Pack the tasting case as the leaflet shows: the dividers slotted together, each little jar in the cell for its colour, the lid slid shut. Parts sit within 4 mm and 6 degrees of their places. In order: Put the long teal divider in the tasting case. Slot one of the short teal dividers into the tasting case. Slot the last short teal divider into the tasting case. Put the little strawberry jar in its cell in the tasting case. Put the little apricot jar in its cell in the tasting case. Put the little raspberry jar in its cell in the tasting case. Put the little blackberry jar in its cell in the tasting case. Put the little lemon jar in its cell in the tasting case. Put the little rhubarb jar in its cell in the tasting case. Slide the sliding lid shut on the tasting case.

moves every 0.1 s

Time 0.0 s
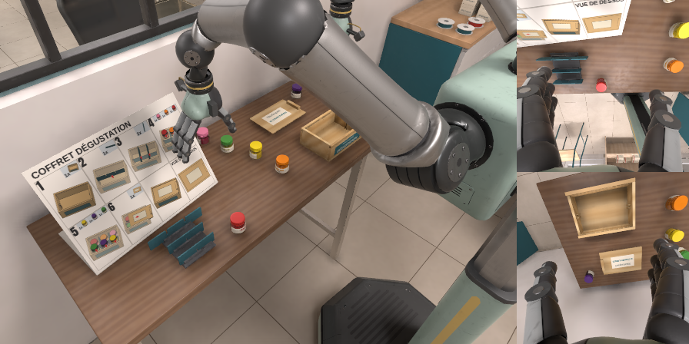C545 R558640506500600499421499439126t500425645i523574647m500574647r477574647e632562503 L469646424500600500579500561126t500576645i523426647m500426647r477426647e509548361

R502499500 L502499500
R502497500 L502497500
R502492499e498494500 L502491500e499493503
R502485499e498486500 L501484499e499485503
R502478500e498480499 L502477499e499480503
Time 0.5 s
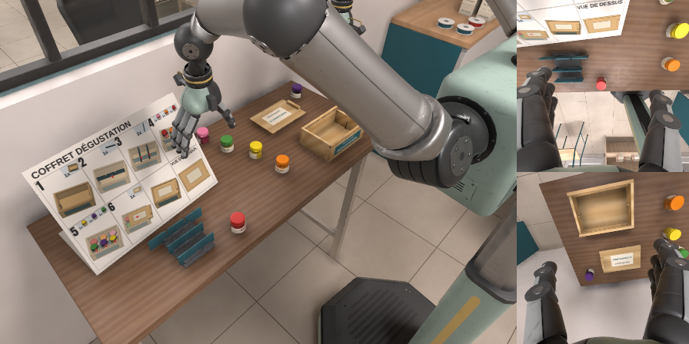C545 R558636506500600499421500439126t500425645i523574647m500574647r477574647e632559503 L469642424500600500579500561126t500576645i523426647m500426647r477426647e509544361

R502474500e498478498 L502473499e501478503
R502474499e498478498 L502474500e501478504
R502478499e498480499 L501478500e499480504
R501478500e497480499 L501478500e499480504
R501479501e497481500 L501478500e499480504
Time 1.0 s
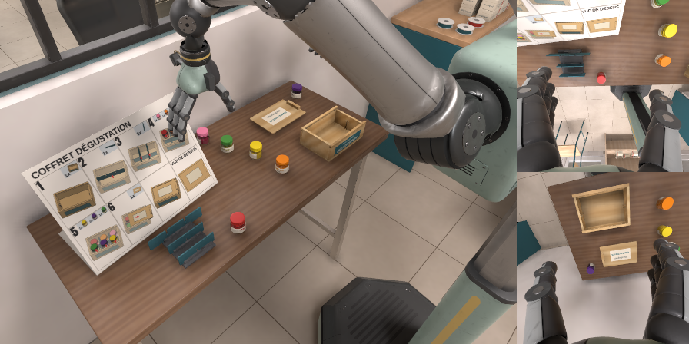C545 R558623506500600499421500439126t500425645i523574647m500574647r477574647e632547503 L469629424501600500579499561126t500576645i523426647m500426647r477426647e509533361

R502478500e498480500 L502478500e499479503
R502479499e498480500 L502478499e499480503
R502479499e498480499 L502478499e499480503
R502479500e498480499 L502479500e499480504
R502482500e498482501 L502482500e498481504
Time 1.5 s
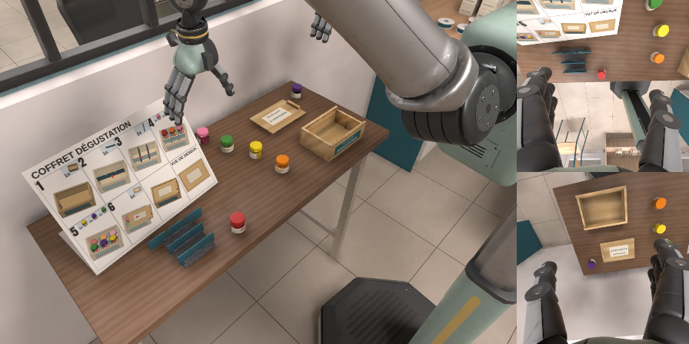C545 R558612506500600499421500439126t500425645i523574647m500574647r477574647e632535503 L469618424500600500579500561126t500576645i523426647m500426647r477426647e509521361

R502487500e498486502 L502487500e496485504
L502494500
hold
hold
hold
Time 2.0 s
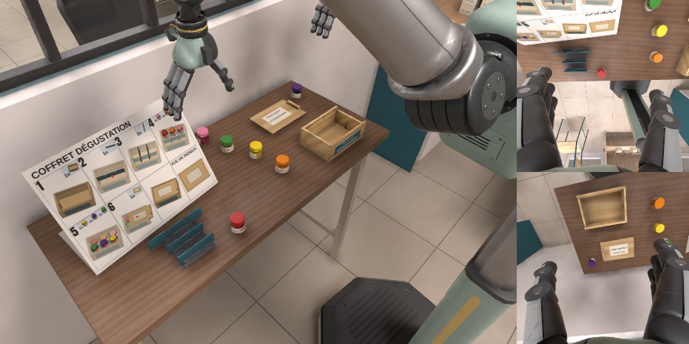C545 R558610506500600499421500439126t500425645i523574647m500574647r477574647e632532503 L469616424501600500579500561126t500576645i523426647m500426647r477426647e509517361

R502498499
L502498499 B501500501
B507496504
B518489511
B530482518
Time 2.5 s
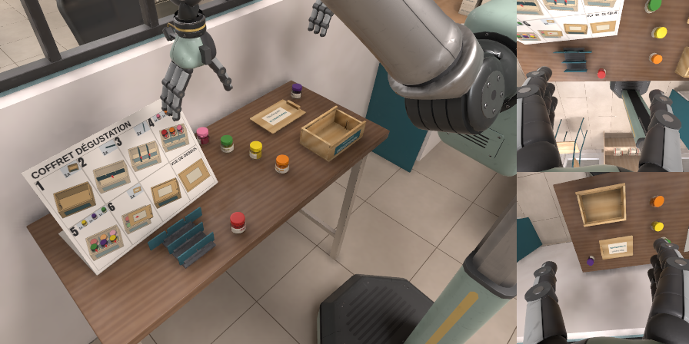C545 R555609508500600500422500437126t500425645i523574647m500574647r477574647e629532507 L468615424500600501578499563126t500576645i523426647m500426647r477426647e508517363

B537479523
B537479522
B533481519
B522487513
hold
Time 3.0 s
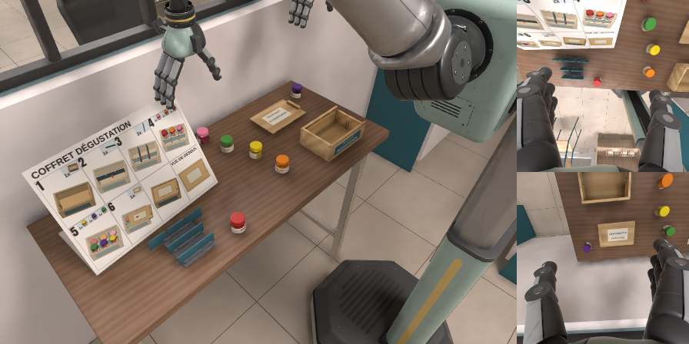C545 R543611525501600498426499432126t500425645i523574647m500574647r477574647e618532527 L462616436501600499573500568126t500576645i523426647m500426647r477426647e508517374

hold
hold
hold
hold
hold
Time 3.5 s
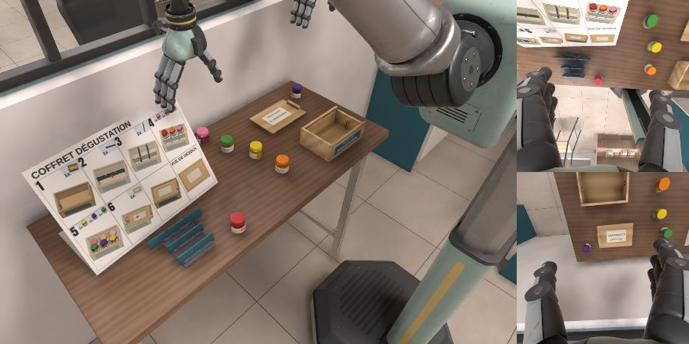C545 R544610522500600499426500432126t500425645i523574647m500574647r477574647e617532526 L462616432501600500573499568126t500576645i523426647m500426647r477426647e507517373

hold
hold
hold
hold
L502498500t500498500i500502500m500502500r500502500
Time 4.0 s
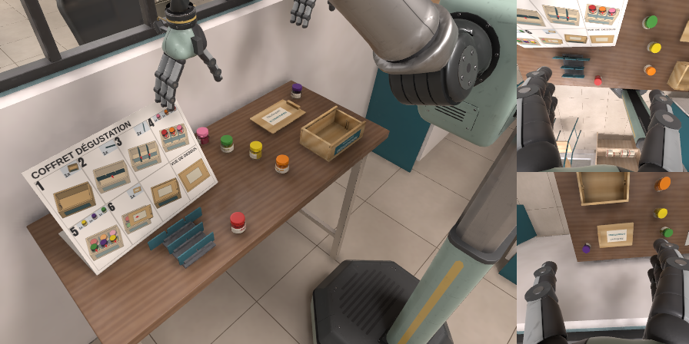C545 R544609522500600499426500432126t500425645i523574647m500574647r477574647e618531527 L463615433500600500573500568126t500576645i523426647m500426647r477426647e508517373

L501497502t500494500i500506500m500506500r500506500e496504503
Lt500491500i500509500m500509500r500509500
Lt500490500i500510500m500510500r500510500
Lt500490500i500510500m500510500r500510500
Lt500492500i500510500m500510500r500510500
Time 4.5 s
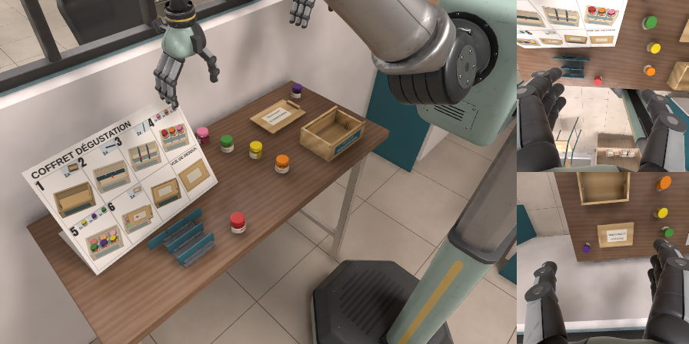C545 R544610523500600499426500432126t500425645i523574647m500574647r477574647e617532527 L462615433501600500573500568105t500563645i523440647m500440647r477440647e507518373

Lt500494500i500511500m500511500r500511500
Lt500494500i500511500m500511500r500511500
L502498501t500493500i500511500m500511500r500511500
L503498501t500492499i500511500m500511500r500511500
Lt500492499i500511500m500511500r500511500
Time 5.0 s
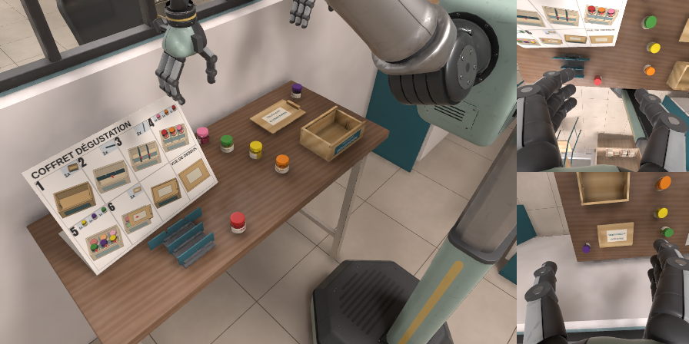C545 R544610523500600499426500432126t500425645i523574647m500574647r477574647e617532527 L463615433501600500573500568079t500553645i523456647m500456647r477456647e507518373

Lt500491500i500512500m500512500r500512500
Lt500491500i500512500m500512500r500512500
Lt500490500i500512500m500512500r500512500
Lt500490500i500512500m500512500r500512500
L501499499t500490500i500512500m500512500r500512500
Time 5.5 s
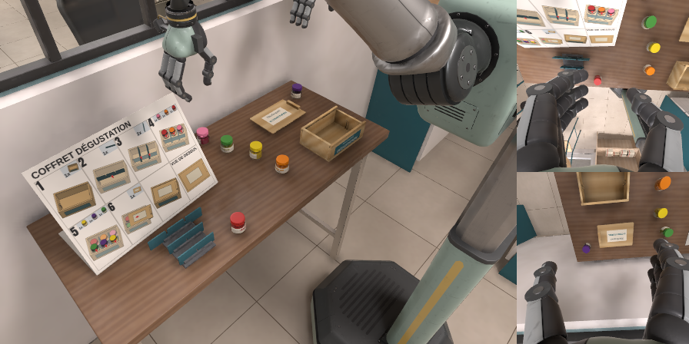C545 R544610523500600499426500432126t500425645i523574647m500574647r477574647e617532527 L463615433500600500573500568049t500541645i523474647m500474647r477474647e507518373

L500498497500499500500t500490500i500507500m500507500r500507500
L499497493500497501500t500489500i500506500m500506500r500506500
L497496488501496501500t500488500i500504500m500504500r500504500
L496496484501495501500t500487500
L495496481501493502500t500493500
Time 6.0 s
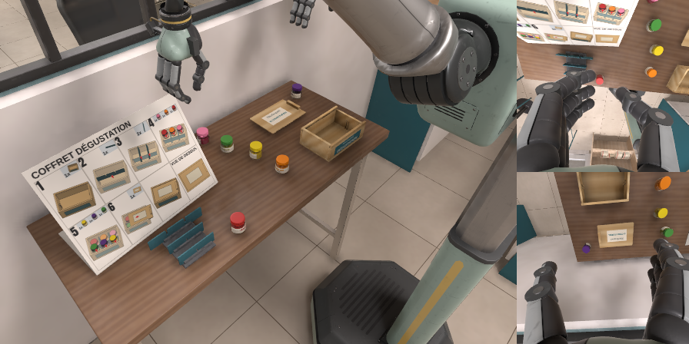C545 R544610523500600499426500432126t500425645i523574647m500574647r477574647e617532527 L460613427499600501568500573026t500525645i523482647m500482647r477482647e508518369

L494496478501492502500t500494498i500504499m500504499r500504499e504500487
L494497475501491501500t500498500i500501500m500501500r500501500e505500485
L495498472502490501500t500496500e504502482
L495499470502489501500t500494498i500502499m500502499r500502499e504504478
L496501468502488501500t500499500i500499500m500499500r500499500e505506477
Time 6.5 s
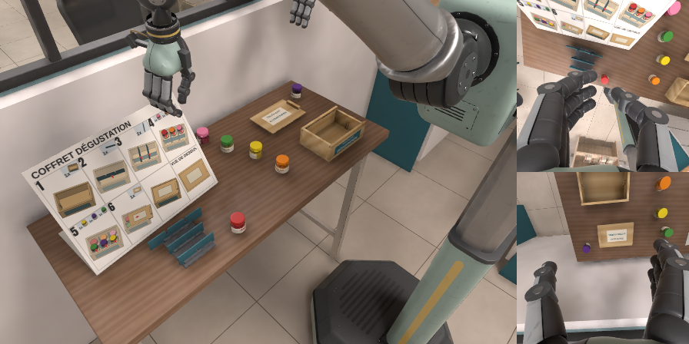C545 R544610523500600499426500432126t500425645i523574647m500574647r477574647e617531527 L456613413497600504553498584018t500519644i523484646m500484646r477484646e510519357

L498503467502487501500t500499500i500500499m500500499r500500499e505508475
L500506467503487500500t500500501i500498500m500498500r500498500e505511474
L502509467503487499500e505513473
L505513468504487498500e505516473
L507517472504487497500e504518473
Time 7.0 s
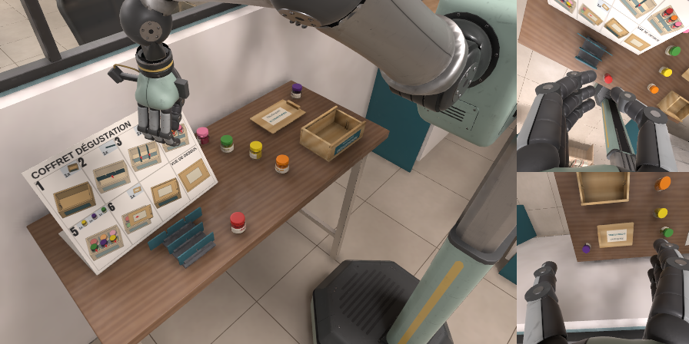C545 R544610523500600499426500432126t500425645i523574647m500574647r477574647e617532527 L455618395497599510531491595019t500519645i523483646m500483646r477483646e514526341

L510521475504487496500e503522474
L513523479504488496500e502525476
L516527484504489495500e501528477
L517528491504490494500e499530480
L520531497505490494500e498533482
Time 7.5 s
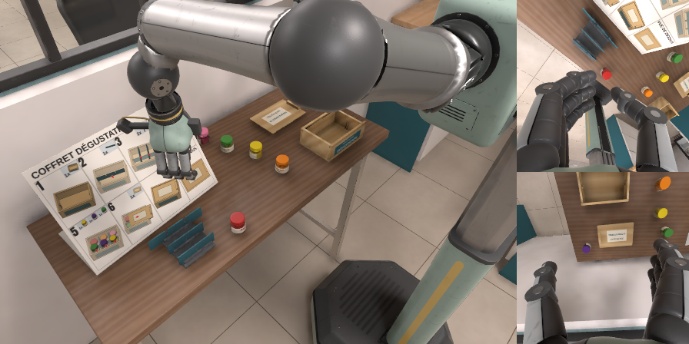C545 R544610523500600499426500432126t500425645i523574647m500574647r477574647e617532527 L462633387504598518509481598019t500519645i523482646m500482646r477482646e516540326

L522532503504492494500e496535485
L524531510504494493500e493535490
L525531516504495492500e491537493
L525529521504497493500e489539498
L527527526503498493500e488538500
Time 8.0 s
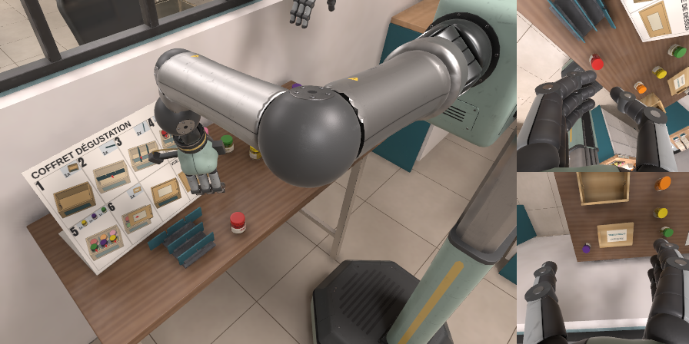C545 R544610523500600499426500432126t500425645i523574647m500574647r477574647e617532527 L475650394515595526496474596019t500519645i523482646m500482646r477482646e513558321

L528524529502500494500e486533506
L527520531502501495500e485531511
L528518533501502495500e483530514
L527514534500504496500e481525518
L526512532499505497500
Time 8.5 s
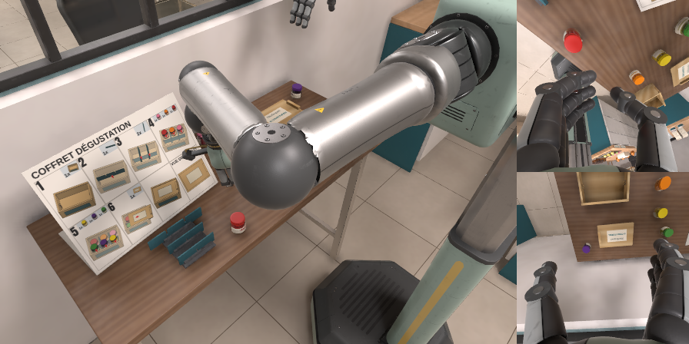C545 R544610523500600499426500432126t500425645i523574647m500574647r477574647e617532527 L490661411525593527497473596019t500519645i523482646m500482646r477482646e505574326

L525509531499505498500
Re496501499 L523505529499505500500e483512523
L522503526498506501500e483507524
L521501526497507502500e481503528
L518500522496507503500e482501529
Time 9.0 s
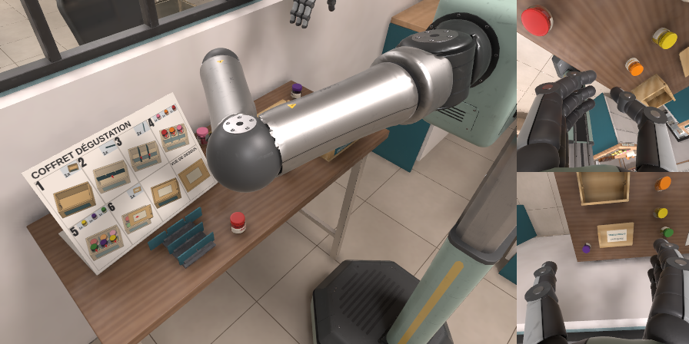C545 R544610523500600499426500432126t500425645i523574647m500574647r477574647e617532527 L501663425527594520508477597019t500519645i523482646m500482646r477482646e496580338

L514499518496506504500e484496527
L512499515496506505500e485493527
L509497511496506505500e487492525
L507496508496505506500e491490522
L505496506496505506500e491488522
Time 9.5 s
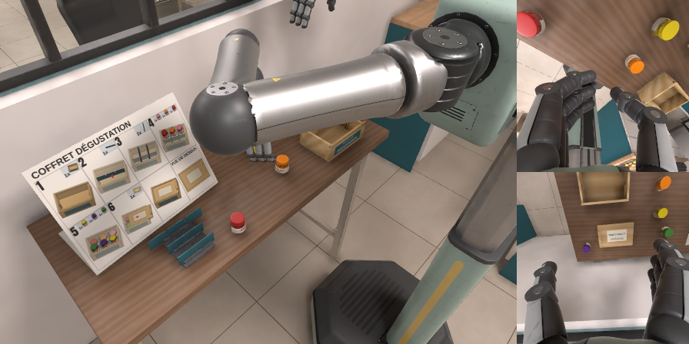C545 R544610523500600499426500432126t500425645i523574647m500574647r477574647e617532527 L506663432519598511520485597019t500519645i523482646m500482646r477482646e490576351

L502496504496504507500e493487521
L500495503497503507500e495486518
L499495502497503506500e496488517
L499495501497503506500e496487515
L499495500497502506500e497489514
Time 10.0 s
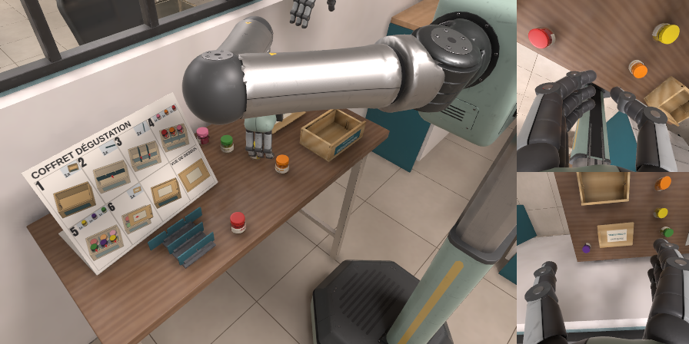C545 R544610523500600499426500432126t500425645i523574647m500574647r477574647e617532527 L504661433508600504527494596019t500519645i523482646m500482646r477482646e487569360

L498495499497502505500e497489511
L498496499497501504500e498490512
L498496499498501504500e499490510
L499496499499501503500
L499497499499501502500
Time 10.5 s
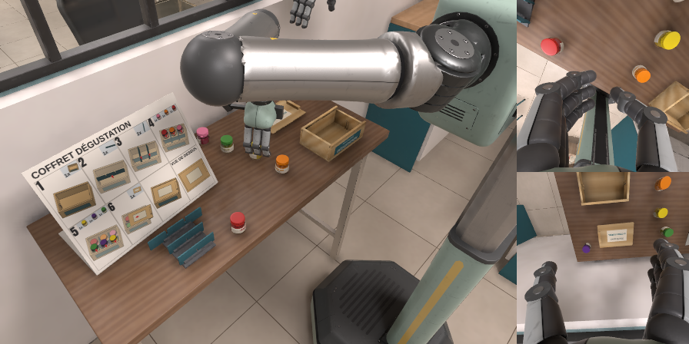C545 R544610523500600499426500432126t500425645i523574647m500574647r477574647e617532527 L503659432501600501529499596019t500519645i523482646m500482646r477482646e487564364

L500498499
hold
hold
L489504493499493501500
L474509484499486501500
L462513477498480500500
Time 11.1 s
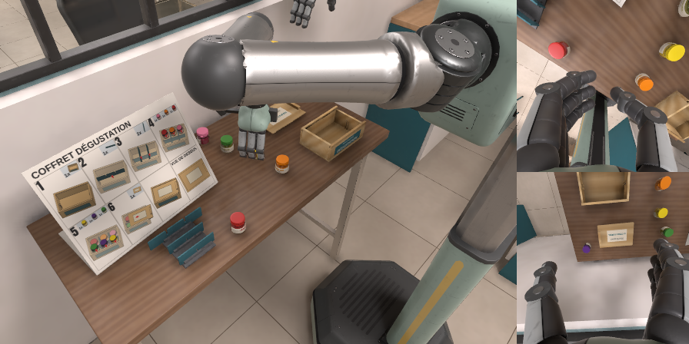C545 R544610523500600499426499432126t500425645i523574647m500574647r477574647e617532527 L497661429500600499520501598019t500519645i523482646m500482646r477482646e487566361

L456515473498476500500
L453516471498475500500e504507485
L452516471498475500500e503504492
L451516471497474500500
L451516471497474500500
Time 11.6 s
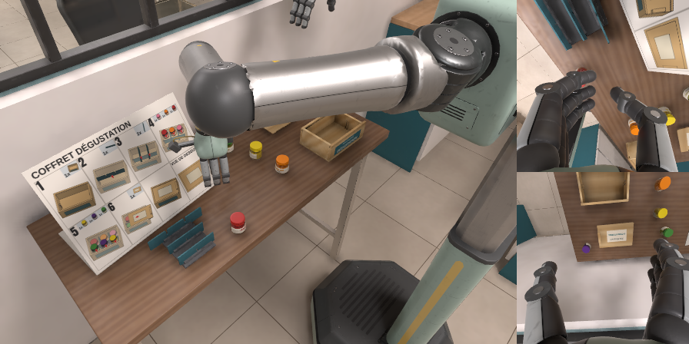C545 R544610522500600499426500432126t500425645i523574647m500574647r477574647e617532527 L473669415502600495478505597019t500519645i523482646m500482646r477482646e489570353

L451516471498475500500
L451518471498475500500
L456521473498476500500
L462524478498479500500
L477525486498487500500
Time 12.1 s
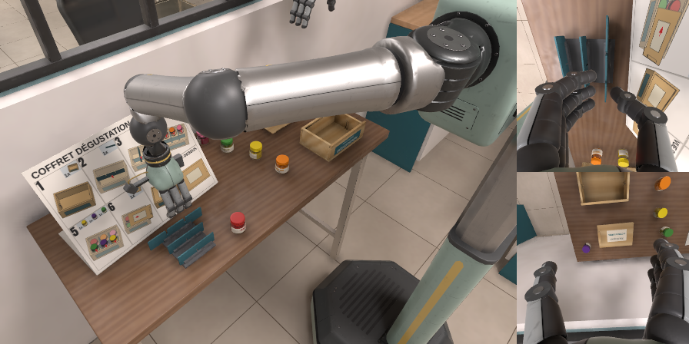C545 R544610523500600499426500432126t500425645i523574647m500574647r477574647e618532527 L444682399507599493434510575019t500519645i523482646m500482646r477482646e487575360

L491523494
L499514499
hold
hold
L502499499
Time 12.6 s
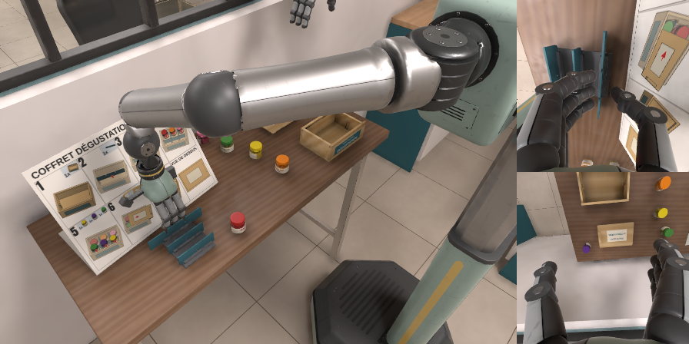C545 R544610523500600499426500432126t500425645i523574647m500574647r477574647e618532527 L442689398508599492431511572019t500519645i523482646m500482646r477482646e486578363

L502500499
L501506495
L501513491501500501500t500499500i500501500m500501500r500501500
L501515493t500497499
L501513496t500499500
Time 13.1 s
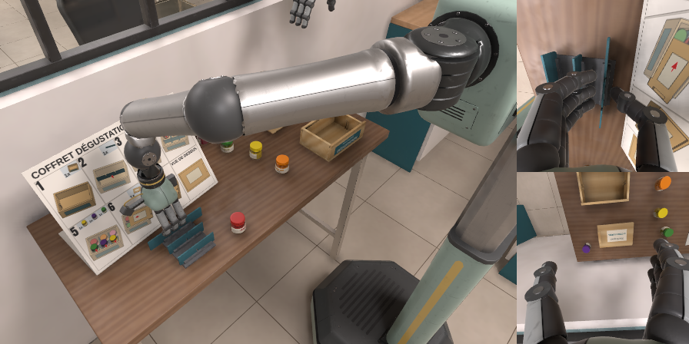C545 R544610523500600499426500432126t500425645i523574647m500574647r477574647e618532527 L442693396507599493431510572018t500519645i523483646m500483646r477483646e487580362

L501513499t500498499
L502512500t500495499i500502500m500502500r500502500
L502507501t500500501i500499500m500499500r500499500
Lt500497499i500501500m500501500r500501500
Lt500502501
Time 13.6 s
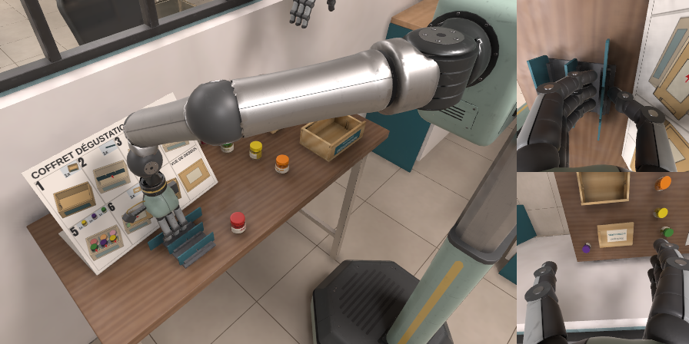C545 R544610523500600499426500432126t500425645i523574647m500574647r477574647e618532527 L441699395507600493431510572015t500516645i523484646m500484646r477484646e486583364

Lt500499500
Lt500496501i500504501m500504501r500504501
hold
Lt500495500i500504500m500504500r500504500
Lt500495500i500506500m500506500r500506500
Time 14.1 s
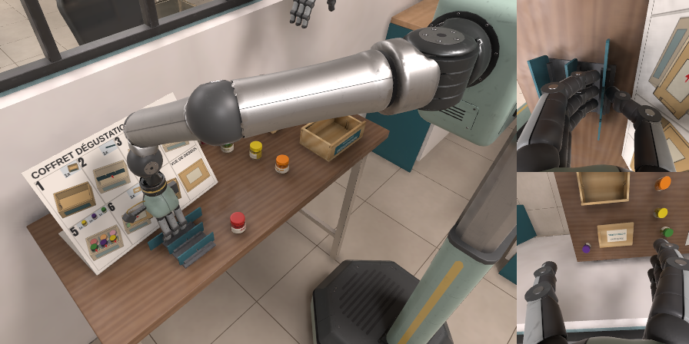C545 R544610523500600499426500432126t500425645i523574647m500574647r477574647e618532527 L441699395507600493431510572007t500512645i523487647m500487647r477487647e486583364

Lt500495500i500506500m500506500r500506500
Lt500495500i500505500m500505500r500505500
Lt500499499i500501499m500501499r500501499
Lt500491495i500505497m500505497r500505497
Lt500482490i500509496m500509496r500509496
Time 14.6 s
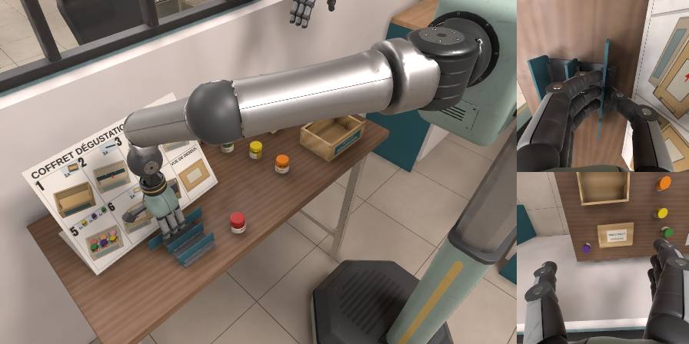C545 R544610523500600499426500432126t500425645i523574647m500574647r477574647e618532527 L441699395507600493431510572000t500509645i523492647m500492647r477492647e486583364

Lt500477487i500512495m500512495r500512495
hold
Li500512495m500512495r500512495
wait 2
Ri500502499r500502499
Ri500510496r500510496
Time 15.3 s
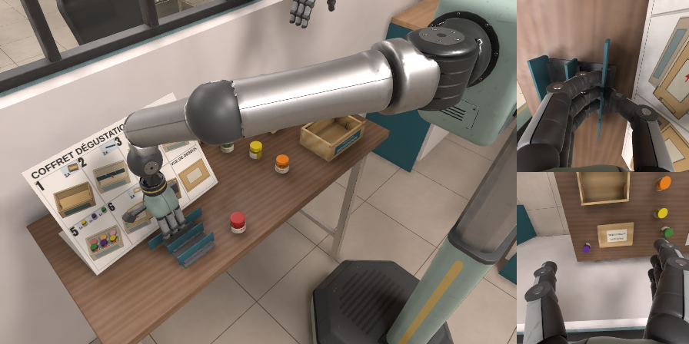C545 R544610523500600499426500432126t500425645i523574647m500574647r477574647e618532527 L441699395507600493431510572000t500507644i523493646m500493646r477493646e486583364

Ri500517491r500517491
Ri500515492r500515492
Ri500516490r500516490
Ri500515489r500515489
hold
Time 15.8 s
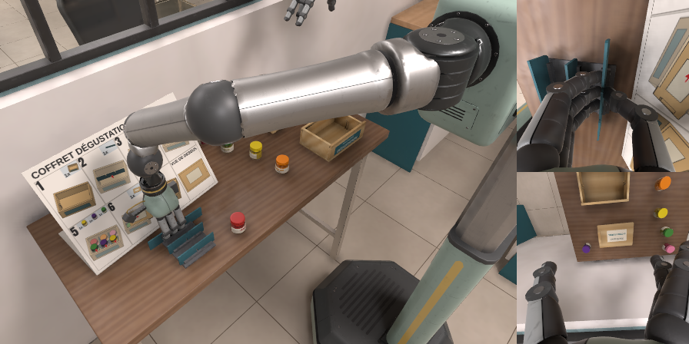C545 R544610523500600499426500432126t500424645i523600632m500574647r477600632e618532527 L441699395507600493431510572000t500507644i523493646m500493646r477493646e486583364

hold
Ri500504497r500504497
R503506506499494500500t500504500i500503497m500497500r500503497e498500498 L501492500
R505519516499484498500t500507500i500502498m500493500r500502498e498499496 L502480500
R508529525498476497500t500510500m500491500e495498495 L502468500
R509533529498472497500t500510500m500490500e491504497 L503460501
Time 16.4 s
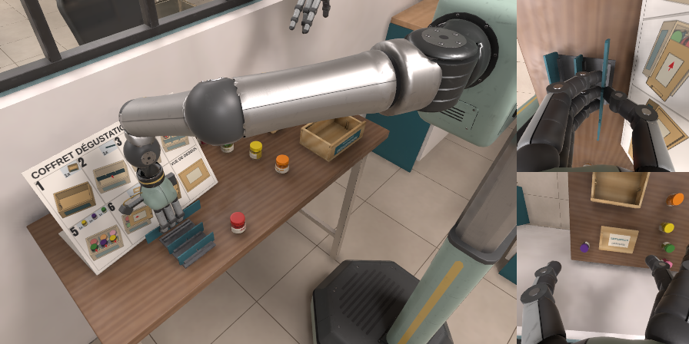C545 R546619530504600497447500415115t500433645i523602629m500565647r477602629e617531526 L441689395506600493431509572000t500507644i523493646m500493646r477493646e487580361

R509534531498470497500t500509500m500490500e488511500 L513462509
R509537531499469496500t500508500m500489500e484518501 L530471522
R508537531500469496500t500506499m500489499e482520500 L542481533
R509537531500469495500t500506499m500489499e481522499 L548491538
R509536530500469495500t500506500m500489500e482524500 L549497539
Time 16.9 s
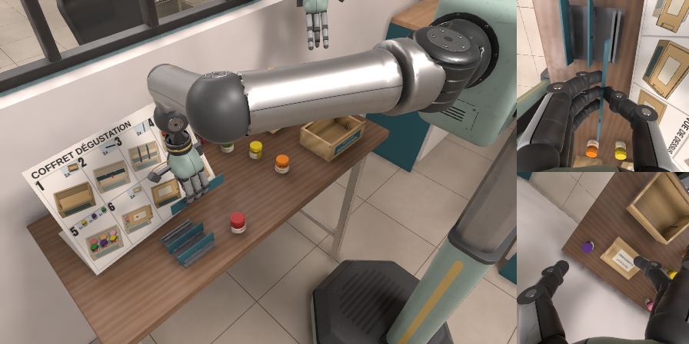C545 R551639547514599499501499400088t500443645i523603629m500549646r477603629e610539527 L460678410506600493431509572000t500507644i523493646m500493646r477493646e488575356

R509537530501469496500t500507500m500489500e484528503 L550499539
R509537530502469496500t500508500m500489500e487532505 L551499540
R509537530502469496500t500509500m500489500e489533505 L551498540500501499500
R510537529502469496500t500509499m500495500e492534506 L550498540
R510536529503469496500t500509499m500496500e496533507 L549498540500500500500
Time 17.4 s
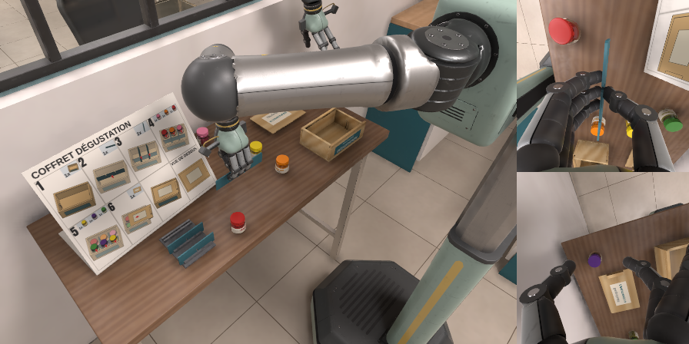C545 R555660563518598511556498417064t500454645i523603629m500535646r477603629e605555530 L487678431507600493432510573000t500507644i523493646m500493646r477493646e485575368

R510536529504469497500t500509500e500533509 L550498539
R510537529504469497500t500509500m500498500e504534510 L550498540
R509532526504473497500t500505500e506533510 L549498539e500498549
R508526522503477498500t500505500e507526508 L550498539e503496555
R506517514502485499500t500502500m500496500e505516505 L549498540500501500500e505497557
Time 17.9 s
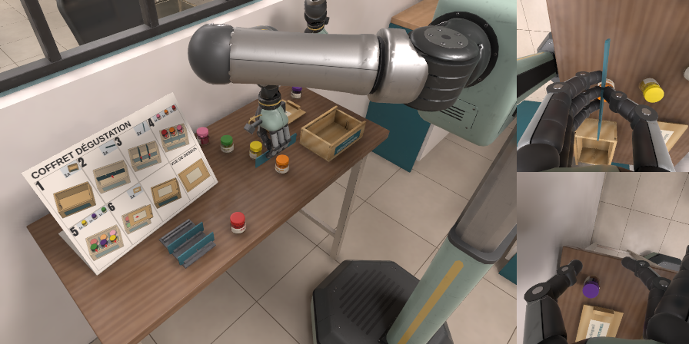C545 R559677578515596524589498454053t500463645i523603629m500533646r477603629e608570535 L514678453507600493432510573000t500507644i523493646m500493646r477493646e485574393

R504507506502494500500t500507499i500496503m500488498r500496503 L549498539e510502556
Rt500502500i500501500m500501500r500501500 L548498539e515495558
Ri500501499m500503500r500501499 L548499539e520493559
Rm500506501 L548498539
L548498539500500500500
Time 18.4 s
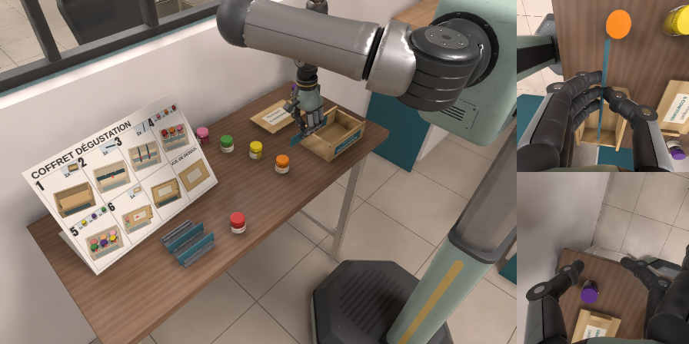C545 R559678578514596526590499456049t500465645i523602629m500532646r477602629e609572536 L541677474507599493432510573000t500507644i523493646m500493646r477493646e494572424

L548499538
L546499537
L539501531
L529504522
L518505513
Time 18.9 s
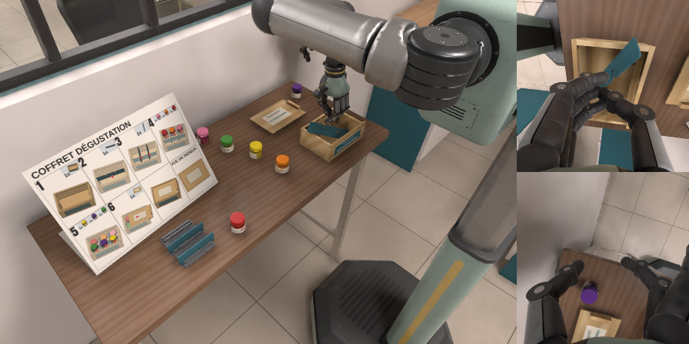C545 R560678579514596526590499456050t500465645i523602629m500533647r477602629e609572536 L562679490507599492432511573000t500500641i523501643m500491647r477501643e510577445

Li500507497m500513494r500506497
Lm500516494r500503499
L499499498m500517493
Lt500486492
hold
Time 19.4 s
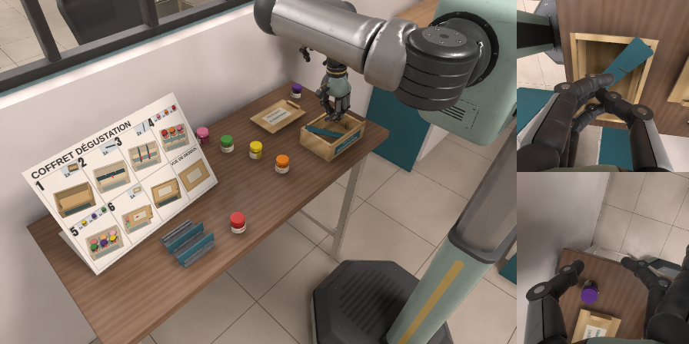C545 R559678579514596526590499456050t500465645i523602629m500533647r477602629e609572536 L563679491507599493432510573000t500499641i523505641m500489648r477505641e512577447

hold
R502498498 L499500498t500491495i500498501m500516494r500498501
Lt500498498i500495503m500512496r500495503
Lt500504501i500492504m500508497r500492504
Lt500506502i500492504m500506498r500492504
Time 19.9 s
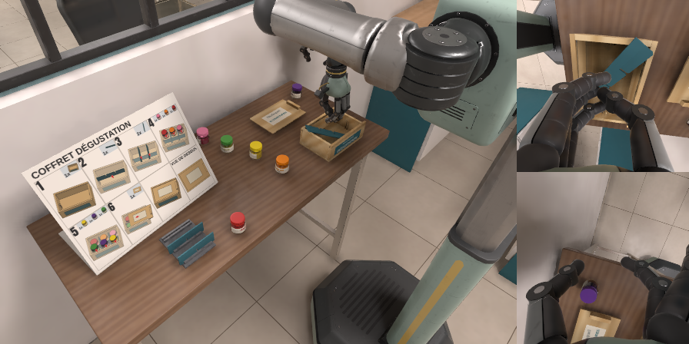C545 R560678578514596526590499456050t500465645i523602629m500533647r477602629e610571536 L562679491507599493432510573000t500502642i523500644m500489648r477500644e511577446

hold
L501500499500502502500t500503501e505494506
L501504501496511507500t500508501i500493501m500498499r500493501e524483522
L501507504493520513500t500519502i500484501m500489500r500484501e546482536
L502509506492523517500t500522501i500477500m500483500r500479500
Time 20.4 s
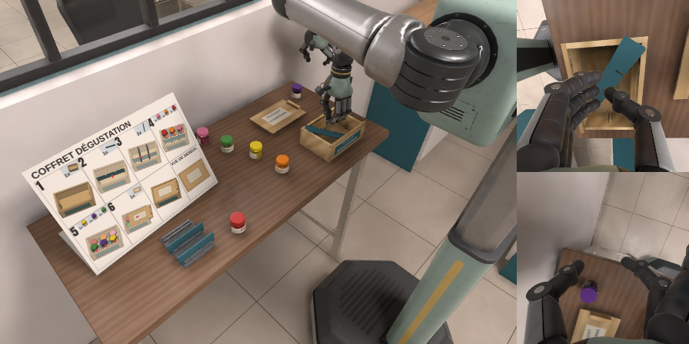C545 R560678578514596526590499456050t500465645i523602629m500533647r477602629e610572536 L562682492492599486447507585012t500515644i523487647m500485647r477487647e521572454

L502509505493524518500t500521501i500481500m500483500r500484500
L502510503495525518500t500514500i500487500m500487500r500487500
L501509502497523517500
L500505501499514511500m500497500
Lt500501500
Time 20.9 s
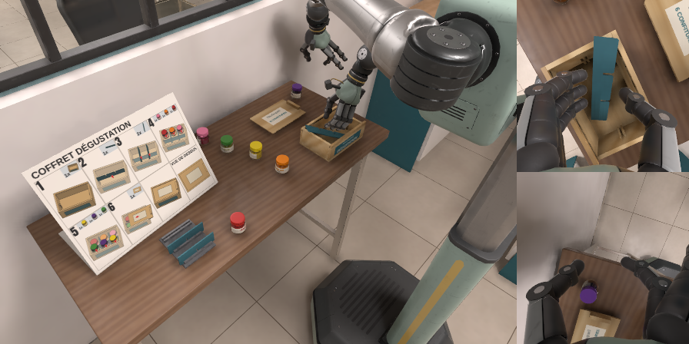C545 R560678578513596526590499456050t500465645i523602629m500533647r477602629e610571536 L562686494461592489479503598044t500532645i523471647m500470647r477471647e546573466

Lm500500499
L500500498500500500500
hold
L501500498
L499505497
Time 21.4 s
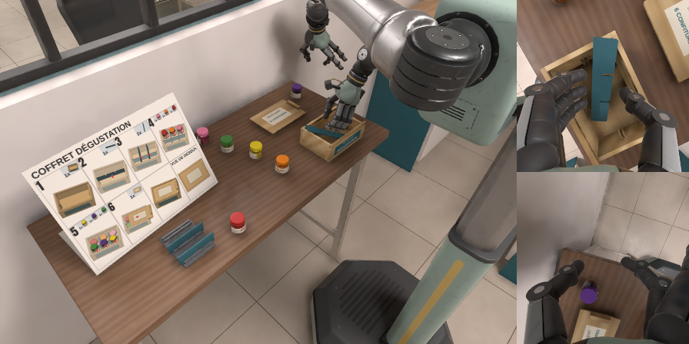C545 R560678578514596526590499456050t500465645i523602629m500533647r477602629e610572536 L562686494461592489479503598044t500532645i523471647m500470646r477471647e547573467

L496511497499500500500
L494513497
L494512497499500500500
L496510497
L496509497
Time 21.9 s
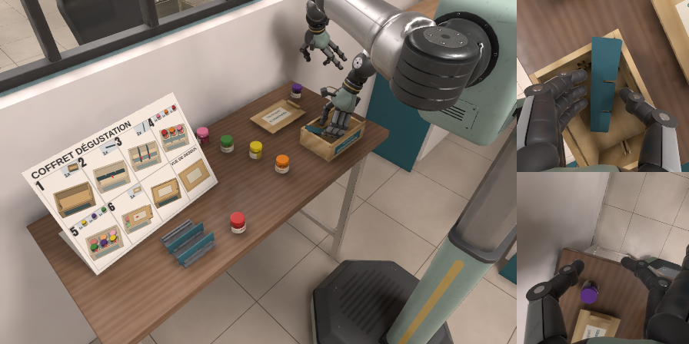C545 R560678578514596526590499456050t500465645i523602629m500533647r477602629e610572536 L560693493461591487479505598044t500532645i523471647m500470646r477471647e547578467

L497508497
L497508497
hold
hold
hold
Lt500497500i500503500m500503500r500504500
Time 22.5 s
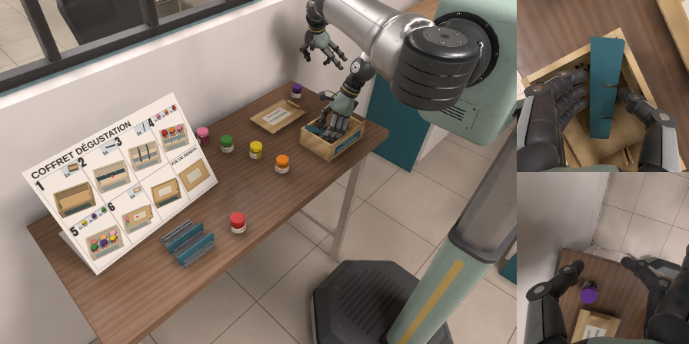C545 R560678578514596526590499456050t500465645i523602629m500533647r477602629e610571536 L559696492461591487479505598044t500532645i523471647m500470646r477471647e546580466

Lt500495500i500505500m500505500r500505500
Lr500505500
Lt500495500i500505500m500505500r500505500
Lt500495500i500505500m500504500r500504500
Lt500498500i500501500m500501500r500501500
Lt500494498i500502499m500502499r500503499
Lt500489496i500505498m500504498r500505498
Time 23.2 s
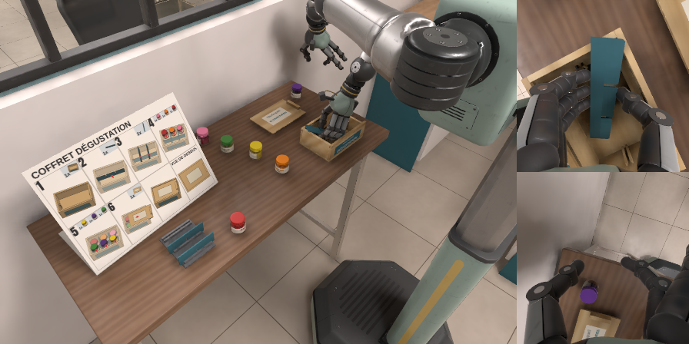C545 R560678578514596526590499456050t500465645i523602629m500533647r477602629e610572536 L559696492461591487479505598033t500526645i523476647m500476646r477477647e546580466

Lt500487496i500506498m500505499r500507498
Lt500487496i500507498m500506499r500507498
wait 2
Rt500498501i500499501m500502501r500499501
Rt500488503i500492506m500512502r500492506
Rt500477504i500482513m500522503r500482513
Rt500467501i500476515m500534500r500476515
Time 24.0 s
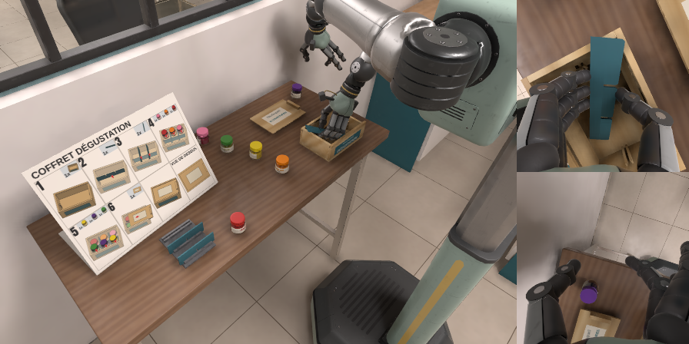C545 R560678578514596526590499456070t500456648i523595635m500543649r477595635e610572536 L559696492461591487479505598031t500525644i523476646m500476646r477477646e546580466

Rt500471499i500479512m500530498r500479512
Rt500481497
Rt500488497
Rt500493497m500503499
Rt500496498
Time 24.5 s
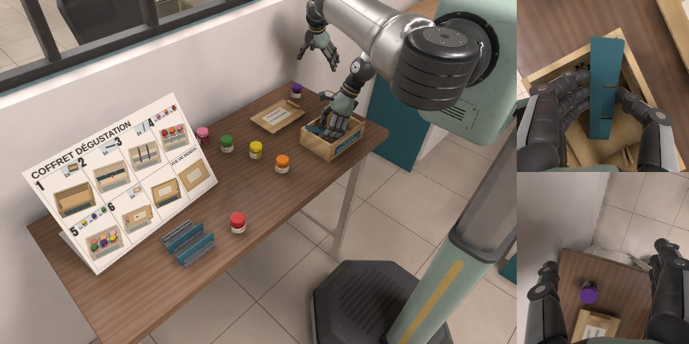C545 R560678578514596526590499456126t500426646i523575647m500573647r477575647e610571536 L559696492461591487479505598031t500525644i523476646m500476646r477477646e546580466

R500497490498504499500t500502499i500496500m500497499r500496500 L500496498
R498492476495513496500t500506500i500492500m500494500r500492500 L500489498
R496488464493520494500t500509500i500490500m500491500r500490500 L499484498
R496487457492523493500t500511500i500490500m500490500r500490500 L499482498
R497488457490524493500t500509499i500490499m500489499r500490499e468509471 L500478498
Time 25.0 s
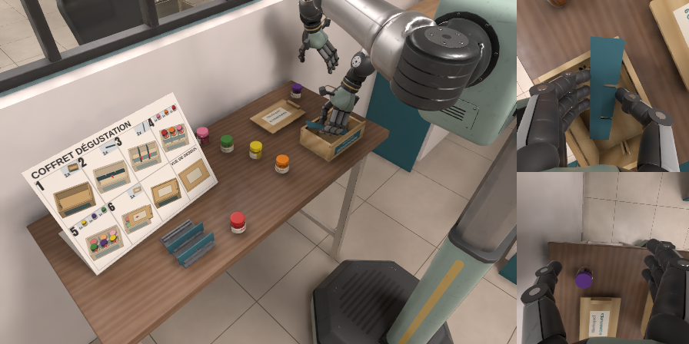C545 R558674566525596512576488436112t500434646i523563647m500564647r477563647e601574530 L559690492461591487479505598031t500525644i523476646m500476646r477477646e544576466

R498488457489524494500t500507499i500490499m500490499r500490499e471506472 L501470499e496478498
R498486459490524496500t500506500i500490500m500490500r500490500e479504478 L498467497e496472495
R499487458489524496500t500506500i500489500m500490500r500489500e485502484 L494470494501500500500e491472495
R500488459488524497500t500507500i500489500m500489500r500489500e494498493 L489479490505506498500e478475488
R500488459488524498500t500509500i500488500m500488500r500488500e505492505 L485487488512514496500
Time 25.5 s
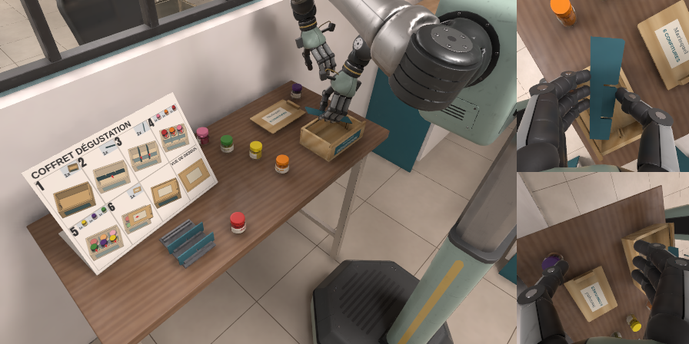C545 R556667544531593479539467414086t500443645i523547647m500547647r477547647e593573522 L556676491462592492483502598031t500525644i523476646m500476646r477477646e539562463

R501489459488524499500t500509499i500488500m500488500r500488500e517492518 L482492486517519494500
R501489459488524500500t500510499i500488500m500488500r500488500e528491527 L481495484518521492500
R502489459488524501500t500510500i500488500m500488500r500488500e537493531 L480497483518521491500
R502489461488522502500t500510500i500488500m500488500r500488500e541499531 L480499483517520490500
R501489463489521503500t500510500i500488500m500488500r500488500e544507530 L480498484516519489500
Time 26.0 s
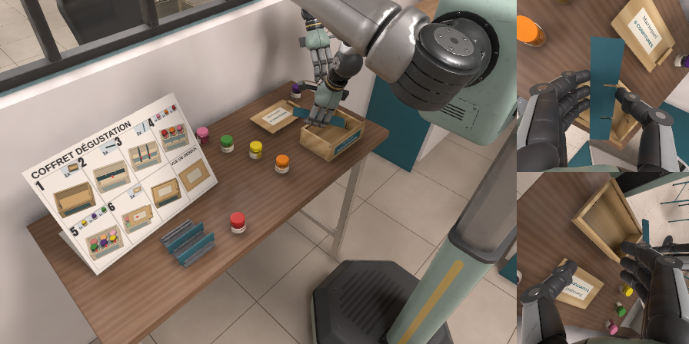C545 R555661522515585449501449414056t500456645i523530647m500530647r477530647e610568536 L545673484481592533516470594031t500525644i523476646m500476646r477477646e509554440

R501490464490521503500t500511500i500495500m500494500r500495500e546516529 L481499484514518489500
R500491465491520504500t500511500i500495500m500495500r500495500 L481499485513517489500
R501490464490521505500t500512500i500496500m500496500r500496500 L480499486513518487500
R501490463490522507500t500512500 L479499487514520485500
R500491461491523508500t500502500i500499500m500498500r500499500 L478498487514520485500e491532415
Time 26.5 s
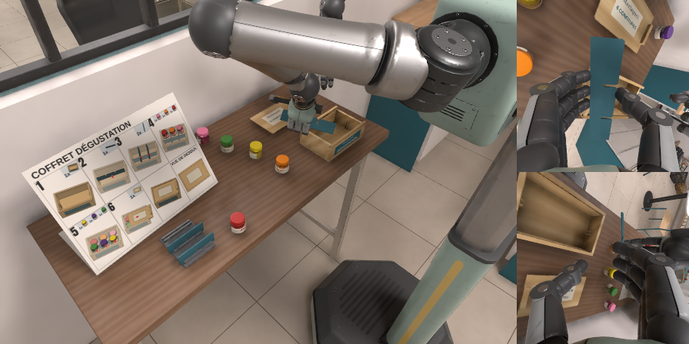C545 R553656502486575435474434429032t500471645i523521647m500521647r477521647e637580548 L534673478515582555534443575031t500525644i523476646m500476646r477477646e485565391

R499494460491525509500t500508498i500495499m500495499r500495499 L478498487513519485500e499532432
R497498464492520507500t500502500i500499500m500499500r500499500 L483499490509514489500e502521461
R495503472495512505500t500503500
R493508478t500507498i500497499m500498499r500497499 L499500501501501499500
R493512481t500501500i500501500m500501500r500501500 L500501501
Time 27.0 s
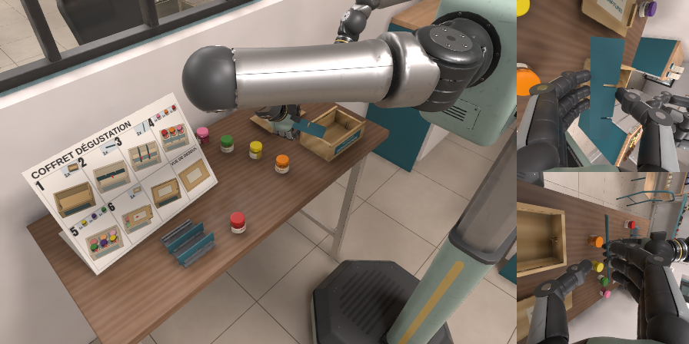C545 R550655485461566435463425446024t500477644i523518646m500518646r477518646e651593548 L528672474538571560538429559031t500525644i523476646m500476646r477477646e485573372

R492514482t500501500i500502500m500502500r500502500
R492514483
R496510487t500500501
hold
R501500500
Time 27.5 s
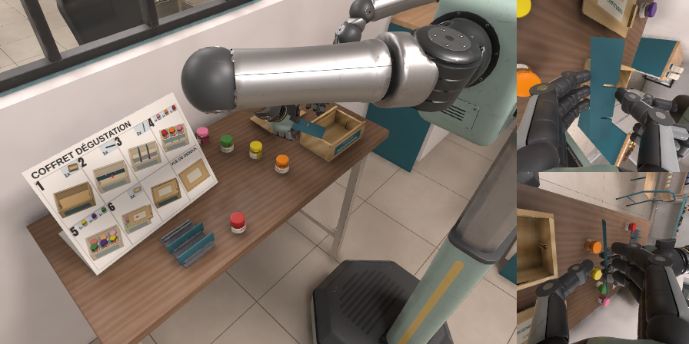C545 R546661478461565435463424446024t500478645i523520646m500520646r477520646e645598547 L527672474538570560538429559031t500525644i523476646m500476646r477477646e485574372

hold
hold
hold
hold
L502499500
hold
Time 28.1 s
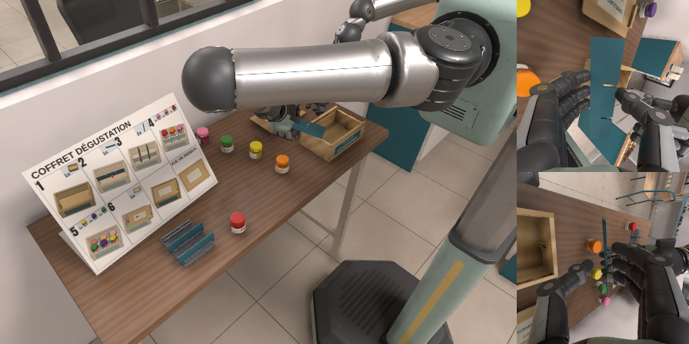C545 R546661478460565435463424446024t500478645i523520646m500520646r477520646e645598547 L528672474538570560538429560031t500525644i523476646m500476646r477477646e485574372

hold
hold
R499504491499502501500
R496509483498503501500t500502500i500499500m500499500r500499500
R496510483t500502499m500499500
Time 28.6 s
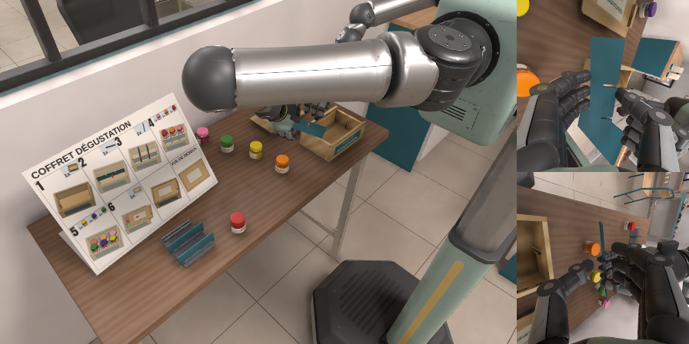C545 R545664474458564435462423448023t500479645i523520646m500520646r477520646e645601546 L528672474538571560538429560031t500525644i523476646m500476646r477477646e485574372

R495509487t500507497i500497499m500497499r500497499
R495509490t500503500i500498500m500498500r500498500
R496508490t500502500i500499500m500499500r500499500
R498504494t500509497i500496499m500496499r500496499
R500501498t500500501i500499501m500499501r500499501
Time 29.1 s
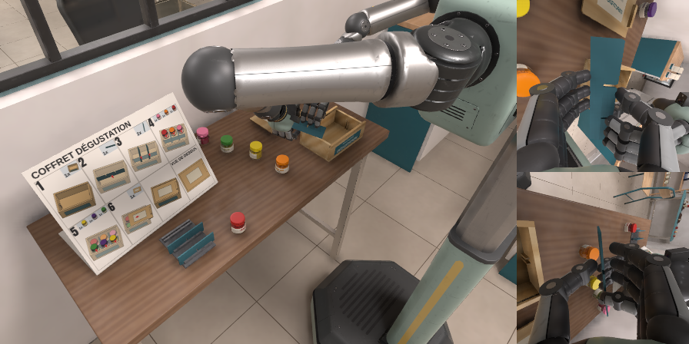C545 R542668469458564435462423448013t500486643i523517646m500517646r477517646e640604544 L528672474538570560538429560031t500525644i523476646m500476646r477477646e485574372

Rt500503499i500498500m500499500r500498500
Rt500508497i500495499m500495499r500495499
Rt500500501i500498500m500498500r500498500
Rt500500502i500497501m500497501r500497501
Rt500499503i500497501m500497501r500497501
Rt500502501i500496500m500496500r500496500
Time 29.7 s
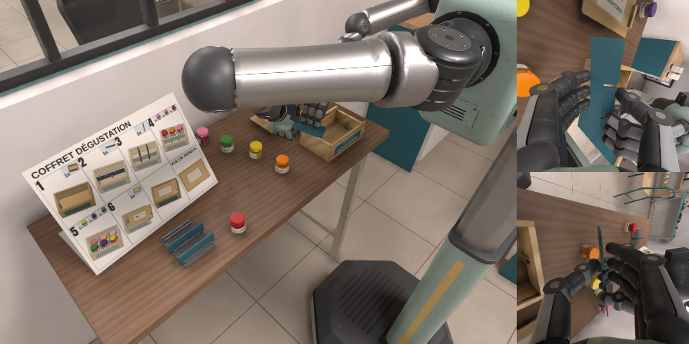C545 R542668469458564435462423448009t500487644i523513647m500513647r477513647e640605544 L528672474538570560538429560031t500525644i523476646m500476646r477477646e485574372

Rt500504501i500495500m500495500r500495500
Rt500504500i500495500m500495500r500495500
Rt500505500i500495500m500495500r500495500
Rt500501500i500495500m500495500r500495500
Rt500508496i500496498m500496498r500496498
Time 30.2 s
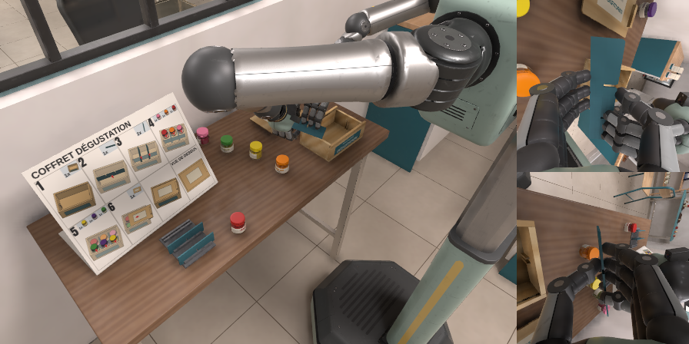C545 R542668469458564435462423448000t500490646i523508647m500508647r477508647e640605544 L528672474538571560538429560031t500525644i523476646m500476646r477477646e485574372

Rt500517491i500492496m500493496r500492496
Rt500524486i500489494m500489494r500489494
hold
Rr500488494 Lt500491498i500505499m500505499r500506499
Ri500489495m500489495 Lt500497500i500502500m500502500r500502500
Lt500501500i500499500m500499500r500499500
hold
Li500499500m500499500r500499500
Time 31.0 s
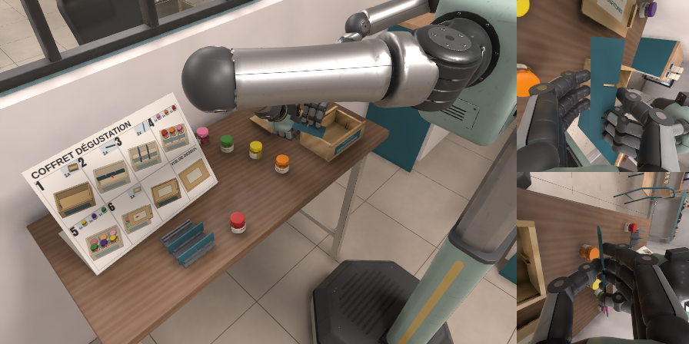C545 R542668469458564435462423448000t500492644i523507646m500507646r477507646e640605544 L528672474538570560538429559034t500527645i523475646m500475646r477476647e485574372

Lt500501500i500499500m500499500r500499500
Lt500503500i500497500m500497500r500497500
Lt500507500i500493500m500493500r500492500
Lt500508500i500493500m500493500
Lt500505500
hold
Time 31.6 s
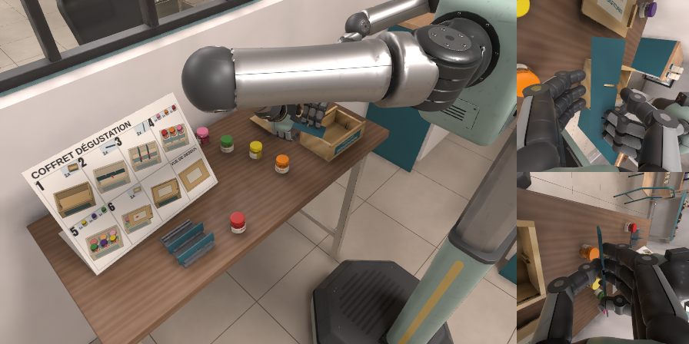C545 R542668469458564435462423448000t500492644i523507646m500507646r477507646e640605544 L528672474538570560538429560047t500533645i523469647m500469647r477469647e485574372

hold
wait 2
L495486489e504501479
Re499497501 L488475477e510503455
L479473463498495501500e517507440
R503499499501498500500 L470479455494490503500t500498500i500502500m500502500r500502500e521505441
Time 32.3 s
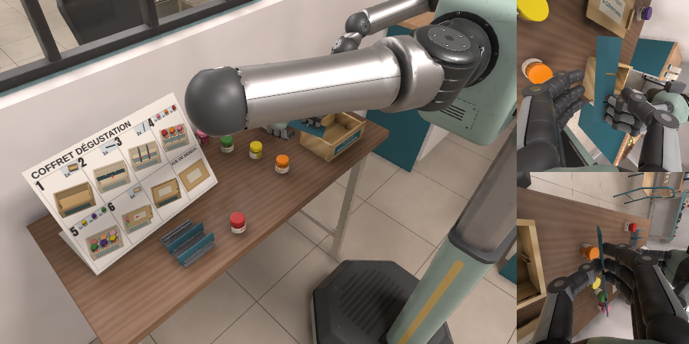C545 R542668470458564435462423448000t500492644i523507646m500507646r477507646e640604544 L522664466535571560536430561049t500535645i523467646m500468647r477467647e489575355

R509501507505490497500 L464492452489484505500t500495500i500505500m500505500r500506500e522506451
R514502517510481495500 L462504454486479505500t500492500i500508500m500508500r500509500
R517502523513476495500 L459510454484476504500t500489500i500511500m500511500r500511500
R518503523514474495500 L458511454484476503500t500488500i500511500m500511500r500507500
R519503522515474497500 L459512453483476502500t500495500i500505500m500505500r500506500
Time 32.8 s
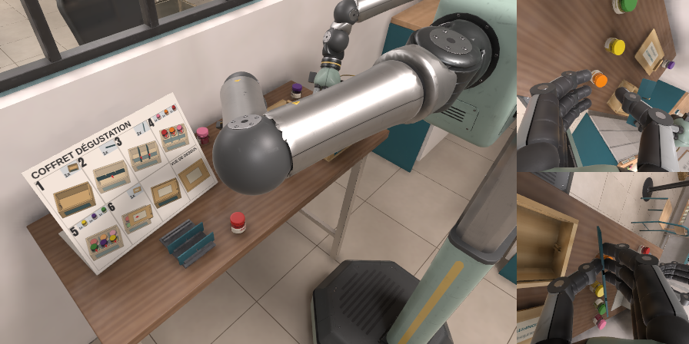C545 R550670478484577438479436426000t500492644i523507646m500507646r477507646e629592544 L499666440508587549513450586028t500525645i523478647m500478647r477478647e499578334

R520503520515474498500e472465492 L459512453483476501500t500495500i500504500m500504500r500504500
R520503520515474499500e473468491 L459511453483476500500i500501500
R520503521515474501500 L458511454483476498500t500494498i500504499m500504499r500504499
R520504520515474503500 L458512455484476496500t500498500i500501500m500501500r500501500
R520503520515474504500 L458511456484476495500t500497499i500502499m500502499r500503499
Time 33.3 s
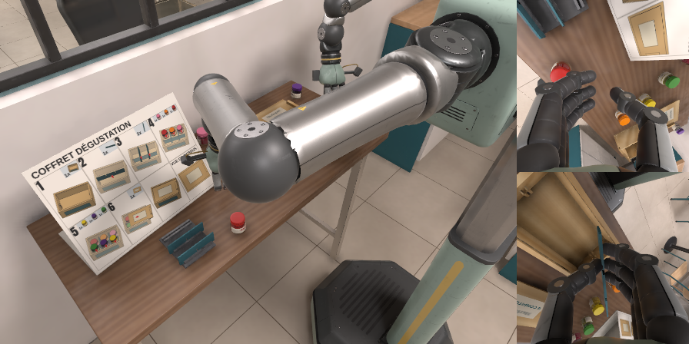C545 R560672489508591460520460411000t500492644i523507646m500507646r477507646e619577541 L475673414495598521472478593017t500518644i523483646m500483646r477483646e500578332

R520503520514475505500 L458512455484476494500t500501501i500500501m500499500r500499500
R520503520513475506500 L458512455485477493500
R519504517513475508500 L460515457486477492500e481495529
R516506514512476508500 L464519462488479492500e480497536
R513510511507485505500 L477522477493487496500
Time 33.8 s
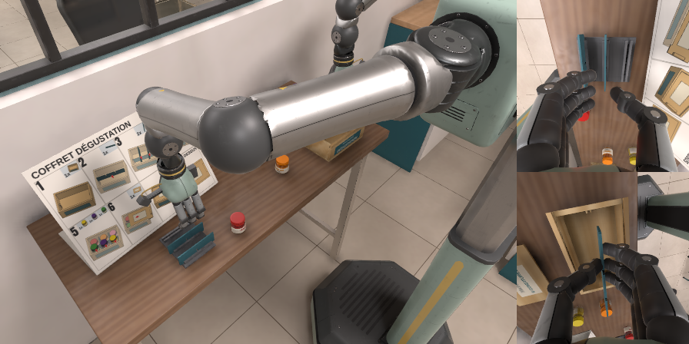C545 R570675499508599489563486424000t500492644i523507646m500507646r477507646e619569541 L453681391506600495434507575019t500519645i523482647m500482646r477482646e493576345

R510513509503494502500 L491525489
R506509505501498501500 L499516496
hold
L501499500
Rt500522488i500488494
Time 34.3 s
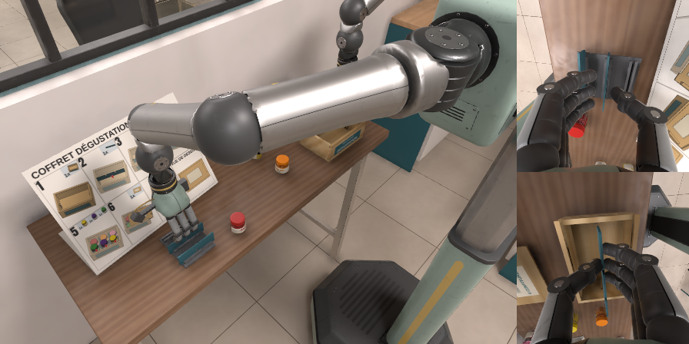C545 R572679501507599492568489427000t500492644i523507646m500507646r477507646e620570542 L450688388507600493431510572019t500519645i523482647m500482646r477482646e491578348

R501500500
R502502501498501499500
R504505502497501498500
R504507502497501498500
R502507500
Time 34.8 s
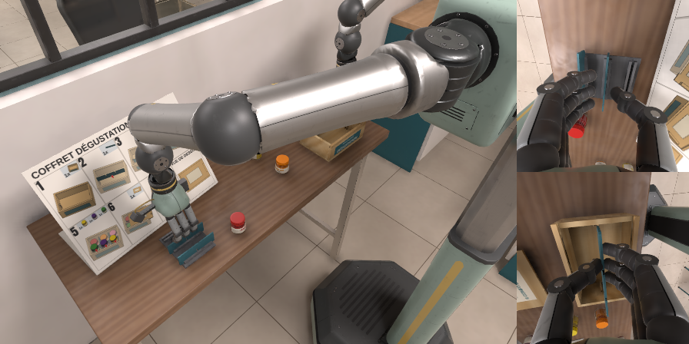C545 R573681501509599489567486427000t500492644i523507646m500507646r477507646e621572542 L450689388507600493432510572019t500519645i523482647m500482646r477482646e491578348

R500505499
R500503498
R499501498
R500500498
hold
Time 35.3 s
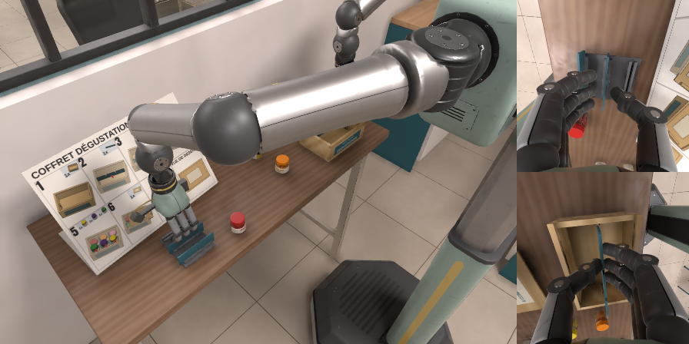C545 R572683501509599488567485427000t500492644i523507646m500507646r477507646e619573542 L450689388507600493432510572019t500519645i523482647m500482646r477482646e491578348

R501500500
R501502500
R502505500
R502509500
R502512500e495505498
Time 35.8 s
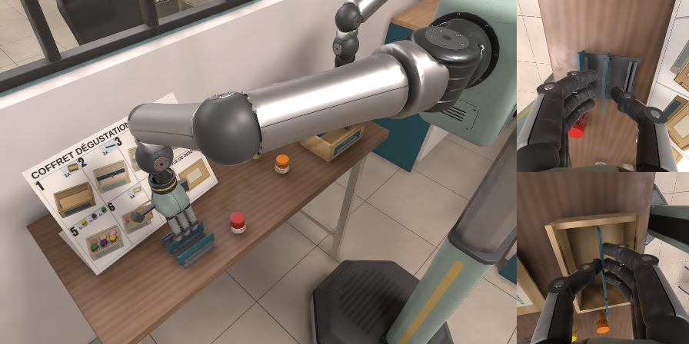C545 R572686501509599488567485427000t500492644i523507646m500507646r477507646e619575541 L450689388507600493432510572019t500519645i523482647m500482646r477482646e491578348

R502515500
R501516500501500501500
R502518500504500504500 L502499500
R503518499508500507500
R503515499508500508500
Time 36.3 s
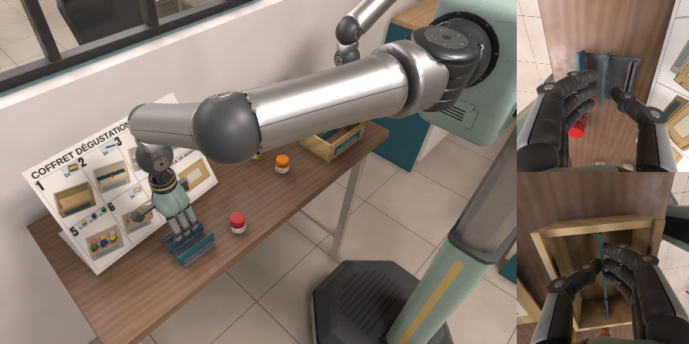C545 R573695501505600494567493426000t500492644i523507646m500507646r477507646e618580541 L450689388507600493432510572019t500519645i523482647m500482646r477482646e491578348

R502510499506500507500t500516492i500491496m500491496r500491496
R502505500504500504500t500506498i500497499m500497499r500497499
Rt500500499i500501500m500501500r500501500
Rt500500499
Rt500500499i500501500m500501500r500501500
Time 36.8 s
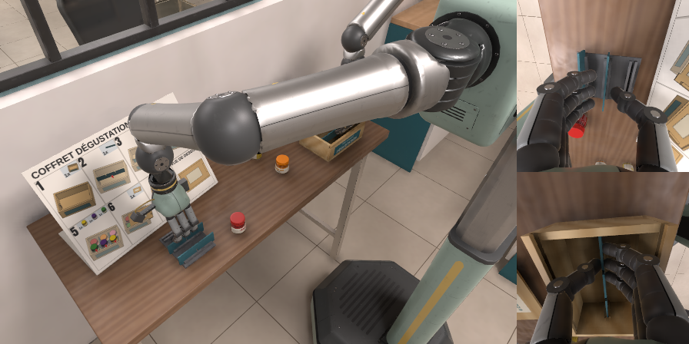C545 R573698501498600500567502426000t500490645i523508647m500508646r477508646e618582541 L450689388507600493432510572019t500519645i523482647m500482646r477482646e491578349

Rt500499500i500501500m500501500r500501500
Rt500497500i500503500m500503500r500503500
Rt500495500i500505500m500505500r500505500
Rt500495500
hold
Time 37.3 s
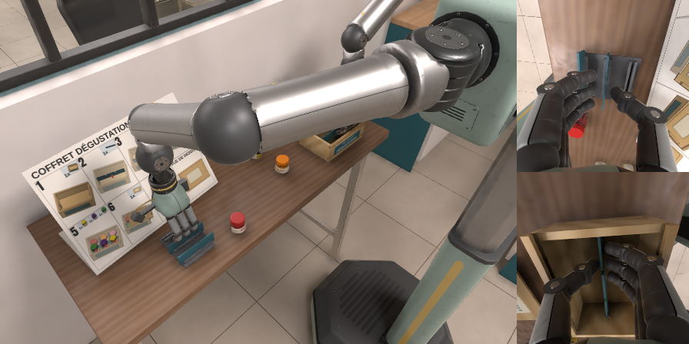C545 R573698501498600500567501426009t500486645i523512646m500512646r477513646e618582541 L450689388507600493432510572019t500519645i523482647m500482646r477482646e491578349

hold
hold
hold
R502491500 L501510500499500499500
R502481500i500501500m500501500r500501500 L501521500t500498500i500502499m500501500r500501500
R501473500 L501523500t500498499m500500501
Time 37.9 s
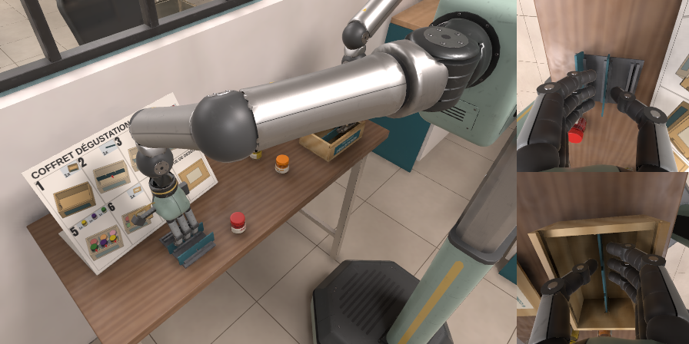C545 R573694501498600500567502426012t500484645i523514647m500514646r477514647e619579541 L450693388508599492432511572019t500519645i523483647m500482646r477482646e490579352

R501470500t500498500i500502500m500502500r500502500 L501518500t500494498i500504499m500502500r500503499
R501470500t500497500i500503500m500503500r500503500 L501509500t500497500i500503500m500502500r500502500
R502475499i500503500e503481501 Lt500497501i500504500m500505500r500504500
R502484500 Lt500497501i500504500e498501503
Lt500496500i500504500m500505500r500504500
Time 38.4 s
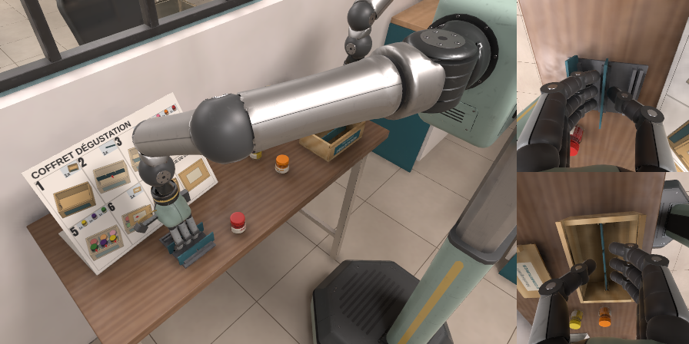C545 R573681501498600501567502426018t500482645i523517647m500517647r477517647e621570542 L450699388508599492432511572011t500515645i523488646m500486647r477486646e489582353

L501499501t500495500i500504500m500505500r500504500
Lt500495500i500504500m500505500r500504500
Lt500496500i500504500m500505500r500504500
Lt500495500i500505500m500505500r500504500
Lt500501500i500499500m500501500r500504500
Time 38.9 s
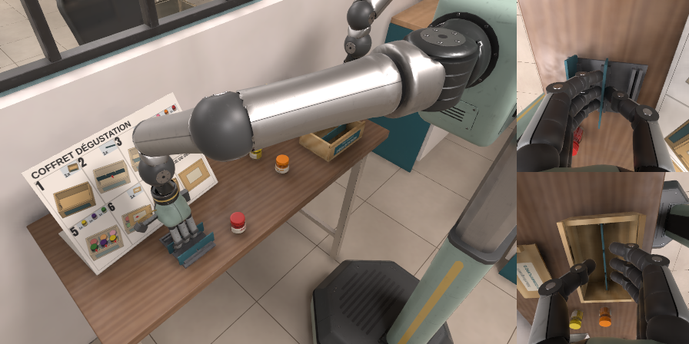C545 R573681501498600500567501426018t500481645i523517647m500517647r477517647e620570542 L450699388508599492432511572000t500510645i523492647m500492647r477491647e489581354

Lr500502500
Lt500490495i500505497m500506497r500504498
Lt500480490i500511495m500510495r500507496
Lt500475486i500514494m500513494r500510495
Lt500477487m500513494r500511495
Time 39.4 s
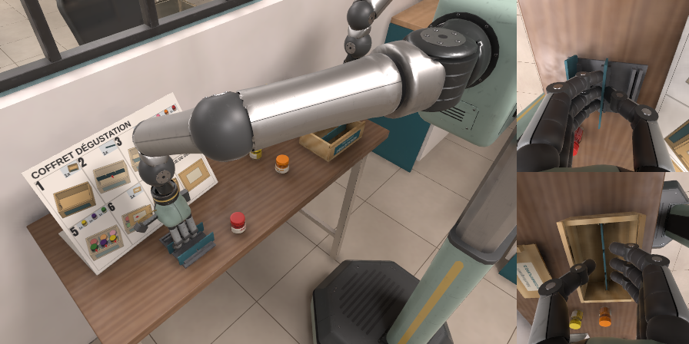C545 R573681501498600500567501426018t500481645i523517647m500517647r477517647e620570542 L450699388508599492432511572000t500508644i523493646m500493646r477493646e489581354

L502498500i500512495
hold
L502498500
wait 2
Rt500497501i500504501m500503501r500505501
Rt500483505i500518504m500517504r500518504
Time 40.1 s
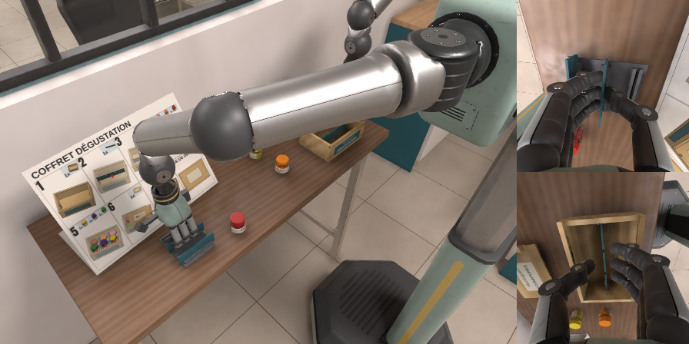C545 R573681501498600500567501426019t500481645i523518647m500518647r477518647e620570542 L450698388508599492432511572000t500508644i523493646m500493646r477493646e489581354

Rt500463506i500548502m500537505r500548502
Rt500453501i500567490m500544500r500567490
Rt500459497i500559484m500541496r500559484
Rt500474495m500525495
Rt500484495i500515491r500515491
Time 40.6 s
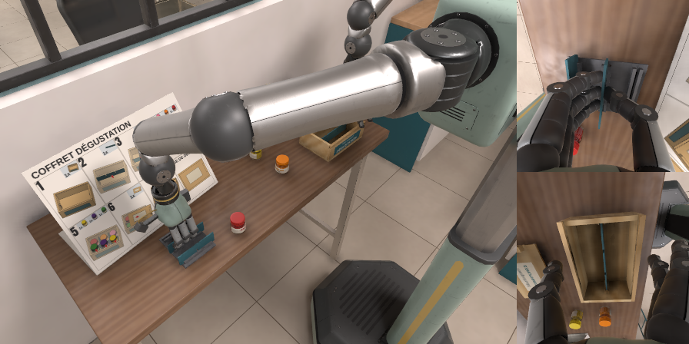C545 R573681501498600500567501426124t500430648i523593637m500572648r477593637e620570542 L450698388508599492432511572000t500508644i523493646m500493646r477493646e489581354

Ri500510492r500511491
Rt500496498i500508493
R500499508500499499500t500501499m500497500r500506495 L502492500
R497498523501497498500t500506499m500494499 L502480500
R494497535503495497500t500509499m500491499 L502468500
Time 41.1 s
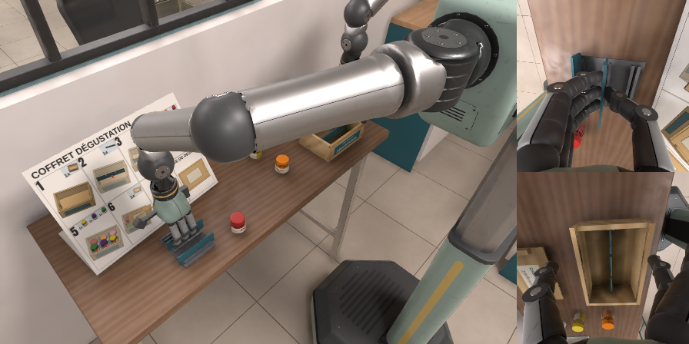C545 R571680507501600501569501428121t500430645i523602629m500568647r477603629e621569542 L450693388508599492432511572000t500508644i523493646m500493646r477493646e490580352

R494497540503494497500t500510499m500490499 L503461501
R494497541503494497500t500510500m500490500 L511463509500503500500
R493497541504495497500t500508500m500490500 L526470525500509500500
R493497540504495497500t500507500m500489500 L538481537499515500500e496491507
R493497541504494497500t500506500m500489500 L543491542499517500500
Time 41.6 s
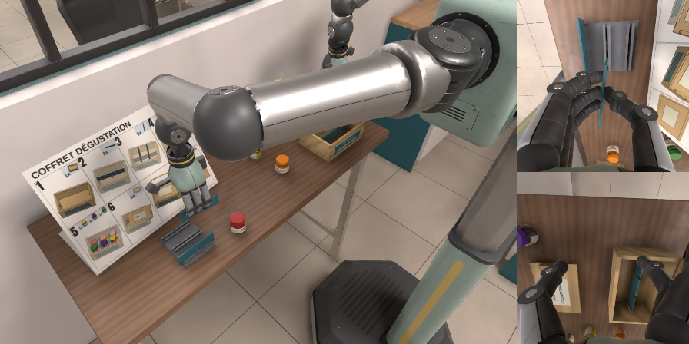C545 R567679530506599508577500436093t500442645i523602629m500552646r477603629e621566542 L462678400505599491444510582000t500508644i523493646m500493646r477493646e491575348

R493497542504494497500t500506500m500488500 L545497543499517500500
R493497540504494497500t500507500m500488500 L545499542500517499500
R493496540504494497500t500508500m500488500e488496493 L545498543500517499500
R493496540504495497500t500509500m500489500e488499493 L546498544500517500500e487495540
R493497540504495498500t500509500m500495500e491509496 L545498543500517500500e489496546
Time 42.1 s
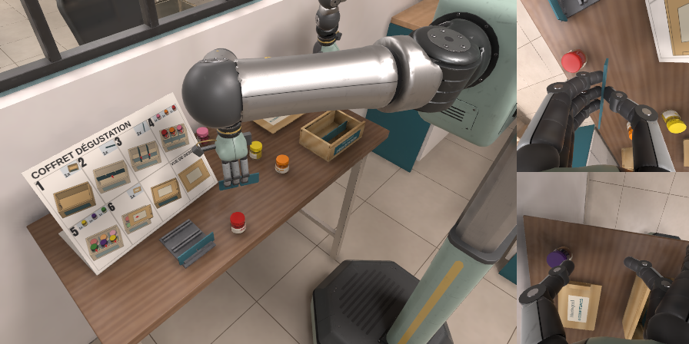C545 R563678553511598515583499445066t500452645i523602629m500535647r477603629e617565539 L487678423502599489473511596000t500508644i523493646m500493646r477493646e486573363

R494498540504494498500t500509500m500496500e491512496 L545498544500517500500e490497549
R495497540505494498500t500509500 L544498544500517500500e493498551
R494496540505494498500t500509500 L544498543500517500500e497499556
R493497537504495498500t500501499m500495499e486514492 L545499543500517499500e500498559
R495498531504496498500t500509499i500497503m500484497r500496503e487517493 L545499543500517499500e507491565
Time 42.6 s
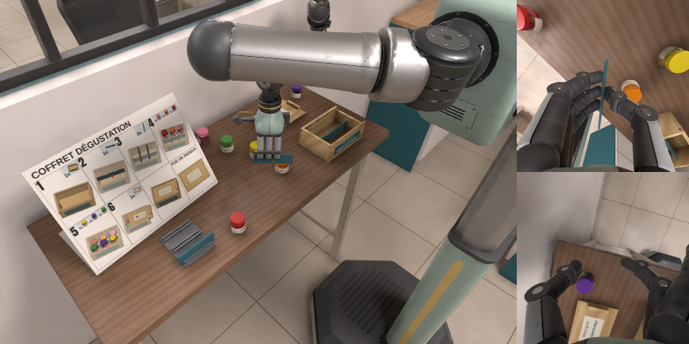C545 R559677574513596523589499454052t500461645i523602629m500531646r477602629e612570537 L511678447500599489505511599000t500508644i523493646m500493646r477493646e485572392

R498498522503497499500t500502500i500501500m500501500r500501500 L545498544500517500500e512490566
R500498510t500504500i500501500m500499500r500501500 L545498544500517500500e516495562
Rt500501500m500508501 L545498543500517500500e520500558
Rm500505501 L545498543501517500500e528494560
L543498543501517500500e534489558
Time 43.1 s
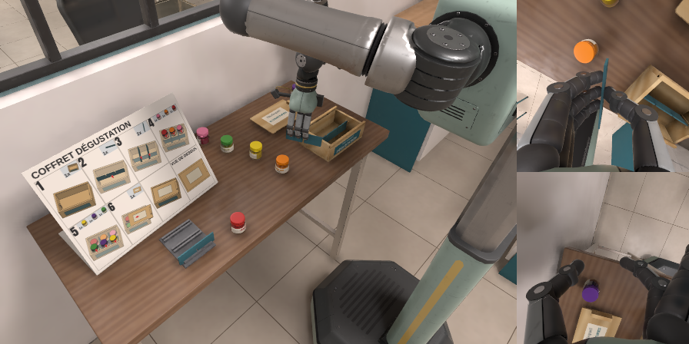C545 R559677579513596525590499456049t500465645i523602629m500532646r477601630e610572536 L536677470496599490536511593000t500508644i523493646m500493646r477493646e496568426

Rr500501499 L544498544500517500500t500479488i500513494r500512494e539494556
R501500499 L544499544500517500500e539501549
L544498544501517500500e543501545
Rr500502498 L543499542501517500500e544501540
L542499540500517500500e545505536
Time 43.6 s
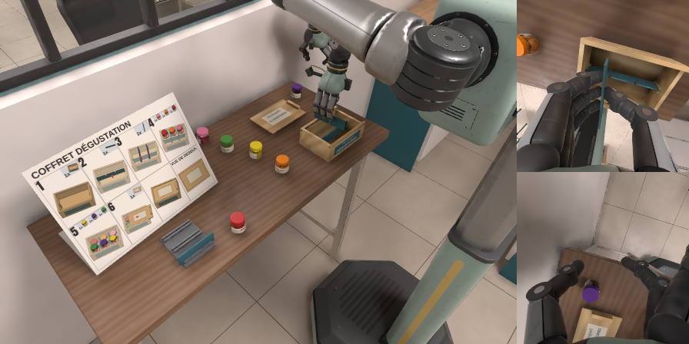C545 R559677579513596525590500456050t500465645i523602629m500533647r477601631e610572536 L560677494493599491564511576000t500508644i523493646m500493646r477493646e519566452

L536500534500514500500e539507528
L526504525501510500500e530505519
L515506514501506500500
L505503504
L500500499
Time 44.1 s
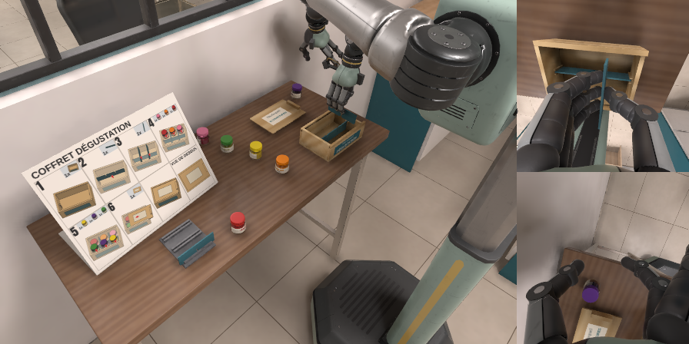C545 R559677579513596525590500456050t500465645i523602629m500533647r477601631e610572536 L570679504492599492573511567000t500508644i523493646m500493646r477493646e533569461

hold
hold
hold
hold
L499500498
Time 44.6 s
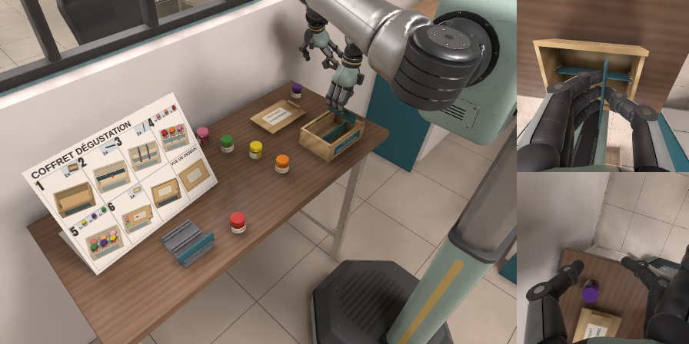C545 R559677579513596525590500456050t500465645i523602629m500533647r477601631e610572536 L570679503492599493573511567000t500508644i523493646m500493646r477493646e533569461

L499500497
R501498497
hold
R501499498
L500500499
L499506499
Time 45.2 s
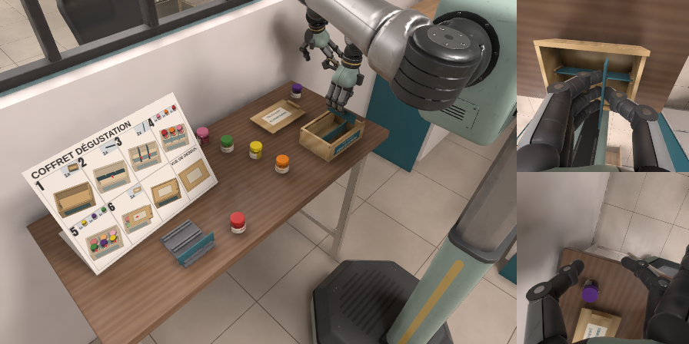C545 R559677579513596525590500456050t500465645i523602629m500533647r477601631e610572536 L570679503492599493573511567000t500508644i523493646m500493646r477493646e533569461

L498513500500499500500
L498514500
L499513499
L500515498
L500517498
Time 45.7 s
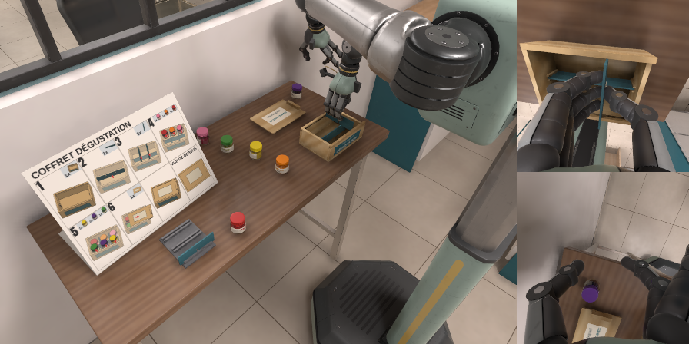C545 R559677579513596525590500456050t500465645i523602629m500533647r477601631e610572536 L569687503492599492573511568000t500508644i523493646m500493646r477493646e534574462

L500516499
L500514499
L500515499
L500516499e502517500
L500515499e500519498
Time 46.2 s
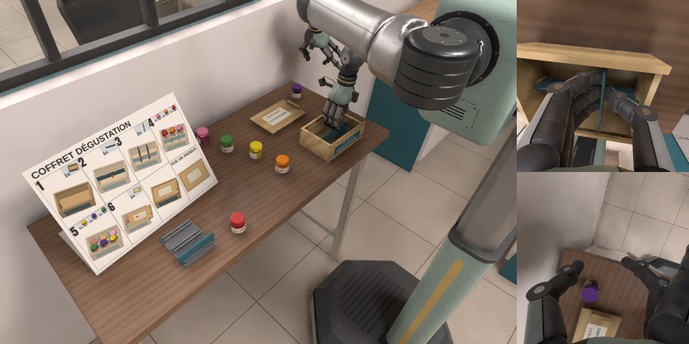C545 R559677579513596525590500456050t500465645i523602629m500533647r477601631e610572536 L569696504492599492573511568000t500508644i523493646m500493646r477493646e536581462

L500511498t500484492i500510495m500510496r500509496e500517499
L500505498t500494498i500504499m500503499r500503499
L500501498t500501500i500499500m500499500r500499500
hold
Lm500499500r500499500
Lt500501500i500499500
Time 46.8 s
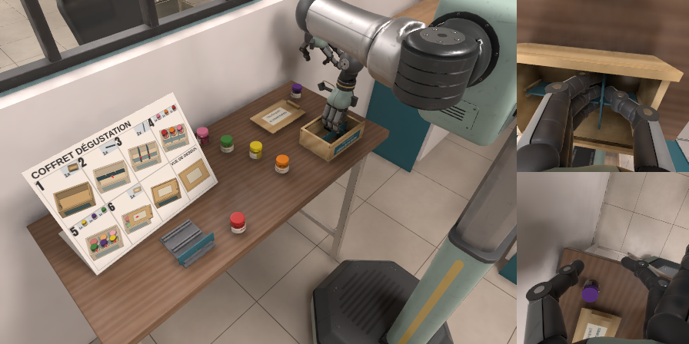C545 R559677579513596525590500456050t500465645i523602629m500533647r477601631e610572536 L569699503492599492573511568001t500510645i523492646m500491647r477491646e535585462

Lt500503500i500497500m500497500r500497500
Lt500505500i500494500m500495500r500494500
Lt500506500i500495500r500493500
Lt500504500i500497500
L500499499t500502500r500496501
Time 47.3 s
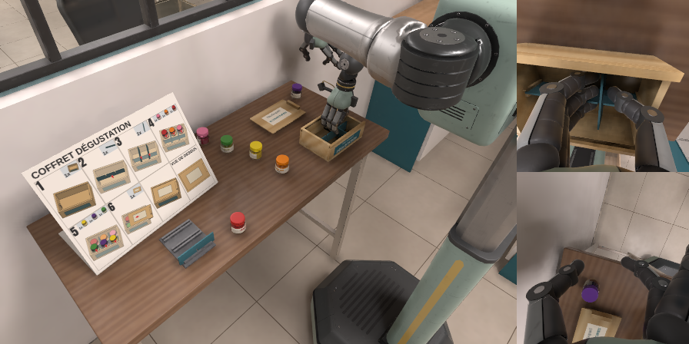C545 R559677579513596525590500456050t500465645i523602629m500533647r477601631e610572536 L569699503492599492573511568012t500516645i523486646m500486647r477484646e535585462

hold
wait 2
L500491499
L500482498i500499500m500499500
L500474498
L500469498t500502500i500498500m500498500r500499500
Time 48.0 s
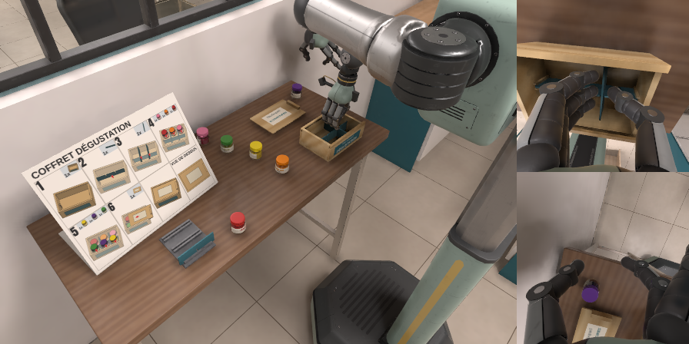C545 R559677579513596525590500456050t500465645i523602629m500533647r477601631e610572536 L569692504492599493573511568012t500516645i523486646m500486647r477483647e534581462

L500470498t500503500i500497500m500497500
L499473496500499500500t500503500
L489484486500495500500
L477494473500490500500e474488484
L466499460500486499500e464486475
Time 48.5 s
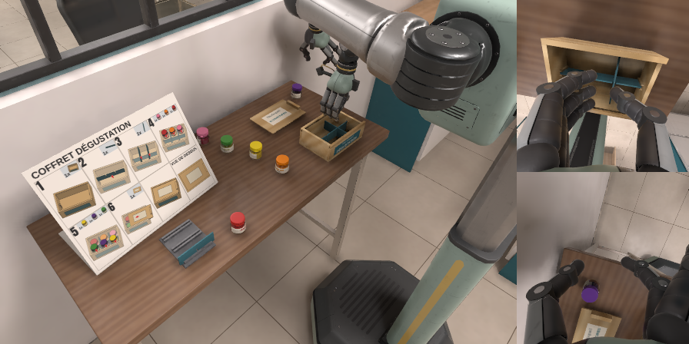C545 R559677579513596525590500456050t500465645i523602629m500533647r477601631e610572536 L565682498492599492567511573018t500519645i523483647m500483647r477482647e526573457

L460499452500484499500
L458498448500483500500
L459498448500482500500
L458498448500482500500
L458498449500482500500
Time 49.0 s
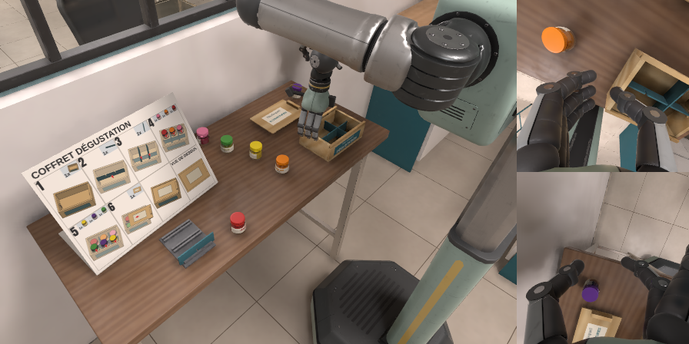C545 R559677579513596525590500456050t500465645i523602629m500533647r477601631e610572536 L543681475495599491543510590018t500519645i523483647m500483647r477482647e501569434

L459498450499482500500
L459499450499482499500
L458499449500483500500
L458498449500483500500
L459498450500482500500
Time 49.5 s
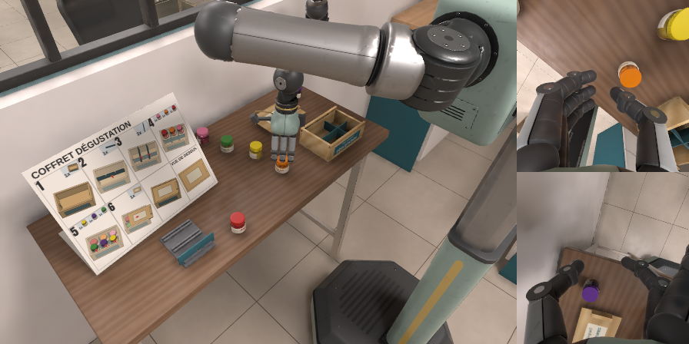C545 R559677578513596525590500456050t500465645i523602629m500533647r477601631e610572536 L517681445499599490508510599018t500519645i523483647m500483647r477482647e486569399

L459499450500482500500
L459499450500482500500
L459498450500482500500
L460498451500483500500
L459498451500483500500e514504450
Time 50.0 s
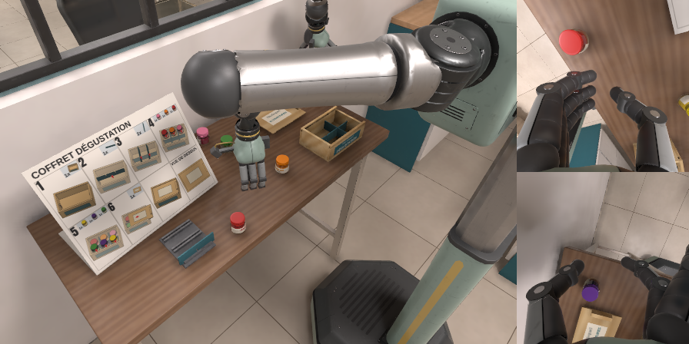C545 R559677578513596526590500456050t500465645i523602629m500533647r477601631e610572536 L493680419503599491475510596018t500519645i523483647m500483647r477482647e487571362

L459498451499482500500e515505456
L459498452499482501500e515508462
L458498451500482501500e516508467
L459499451500482500500
L462503454500483500500
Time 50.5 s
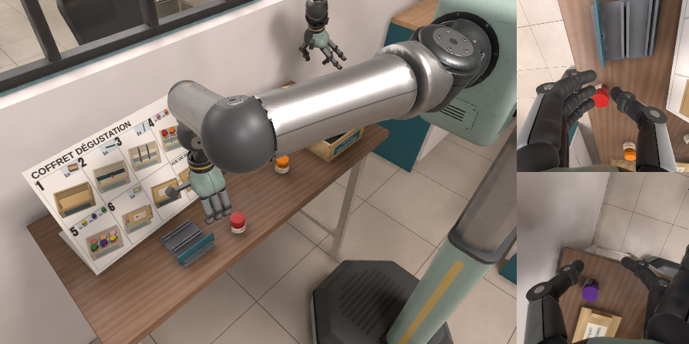C545 R559677578513596526590500456050t500465645i523602629m500533647r477601631e610572536 L469680392507599492444510582018t500519645i523483647m500483647r477482647e495575340

L464508458499483501500
L477516473499490501500
L490521488
L498515497
L501504500500500501500
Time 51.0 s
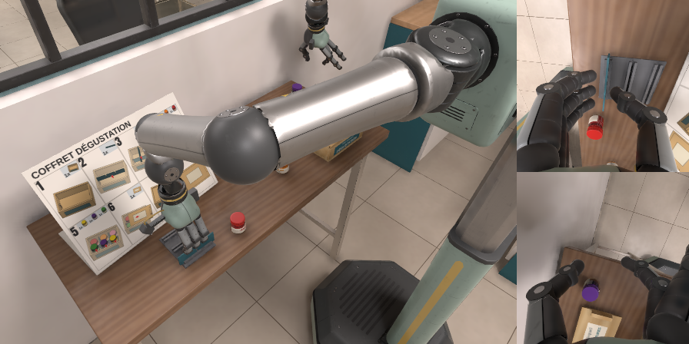C545 R559677578513596526590499456050t500465645i523602629m500533647r477601631e610572536 L457688379508599492432511572018t500519645i523483647m500483647r477482647e496577339

hold
hold
L502499500
R501499500
L502499501
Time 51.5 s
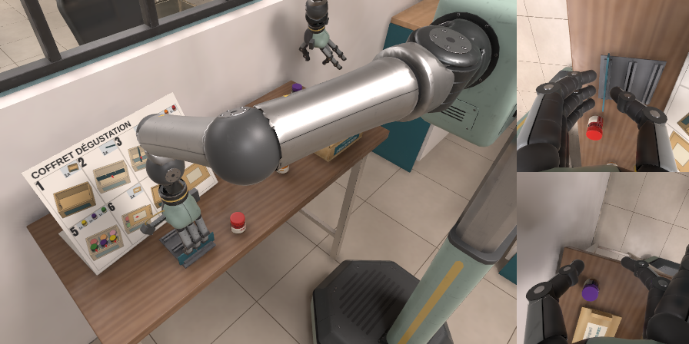C545 R559677578513596526590500456050t500465645i523602629m500533647r477601631e610572536 L457688379507599493432510572018t500519645i523483647m500483647r477482647e496577339

L502499502
hold
hold
hold
L502510500
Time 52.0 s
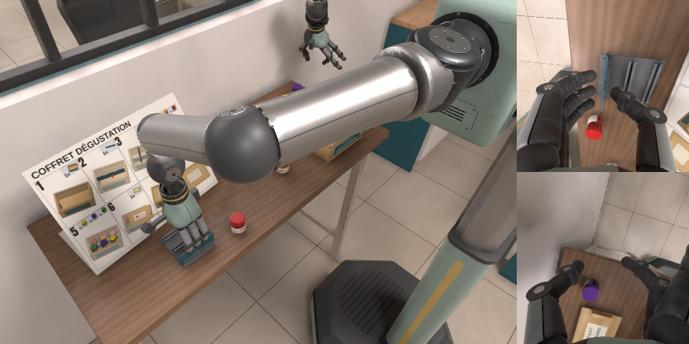C545 R559677578513596526590500456050t500465645i523602629m500533647r477601631e610572536 L458689380507599493432510572018t500519645i523483647m500483647r477482647e496577339

L502521500500499500500t500499500i500501500m500501500r500502500e494509511
L501523500
L501519500
L501509500
hold
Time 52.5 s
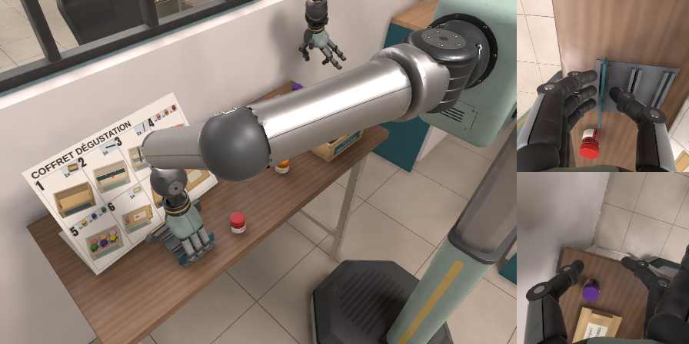C545 R559677578513596526590499456050t500465645i523602629m500533647r477601631e610572536 L457698380508599493431511572017t500518645i523484646m500484647r477484647e494580343

hold
Lt500498500i500501500m500503500r500502500
L502499500t500495500i500505500m500506500r500506500
hold
Lt500495500i500505500m500506500r500506500
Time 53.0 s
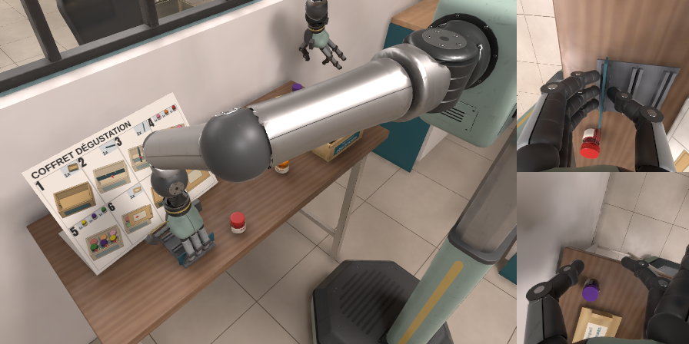C545 R559677578513596526590500456050t500465645i523602629m500533647r477601631e610572536 L458698380507599493431510572008t500514645i523488647m500489647r477489647e494580343

Lt500495500i500505500m500506500r500506500
Lt500495500i500505500m500506500r500506500
Lt500495500i500505500m500505499
Lt500500499i500505500m500502499r500502499
L501499500t500491496i500503498m500506497r500506497
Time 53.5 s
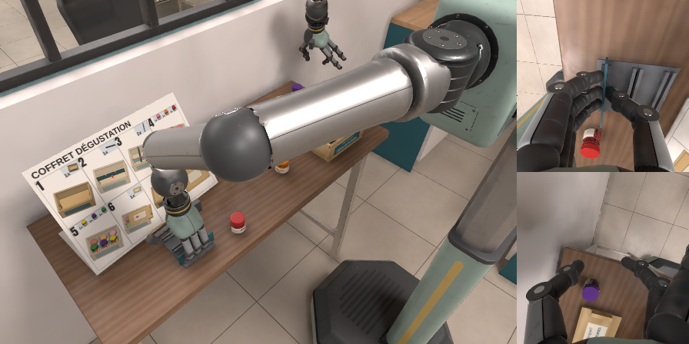C545 R559677578513596526590500456050t500465645i523602629m500533647r477601631e610572536 L458698380507599493431510572000t500511645i523493647m500493647r477494647e494580343

Lt500483491i500507496m500510495r500510495
Lt500476487i500510495m500513494r500513494
Li500510495
hold
Lr500513494
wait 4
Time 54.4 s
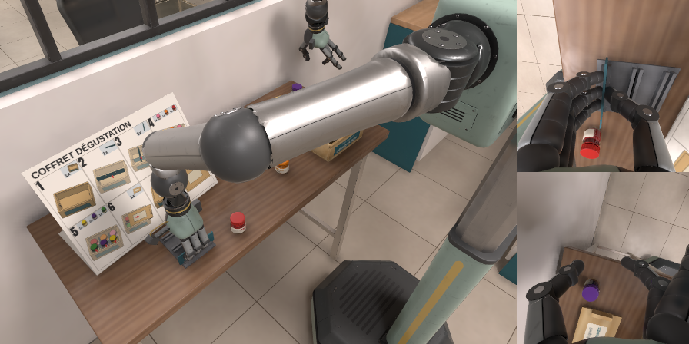C545 R559677578513596526590500456050t500465645i523602629m500533647r477601631e610572536 L458698380507599493431510572000t500509644i523494646m500494646r477494647e494580343

L501498500
hold
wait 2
L501486499
L501473499
L502463500
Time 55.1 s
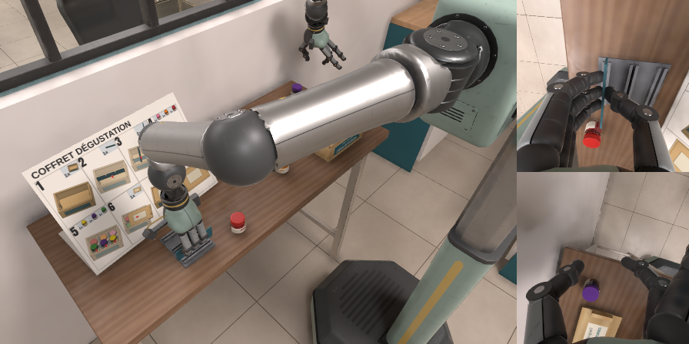C545 R559677578513596526590499456050t500465645i523602629m500533647r477601631e610572536 L457691380507599493431510572000t500509644i523494646m500494646r477495647e495579340

L506460504500501500500
L518466518499507500500
L530476534499514500500
L538487543499517500500
L541494547500518500500e487493523
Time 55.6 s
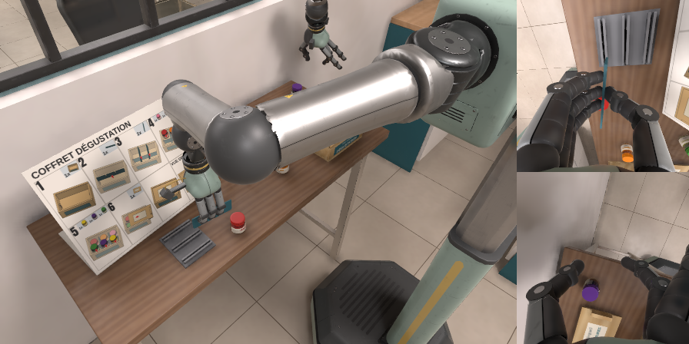C545 R559677578513596526590500456050t500465645i523602629m500533647r477601631e610572536 L471678394505599491447510584000t500509644i523494646m500494646r477495647e496577339

L542498547500518499500
L542498547500519499500
L542499545500519500500
L541498546500519500500e483495548
L542498547500518500500e484494555
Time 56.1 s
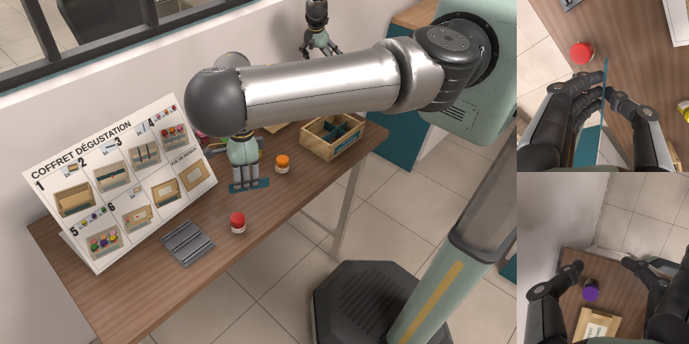C545 R559677578513596526590500456050t500465645i523602629m500533647r477601631e610572536 L493678420502599489480511597000t500509644i523494646m500494646r477495647e487574359

L541497547500518500500
L542498547500519500500
L541498547500519500500e497492569
L541498547500518500500e502487571
L541498547500518500500e508494569
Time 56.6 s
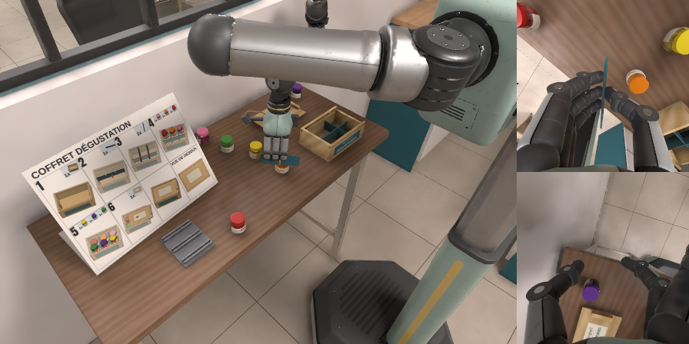C545 R559677578513596526590500456050t500465645i523602629m500533647r477601631e610572536 L516677446498599489514511598000t500509644i523494646m500494646r477495647e485570394

L542499547500519500500e512498565
L541498546500519500500e518498563
L541498547500518500500e525489564
L540499546500518500500e531490561
L540498547501519500500e535496556
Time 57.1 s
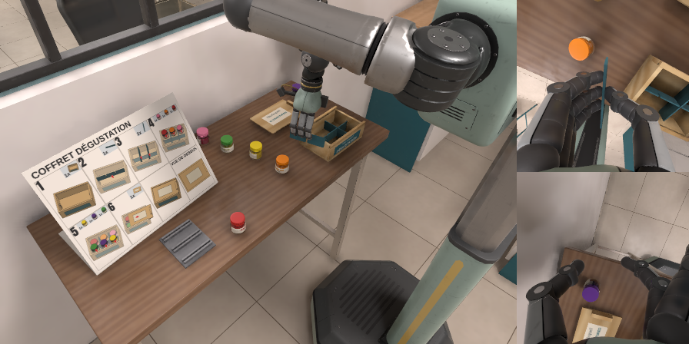C545 R559677579513596526590500456050t500465645i523602629m500533647r477601631e610572536 L539677471495599490548511587000t500509644i523494646m500494646r477495647e497567429

L541498548501519500500
L540498546500518500500
L537500541500517500500
L528503531501513500500
L519505520501508499500
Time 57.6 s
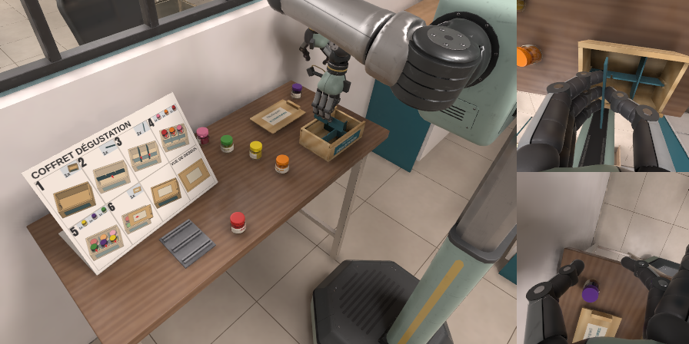C545 R559677579513596525590500456050t500465645i523602629m500533647r477601631e610572536 L558678492492599492571511570000t500509644i523494646m500494646r477495647e517568451

L509504510501504499500
hold
hold
hold
hold
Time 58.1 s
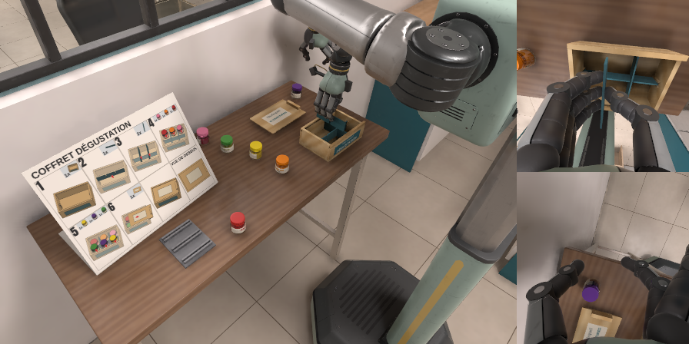C545 R559677579513596525590500456050t500465645i523602629m500533647r477601631e610572536 L559679494493599493573510568000t500509644i523494646m500494646r477495647e520569453

hold
L500499498
L499500498
L499500498
hold
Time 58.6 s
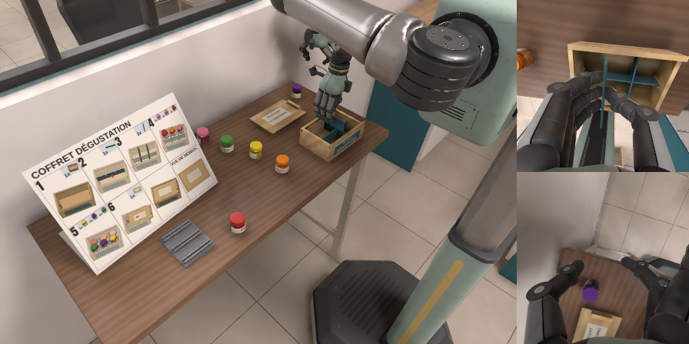C545 R559677579513596525590500456050t500465645i523602629m500533647r477601631e610572536 L559679494493600493573510568000t500509644i523494646m500494646r477495647e520569453

hold
hold
L499506498500501500500
L498513497500503500500
L499514497
L500513498
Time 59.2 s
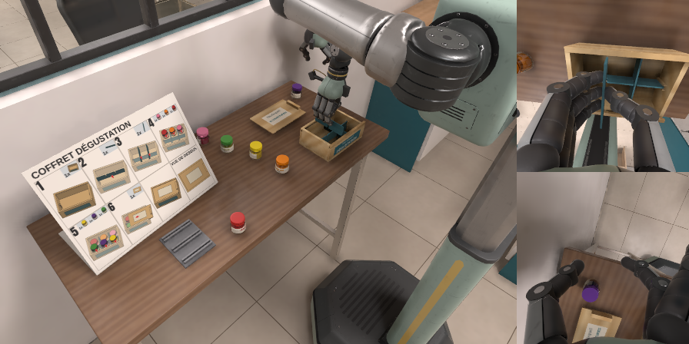C545 R559677579513596525590500456050t500465645i523602629m500533647r477601631e610572536 L558683493493599493574510566000t500509644i523494646m500494646r477495647e520572453

L500515498
L500516499
L500516499
L500515499
L500515498
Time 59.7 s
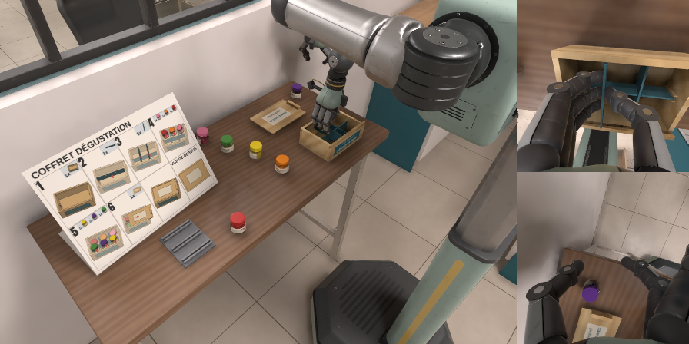C545 R559677579513596525590500456050t500465645i523602629m500533647r477601631e610572536 L558692493493599493574510566000t500509644i523494646m500494646r477495647e521578454

L500516499
L500515499
L500511498t500483491i500507497m500510496r500510495
L501505499t500494498i500503499m500503499r500504499
Lt500501500i500499500m500499500r500499500
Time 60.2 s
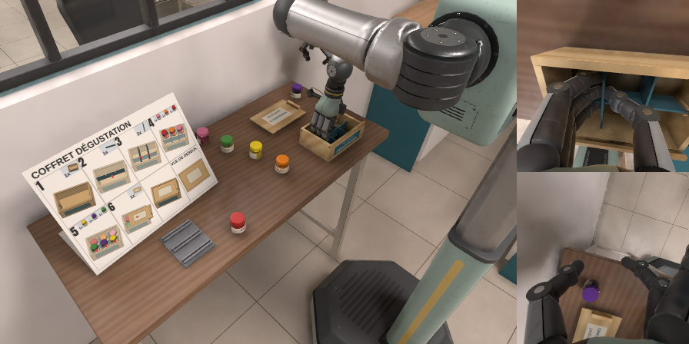C545 R559677579513596525590500456050t500465645i523602629m500533647r477601631e610572536 L558699493493599493574510566000t500509644i523493646m500494647r477495647e522583455

hold
Lt500501500r500499500
Li500500499m500499500r500499500
Lt500503500i500497500m500497500r500497500
Lt500505500i500494500m500493500r500493500
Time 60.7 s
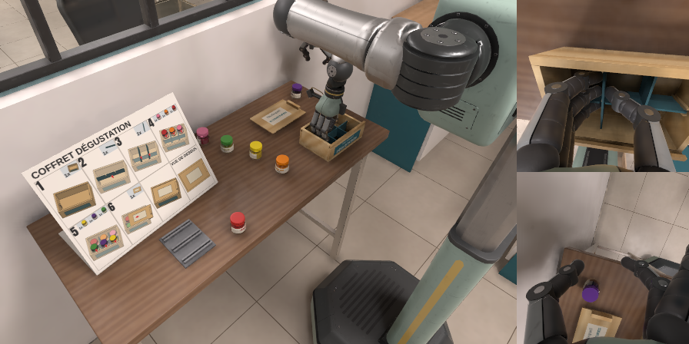C545 R559677579513596525590500456050t500465645i523602629m500533647r477601631e610572536 L559699493493599493574510566002t500512645i523491646m500491647r477492647e522583455

Lt500506500
Lt500503500m500496500
Lt500501500
hold
hold
L500491498
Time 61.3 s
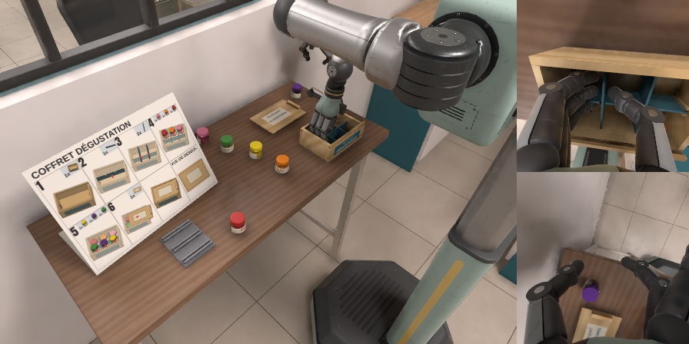C545 R559677579513596525590500456050t500465645i523602629m500533647r477601631e610572536 L559699493493599493574510566013t500516645i523486646m500486647r477486647e522583455

L500482498
L500473499
L500468499t500501500i500498501m500498500r500498500
L501470498t500503500i500497501m500497500r500497500e497477498
L500475498i500497500e498481498
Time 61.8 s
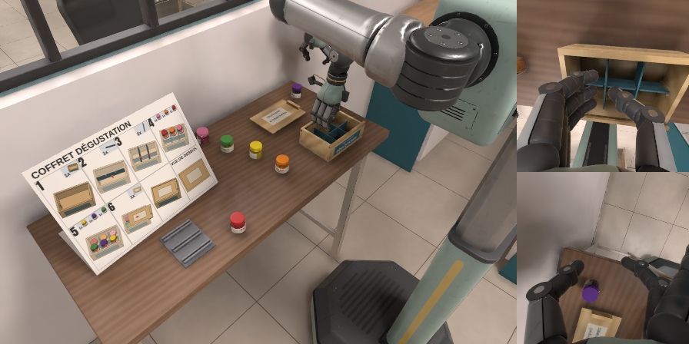C545 R559677579513596525590500456050t500465645i523602629m500533647r477601631e610572536 L559685493493600494574510566015t500517645i523484647m500485647r477485647e520573453

L500485499
hold
L500499499
hold
Lm500499500r500499500
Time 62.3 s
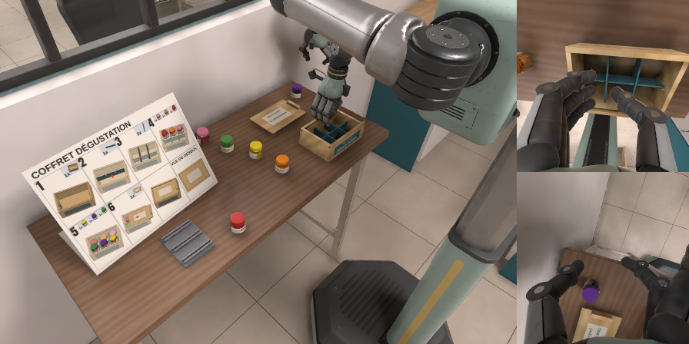C545 R559677579513596525590500456050t500465645i523602629m500533647r477601631e610572536 L558682493493600493574510566018t500519645i523483646m500483647r477483647e520571453

Lt500508503i500488503m500491502r500487503
Lt500524506i500461504m500473505r500467505
Lt500545503i500436495m500458502r500439496
Lt500546498i500431482m500454497r500438486
Lt500538494i500451479m500467495r500447477
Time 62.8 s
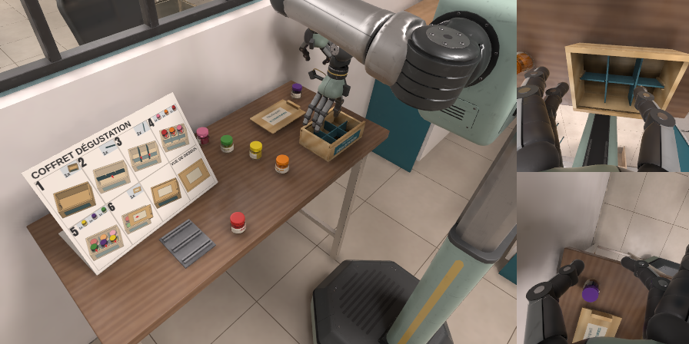C545 R559677579513596525590500456050t500465645i523602629m500533647r477601631e610572536 L558682493493599493574510566105t500560649i523413641m500437650r477420644e520571453

Lt500521495
Lt500511497
Li500496496
L499499496t500500499i500498498m500501500r500498498
L490499485501501500500t500495499m500505499
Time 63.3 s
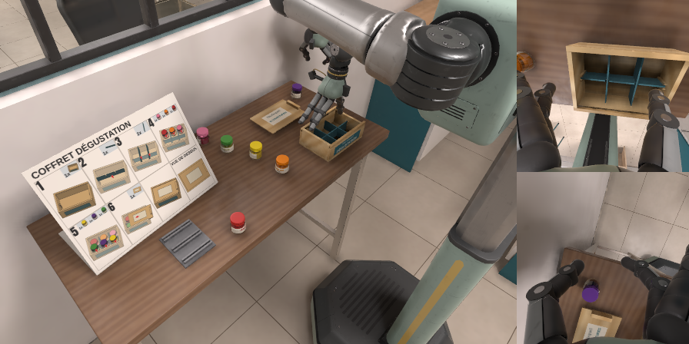C545 R559677579513596525590500456050t500465645i523602629m500533647r477601631e610572536 L558682492493600493574510566126t500574646i523400631m500428647r477398629e519570453

L479498472501502499500t500492499m500508499
L471498460501503499500t500491499m500509499
L466498453501503499500t500490500m500510500
L465498451500503499500t500491500m500510500
L465498451500504499500t500493500m500511500
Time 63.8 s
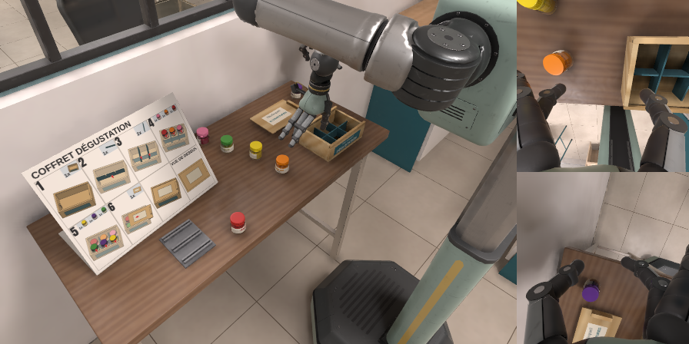C545 R559677579513596526590500456050t500465645i523602629m500533647r477601631e610572536 L540681471494600495578508562100t500561645i523400631m500443646r477398629e502567435

L465498452501504499500t500494499m500511500
L465498452501503498500t500494499m500511500
L465498452500503498500t500493499m500511500e475503436
L465498452500504499500t500492500m500512500e480509432
L466498453500504499500t500491500m500512500e486514429
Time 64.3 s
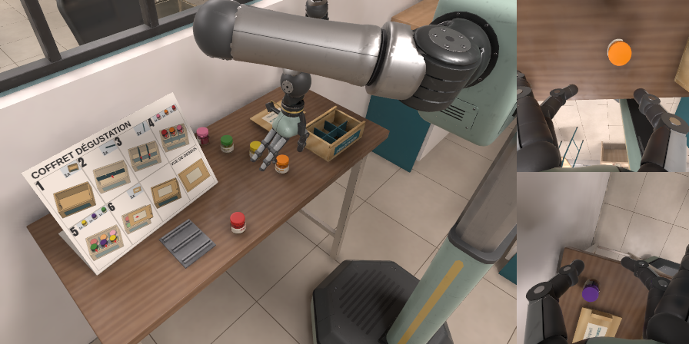C545 R559677579513596526590500456050t500465645i523602629m500533647r477601631e610572536 L520680445496600497583505556074t500552645i523400631m500460646r477398629e486567401

L466498453501503499500t500491500m500505500
L466498453501503499500t500491500m500505500
L466498453501503499500t500491500e507509428
L466498454500504499500t500491500m500503500e513513431
L466499453500504499500t500495500e518510437
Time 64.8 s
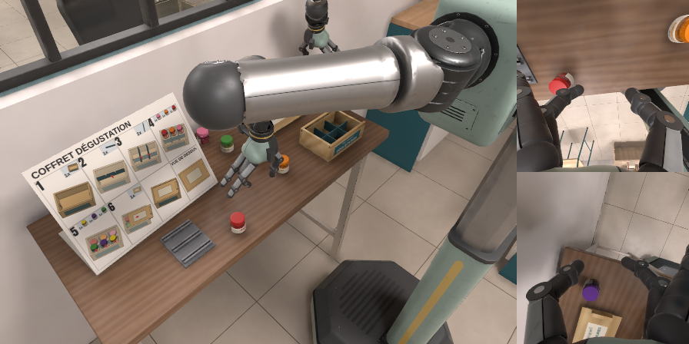C545 R559677578513596526590500456050t500465645i523602629m500533647r477601631e610572536 L500680420498600499586502551056t500540645i523400631m500466647r477398629e487573361

L466499455501503499500t500495500e521507445
L468500458501503500500t500499500m500503500
L478509468500503500500t500493499i500499499m500512498r500502502
L487514480t500498500i500498498m500501500r500499500
L494510492t500498500i500497497m500497500
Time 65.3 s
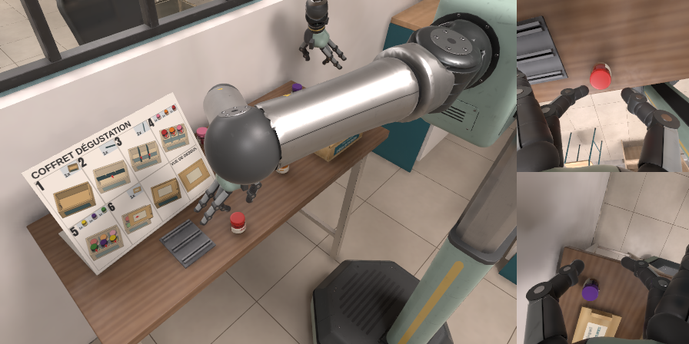C545 R559677578513596526590500456050t500465645i523602629m500533647r477601631e610572536 L486684403499600500588501547045t500535645i523400632m500472646r477397629e496577339

Lm500494501
hold
L502499500
L502501499
L502509498
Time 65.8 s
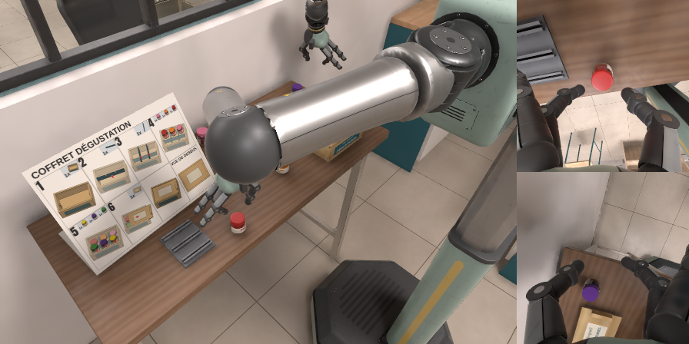C545 R559677578513596526590500456050t500465645i523602629m500533647r477601631e610572536 L486685403499600500588501547050t500535645i523400632m500467647r477397629e496577339

Re497502499 L502516498i500497497m500501500e497506505
L502518497t500499500i500496496
L502516498i500497497m500502500
L502513500t500498500m500504499r500501501
L502512499t500494499i500499499m500509498r500503503
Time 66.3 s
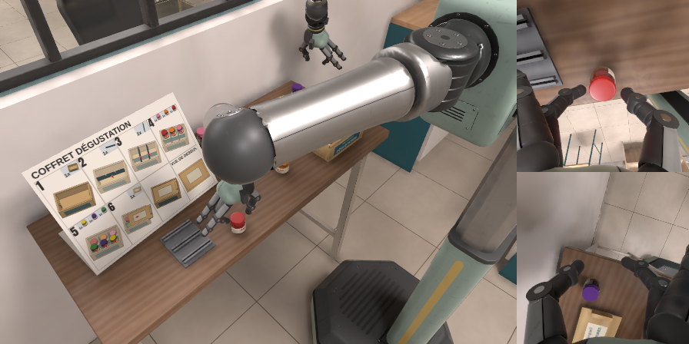C545 R559677578513596526590500456050t500465645i523602629m500533647r477601631e610572536 L486694402499600500588501547046t500534645i523401632m500470646r477397629e495580341

Lt500499500i500497497m500501500r500501500
L502501500i500496496m500497501
Li500496496r500498498
L501499500t500499500m500501500r500497497
Lt500496500m500505500
hold
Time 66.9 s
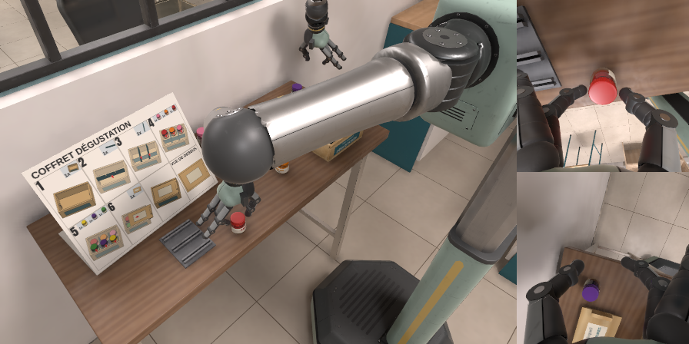C545 R559677578513596526590500456050t500465645i523602629m500533647r477601631e610572536 L486695402499600500588501547042t500532645i523402633m500472646r477401632e494580342

Lt500496500m500505500
Lt500496500m500505500
Lt500496500m500501500
Lt500499500m500504499r500497497
Lt500496499i500498498m500509497r500498499
Lt500493498i500502501m500514496r500502502
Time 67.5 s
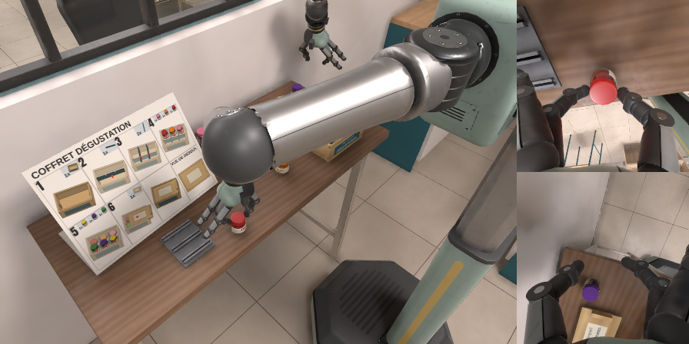C545 R559677578513596526590500456050t500465645i523602629m500533647r477601631e610572536 L486695402499600500588501547035t500528645i523403634m500475646r477401632e495580342

Lt500492498i500504503r500505504
Lt500491498i500505504m500513497r500506505
Li500503502r500507505
Li500502501
Lm500513496r500504503
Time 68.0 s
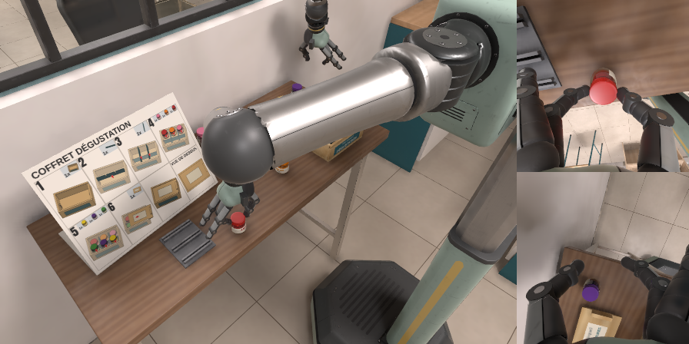C545 R559677578513596526590500456050t500465645i523602629m500533647r477601631e610572536 L486695402499600500588501547034t500527645i523410639m500476647r477409638e494580342

Li500503502r500505503
Li500505503
Lr500502501
L502499501r500503501
hold
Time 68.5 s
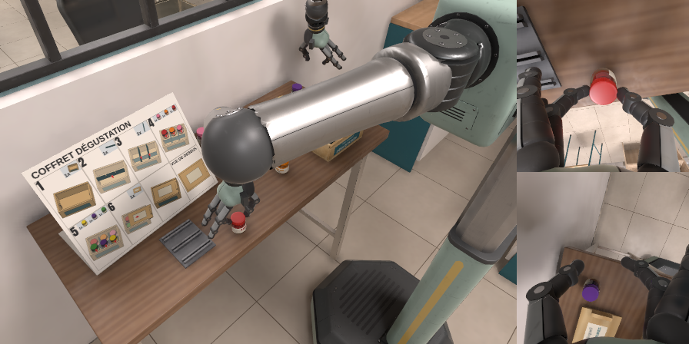C545 R559677578513596526590500456050t500465645i523602629m500533647r477601631e610572536 L486695402499600500588501547034t500527645i523415642m500476647r477415642e494580342

L502499501i500502501r500504502
Lr500505503
hold
Li500502501
L502489500
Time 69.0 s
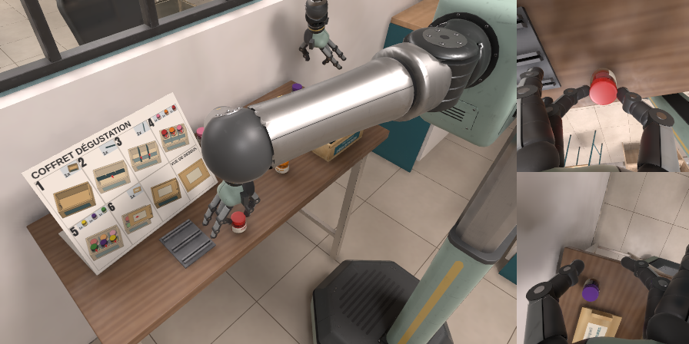C545 R559677578513596526590500456050t500465645i523602629m500533647r477601631e610572536 L487695402499600499588501547034t500527645i523417643m500476647r477420645e494580342

L502472500
L506457505500501500500
L512450514499502501500
L521458527498504501500
L530477542498507502500
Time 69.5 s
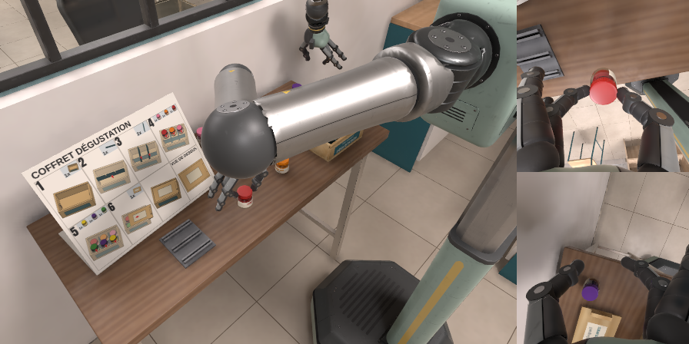C545 R559677578513596526590500456050t500465645i523602629m500533647r477601631e610572536 L493674411497600499590503543034t500527645i523418644m500476647r477421645e495576341

L537491552498509502500e471490564
L539497554498509502500e474489573
L539499552499509502500e482493578
L539499551499509503500e489488582
L539497552500509503500e499486587
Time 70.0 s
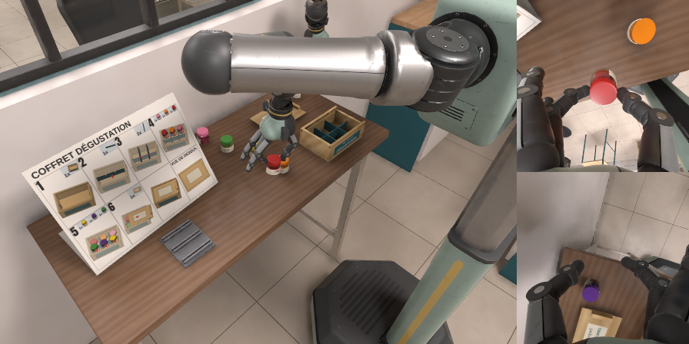C545 R559677579513596526590499456050t500465645i523602629m500533647r477601631e610572536 L514674439493600498596508527034t500527645i523418644m500476647r477421645e484571381

L538497553500509503500e507490583
L540499554500509502500e518487585
L539499553499509502500e524488578
L537498553500509503500e528497569
L539498553500509502500e535495565
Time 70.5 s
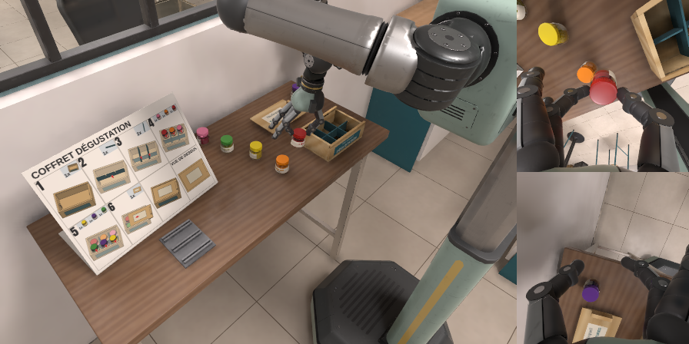C545 R559677579513596525590500456050t500465645i523602629m500533647r477601631e610572536 L535673468488599498599512511034t500527645i523418644m500476647r477421645e495565424

L538498551500509502500e541489560
L537499550500509503500e542494553
L532500543501508502500e536501540
L524503532501506501500
L513503518501503501500
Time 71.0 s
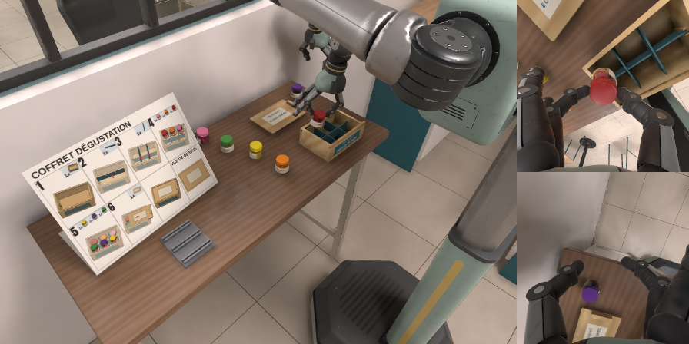C545 R559677579513596525590500456050t500465645i523602629m500533647r477601631e610572536 L552675491484599500599516497034t500527645i523418644m500476647r477421645e515564449

L505501506
hold
L500499498
hold
hold
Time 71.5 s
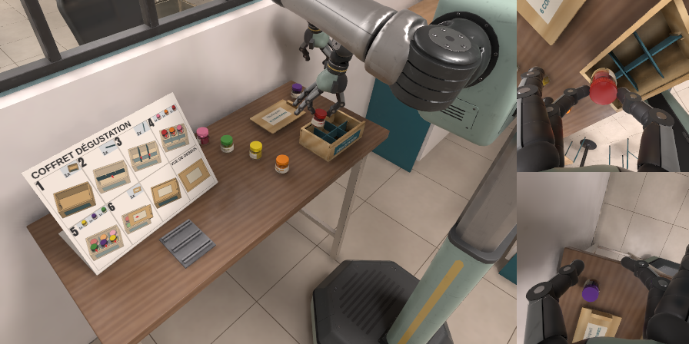C545 R559677579513596525590500456050t500465645i523602629m500533647r477601631e610572536 L553675492484599501599516497034t500527645i523418644m500476647r477421645e517564451

hold
L499499498
hold
hold
L500499498
hold
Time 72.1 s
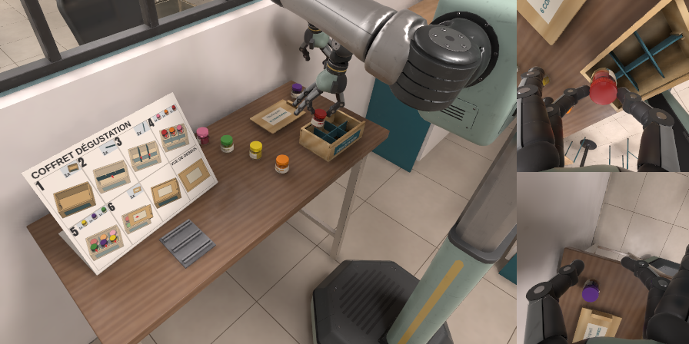C545 R559677579513596525590500456050t500465645i523602629m500533647r477601631e610572536 L553675492484599501599516497034t500527645i523418644m500476647r477421645e517564450

L501502499
L501513499
L500525498
L500531498
L500530499500501500500
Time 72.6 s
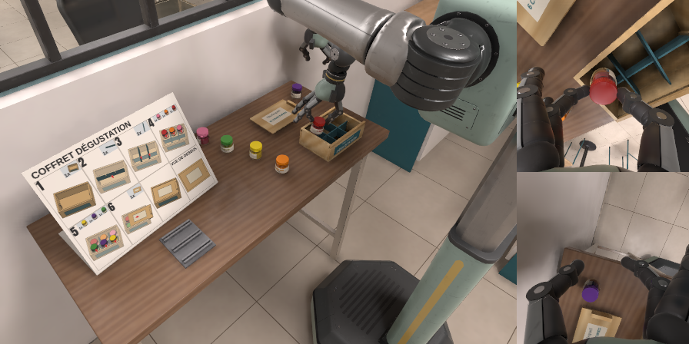C545 R559677579513596525590500456050t500465645i523602629m500533647r477601631e610572536 L553684491484599500599516497034t500527645i523418644m500476647r477421645e518571452

L500524499
L500517499
L501509499
L500503498t500493498i500501500m500510497r500499499
L500500498t500498499m500503499r500500499
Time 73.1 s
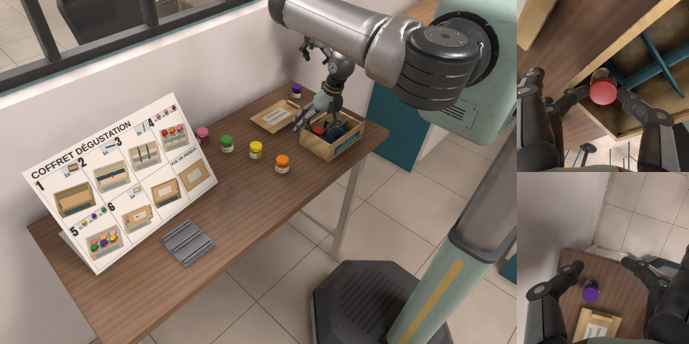C545 R559677579513596525590500456050t500465645i523602629m500533647r477601631e610572536 L553693492484599500599516496034t500528645i523419644m500476647r477421645e519576453

Lt500501500i500499500m500499500r500500501
Li500499500r500500501
Lt500501500
Lt500501500m500499500r500502500
Lt500502500i500498499m500497500r500502500
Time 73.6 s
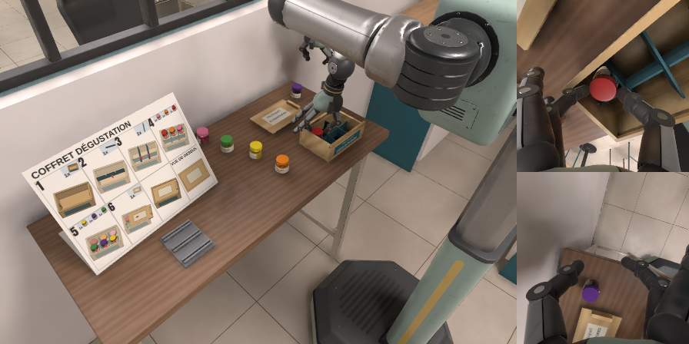C545 R559677579513596525590500456050t500465645i523602629m500533647r477601631e610572536 L553693492484599501599516496037t500529645i523418644m500474647r477422646e519577453

Li500491494r500490494
Li500486490r500481489
Li500485490r500475483
Li500488491
Li500493494r500489492
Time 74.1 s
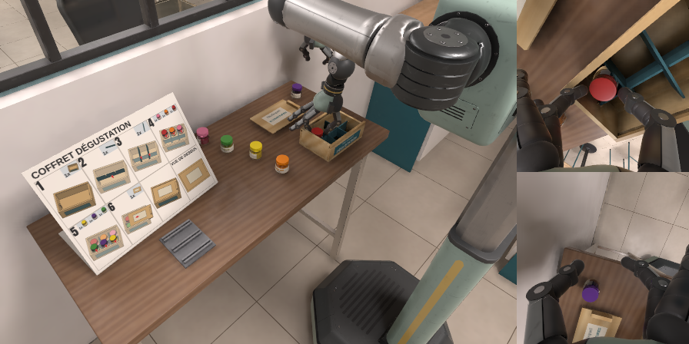C545 R559677579513596525590500456050t500465645i523602629m500533647r477601631e610572536 L553693492484599500599516496041t500531645i523402633m500471647r477407637e519576453

Li500496496
hold
Lr500496497
L500499499500500501500r500496496
L501496499500500508500i500499500r500496496
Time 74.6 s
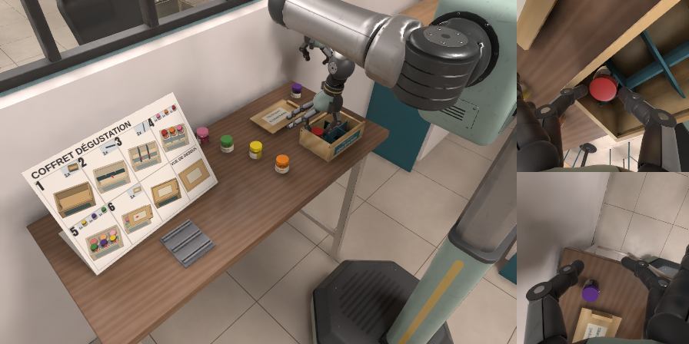C545 R559677579513596525590500456050t500465645i523602629m500533647r477601631e610572536 L553693492484599500599516496041t500531645i523398629m500471647r477401632e519576453

L502492499500500514500r500497497
L500492499500500511500
L497496499500500506500
L494499499
L494500499
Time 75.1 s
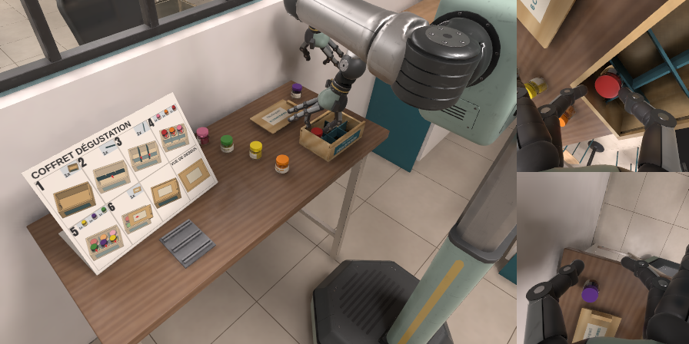C545 R559677579513596525590500456050t500465645i523602629m500533647r477601631e610572536 L552691492469595500595531496042t500531645i523397629m500471647r477398629e527575458

hold
L499499498
L501496499m500499500
L501491499
L501479498
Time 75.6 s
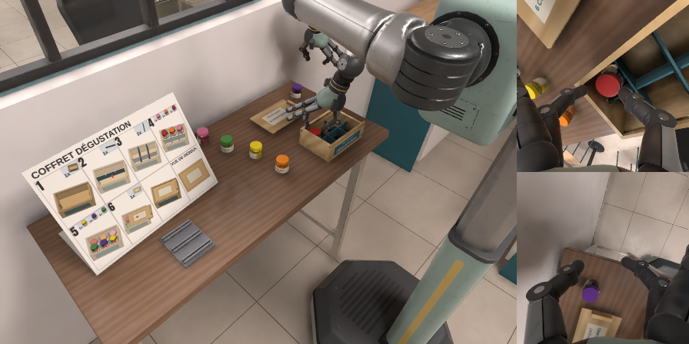C545 R559677579513596525590500456050t500465645i523602629m500533647r477601631e610572536 L551689492469595501595531496042t500531645i523397629m500471647r477398629e527574458

L501470498
L500469498e501473498
L500473497500497500500t500502500m500498500e503471498
L494485493498487498500t500504500m500496500e501479497
L489495488496476496500e496489495
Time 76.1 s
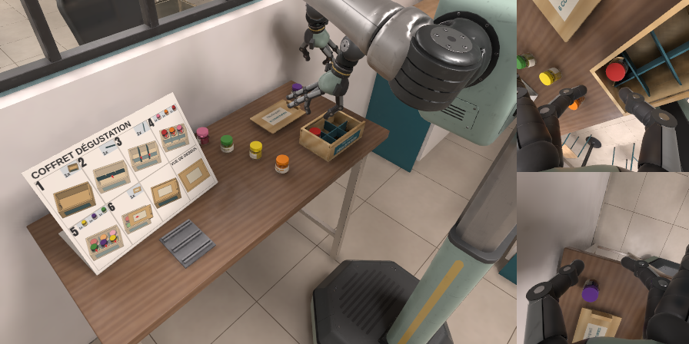C545 R559677579513596525590500456050t500465645i523602629m500533647r477601631e610572536 L550676490470595497595530504045t500532645i523397629m500470647r477398629e526561456

L485500486496471495500
L484502485496470495500
L484502484497470494500
L485501484497470493500
L486500484498470493500
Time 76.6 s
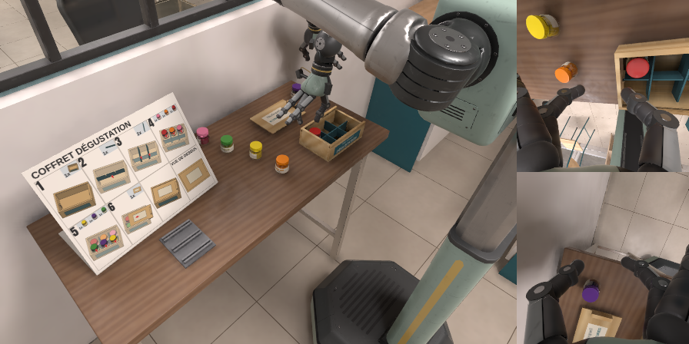C545 R559677579513596525590500456050t500465645i523602629m500533647r477601631e610572536 L542677483488597477582523553049t500534645i523397629m500467647r477398629e515564449

L486501484499470494500
L485501484500470493500
L485502483500470493500
L485502483501470493500
L486501483502470493500
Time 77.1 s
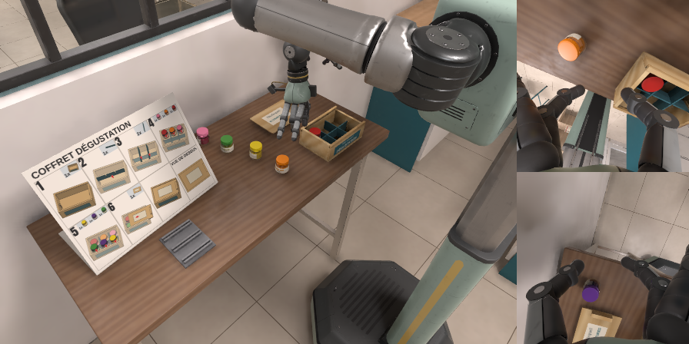C545 R559677579513596525590500456050t500465645i523602629m500533647r477601631e610572536 L534678475514596477543515589049t500534645i523397629m500467647r477398629e499570432

L486501483503471493500
L486501483503471493500
L486501483504470494500
L487502483505470495500
L488502483505470495500
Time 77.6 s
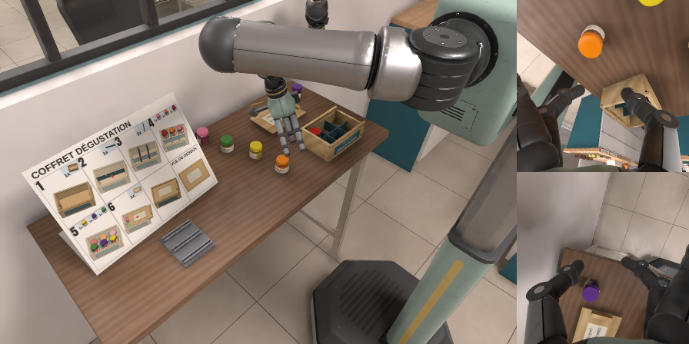C545 R559677579513596526590500456050t500465645i523602629m500533647r477601631e610572536 L526679467533594497489507599049t500534645i523397629m500467647r477398629e486577403

L489502485505471495500
L491503487506471496500
L493505489506474497500
L494510491504485498500
L495514493
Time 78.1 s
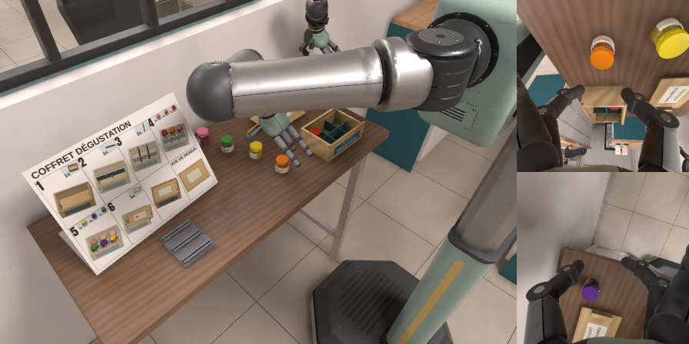C545 R559677578513596526590500456050t500465645i523602629m500533647r477601631e610572536 L520681461535591521446501584049t500534645i523397629m500467647r477398629e484584378

L498510497500499500500
L500503500
hold
hold
hold
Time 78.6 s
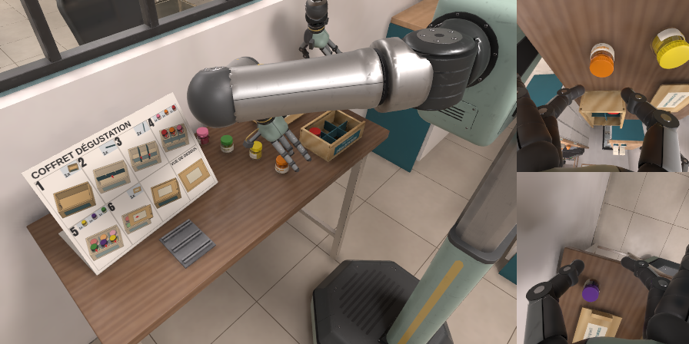C545 R559677579513596525590499456050t500465645i523602629m500533647r477601631e610572536 L519684460535591521445502584049t500534645i523397629m500467647r477398629e485585377

L501499499
L501505498
L501514497
L501519497t500499500
L501517498
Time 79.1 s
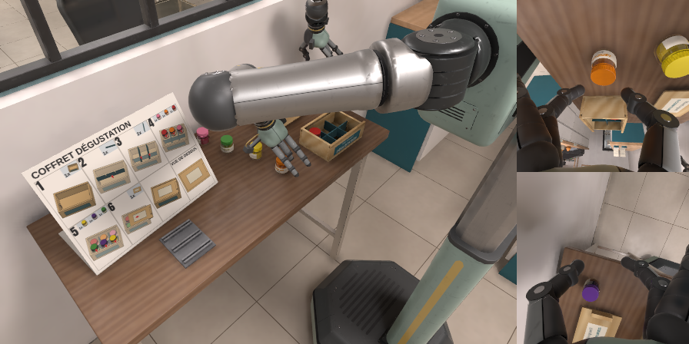C545 R559677578513596526590500456050t500465645i523602629m500533647r477601631e610572536 L519689459535591521446502584049t500534645i523397629m500467647r477398629e485587378

L501515498500500501500m500501500
L501513499t500496499i500501501m500507499r500502502
L501510499t500499500i500501500m500501500r500499500
Lt500497500m500503500r500500501
Lt500500501i500499499m500498501r500500499
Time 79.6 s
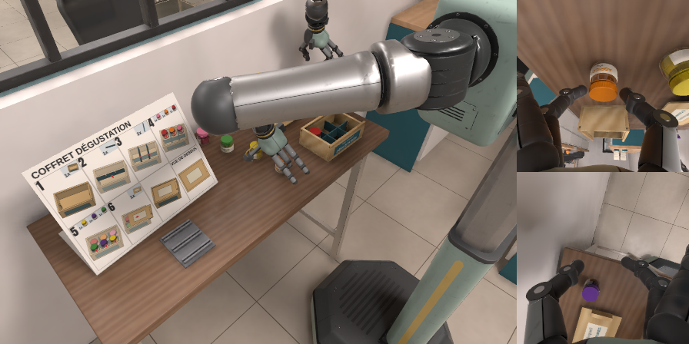C545 R559677578513596526590500456050t500465645i523602629m500533647r477601631e610572536 L519696458534591521446501584044t500532644i523399631m500471646r477397629e485590379

Lt500499500m500501500
Lt500496500m500505500r500499499
Lt500495500
Lt500495500m500505500
Lt500495500m500505500
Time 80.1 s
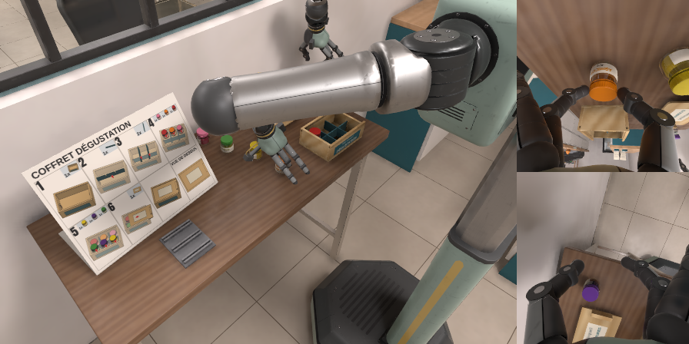C545 R559677578513596526590500456050t500465645i523602629m500533647r477601631e610572536 L519696458534591521445501584036t500528645i523399631m500474647r477397629e485590379

Lt500499500m500503500
Lt500496499i500500499m500508498r500503503
L502499500t500493498i500504503m500512496r500506505
Li500507505r500506505
Lt500491498i500506505m500513497r500506505
Li500503502r500506505
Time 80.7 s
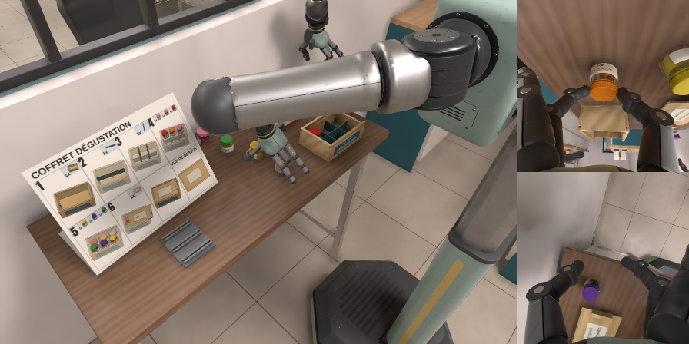C545 R559677578513596526590500456050t500465645i523602629m500533647r477601631e610572536 L519696458534592521445501584034t500527645i523409639m500476646r477404635e485590379

Li500501501m500513497r500507505
Li500501501m500513496r500507505
Li500503502m500514496r500506504
Li500502501r500506504
L501499501
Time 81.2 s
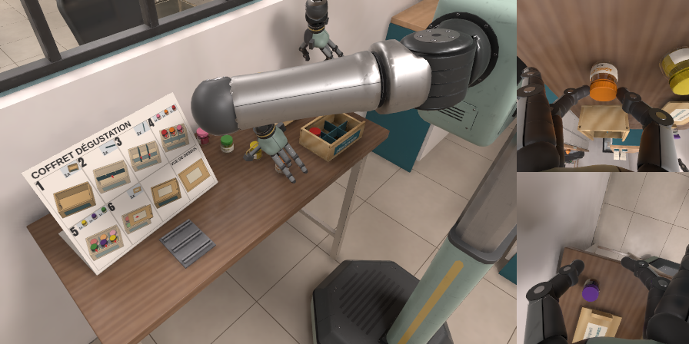C545 R559677578513596526590500456050t500465645i523602629m500533647r477601631e610572536 L519696458534591521445501584033t500527645i523414642m500476647r477413641e485590379

hold
hold
L502499500
hold
hold
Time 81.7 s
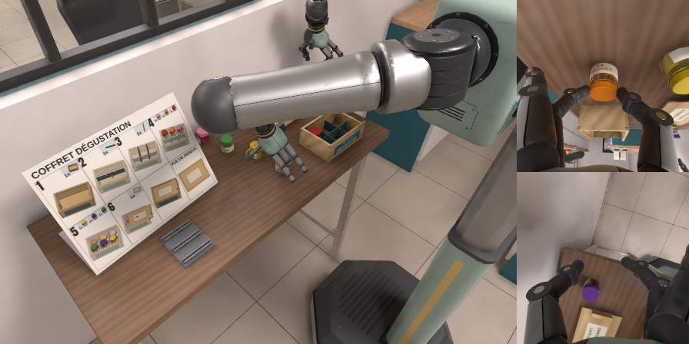C545 R559677578513596526590500456050t500465645i523602629m500533647r477601631e610572536 L519696459534591521445501584033t500527645i523416643m500476647r477415642e485590379

L501483499
L502466500
L505456503e498480496
L510456507500498500500e498481501
L517467516500488500500e499490505
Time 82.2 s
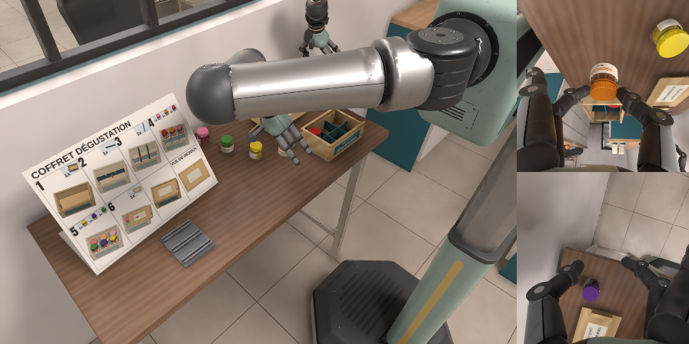C545 R559677578513596526590500456050t500465645i523602629m500533647r477601631e610572536 L522677461533591523442501582033t500527645i523416643m500476647r477415643e484583377

L525481524500477500500e499499513
L531492529500472500500
L535497534500470500500
L537499536500470500500
L537499536500470500500
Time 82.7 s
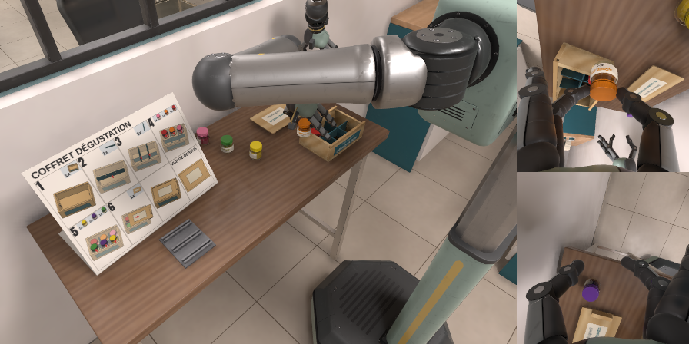C545 R559677579513596526590500456050t500465645i523602629m500533647r477601631e610572536 L539674479517592536409501541033t500527645i523416643m500476647r477415643e485586391

L537499536500470500500e512508564
L537499536501470501500e519506571
L536499535501470501500e527504574
L534499533501471500500
L527501526500477500500
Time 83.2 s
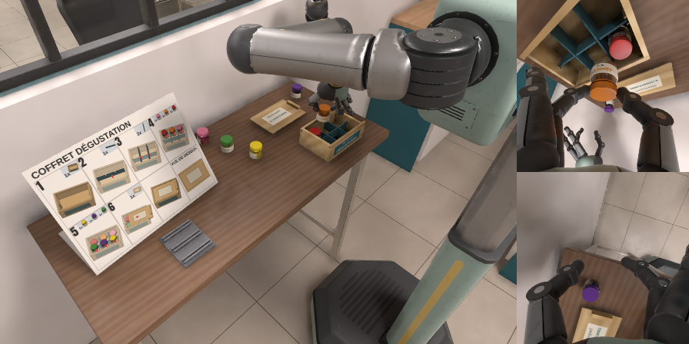C545 R559677579513596525590500456050t500465645i523602629m500533647r477601631e610572536 L558674498497591541401501488033t500527645i523416643m500476647r477415643e498589428

L520504518500484500500
L510503508500492500500
hold
hold
hold
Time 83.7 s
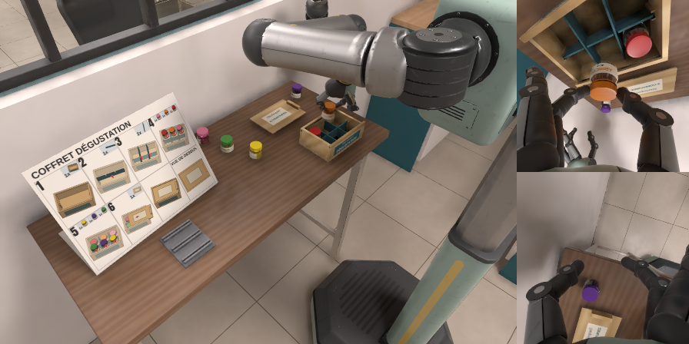C545 R559677579513596526590500456050t500465645i523602629m500533647r477601631e610572536 L562676501492592539402501478033t500527645i523416643m500476647r477415643e505591438

hold
hold
hold
L500499498
hold
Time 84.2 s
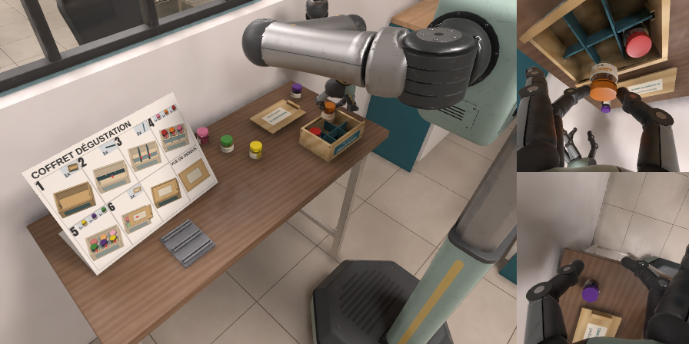C545 R559677579513596525590500456050t500465645i523602629m500533647r477601631e610572536 L562676501492592539402501478033t500527645i523416643m500476647r477415643e505591438

hold
hold
L499512498501499500500
L498526496501498500500
L498531496
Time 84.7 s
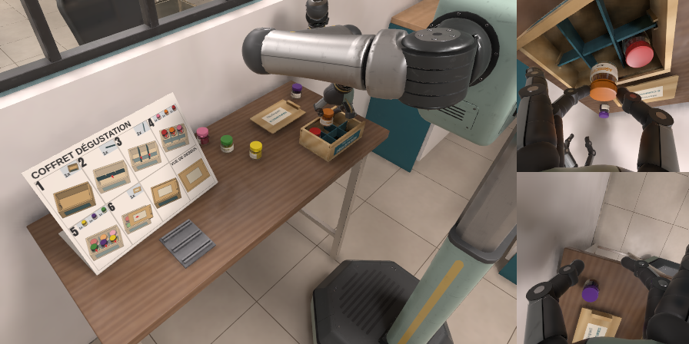C545 R559677579513596525590500456050t500465645i523602629m500533647r477601631e610572536 L561683500492591540403501476033t500527645i523416643m500476647r477415643e505595436

L499530498
L501525499
L501518499e502508498
L501509499
Lt500493498i500496498m500510497
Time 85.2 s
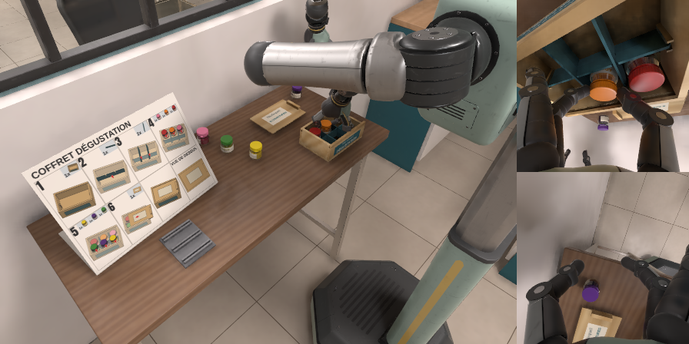C545 R559677579513596525590500456050t500465645i523602629m500533647r477601631e610572536 L561694500491591540403501476033t500527645i523416643m500476647r477415643e506601435

L500500499t500498499i500499499m500504499
L500499499t500501500i500501500m500499500
Li500501501
Lt500501500m500499500
Lt500501500
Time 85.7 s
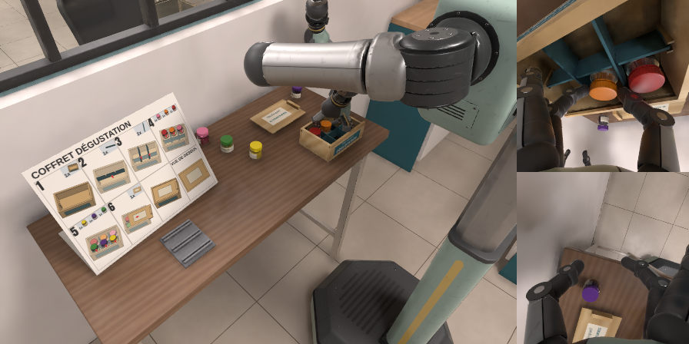C545 R559677579513596525590500456050t500465645i523602629m500533647r477601631e610572536 L561694500492591540403501476037t500529645i523415643m500474647r477415643e506602435

Lt500503500i500498499m500496500r500497498
Lt500503500i500497498
Lm500497500
Lt500501500i500493495m500499500r500493495
Lt500499500i500490493r500490493
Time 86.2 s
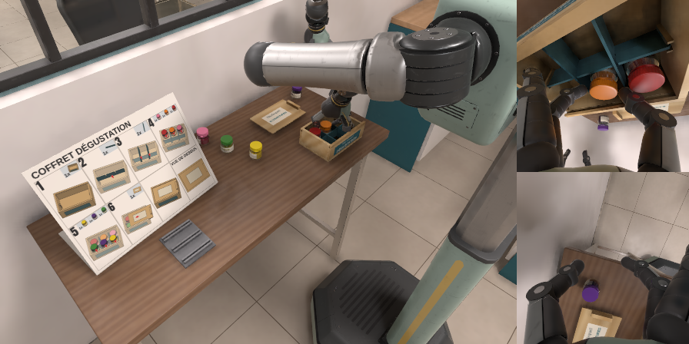C545 R559677579513596525590500456050t500465645i523602629m500533647r477601631e610572536 L561694500492591540403501476043t500531645i523412641m500470647r477410639e506602435

Lt500499500i500486489r500489492
Lr500491493
Lr500494495
Li500494495
Li500494495r500498498
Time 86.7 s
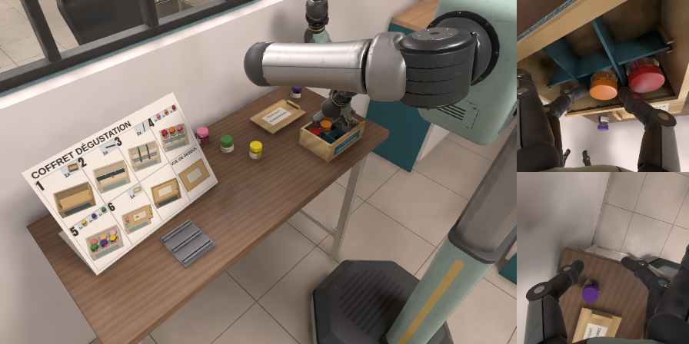C545 R559677579513596525590500456050t500465645i523602629m500533647r477601631e610572536 L561694500492591540403501476042t500531645i523403634m500470647r477399630e506602435

L501495499i500494495
L501489499r500499499
L501476499i500496496r500497497
L500465498i500498498r500497497
L500464499i500498498
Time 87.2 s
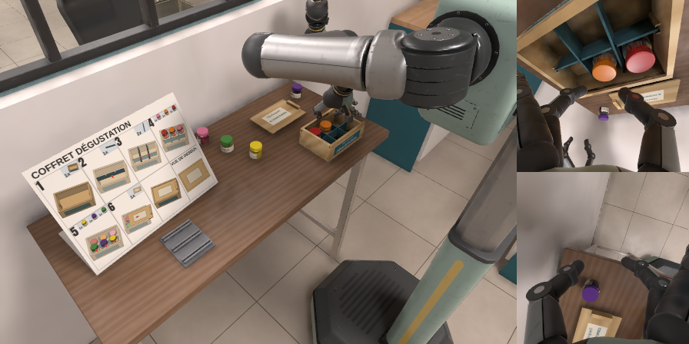C545 R559677579513596525590500456050t500465645i523602629m500533647r477601631e610572536 L561682500492591540403502477042t500531645i523400631m500470647r477399631e505597435

L498470499t500501500i500497497m500499500r500497497
L484482498498497500500t500504500m500496500
L468494497497493500500
L453500496497491499500e483491477
L442500496496489498500e481491472
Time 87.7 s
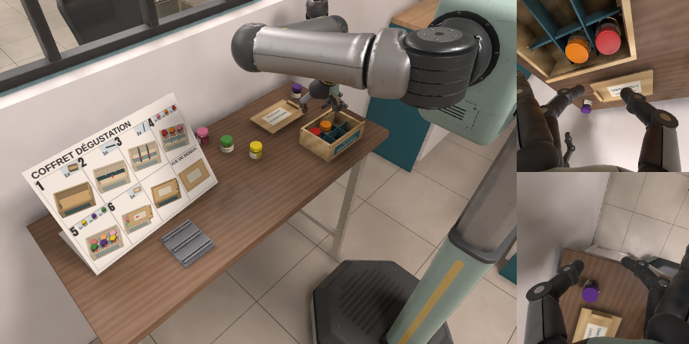C545 R559677579513596525590500456050t500465645i523602629m500533647r477601631e610572536 L548677500489593536405501469049t500534645i523400631m500467647r477400631e499590431

L438500496496488498500
L439500495496488498500
L438500496496488498500
L438500496496488498500
L438500496496488498500
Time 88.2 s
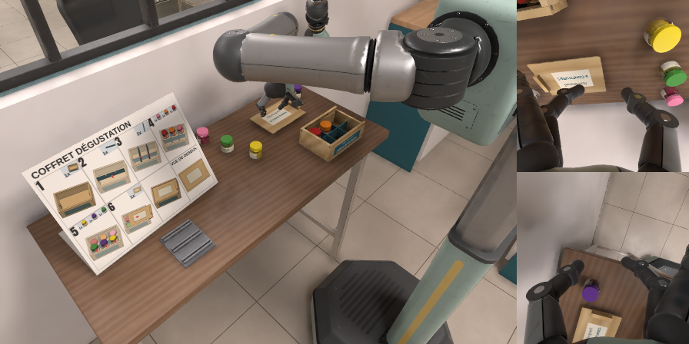C545 R559677579513596526590500456050t500465645i523602629m500533647r477601631e610572536 L510678498486596524416501446050t500534645i523400631m500467647r477400631e492587417

L438500496496489498500
L438500496497488497500e498494497
L438500496497488497500
L437500496497488497500
L440500497497488497500
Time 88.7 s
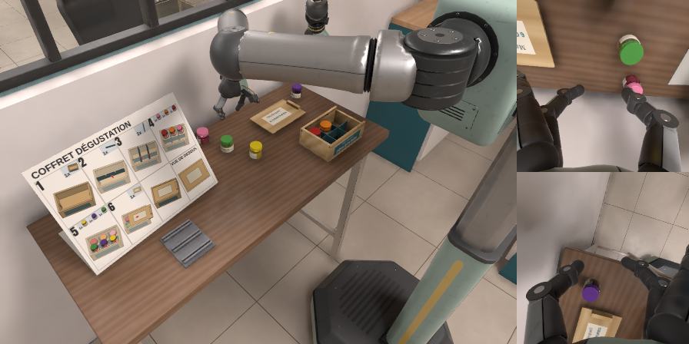C545 R559677579513596526590500456050t500465645i523602629m500533647r477601631e610572536 L476679497487598515430502429050t500534645i523400631m500467647r477400631e491585415

L443500497497489498500
L448502497497490498500
L461507497498492498500e518501535
L476514498499495500500
L488510499500498501500
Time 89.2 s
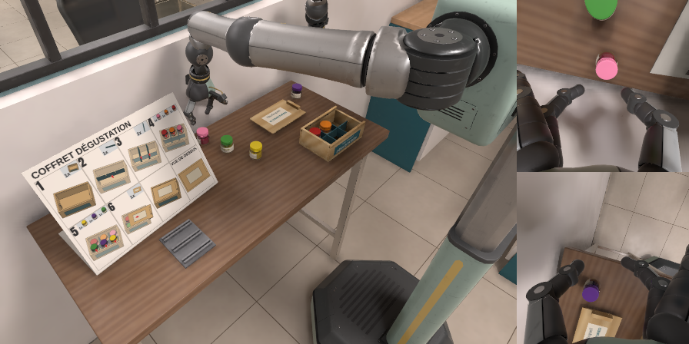C545 R559677579513596526590500456050t500465645i523602629m500533647r477601631e610572536 L454684496490599509440501420050t500534645i523400631m500467647r477400631e498586429

hold
L501499498
hold
hold
hold
L503499498
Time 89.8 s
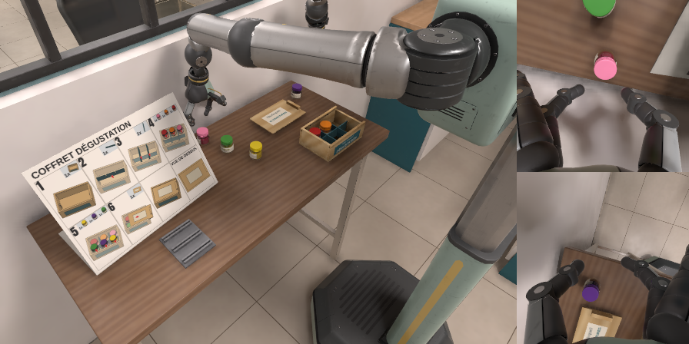C545 R559677579513596526590500456050t500465645i523602629m500533647r477601631e610572536 L453684496489599509440501420050t500534645i523400631m500467647r477400631e498587430

L504499498
hold
hold
hold
L505507494
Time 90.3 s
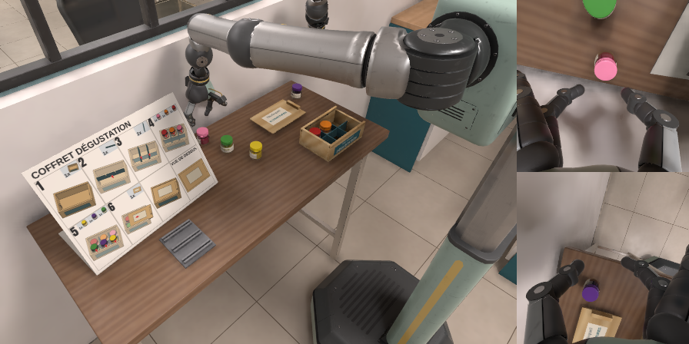C545 R559677579513596526590500456050t500465645i523602629m500533647r477601631e610572536 L454684496489599509440501420050t500534645i523400631m500467647r477400631e498587429

L508515491t500499500i500497498m500502500r500498498
L507518491i500496496m500501500r500497497
L504516495t500498500i500498498m500502500r500498498
L502515498t500497500i500500499m500505499
L502513499t500499500i500500501m500501500r500496496
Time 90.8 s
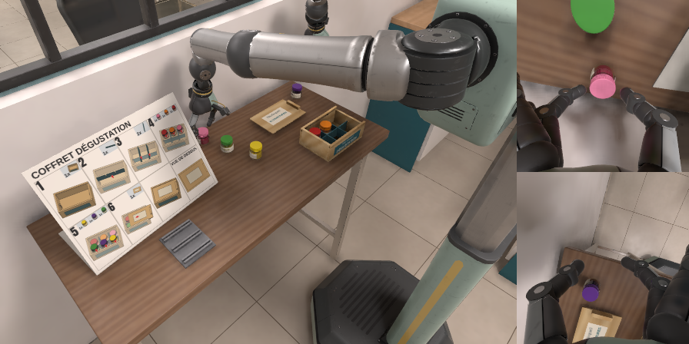C545 R559677579513596526590500456050t500465645i523602629m500533647r477601631e610572536 L456694493489599509440501420045t500533645i523398630m500470647r477400632e498592427

L502508499r500496496
L502501499
Lr500497498
Lt500498500m500502500
Lt500495500m500506500
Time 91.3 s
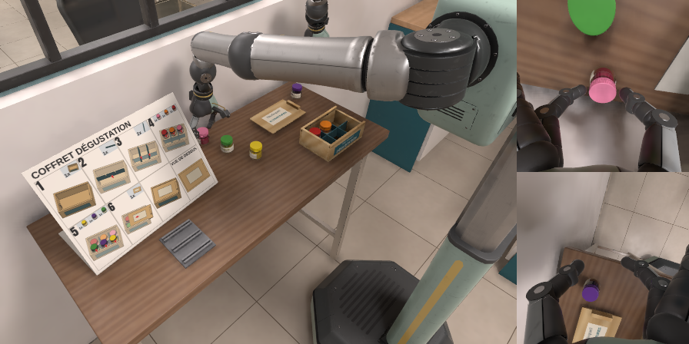C545 R559677578513596526590500456050t500465645i523602629m500533647r477601631e610572536 L456695494489599509440501420044t500532645i523398629m500470647r477399630e498593428

hold
Lt500495500m500506500
Lt500495500m500505500
Lt500499499m500502499
Lt500496499i500501501m500507498r500502501
Lt500493498i500505504m500512496r500506505
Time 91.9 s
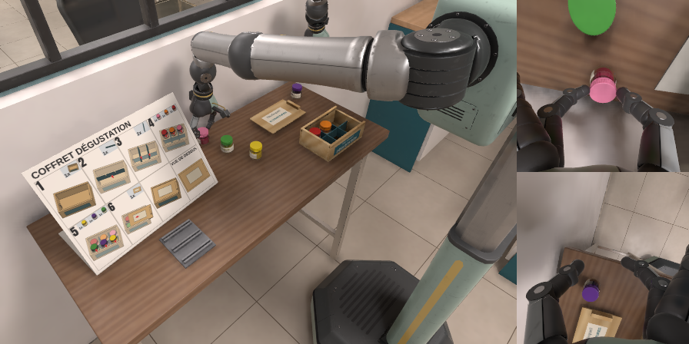C545 R559677579513596526590500456050t500465645i523602629m500533647r477601631e610572536 L456695494489599509440501420035t500528645i523398629m500475647r477398630e498593428

Lt500491498i500506505m500514496r500506505
Li500506505r500506505
Lt500491497i500506505m500513496r500506505
Li500507505r500507505
Li500507504r500507504
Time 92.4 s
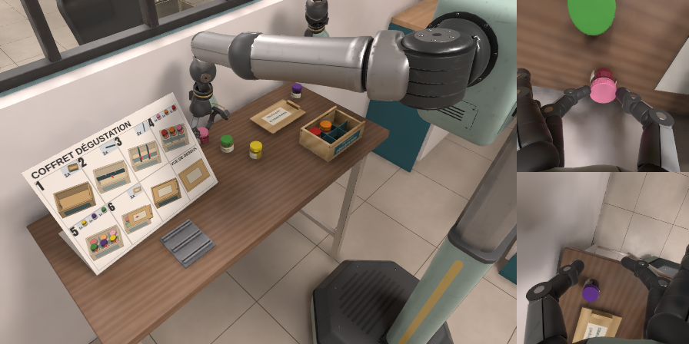C545 R559677579513596526590500456050t500465645i523602629m500533647r477601631e610572536 L456695494489599509440501420033t500527645i523407637m500476646r477407637e498593428

R500499497 L502496498t500491498i500507504r500507504
R490499487500499500500 L502482498i500507504r500507504
R479499477 L503466498i500507504r500507504
R476499474 L510453499501499500500i500507504r500507504
R480499477500499500500 L521452500501498499500i500507503
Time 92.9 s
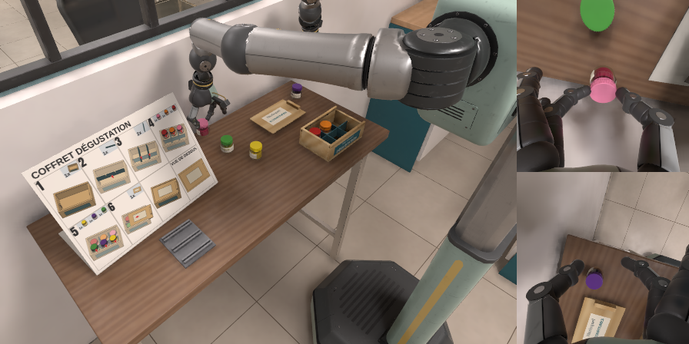C545 R551677572513596526590499457050t500465645i523602629m500533647r477601631e604573532 L457683494489599509441501419033t500527645i523417643m500476646r477418643e494586423

R489499485500499500500 L539464504501495499500e493481492
L555484507500493499500
L563495509500492499500
L563498510501492499500
L562499509502492499500e505497513
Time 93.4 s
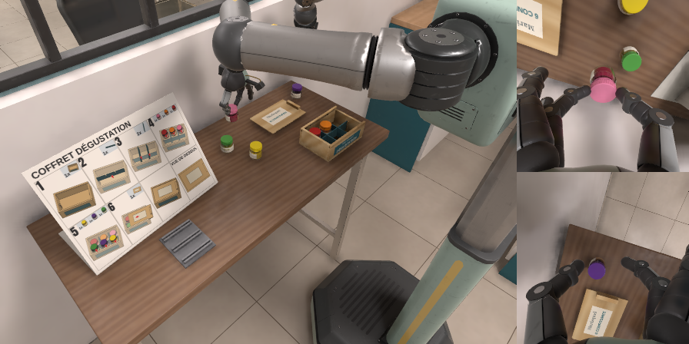C545 R548677568513596526590499457050t500465645i523602629m500533647r477601631e602573530 L484674497489599510451504413033t500527645i523422645m500476646r477421645e492582419

L562500508502492499500e508487520
L562499508501492499500e511490523
Re497504498 L562499508501492499500e514492526
L563499509502492499500e516491530
L561499510502492499500e519490531
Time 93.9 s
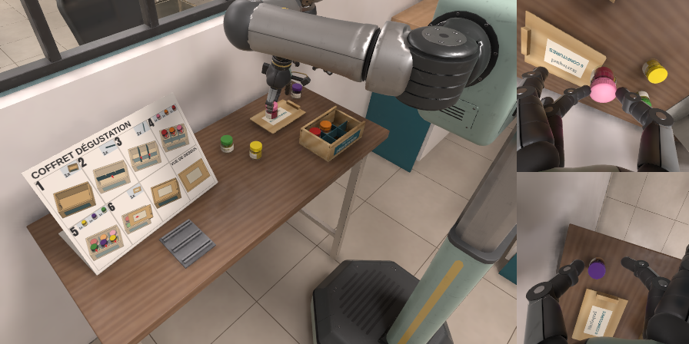C545 R548677568513596526590499457050t500465645i523602629m500533647r477601631e601573530 L518673502489599512465507407033t500527645i523422645m500476646r477421645e498576430

R501499499 L562500509501492499500e523492533
L561499508501492499500e528491535
L562499508502492499500e530496534
L561498509502492500500e535494535
L558499508502492500500e537495533
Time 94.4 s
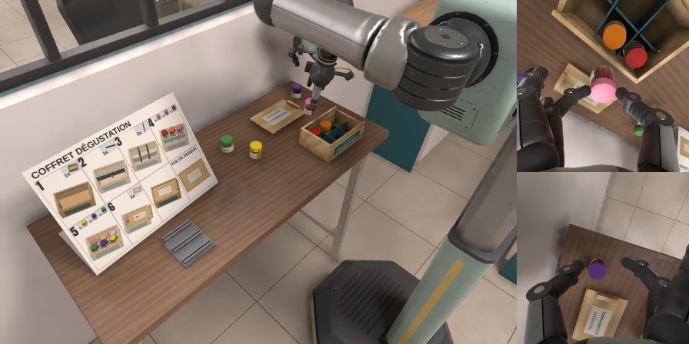C545 R548677568513596526590499457050t500465645i523602629m500533647r477601631e601573530 L548673506488599513478510403033t500527645i523422645m500476646r477421645e514572449

L554500508502493500500e535501528
L542502506501494499500
L530504503501496499500
L514502501
L505500499
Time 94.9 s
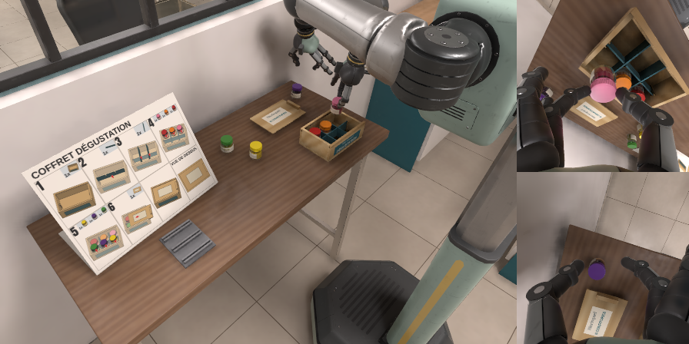C545 R548677569513596526590499457050t500465645i523602629m500533647r477601631e601574530 L572675509488598513488512401033t500527645i523422645m500476646r477421645e528574459

hold
L500499498
hold
hold
L499499499
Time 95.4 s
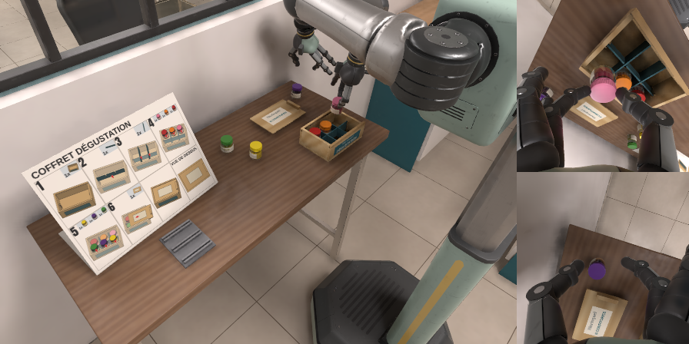C545 R548677568513596526590499457050t500465645i523602629m500533647r477601631e601574530 L572675509488598513488512401033t500527645i523422645m500476646r477421645e528574458

L498499498
L498499498
hold
hold
hold
L503512499500500501500
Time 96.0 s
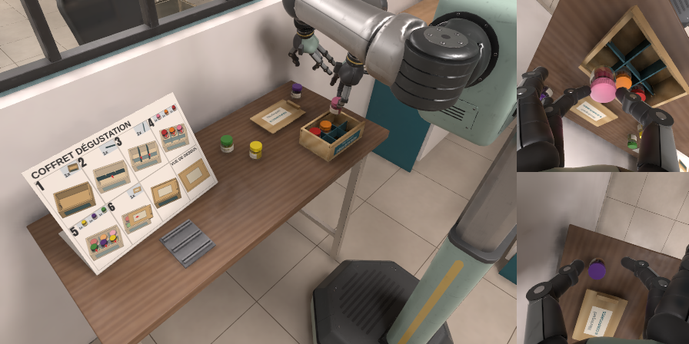C545 R548677568513596526590499457050t500465645i523602629m500533647r477601631e601574530 L571675509488598513488512401033t500527645i523422645m500476646r477421645e527574458

L504526499
L503531499
L501530499e507518503
L500526499
L500518498
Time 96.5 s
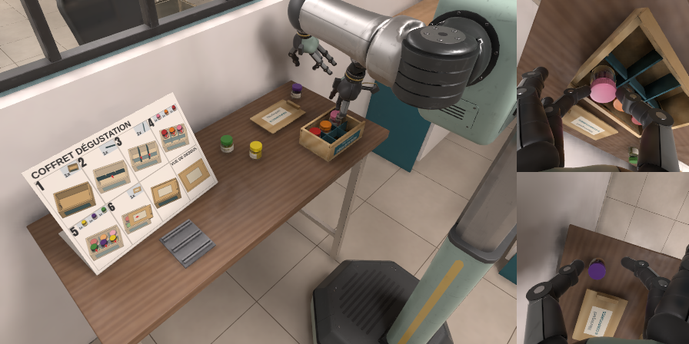C545 R548677569513596526590499457050t500465645i523602629m500533647r477601631e601573530 L572690509487598513488512401033t500527645i523422645m500476646r477421645e531583460

L500509498
L501503499t500493498m500510497r500501500
Lt500498499m500503499
Lt500501500m500499500r500499500
Lr500499500
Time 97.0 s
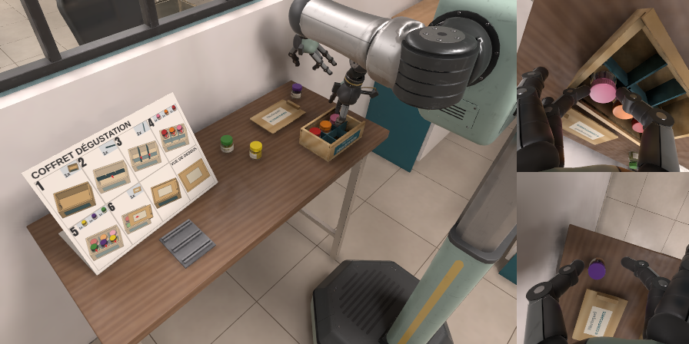C545 R548677568513596526590499457050t500465645i523602629m500533647r477601631e601573530 L572693509487598513488512401035t500527645i523422645m500475647r477421645e531585460

Lt500501500
Lt500501500m500499500
Lt500503500i500497499m500497500r500497499
Lt500503500m500497500
Lt500502500r500498499
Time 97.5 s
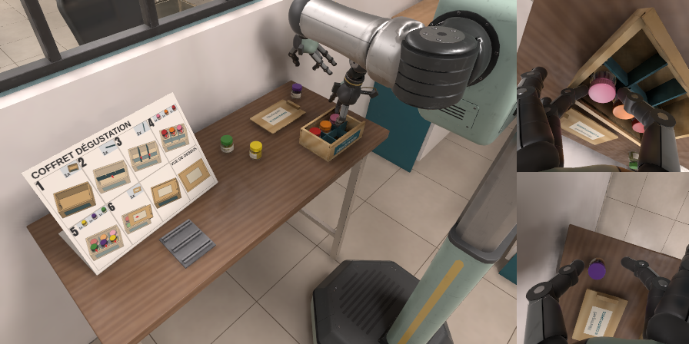C545 R548677568513596526590499457050t500465645i523602629m500533647r477601631e601573530 L572693509487598513488512401040t500530645i523420644m500472647r477418644e531585460

hold
hold
hold
R491503489 L500496497508500499500
R483509481 L500492497514500499500
R482513479 L499493498512500499500
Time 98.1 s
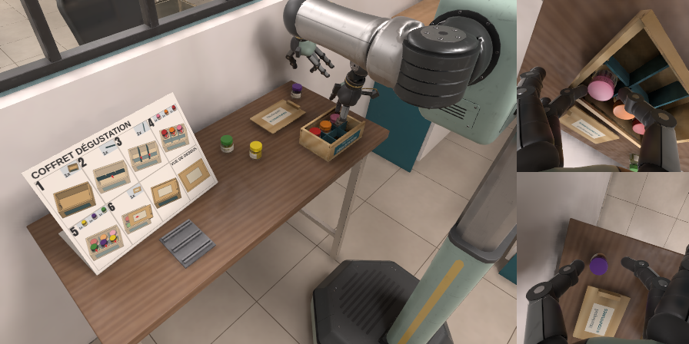C545 R544679565513596525590499457050t500465645i523602629m500533647r477601631e598576527 L572691509488596523489522403041t500531645i523420644m500471647r477418644e527585457

R487514485 L499496501506500499500i500489494r500490494
R495509493 L501499504i500486492r500489493
L502500504i500487492r500489493
L502500502i500488491r500491493
L501498500i500491493r500492493
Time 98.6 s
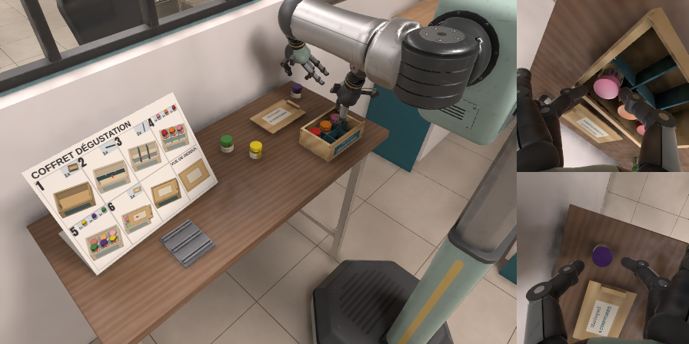C545 R541683562513596526590499457050t500465645i523602629m500533647r477601631e594580523 L572691511489595528489527404042t500531645i523405635m500471647r477404635e525585457

L500495498r500496497
L500491498r500492493
L500480498r500493494
L501470498i500499499r500496496e495480499
L501468499r500499499e497479499
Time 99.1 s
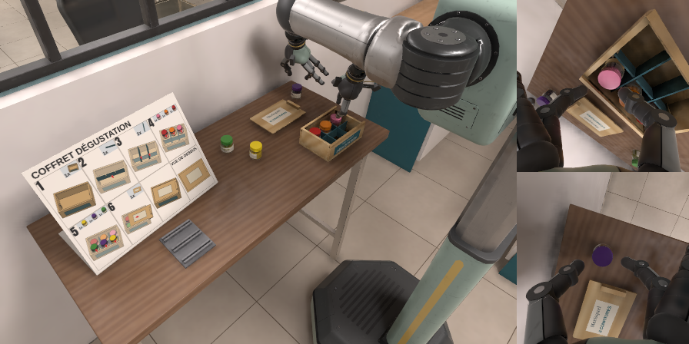C545 R541683562513596526590499457050t500465645i523602629m500533647r477601631e594580523 L572683511489595528489527404042t500531645i523399630m500471647r477398630e524580456

L501473499i500499499e498482500
L500484499
L500494499
hold
hold
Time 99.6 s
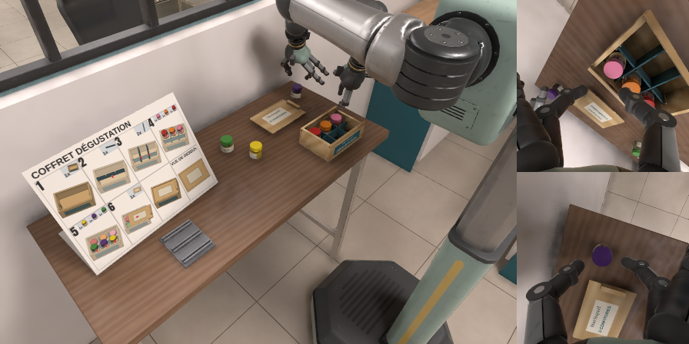C545 R541683562513596526590499457050t500465645i523602629m500533647r477601631e594580523 L572675511489595528489527404042t500531645i523398629m500471647r477398629e524574456

R501508499
R500517500501500500500m500499500r500502498
R500520499t500501500
R501516499t500502500m500498500
R501514499m500496499r500502498
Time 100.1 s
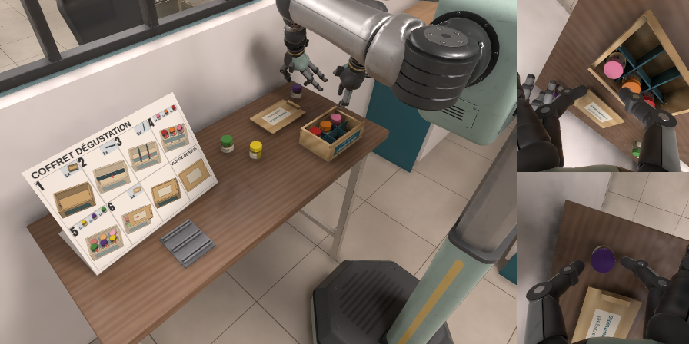C545 R540691562513596526590499457049t500465645i523602629m500532647r477600631e592586520 L572676511489595528489527404042t500531645i523398629m500471647r477398629e524574456

R501511499t500506499i500496503m500491498r500500499
R502506499t500501500i500500499m500498500r500502498
R502501498i500501499m500503501r500504496
Rr500504496
Rt500501500m500499500
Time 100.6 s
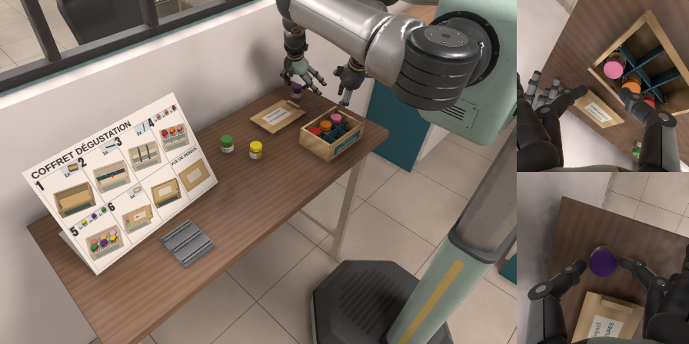C545 R540695562513596526590499457045t500468645i523603629m500530647r477599633e591589518 L572676511489595528489527404042t500531645i523398629m500471647r477398629e524574456

Rt500505500m500495500
Rr500504496
Rt500505500m500495500
Rt500505500m500498500
Rt500501500
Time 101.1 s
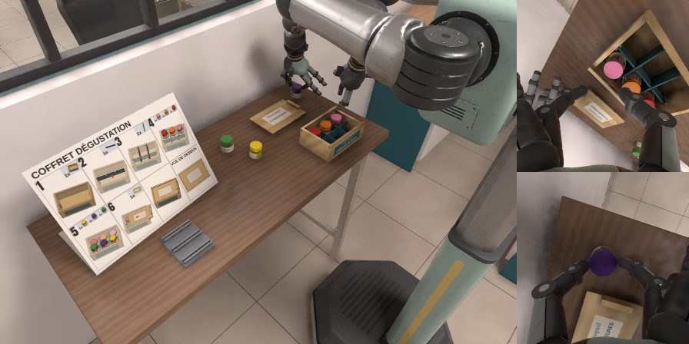C545 R540695562513596526590499457036t500472645i523603629m500527647r477598633e591589518 L572676511489595528489527404042t500531645i523398629m500471647r477398629e524574456

Rt500503499i500498502m500493498r500504497
Rt500506498i500495504m500488496r500501499
Rt500508498i500494505m500485496r500497503
Ri500494505r500493505
Rt500509498i500494505r500494505
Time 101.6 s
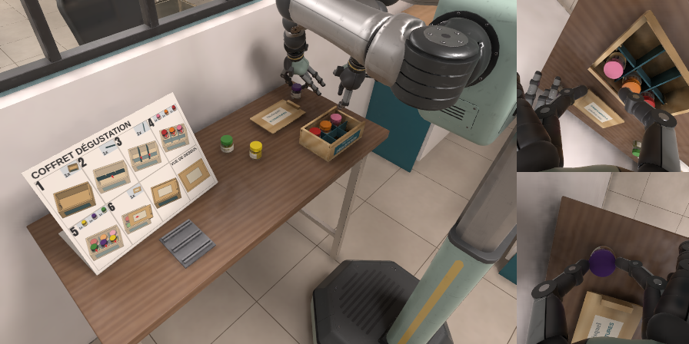C545 R540695562513596526590499457034t500473645i523596634m500524646r477595636e591589518 L572676511489595528489527404042t500531645i523398629m500471647r477398629e524574456

Ri500493505r500493505
Ri500493505r500493504
Ri500493504r500495503 L498499497500501500500t500502500m500498500
Ri500493504r500494503 L487500492499508499500t500504500m500496500
R502496499i500493504r500493504 L473500485497516497500
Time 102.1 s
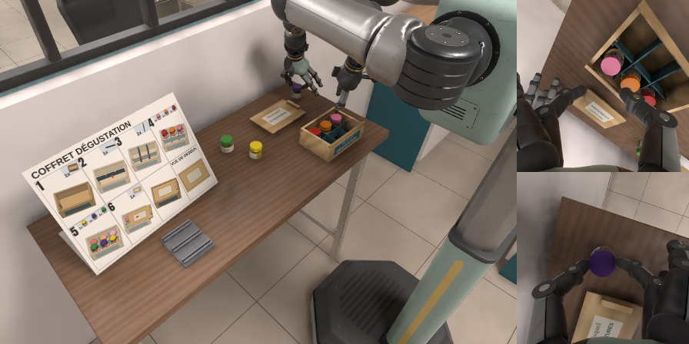C545 R541695562513596526590500457034t500473645i523586641m500524646r477586641e591589518 L568676509492596528481526405046t500533645i523398629m500469647r477398629e520574454

R501482498i500493504 L460501479495522496500
R501465496i500494503r500495503e506479511 L453501475493526496500e460491457
R505452489500498500500 L451501474493528497500e467489461
R512451479500495499500 L452500475493528497500e475489466
R519466464500489499500i500498501e523470522 L454500477492527498500
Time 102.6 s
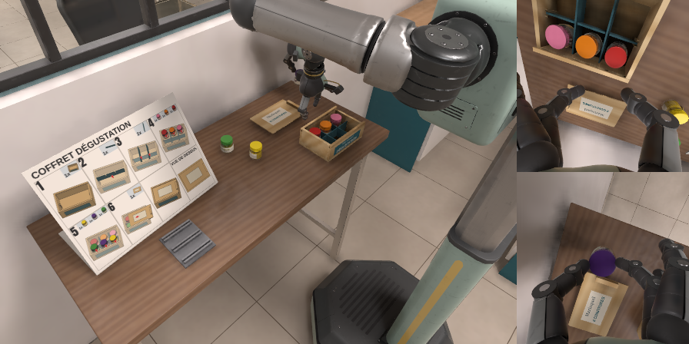C545 R543675556512595528593500463034t500473645i523579645m500524646r477580645e598574527 L542677497508598516439517423049t500534645i523398629m500468647r477398629e501569434

R523486452499483499500 L456501478492526499500
R525496445499480499500 L455502477492527500500
R525498442500480499500e510485506 L452501477492528501500
R525500441500480499500e501487499 L452501477493528502500
R526500439499480498500e497488495 L451501476493528503500e499496498
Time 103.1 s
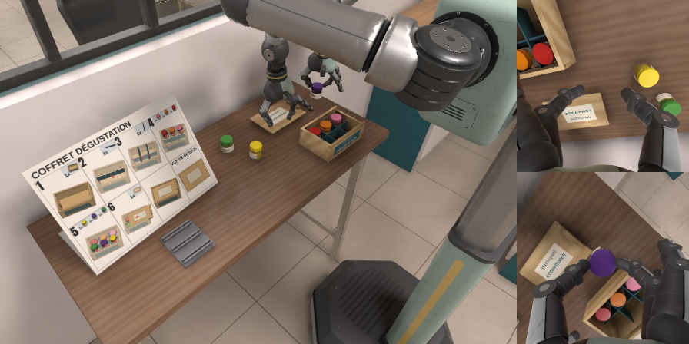C545 R555673525502595530600499499034t500473645i523578645m500524646r477580645e607565533 L516678485510600497408508462049t500534645i523398629m500468647r477398629e496563426

R525499440499480498500e490485490 L456502477493527503500e498507497
R525499441500480499500e486488486 L461504479493527504500e498511500
R526500442500480499500e484495485 L471509485495520503500e499515502
R524501445500481499500e481496481 L483515491498509502500e499516504
R520502454500485499500e478491476 L492513495499503501500e500511503
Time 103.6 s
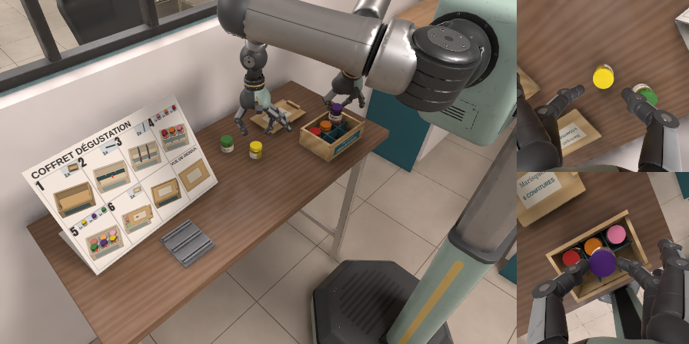C545 R568673494492595529594497535034t500473645i523578645m500524646r477580645e599560526 L500684477503599487400502494049t500534645i523398629m500468647r477398629e495568424

R515504468500490499500e483494481
R509503483499494499500e492499490 L501500500500500501500
R504502494e498500497
Re501501501
hold
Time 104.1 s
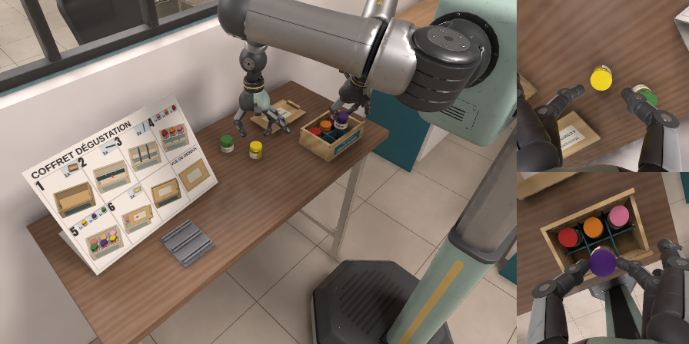C545 R570675488491596528591496542034t500473645i523578645m500524646r477580645e594558520 L499684477502599487400501494049t500534645i523398629m500467647r477398629e495569425

hold
hold
L502498499
L503498500
hold
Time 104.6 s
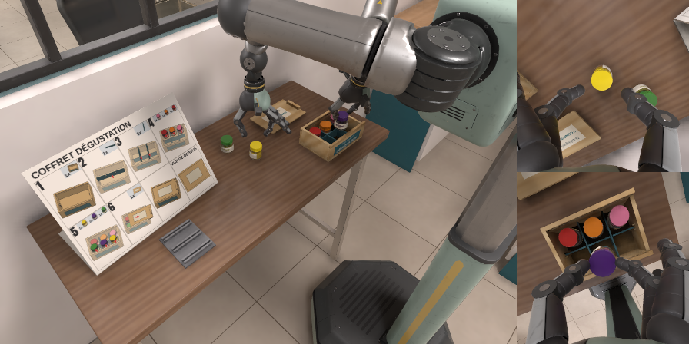C545 R570674488491596528591496542034t500473645i523578645m500524646r477580645e594558520 L500684477502599487400501494049t500534645i523398629m500467647r477398629e495569425

hold
hold
R502513500501501500500
R502526501
R502532501
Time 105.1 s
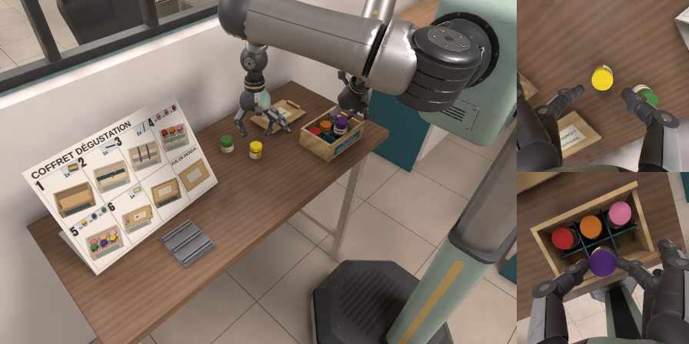C545 R570682489492595529591496541034t500473645i523578645m500524646r477580645e592563519 L500684477502599487400501494049t500534645i523398629m500468647r477398629e495569425

R501531500
R502525499
R502517500
R502509499
R501503499t500507498m500491497
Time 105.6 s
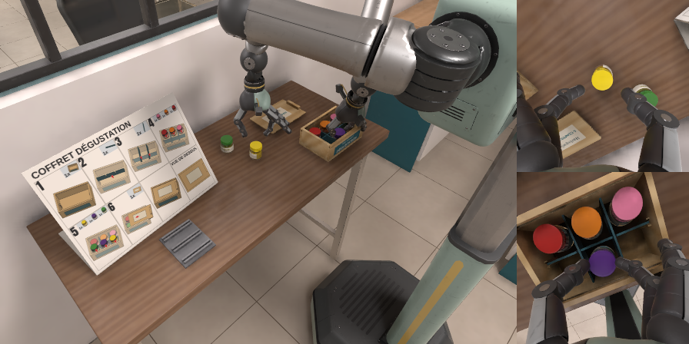C545 R571692488492595529591496541034t500473645i523578645m500524646r477580645e590573518 L500684477502599487400501494049t500534645i523398629m500467647r477398629e495569425

Rt500502499m500497499
Rt500499500m500501500
hold
Rt500499500
Rt500499500m500501500
Rt500497500m500502500
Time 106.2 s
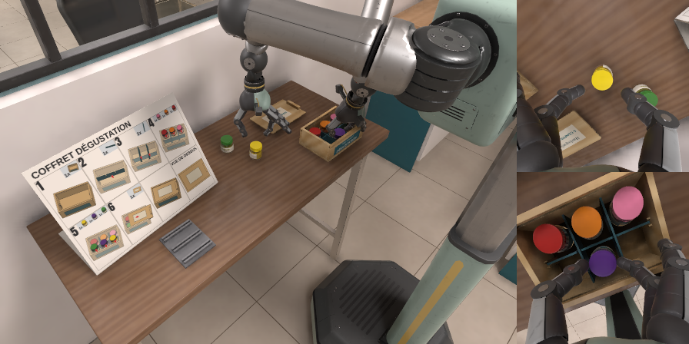C545 R570693488491595529591496541038t500471645i523578645m500527647r477580645e590573518 L500684477502599487400501494049t500534645i523398629m500467647r477398629e495569425

hold
Rt500499500
hold
hold
R501495500 L502508498500501500500
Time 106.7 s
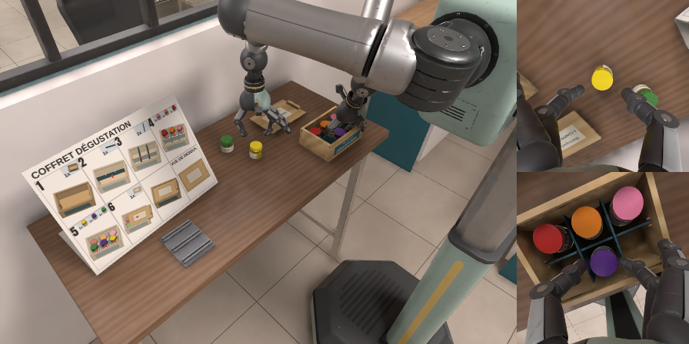C545 R570693488491595529591496541041t500470645i523578645m500529647r477580645e590573518 L500684477502599487400501494049t500534645i523398629m500467647r477398629e495569425

R501489500 L502518497t500499500m500501500
R501476500i500503499r500503499 L502520497500501500500m500501500
R501465499i500514493r500512493 L502516499
R502464499i500517490r500516490 L502513499t500497500m500504500
R502470499i500515490 L501511499t500494499i500504504m500509498r500504503
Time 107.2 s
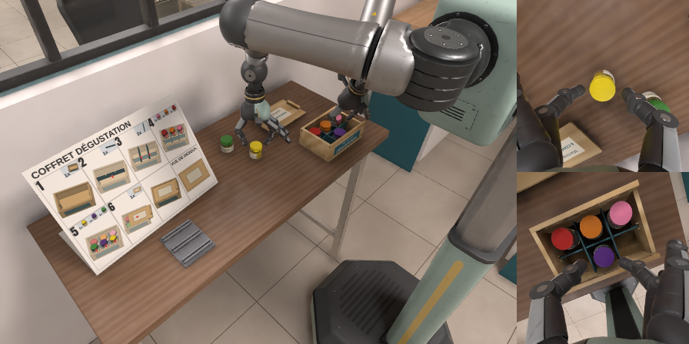C545 R570679489491595529591496541041t500470645i523590639m500529647r477590640e592563520 L500693476502599487400501496047t500533645i523398629m500469647r477398629e495575426

R502482500i500509493r500509494 L502507499t500499500i500499500m500502500r500500499
Rr500505495 Lm500498500r500499499
Rr500504496
Ri500504497 Lt500499500m500501500
Ri500504497r500503497 Lt500496500m500504500
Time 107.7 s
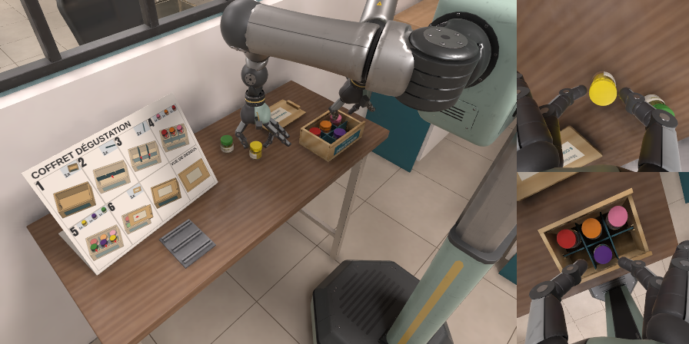C545 R571675489491595529591496541041t500470645i523597634m500529647r477596635e594559520 L500695476502599487400501496043t500532645i523399630m500471646r477397629e496577426

R501499499i500504497
Ri500504496 Lt500496500m500504500
Ri500503497r500505496 Lt500496500m500504500
Lt500499500m500501500
L501499500t500497499i500500499m500505499r500502502
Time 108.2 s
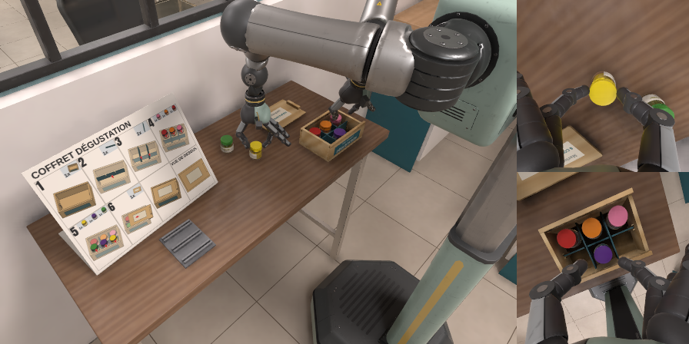C545 R570675488491595529591496541041t500470645i523602629m500529647r477597634e594559520 L500695476502599487400501496036t500528645i523399630m500474646r477397629e496577426

Rr500504496 Lt500494498i500503502m500510497r500506505
Rr500504496 Lt500492498i500506505m500513496r500506505
Li500506505r500506505
Rr500503498 Lt500492498i500505503m500513497r500506505
Li500504502m500512497r500507505
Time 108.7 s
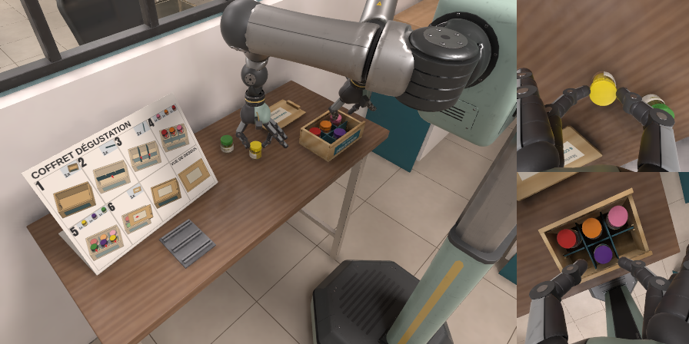C545 R570675489491595529591496541041t500470645i523603629m500529647r477599632e594559520 L500695476502599487400501496034t500527644i523408638m500476646r477405635e496577426

Rr500504496 Li500503502r500507505
Rt500499500m500501500r500502498 Li500507504r500507504
Rt500493503i500496504m500507502r500498502 Lr500507504
Rt500479504i500487509m500520503r500488509
Rt500464502i500479514m500535502r500479514 Li500504502r500506503
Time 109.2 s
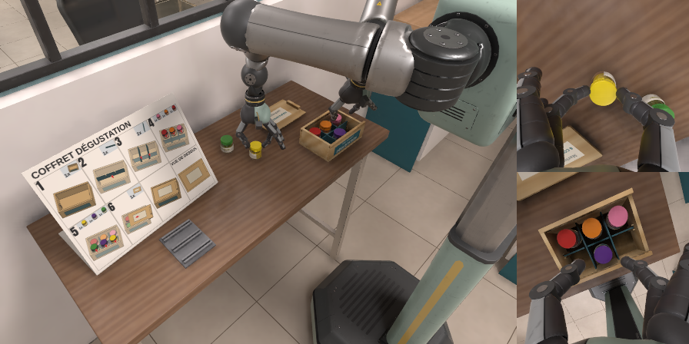C545 R570675489491595529591496541055t500463647i523598633m500536649r477599633e594559520 L500695476502599487400501496034t500527644i523416643m500476646r477415642e496577426

Rt500464499i500479513m500536499r500480513
Rt500471496i500483509m500523497r500483509 Li500504502r500505502
Rt500485496m500513497r500489505
Rt500492497m500506498 Lr500503501
hold
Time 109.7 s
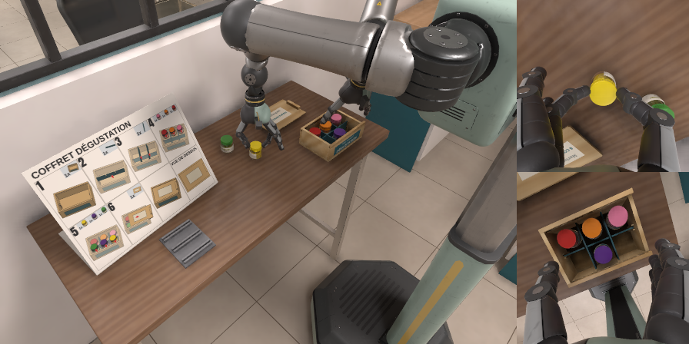C545 R570675489491595529591496541126t500427646i523575646m500573647r477575647e594559520 L500695476502599487400501496034t500527644i523420645m500476646r477421644e496577426

R501500502500502500500 L501496500
R497501515498508500500 L501481499
R493502529496515499500e519499520 L503463500
R491504541495521499500 L514452504
R490504549494525500500 L528451508
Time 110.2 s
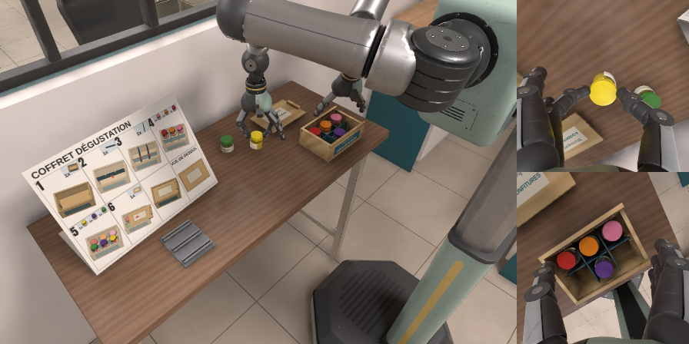C545 R568676497497596526597496526126t500424645i523574647m500574647r477574647e600560527 L501685476502599487400501495034t500527644i523421645m500476646r477422645e494568424

R490505552493527500500 L544468513499500499500e509483513
R488505554493528501500 L558486518499501497500e516495527
R488506554493527502500 L564497520
R488505553494527502500 L563499521500500498500
R488505552494528503500 L564500520500500497500
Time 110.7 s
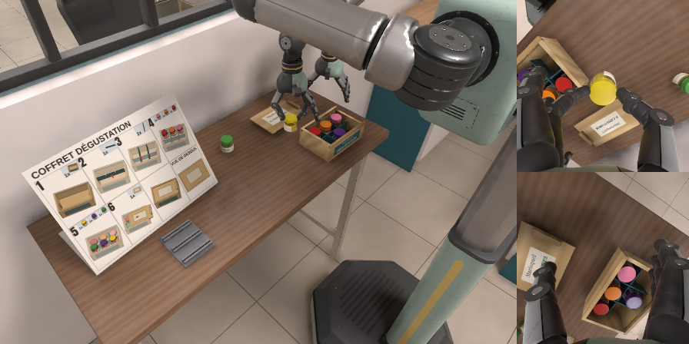C545 R562680525506599513597497476126t500424645i523574647m500574647r477574647e613565538 L528674484505599486400504496034t500527644i523421645m500476646r477422645e502565435

R488504551494527504500 L564499519500500497500
R489504549495526504500 L564499520501500497500e528508532
R489504545496524504500 L563499520501500497500e530507531
R491503536497519504500 L561499519e534509531
R494502525498514504500 L557500518500500498500e533509528
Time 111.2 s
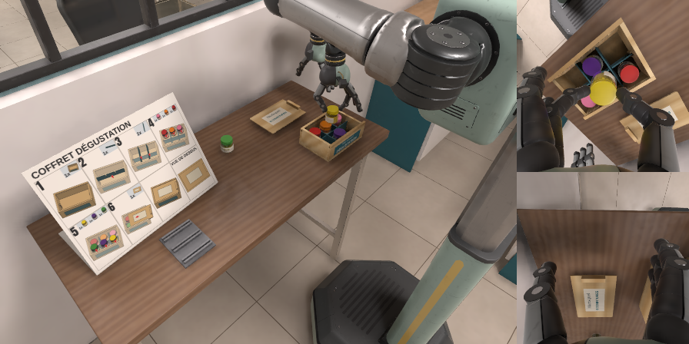C545 R555683554503600499573498432126t500424645i523574647m500574647r477574647e616573540 L566673496510599487401509496034t500527644i523421645m500476646r477422645e518570452

R498501512500508502500 L545503513500500498500e527509522
L532503509501500498500e520507514
L516502503
hold
L499499499
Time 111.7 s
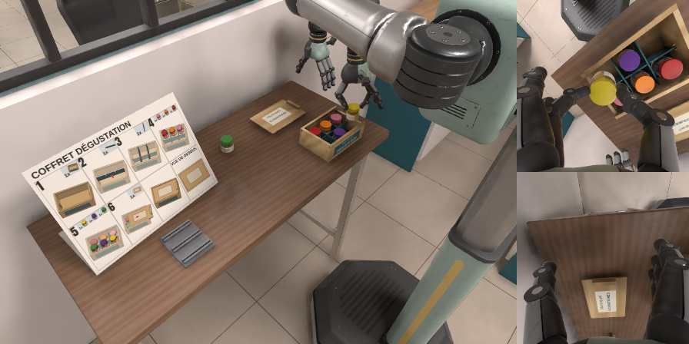C545 R554683557501600499568499427126t500424645i523574647m500574647r477574647e616574540 L581675500512598487401512496034t500527644i523421645m500476646r477422645e528573459

hold
hold
hold
L500499498
L499499497
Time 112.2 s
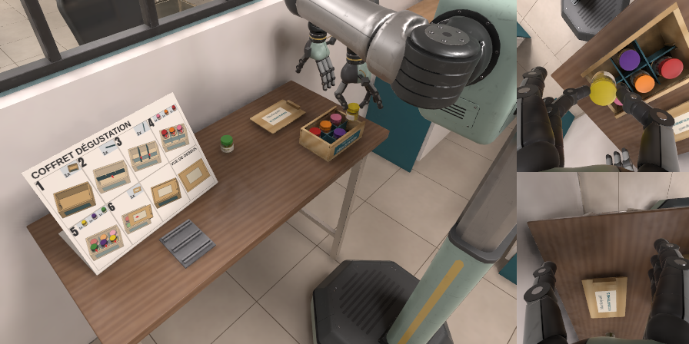C545 R554683557501600499568499427126t500424645i523574647m500574647r477574647e617574540 L581675501512598487401512496034t500527644i523421645m500476646r477422645e528573459

hold
hold
L500499499
hold
L499506498
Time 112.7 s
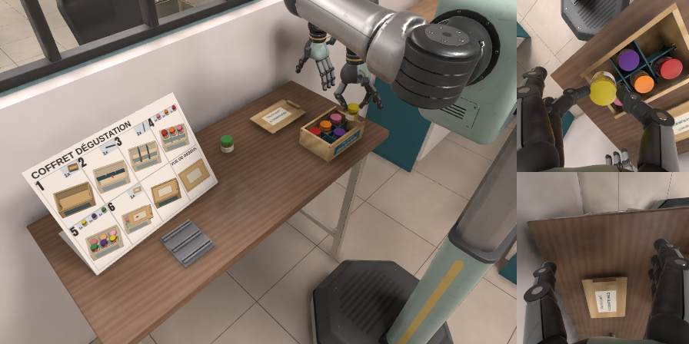C545 R554683557501600499568499427126t500424645i523574647m500574647r477574647e617574540 L581675500512598487401512496034t500527644i523421645m500476646r477422645e528573458

L497519498500499500500
L497529499
L499531499500499499500
L500527498
L500520498
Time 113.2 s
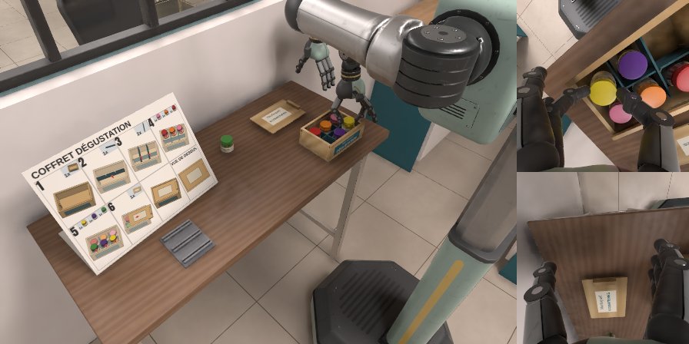C545 R554683557501600499568499427126t500424645i523574647m500574647r477574647e617574540 L580690500513598486401512494034t500527644i523421645m500476646r477422645e529582459

L501512498
L500505498
L500501499t500496499m500506498
Lt500501500m500501500
L500499499m500499500
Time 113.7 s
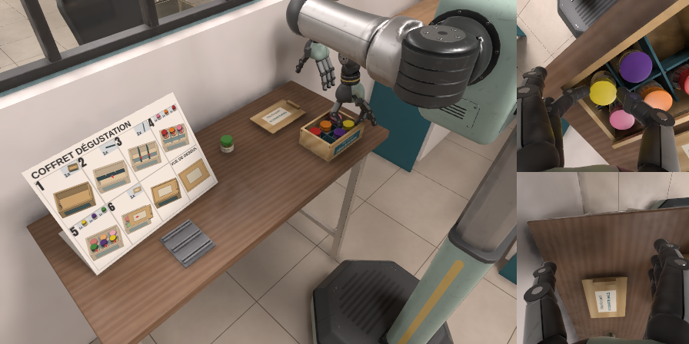C545 R554683557501600499568499427126t500424645i523574647m500574647r477574647e617574540 L580693500513598487401512494036t500528645i523421645m500475646r477422645e530585459

Lt500501500
Lt500501500m500499500
Lm500499500
Lt500501500
hold
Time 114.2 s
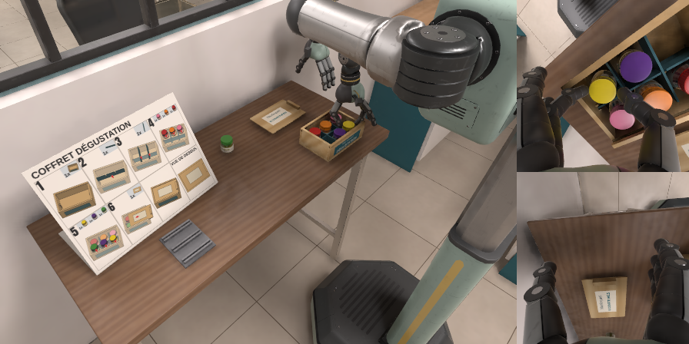C545 R554683557501600499568499427126t500424645i523574647m500574647r477574647e617574540 L580693500513598487401512494039t500530645i523421645m500473646r477422645e530585459

hold
hold
L499496498500500492500
L499492498501500486500
L500493497501500489500i500490495m500499500r500490495
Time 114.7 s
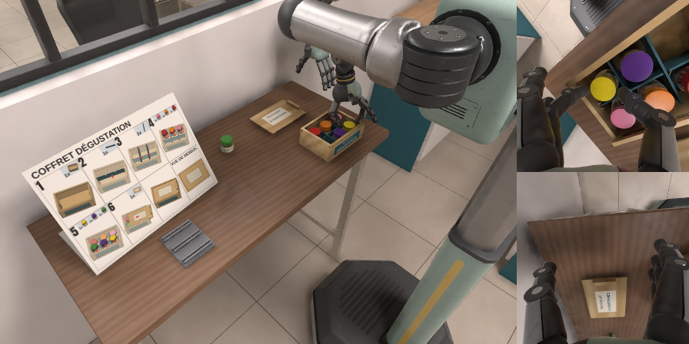C545 R554683557501600499568499427126t500424645i523574647m500574647r477574647e616574540 L580691500525596487403524494039t500530645i523420645m500473646r477422645e525585456

L503497498501500494500i500486492r500483491
L505499499i500484489m500498500r500486492
L505499499t500501500i500488491r500487491
L504499499i500491493r500490492
Li500494495
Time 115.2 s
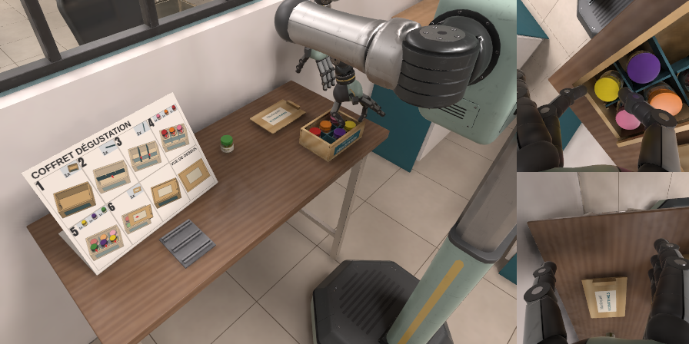C545 R554683557501600499568499427126t500424645i523574647m500574647r477574647e617574540 L582690500528595488404527495042t500531645i523401632m500471646r477401632e523586455

L499496499r500496497
L499491498
L499480498
L500470498i500499499e495481499
L500468498r500500499e496477500
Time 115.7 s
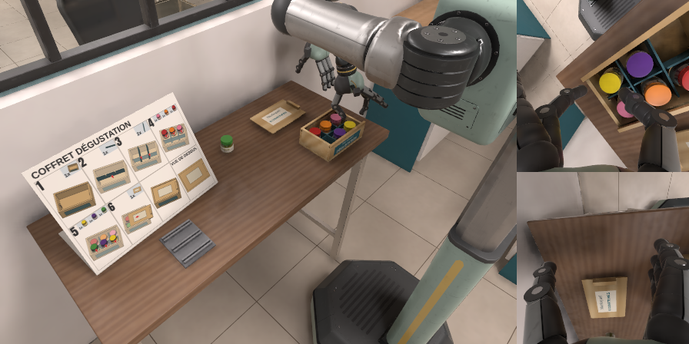C545 R554683557501600499568499427126t500424645i523574647m500574647r477574647e617574540 L581681500528595488404527495042t500531645i523398630m500471646r477398630e521581454

L498472498500501500500t500502500i500499499m500498500e496481499
L484484496500507501500t500504500m500496500r500498498
L468495493501513502500r500498498
L453500491501518503500
L443501489502523504500r500496496
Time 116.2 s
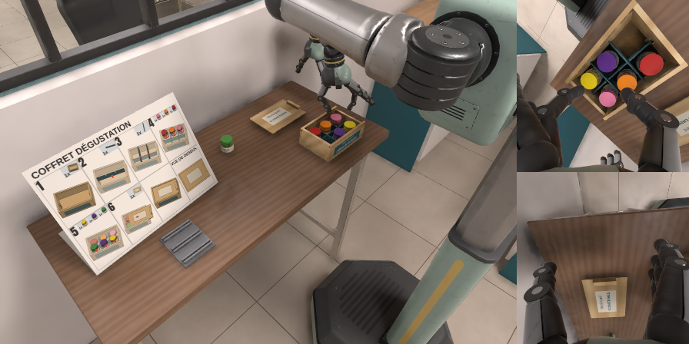C545 R554683557501600499568499427126t500424645i523574647m500574647r477574647e617574540 L565676498521596484404524516049t500534645i523398629m500468646r477401633e517572451

L440501488503525504500r500496496
L439500488504525503500
L438500488504525503500e489483487
L438501488504525503500e490484487
R500499499 L440501488504524503500e488490485
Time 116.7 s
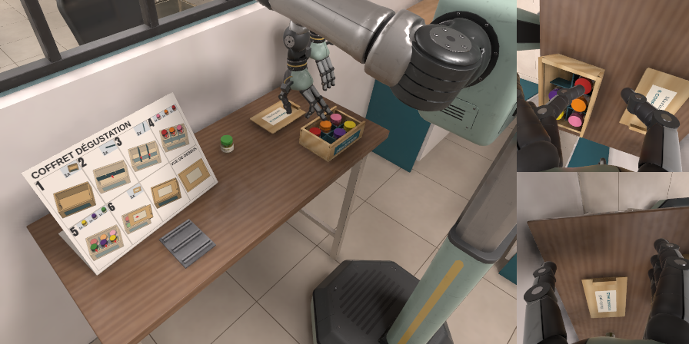C545 R554683557501600499568499427126t500424645i523574647m500574647r477574647e617574540 L531677493509598485421516560049t500534645i523398629m500467646r477401632e510563444

L439501488505525502500e483501481
L438501488505525502500e479507476
L439502487505525502500e480511476
L440501488505525501500e481512475
L440501489505525500500e482515475
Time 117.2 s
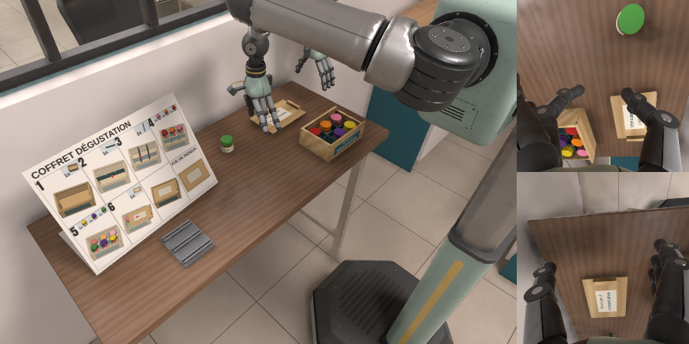C545 R554683557501600499568499427126t500424645i523574647m500574647r477574647e617574540 L497678488501600493457507590049t500534645i523398629m500467646r477401632e499565430

L441502489505525500500e486514479
L447504490505523500500e490514484
L461510492504517500500e495516492
L478515495502509500500
L492511498
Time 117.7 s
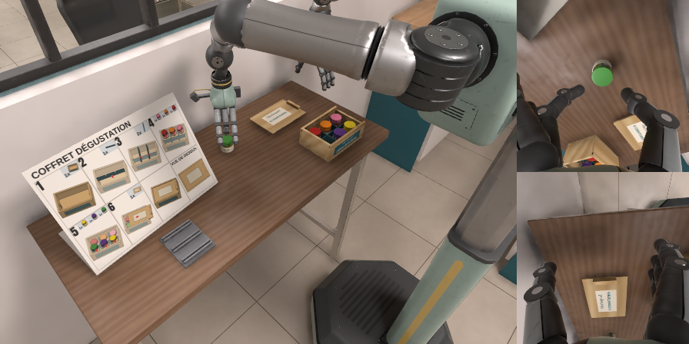C545 R554683557501600499568499427126t500424645i523574647m500574647r477574647e617574540 L475683485501600498485502599049t500534645i523398629m500467646r477401632e494572423

hold
hold
hold
hold
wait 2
L502499500
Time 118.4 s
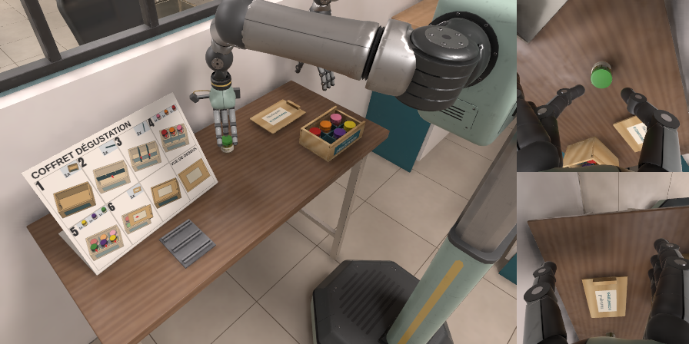C545 R554683557501600499568499427126t500424645i523574647m500574647r477574647e617574540 L475684485500600499486501599049t500534645i523398629m500467646r477401632e494573423

hold
hold
hold
L501509498
L500518497r500496497
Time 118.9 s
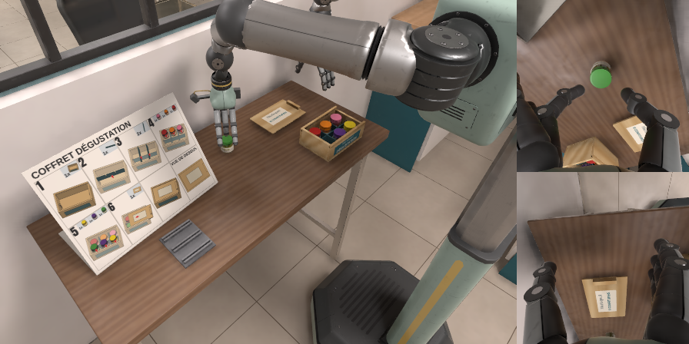C545 R554683557501600499568499427126t500424645i523574647m500574647r477574647e617574540 L475686485500600499486501599049t500534645i523398629m500467646r477401632e494574423

L500519497t500499500
L501516498m500501500
L501514499t500498500i500501501m500504500r500499499
L501512499t500494499i500504503m500509498r500502502
L501506499t500499500i500499500m500501500r500500499
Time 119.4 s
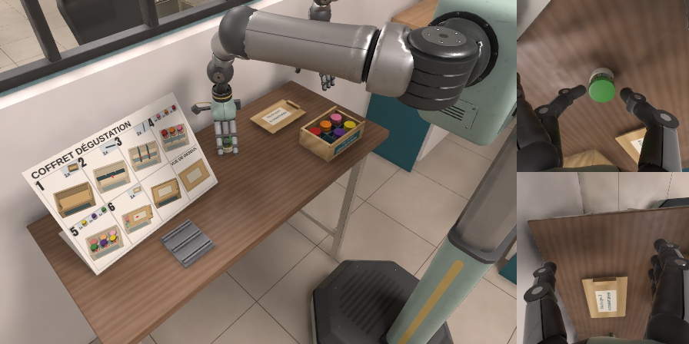C545 R554683557501600499568499427126t500424645i523574647m500574647r477574647e617574540 L475695484500600498486502599044t500533644i523399630m500471646r477398630e495580425

hold
L501499499m500496501
Lt500499501m500501501
Lt500496500m500504500
Lm500505500
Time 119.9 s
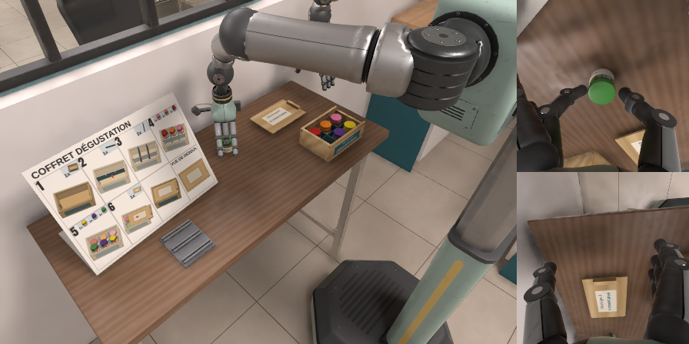C545 R554683557501600499568499427126t500424645i523574647m500574647r477574647e617574540 L475695484500600499486501599041t500530645i523397629m500472647r477402633e495580425

Lt500495500m500505500
Lt500495500m500505500
Lm500499500
Lt500499500i500501501m500504499
Lt500497499i500504503m500510497r500497498
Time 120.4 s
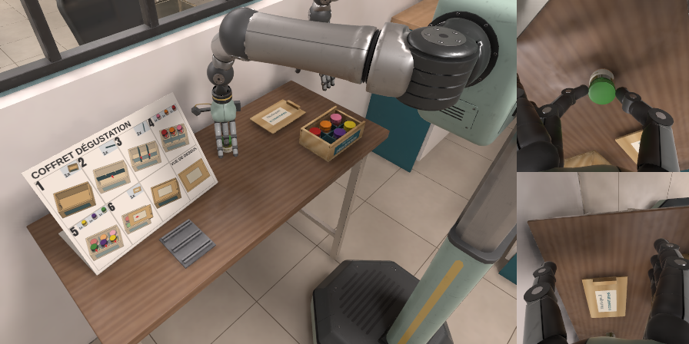C545 R554683557501600499568499427126t500424645i523574647m500574647r477574647e617574540 L475695484500600499486501599036t500527645i523397629m500473647r477402633e495580425

Lt500494498i500506505m500515496r500501501
Lt500492498i500506505m500514496r500505504
Lt500491498i500506505r500507506
Li500506505r500507505
Li500507505r500505504
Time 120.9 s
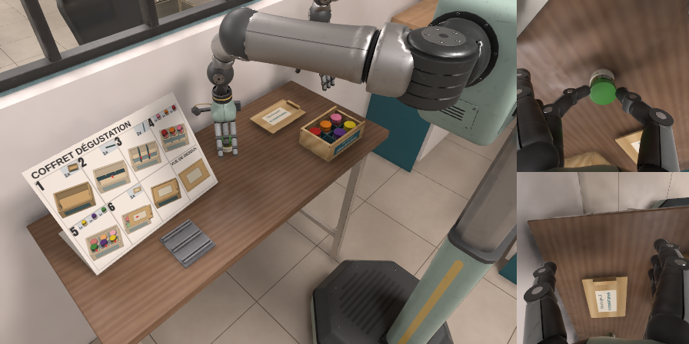C545 R554683557501600499568499427126t500424645i523574647m500574647r477574647e617574540 L475695484500600499486501599033t500527645i523406637m500476646r477410639e495580425

Li500507504
Li500506504
R500499497 L501497499i500506504r500501500
R491499489 L501483499i500507504r500501500
R481499479 L502467499i500503502r500502501
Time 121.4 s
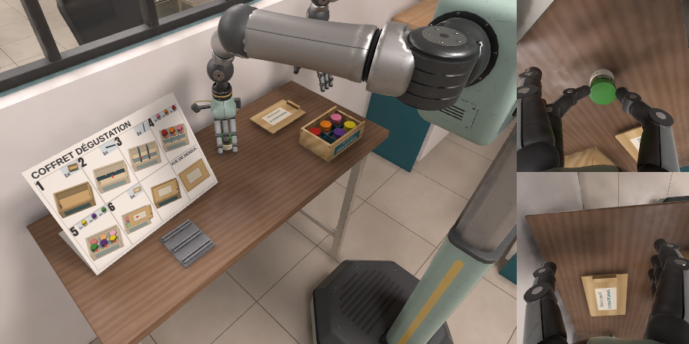C545 R551683554501600499568499427126t500424645i523574647m500574647r477574647e615574539 L475691485500600499486501599033t500527645i523417643m500476646r477412640e494579424

R474499472 L509455499500501500500i500501500r500505503
R471499469 L519452498i500501500r500506503
R474499473 L536464498498502500500
R482499480 L551483498497503500500i500503501
R491499489 L560493500496504499500i500504502r500504502
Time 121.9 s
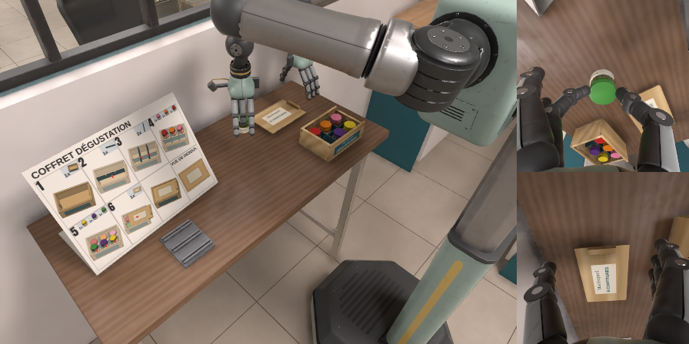C545 R537683542501600499568499427126t500424645i523574647m500574647r477574647e603577531 L492674483500600497489503599033t500527645i523419644m500476646r477418643e493566420

L561497500496504499500
L562499501497504500500
L562499500497503500500
R502499499 L562499499496503499500
L560499499497504499500e518500529
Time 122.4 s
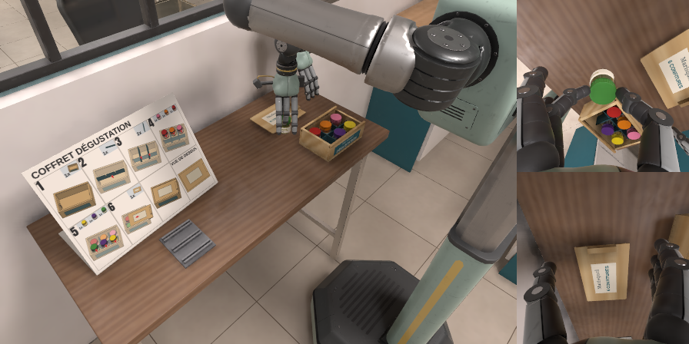C545 R537683542501600499568499427126t500424645i523574647m500574647r477574647e602577531 L525673483500600490496510599033t500527645i523422645m500476646r477421645e498566429

L559499499497504500500e522493531
L559499499497503500500e524497532
L558500499497503500500
L552499500497503500500e527500530
L541502499498503499500e526496525
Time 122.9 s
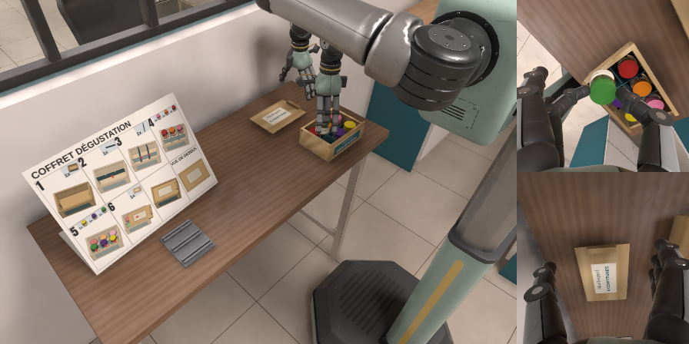C545 R538683542501600499568499427126t500424645i523574647m500574647r477574647e602577531 L555673482499599485502515599033t500527645i523422645m500476646r477421645e511565445

L528504499499502499500e519498517
L514503499
hold
L500499499
hold
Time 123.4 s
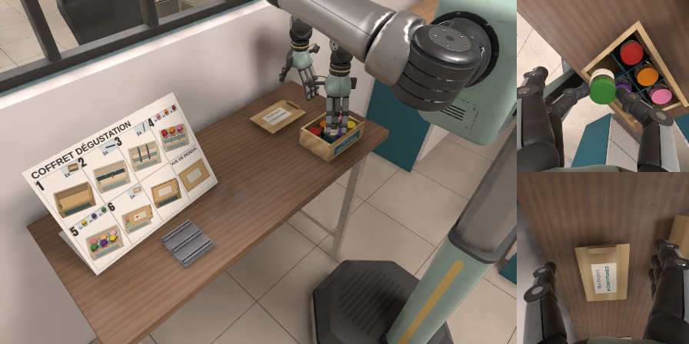C545 R537683542501600499568499427126t500424645i523574647m500574647r477574647e602577531 L560675482500599485504515599033t500527645i523422645m500476646r477421645e515564449

hold
hold
L500513500
L499527501499500501500
L499532501
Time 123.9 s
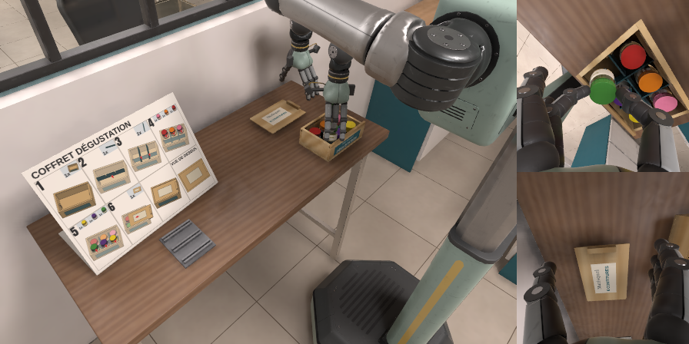C545 R538683542501600499568499427126t500424645i523574647m500574647r477574647e603577531 L560682483499599484504516599033t500527645i523422645m500476646r477421645e517568451

L500530501
L500524499
L500517498
L500509498
L501503499t500493498m500509498r500501500
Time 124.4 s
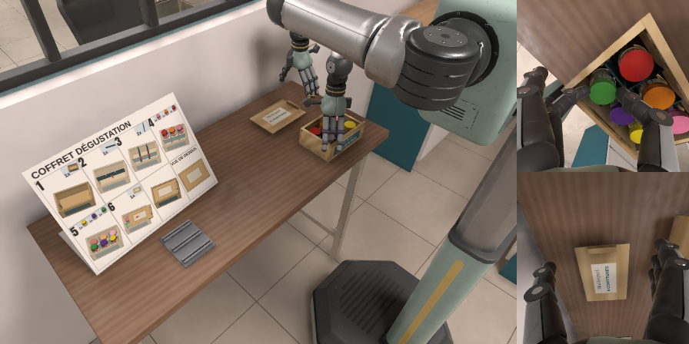C545 R538683542501600499568499427126t500424645i523574647m500574647r477574647e603577531 L560693483499599484504516599033t500527645i523422645m500476646r477421645e518577452

Lt500498499m500503499r500501500
Lt500501500m500499500r500499500
Lr500499500
L500499499t500501500
Lt500501500m500499500
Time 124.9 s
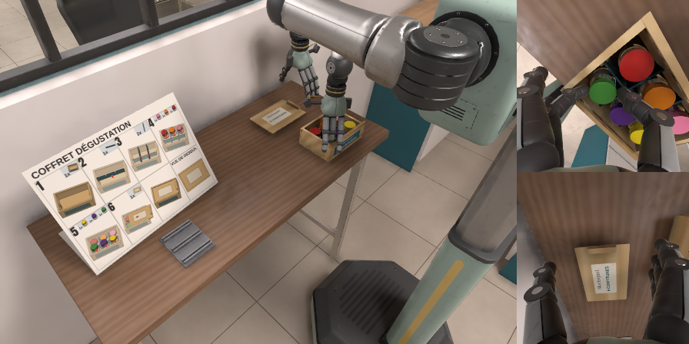C545 R538683542501600499568499427126t500424645i523574647m500574647r477574647e602577531 L560693483499599484504516599037t500528645i523422645m500474647r477421645e519577452

Lt500503500m500498500
hold
Lt500502500
hold
hold
hold
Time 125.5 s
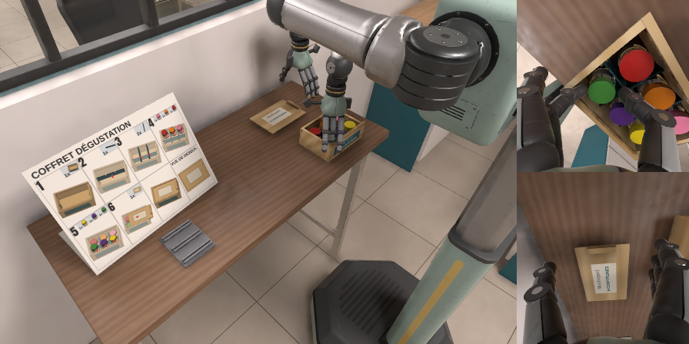C545 R538683542501600499568499427126t500424645i523574647m500574647r477574647e602577531 L560693483499599484504516599041t500531645i523422645m500472647r477421645e518577452

L500495500492499500500
L500491501486499500500
L502493499489500500500i500493496r500493496
L502497495495500500500i500486492r500487492
L500499493498500500500i500486492r500486492
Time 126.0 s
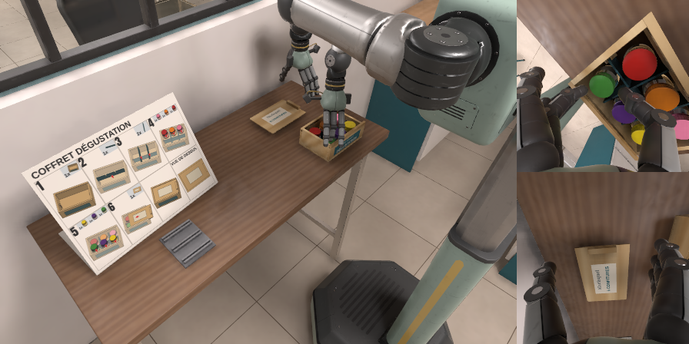C545 R538683542501600499568499427126t500424645i523574647m500574647r477574647e602577531 L560690482499595469503531595041t500531645i523416642m500472647r477416642e524577457

L499499493i500487491r500487491
Li500488491r500488491
hold
L501496499i500494495r500494495
L501491500
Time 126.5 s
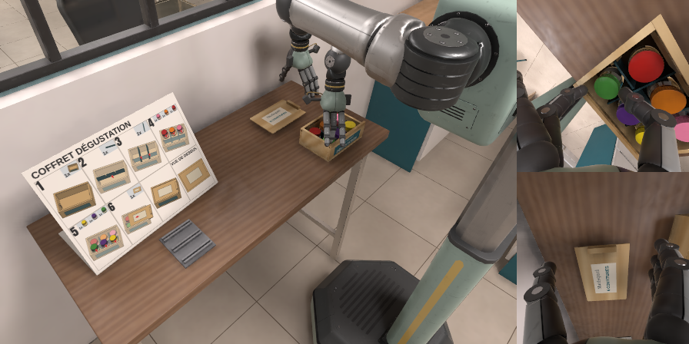C545 R538683542501600499568499427126t500424645i523574647m500574647r477574647e602577531 L560690481499595469503531595041t500531645i523399631m500472647r477399631e524577456

L501480499
L501470499i500499499
L500468499e498476497
L500473498e501476498
L500484498e501485499
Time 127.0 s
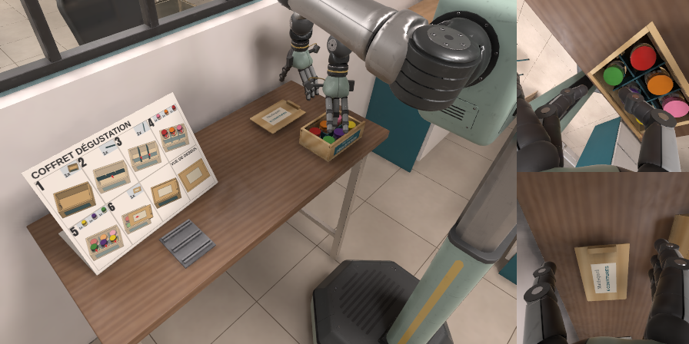C545 R538683542501600499568499427126t500424645i523574647m500574647r477574647e602577531 L560678481499595469503531595041t500531645i523398629m500472647r477398629e522566455

hold
hold
hold
L501499499
L501499499
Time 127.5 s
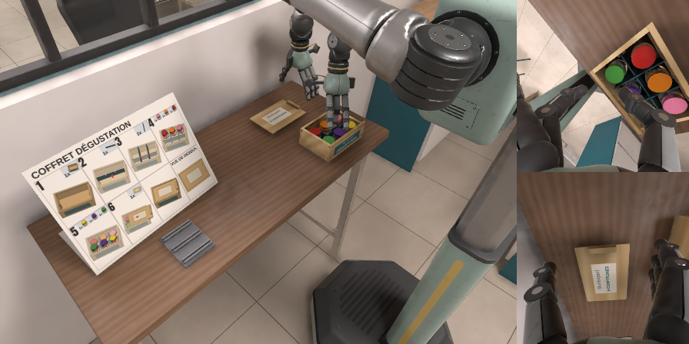C545 R538683542501600499568499427126t500424645i523574647m500574647r477574647e602577531 L560675481499595469503531595041t500531645i523398629m500472647r477398629e522565455

R496499494 L494499493502500500500
R486499485 L482498481506500500500
R477501475 L470497468510500500500
R472504470500500500500 L461496458512500500500
R476509474 L458495454513500500500
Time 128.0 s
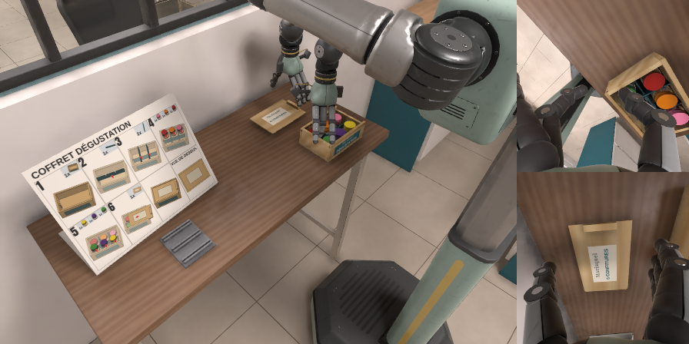C545 R527685532501600499568498427126t500424645i523574647m500574647r477574647e594579523 L546674468499599483503517599041t500531645i523398629m500472647r477398629e506562440

R486514484 L460495456513500499500e457489430
R496513493 L468496464511500499500
L477496474509500500500
L486497484505500501500
R502499501 L495499493502500500500
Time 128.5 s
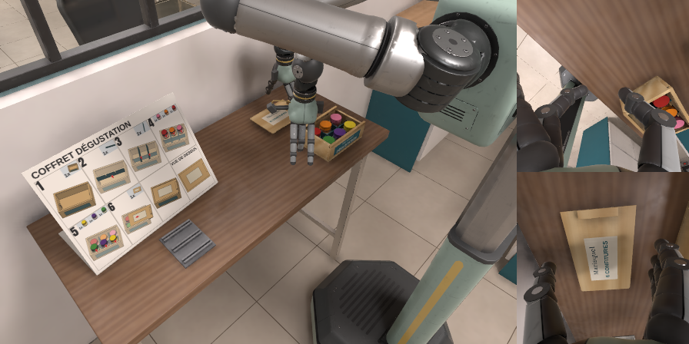C545 R525689530501600499568499427126t500424645i523574647m500574647r477574647e590584518 L531673453500600500503500600041t500531645i523398629m500472647r477398629e490558409

hold
hold
hold
R502511500
R502523500t500501500
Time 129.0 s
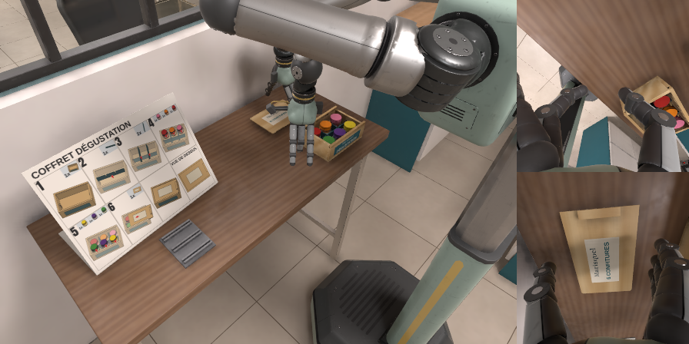C545 R524693530501600499568498427126t500424645i523574647m500574647r477574647e590585517 L531673453500600500503500600041t500531645i523398629m500472647r477398629e489559408

R502526499500499501500
R501520500t500501500i500498500m500499500r500498500
R502517500t500504502i500498501m500498501
R502515500t500501500i500499500m500499500
R502507500
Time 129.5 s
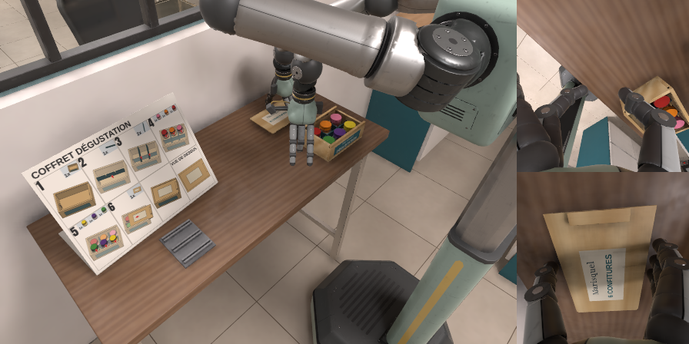C545 R524703530501600499569499427126t500427646i523573647m500573647r477572647e588594512 L531673453500600500503500600041t500531645i523398629m500472647r477398629e489559408

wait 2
Rt500501500i500499500m500499500r500499500
Rt500505500i500495500m500496500r500495500
Rt500508500i500492500m500492500r500492500
Rt500510500i500490500m500490500r500490500
Rt500501501i500501500m500501500r500501500
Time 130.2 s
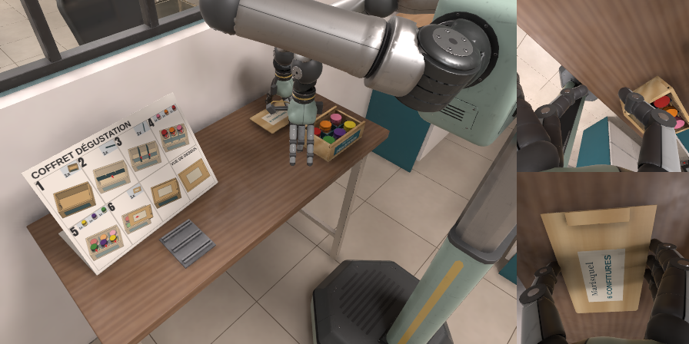C545 R524704530500600499569499427117t500432645i523566647m500566647r477566647e588595512 L531673453500600500503500600041t500531645i523398629m500472647r477398629e489559408

R503499499t500507503i500500501m500501501r500500501
Rt500514504i500496502m500497502r500496502
Rt500515503i500492502m500493502r500492502
Rt500514503i500490502m500491502r500490502
Rt500514502
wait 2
Ri500492502
hold
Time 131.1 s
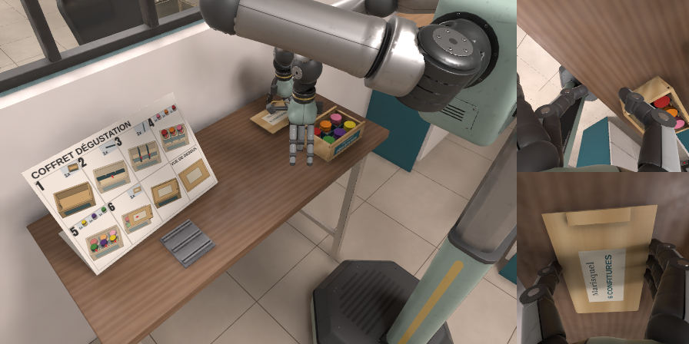C545 R524704530500600499569499427115t500434646i523566647m500566648r477566647e588595512 L531673453500600500503500600041t500531645i523398629m500472647r477398629e489559408

R503500500
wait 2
R503484500
R506468500
R516457502e516461531
R529456502e527460538
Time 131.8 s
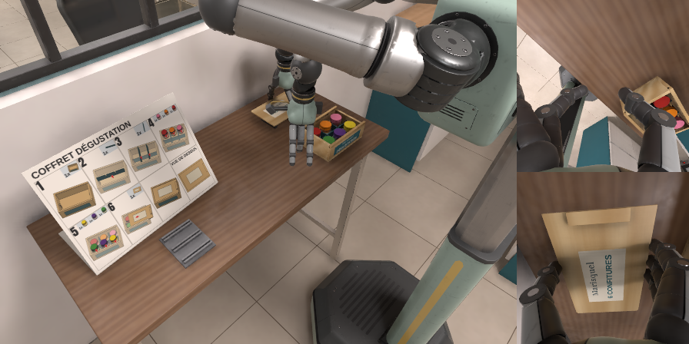C545 R525695530500600499569499427115t500434646i523566647m500566648r477566647e592585520 L530673453500600500503500600041t500531645i523398629m500472647r477398629e489559408

R544466505500499499500
R555480506
R560488506499499500500
R561491506499499500500 L501499500
R561493505500498499500
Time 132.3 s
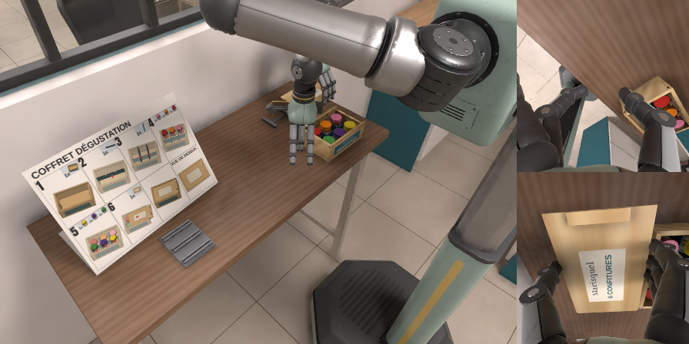C545 R555681532500600499570500429115t500434646i523566647m500566648r477566647e619573541 L531673453500600500503500600041t500531645i523398629m500472647r477398629e489559408

R560496505500498499500
R560500505e549494517
R560503505499499499500e550496514
R559506505e548499510
R559509505500498499500e550505507
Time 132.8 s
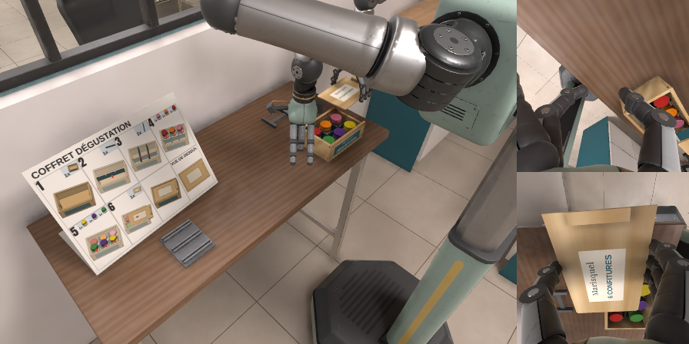C545 R587682534500600499572499430115t500434646i523566647m500566648r477566647e647570549 L531673453500600500503500600041t500531645i523398629m500472647r477398629e489559408

R557510504e555514505
R550511504e549515501
R536515503
R521519501500499499500
R507511500
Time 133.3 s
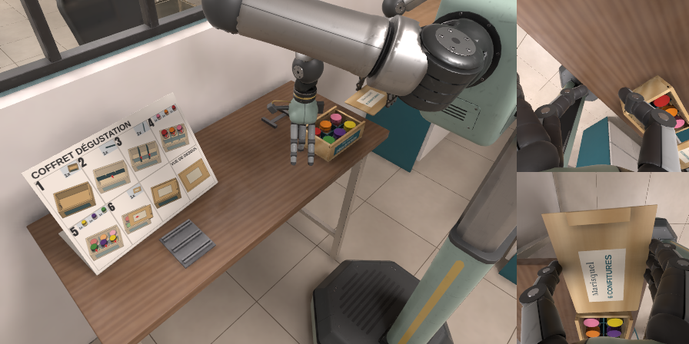C545 R609689536501600499573499432115t500434646i523566647m500566648r477566647e668576550 L531673453500600500503500600041t500531645i523398629m500472647r477398629e489559408

R501503499500500500500
hold
hold
hold
hold
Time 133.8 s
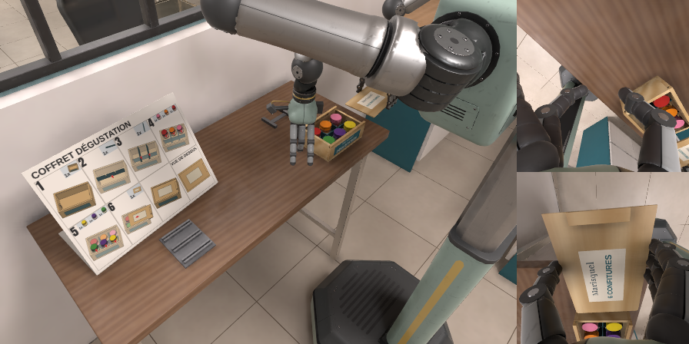C545 R610690536501600499573499432115t500434646i523566647m500566648r477566647e668577550 L531673453500600500503500600041t500531645i523398629m500472647r477398629e489559408

R499499499
R497499498
R498499498
hold
hold
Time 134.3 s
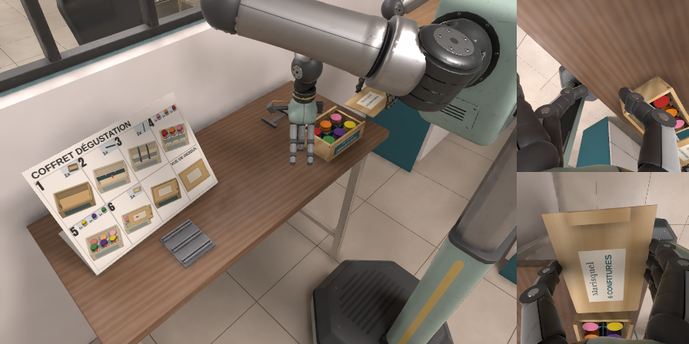C545 R609690536501600499573499432115t500434646i523566647m500566648r477566647e668577550 L531673453500600500503500600041t500531645i523398629m500472647r477398629e489559408

R494499493
R487498487
R486498486
R488498489501501501500
R491499491
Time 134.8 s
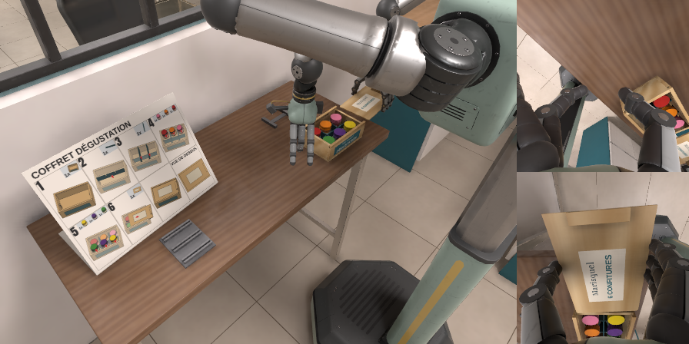C545 R603690531500600500573499431115t500434646i523566647m500566648r477566647e662577550 L531673453500600500503500600041t500531645i523398629m500472647r477398629e489559408

R493500492500500500500
R496501494
R499502497
hold
R501501500
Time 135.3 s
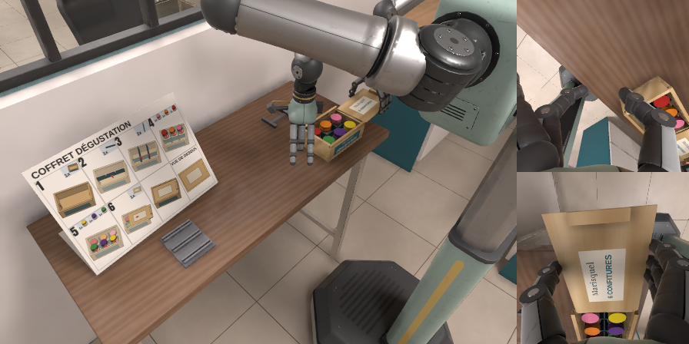C545 R601691529501600499573499431115t500434646i523566647m500566648r477566647e658578550 L531673453500600500503500600041t500531645i523398629m500472647r477398629e489559408

R500500500
R500499499500501500500
R499499499500503500500
R500499498500503500500
R501499498500503500500
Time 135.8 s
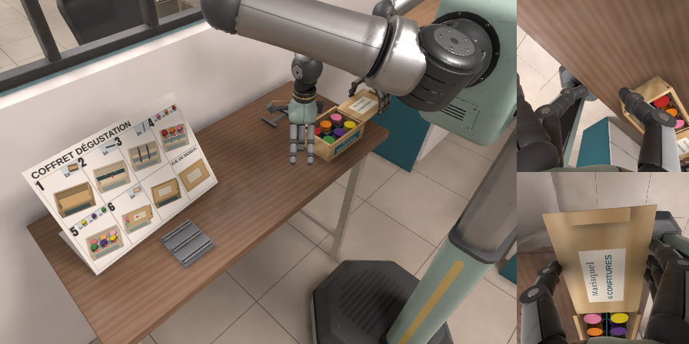C545 R601691529501600499571499429115t500434646i523566647m500566648r477566647e658579550 L531673453500600500503500600041t500531645i523398629m500472647r477398629e489559408

R501498497500503501500
R500498496500503501500
R498499495
R495499494
R494499493
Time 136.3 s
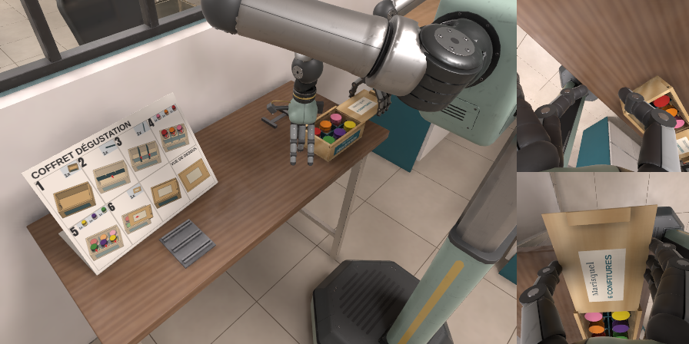C545 R600691527500600499568500427115t500434646i523566647m500566648r477566647e658579550 L531673453500600500503500600041t500531645i523398629m500472647r477398629e489559408

hold
hold
hold
R501499499
hold
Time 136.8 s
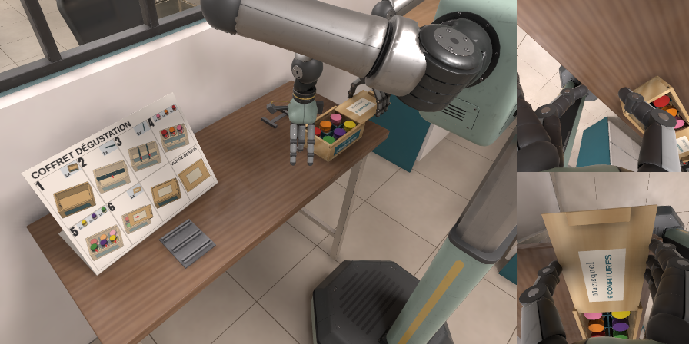C545 R599691526500600499568499427115t500434646i523566647m500566648r477566647e656579550 L531673453500600500503500600041t500531645i523398629m500472647r477398629e489559408

R496499495
R488499488e479499498
R483499483
R482499481
R486499485t500507502i500496501m500496501r500496501
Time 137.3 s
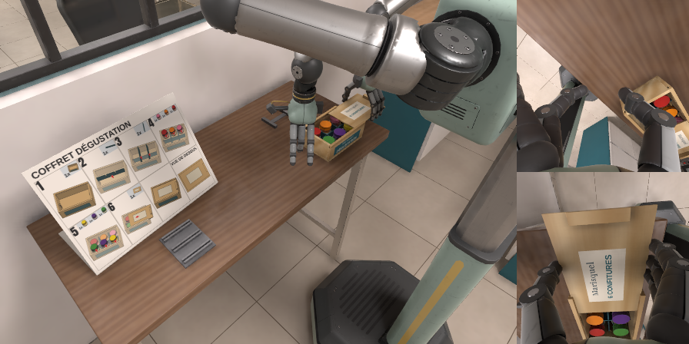C545 R592691520500600499568499427115t500434646i523566647m500566648r477566647e648579550 L531673453500600500503500600041t500531645i523398629m500472647r477398629e489559408

Rt500499500i500499500m500500501r500500501
Ri500501500m500501500r500501500
R501499500500500500500
Rt500499500i500501500m500501500r500501500
Ri500501500m500501500
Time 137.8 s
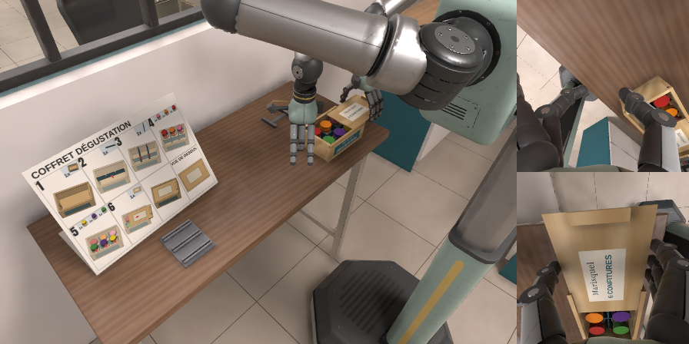C545 R591691519500600499568499427119t500431646i523568647m500568648r477568647e645580549 L531673453500600500503500600041t500531645i523398629m500472647r477398629e489558408

Rt500497500i500503500m500503500r500503500
Rm500502500
Rt500497500r500502500
Rt500497500i500501500m500501500r500501500
hold
Rm500501499r500501500
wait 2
R509494510
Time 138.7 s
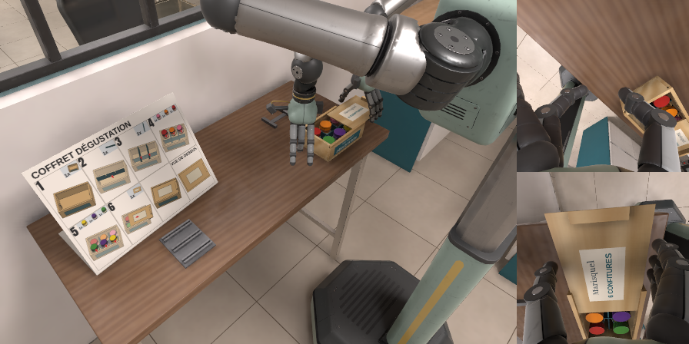C545 R591691520500600499568499427126t500426645i523572647m500572647r477572647e645580549 L531673453500600500503500600041t500531645i523398629m500472647r477398629e489558408

R518488523
R527490536
R530496545
R520500549
R505502547e507496501
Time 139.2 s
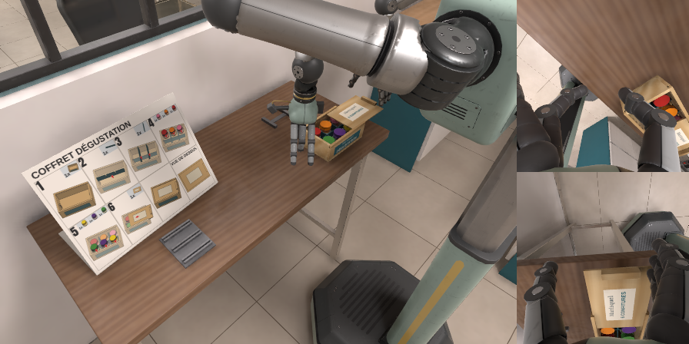C545 R603688539500600499568499427126t500426645i523572647m500572647r477572647e664576550 L531673453500600500503500600041t500531645i523398629m500472647r477398629e489559408

R492502535
R485501521
R483500503
R484500490
R481499482
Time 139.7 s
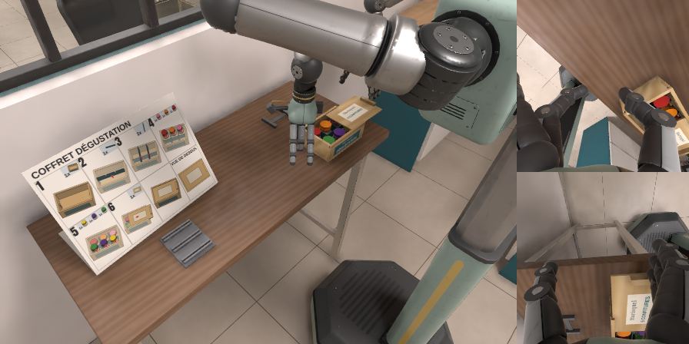C545 R595689547500600499568499427126t500426645i523572647m500572647r477572647e657576550 L531673453500600500503500600041t500531645i523398629m500472647r477398629e489559408

R477499477
R472499472
R471500471e464503496
R472499472
R476498476
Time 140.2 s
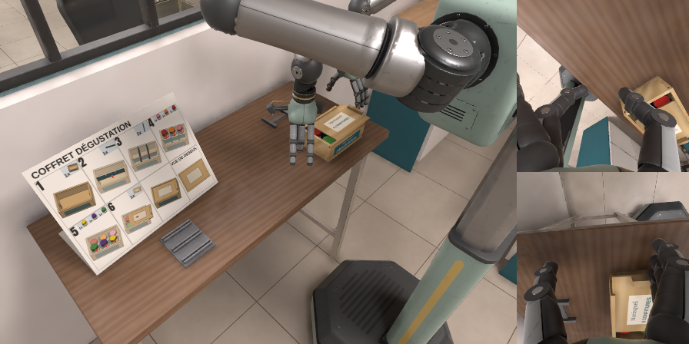C545 R580689534500600499568499427126t500426645i523572647m500572647r477572647e642578549 L531673453500600500503500600041t500531645i523398629m500472647r477398629e489559408

R483499481
R490500488
R493499492
R494499494
R497499496
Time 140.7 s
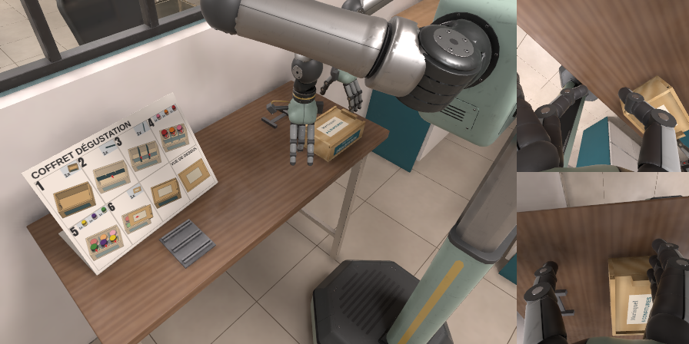C545 R575689529501600499568499427126t500426645i523572647m500572647r477572647e635579547 L531673453500600500503500600041t500531645i523398629m500472647r477398629e489559408

hold
R500499498
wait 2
Rr500499499
R501497500i500501500r500500499
R507487505500501500500
R512473510t500499500i500501500m500502500r500502500
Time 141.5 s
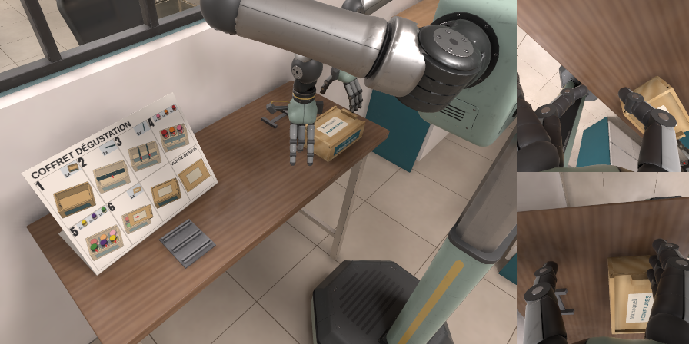C545 R575688529500600499568499427126t500426645i523572647m500572647r477572646e636578548 L531673453500600500503500600041t500531645i523398629m500472647r477398629e489559408

R512459510i500501500
R509452506t500498499i500501500e515471502
R505456503
R503467502
R502483500
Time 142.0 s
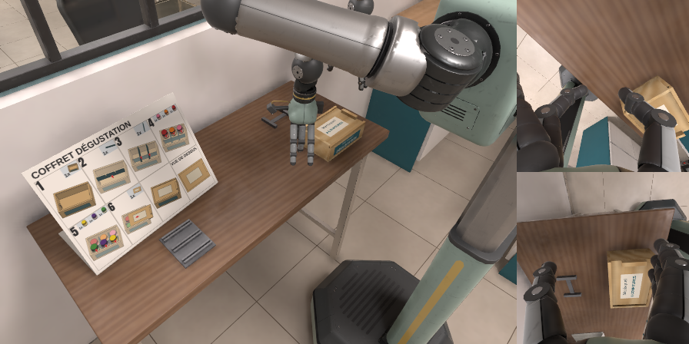C545 R580666533500600499568500427126t500424645i523574647m500574646r477574646e645565549 L531673453500600500503500600041t500531645i523398629m500472647r477398629e489559408

R501494500
hold
hold
hold
hold
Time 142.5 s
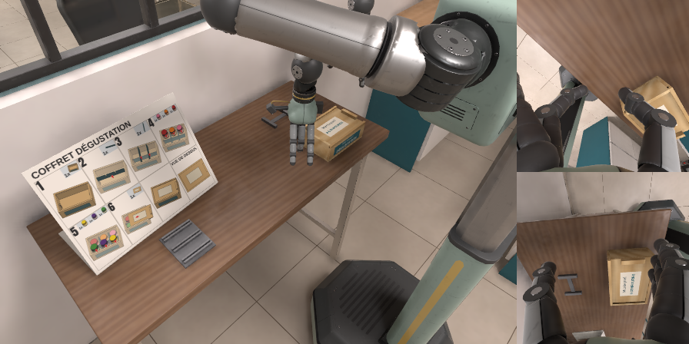C545 R580665533500600499568499427126t500424644i523574647m500574646r477574646e645564549 L531673453500600500503500600041t500531645i523398629m500472647r477398629e489559408

hold
hold
hold
hold
hold
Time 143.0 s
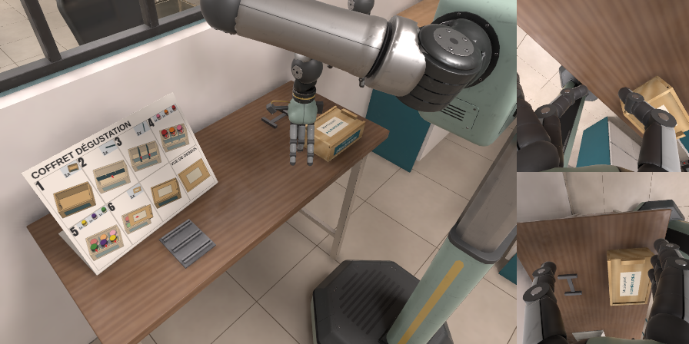C545 R580665533501600499568499427126t500424644i523574647m500574646r477574646e645564549 L531673453500600500503500600041t500531645i523398629m500472647r477398629e489559408

done
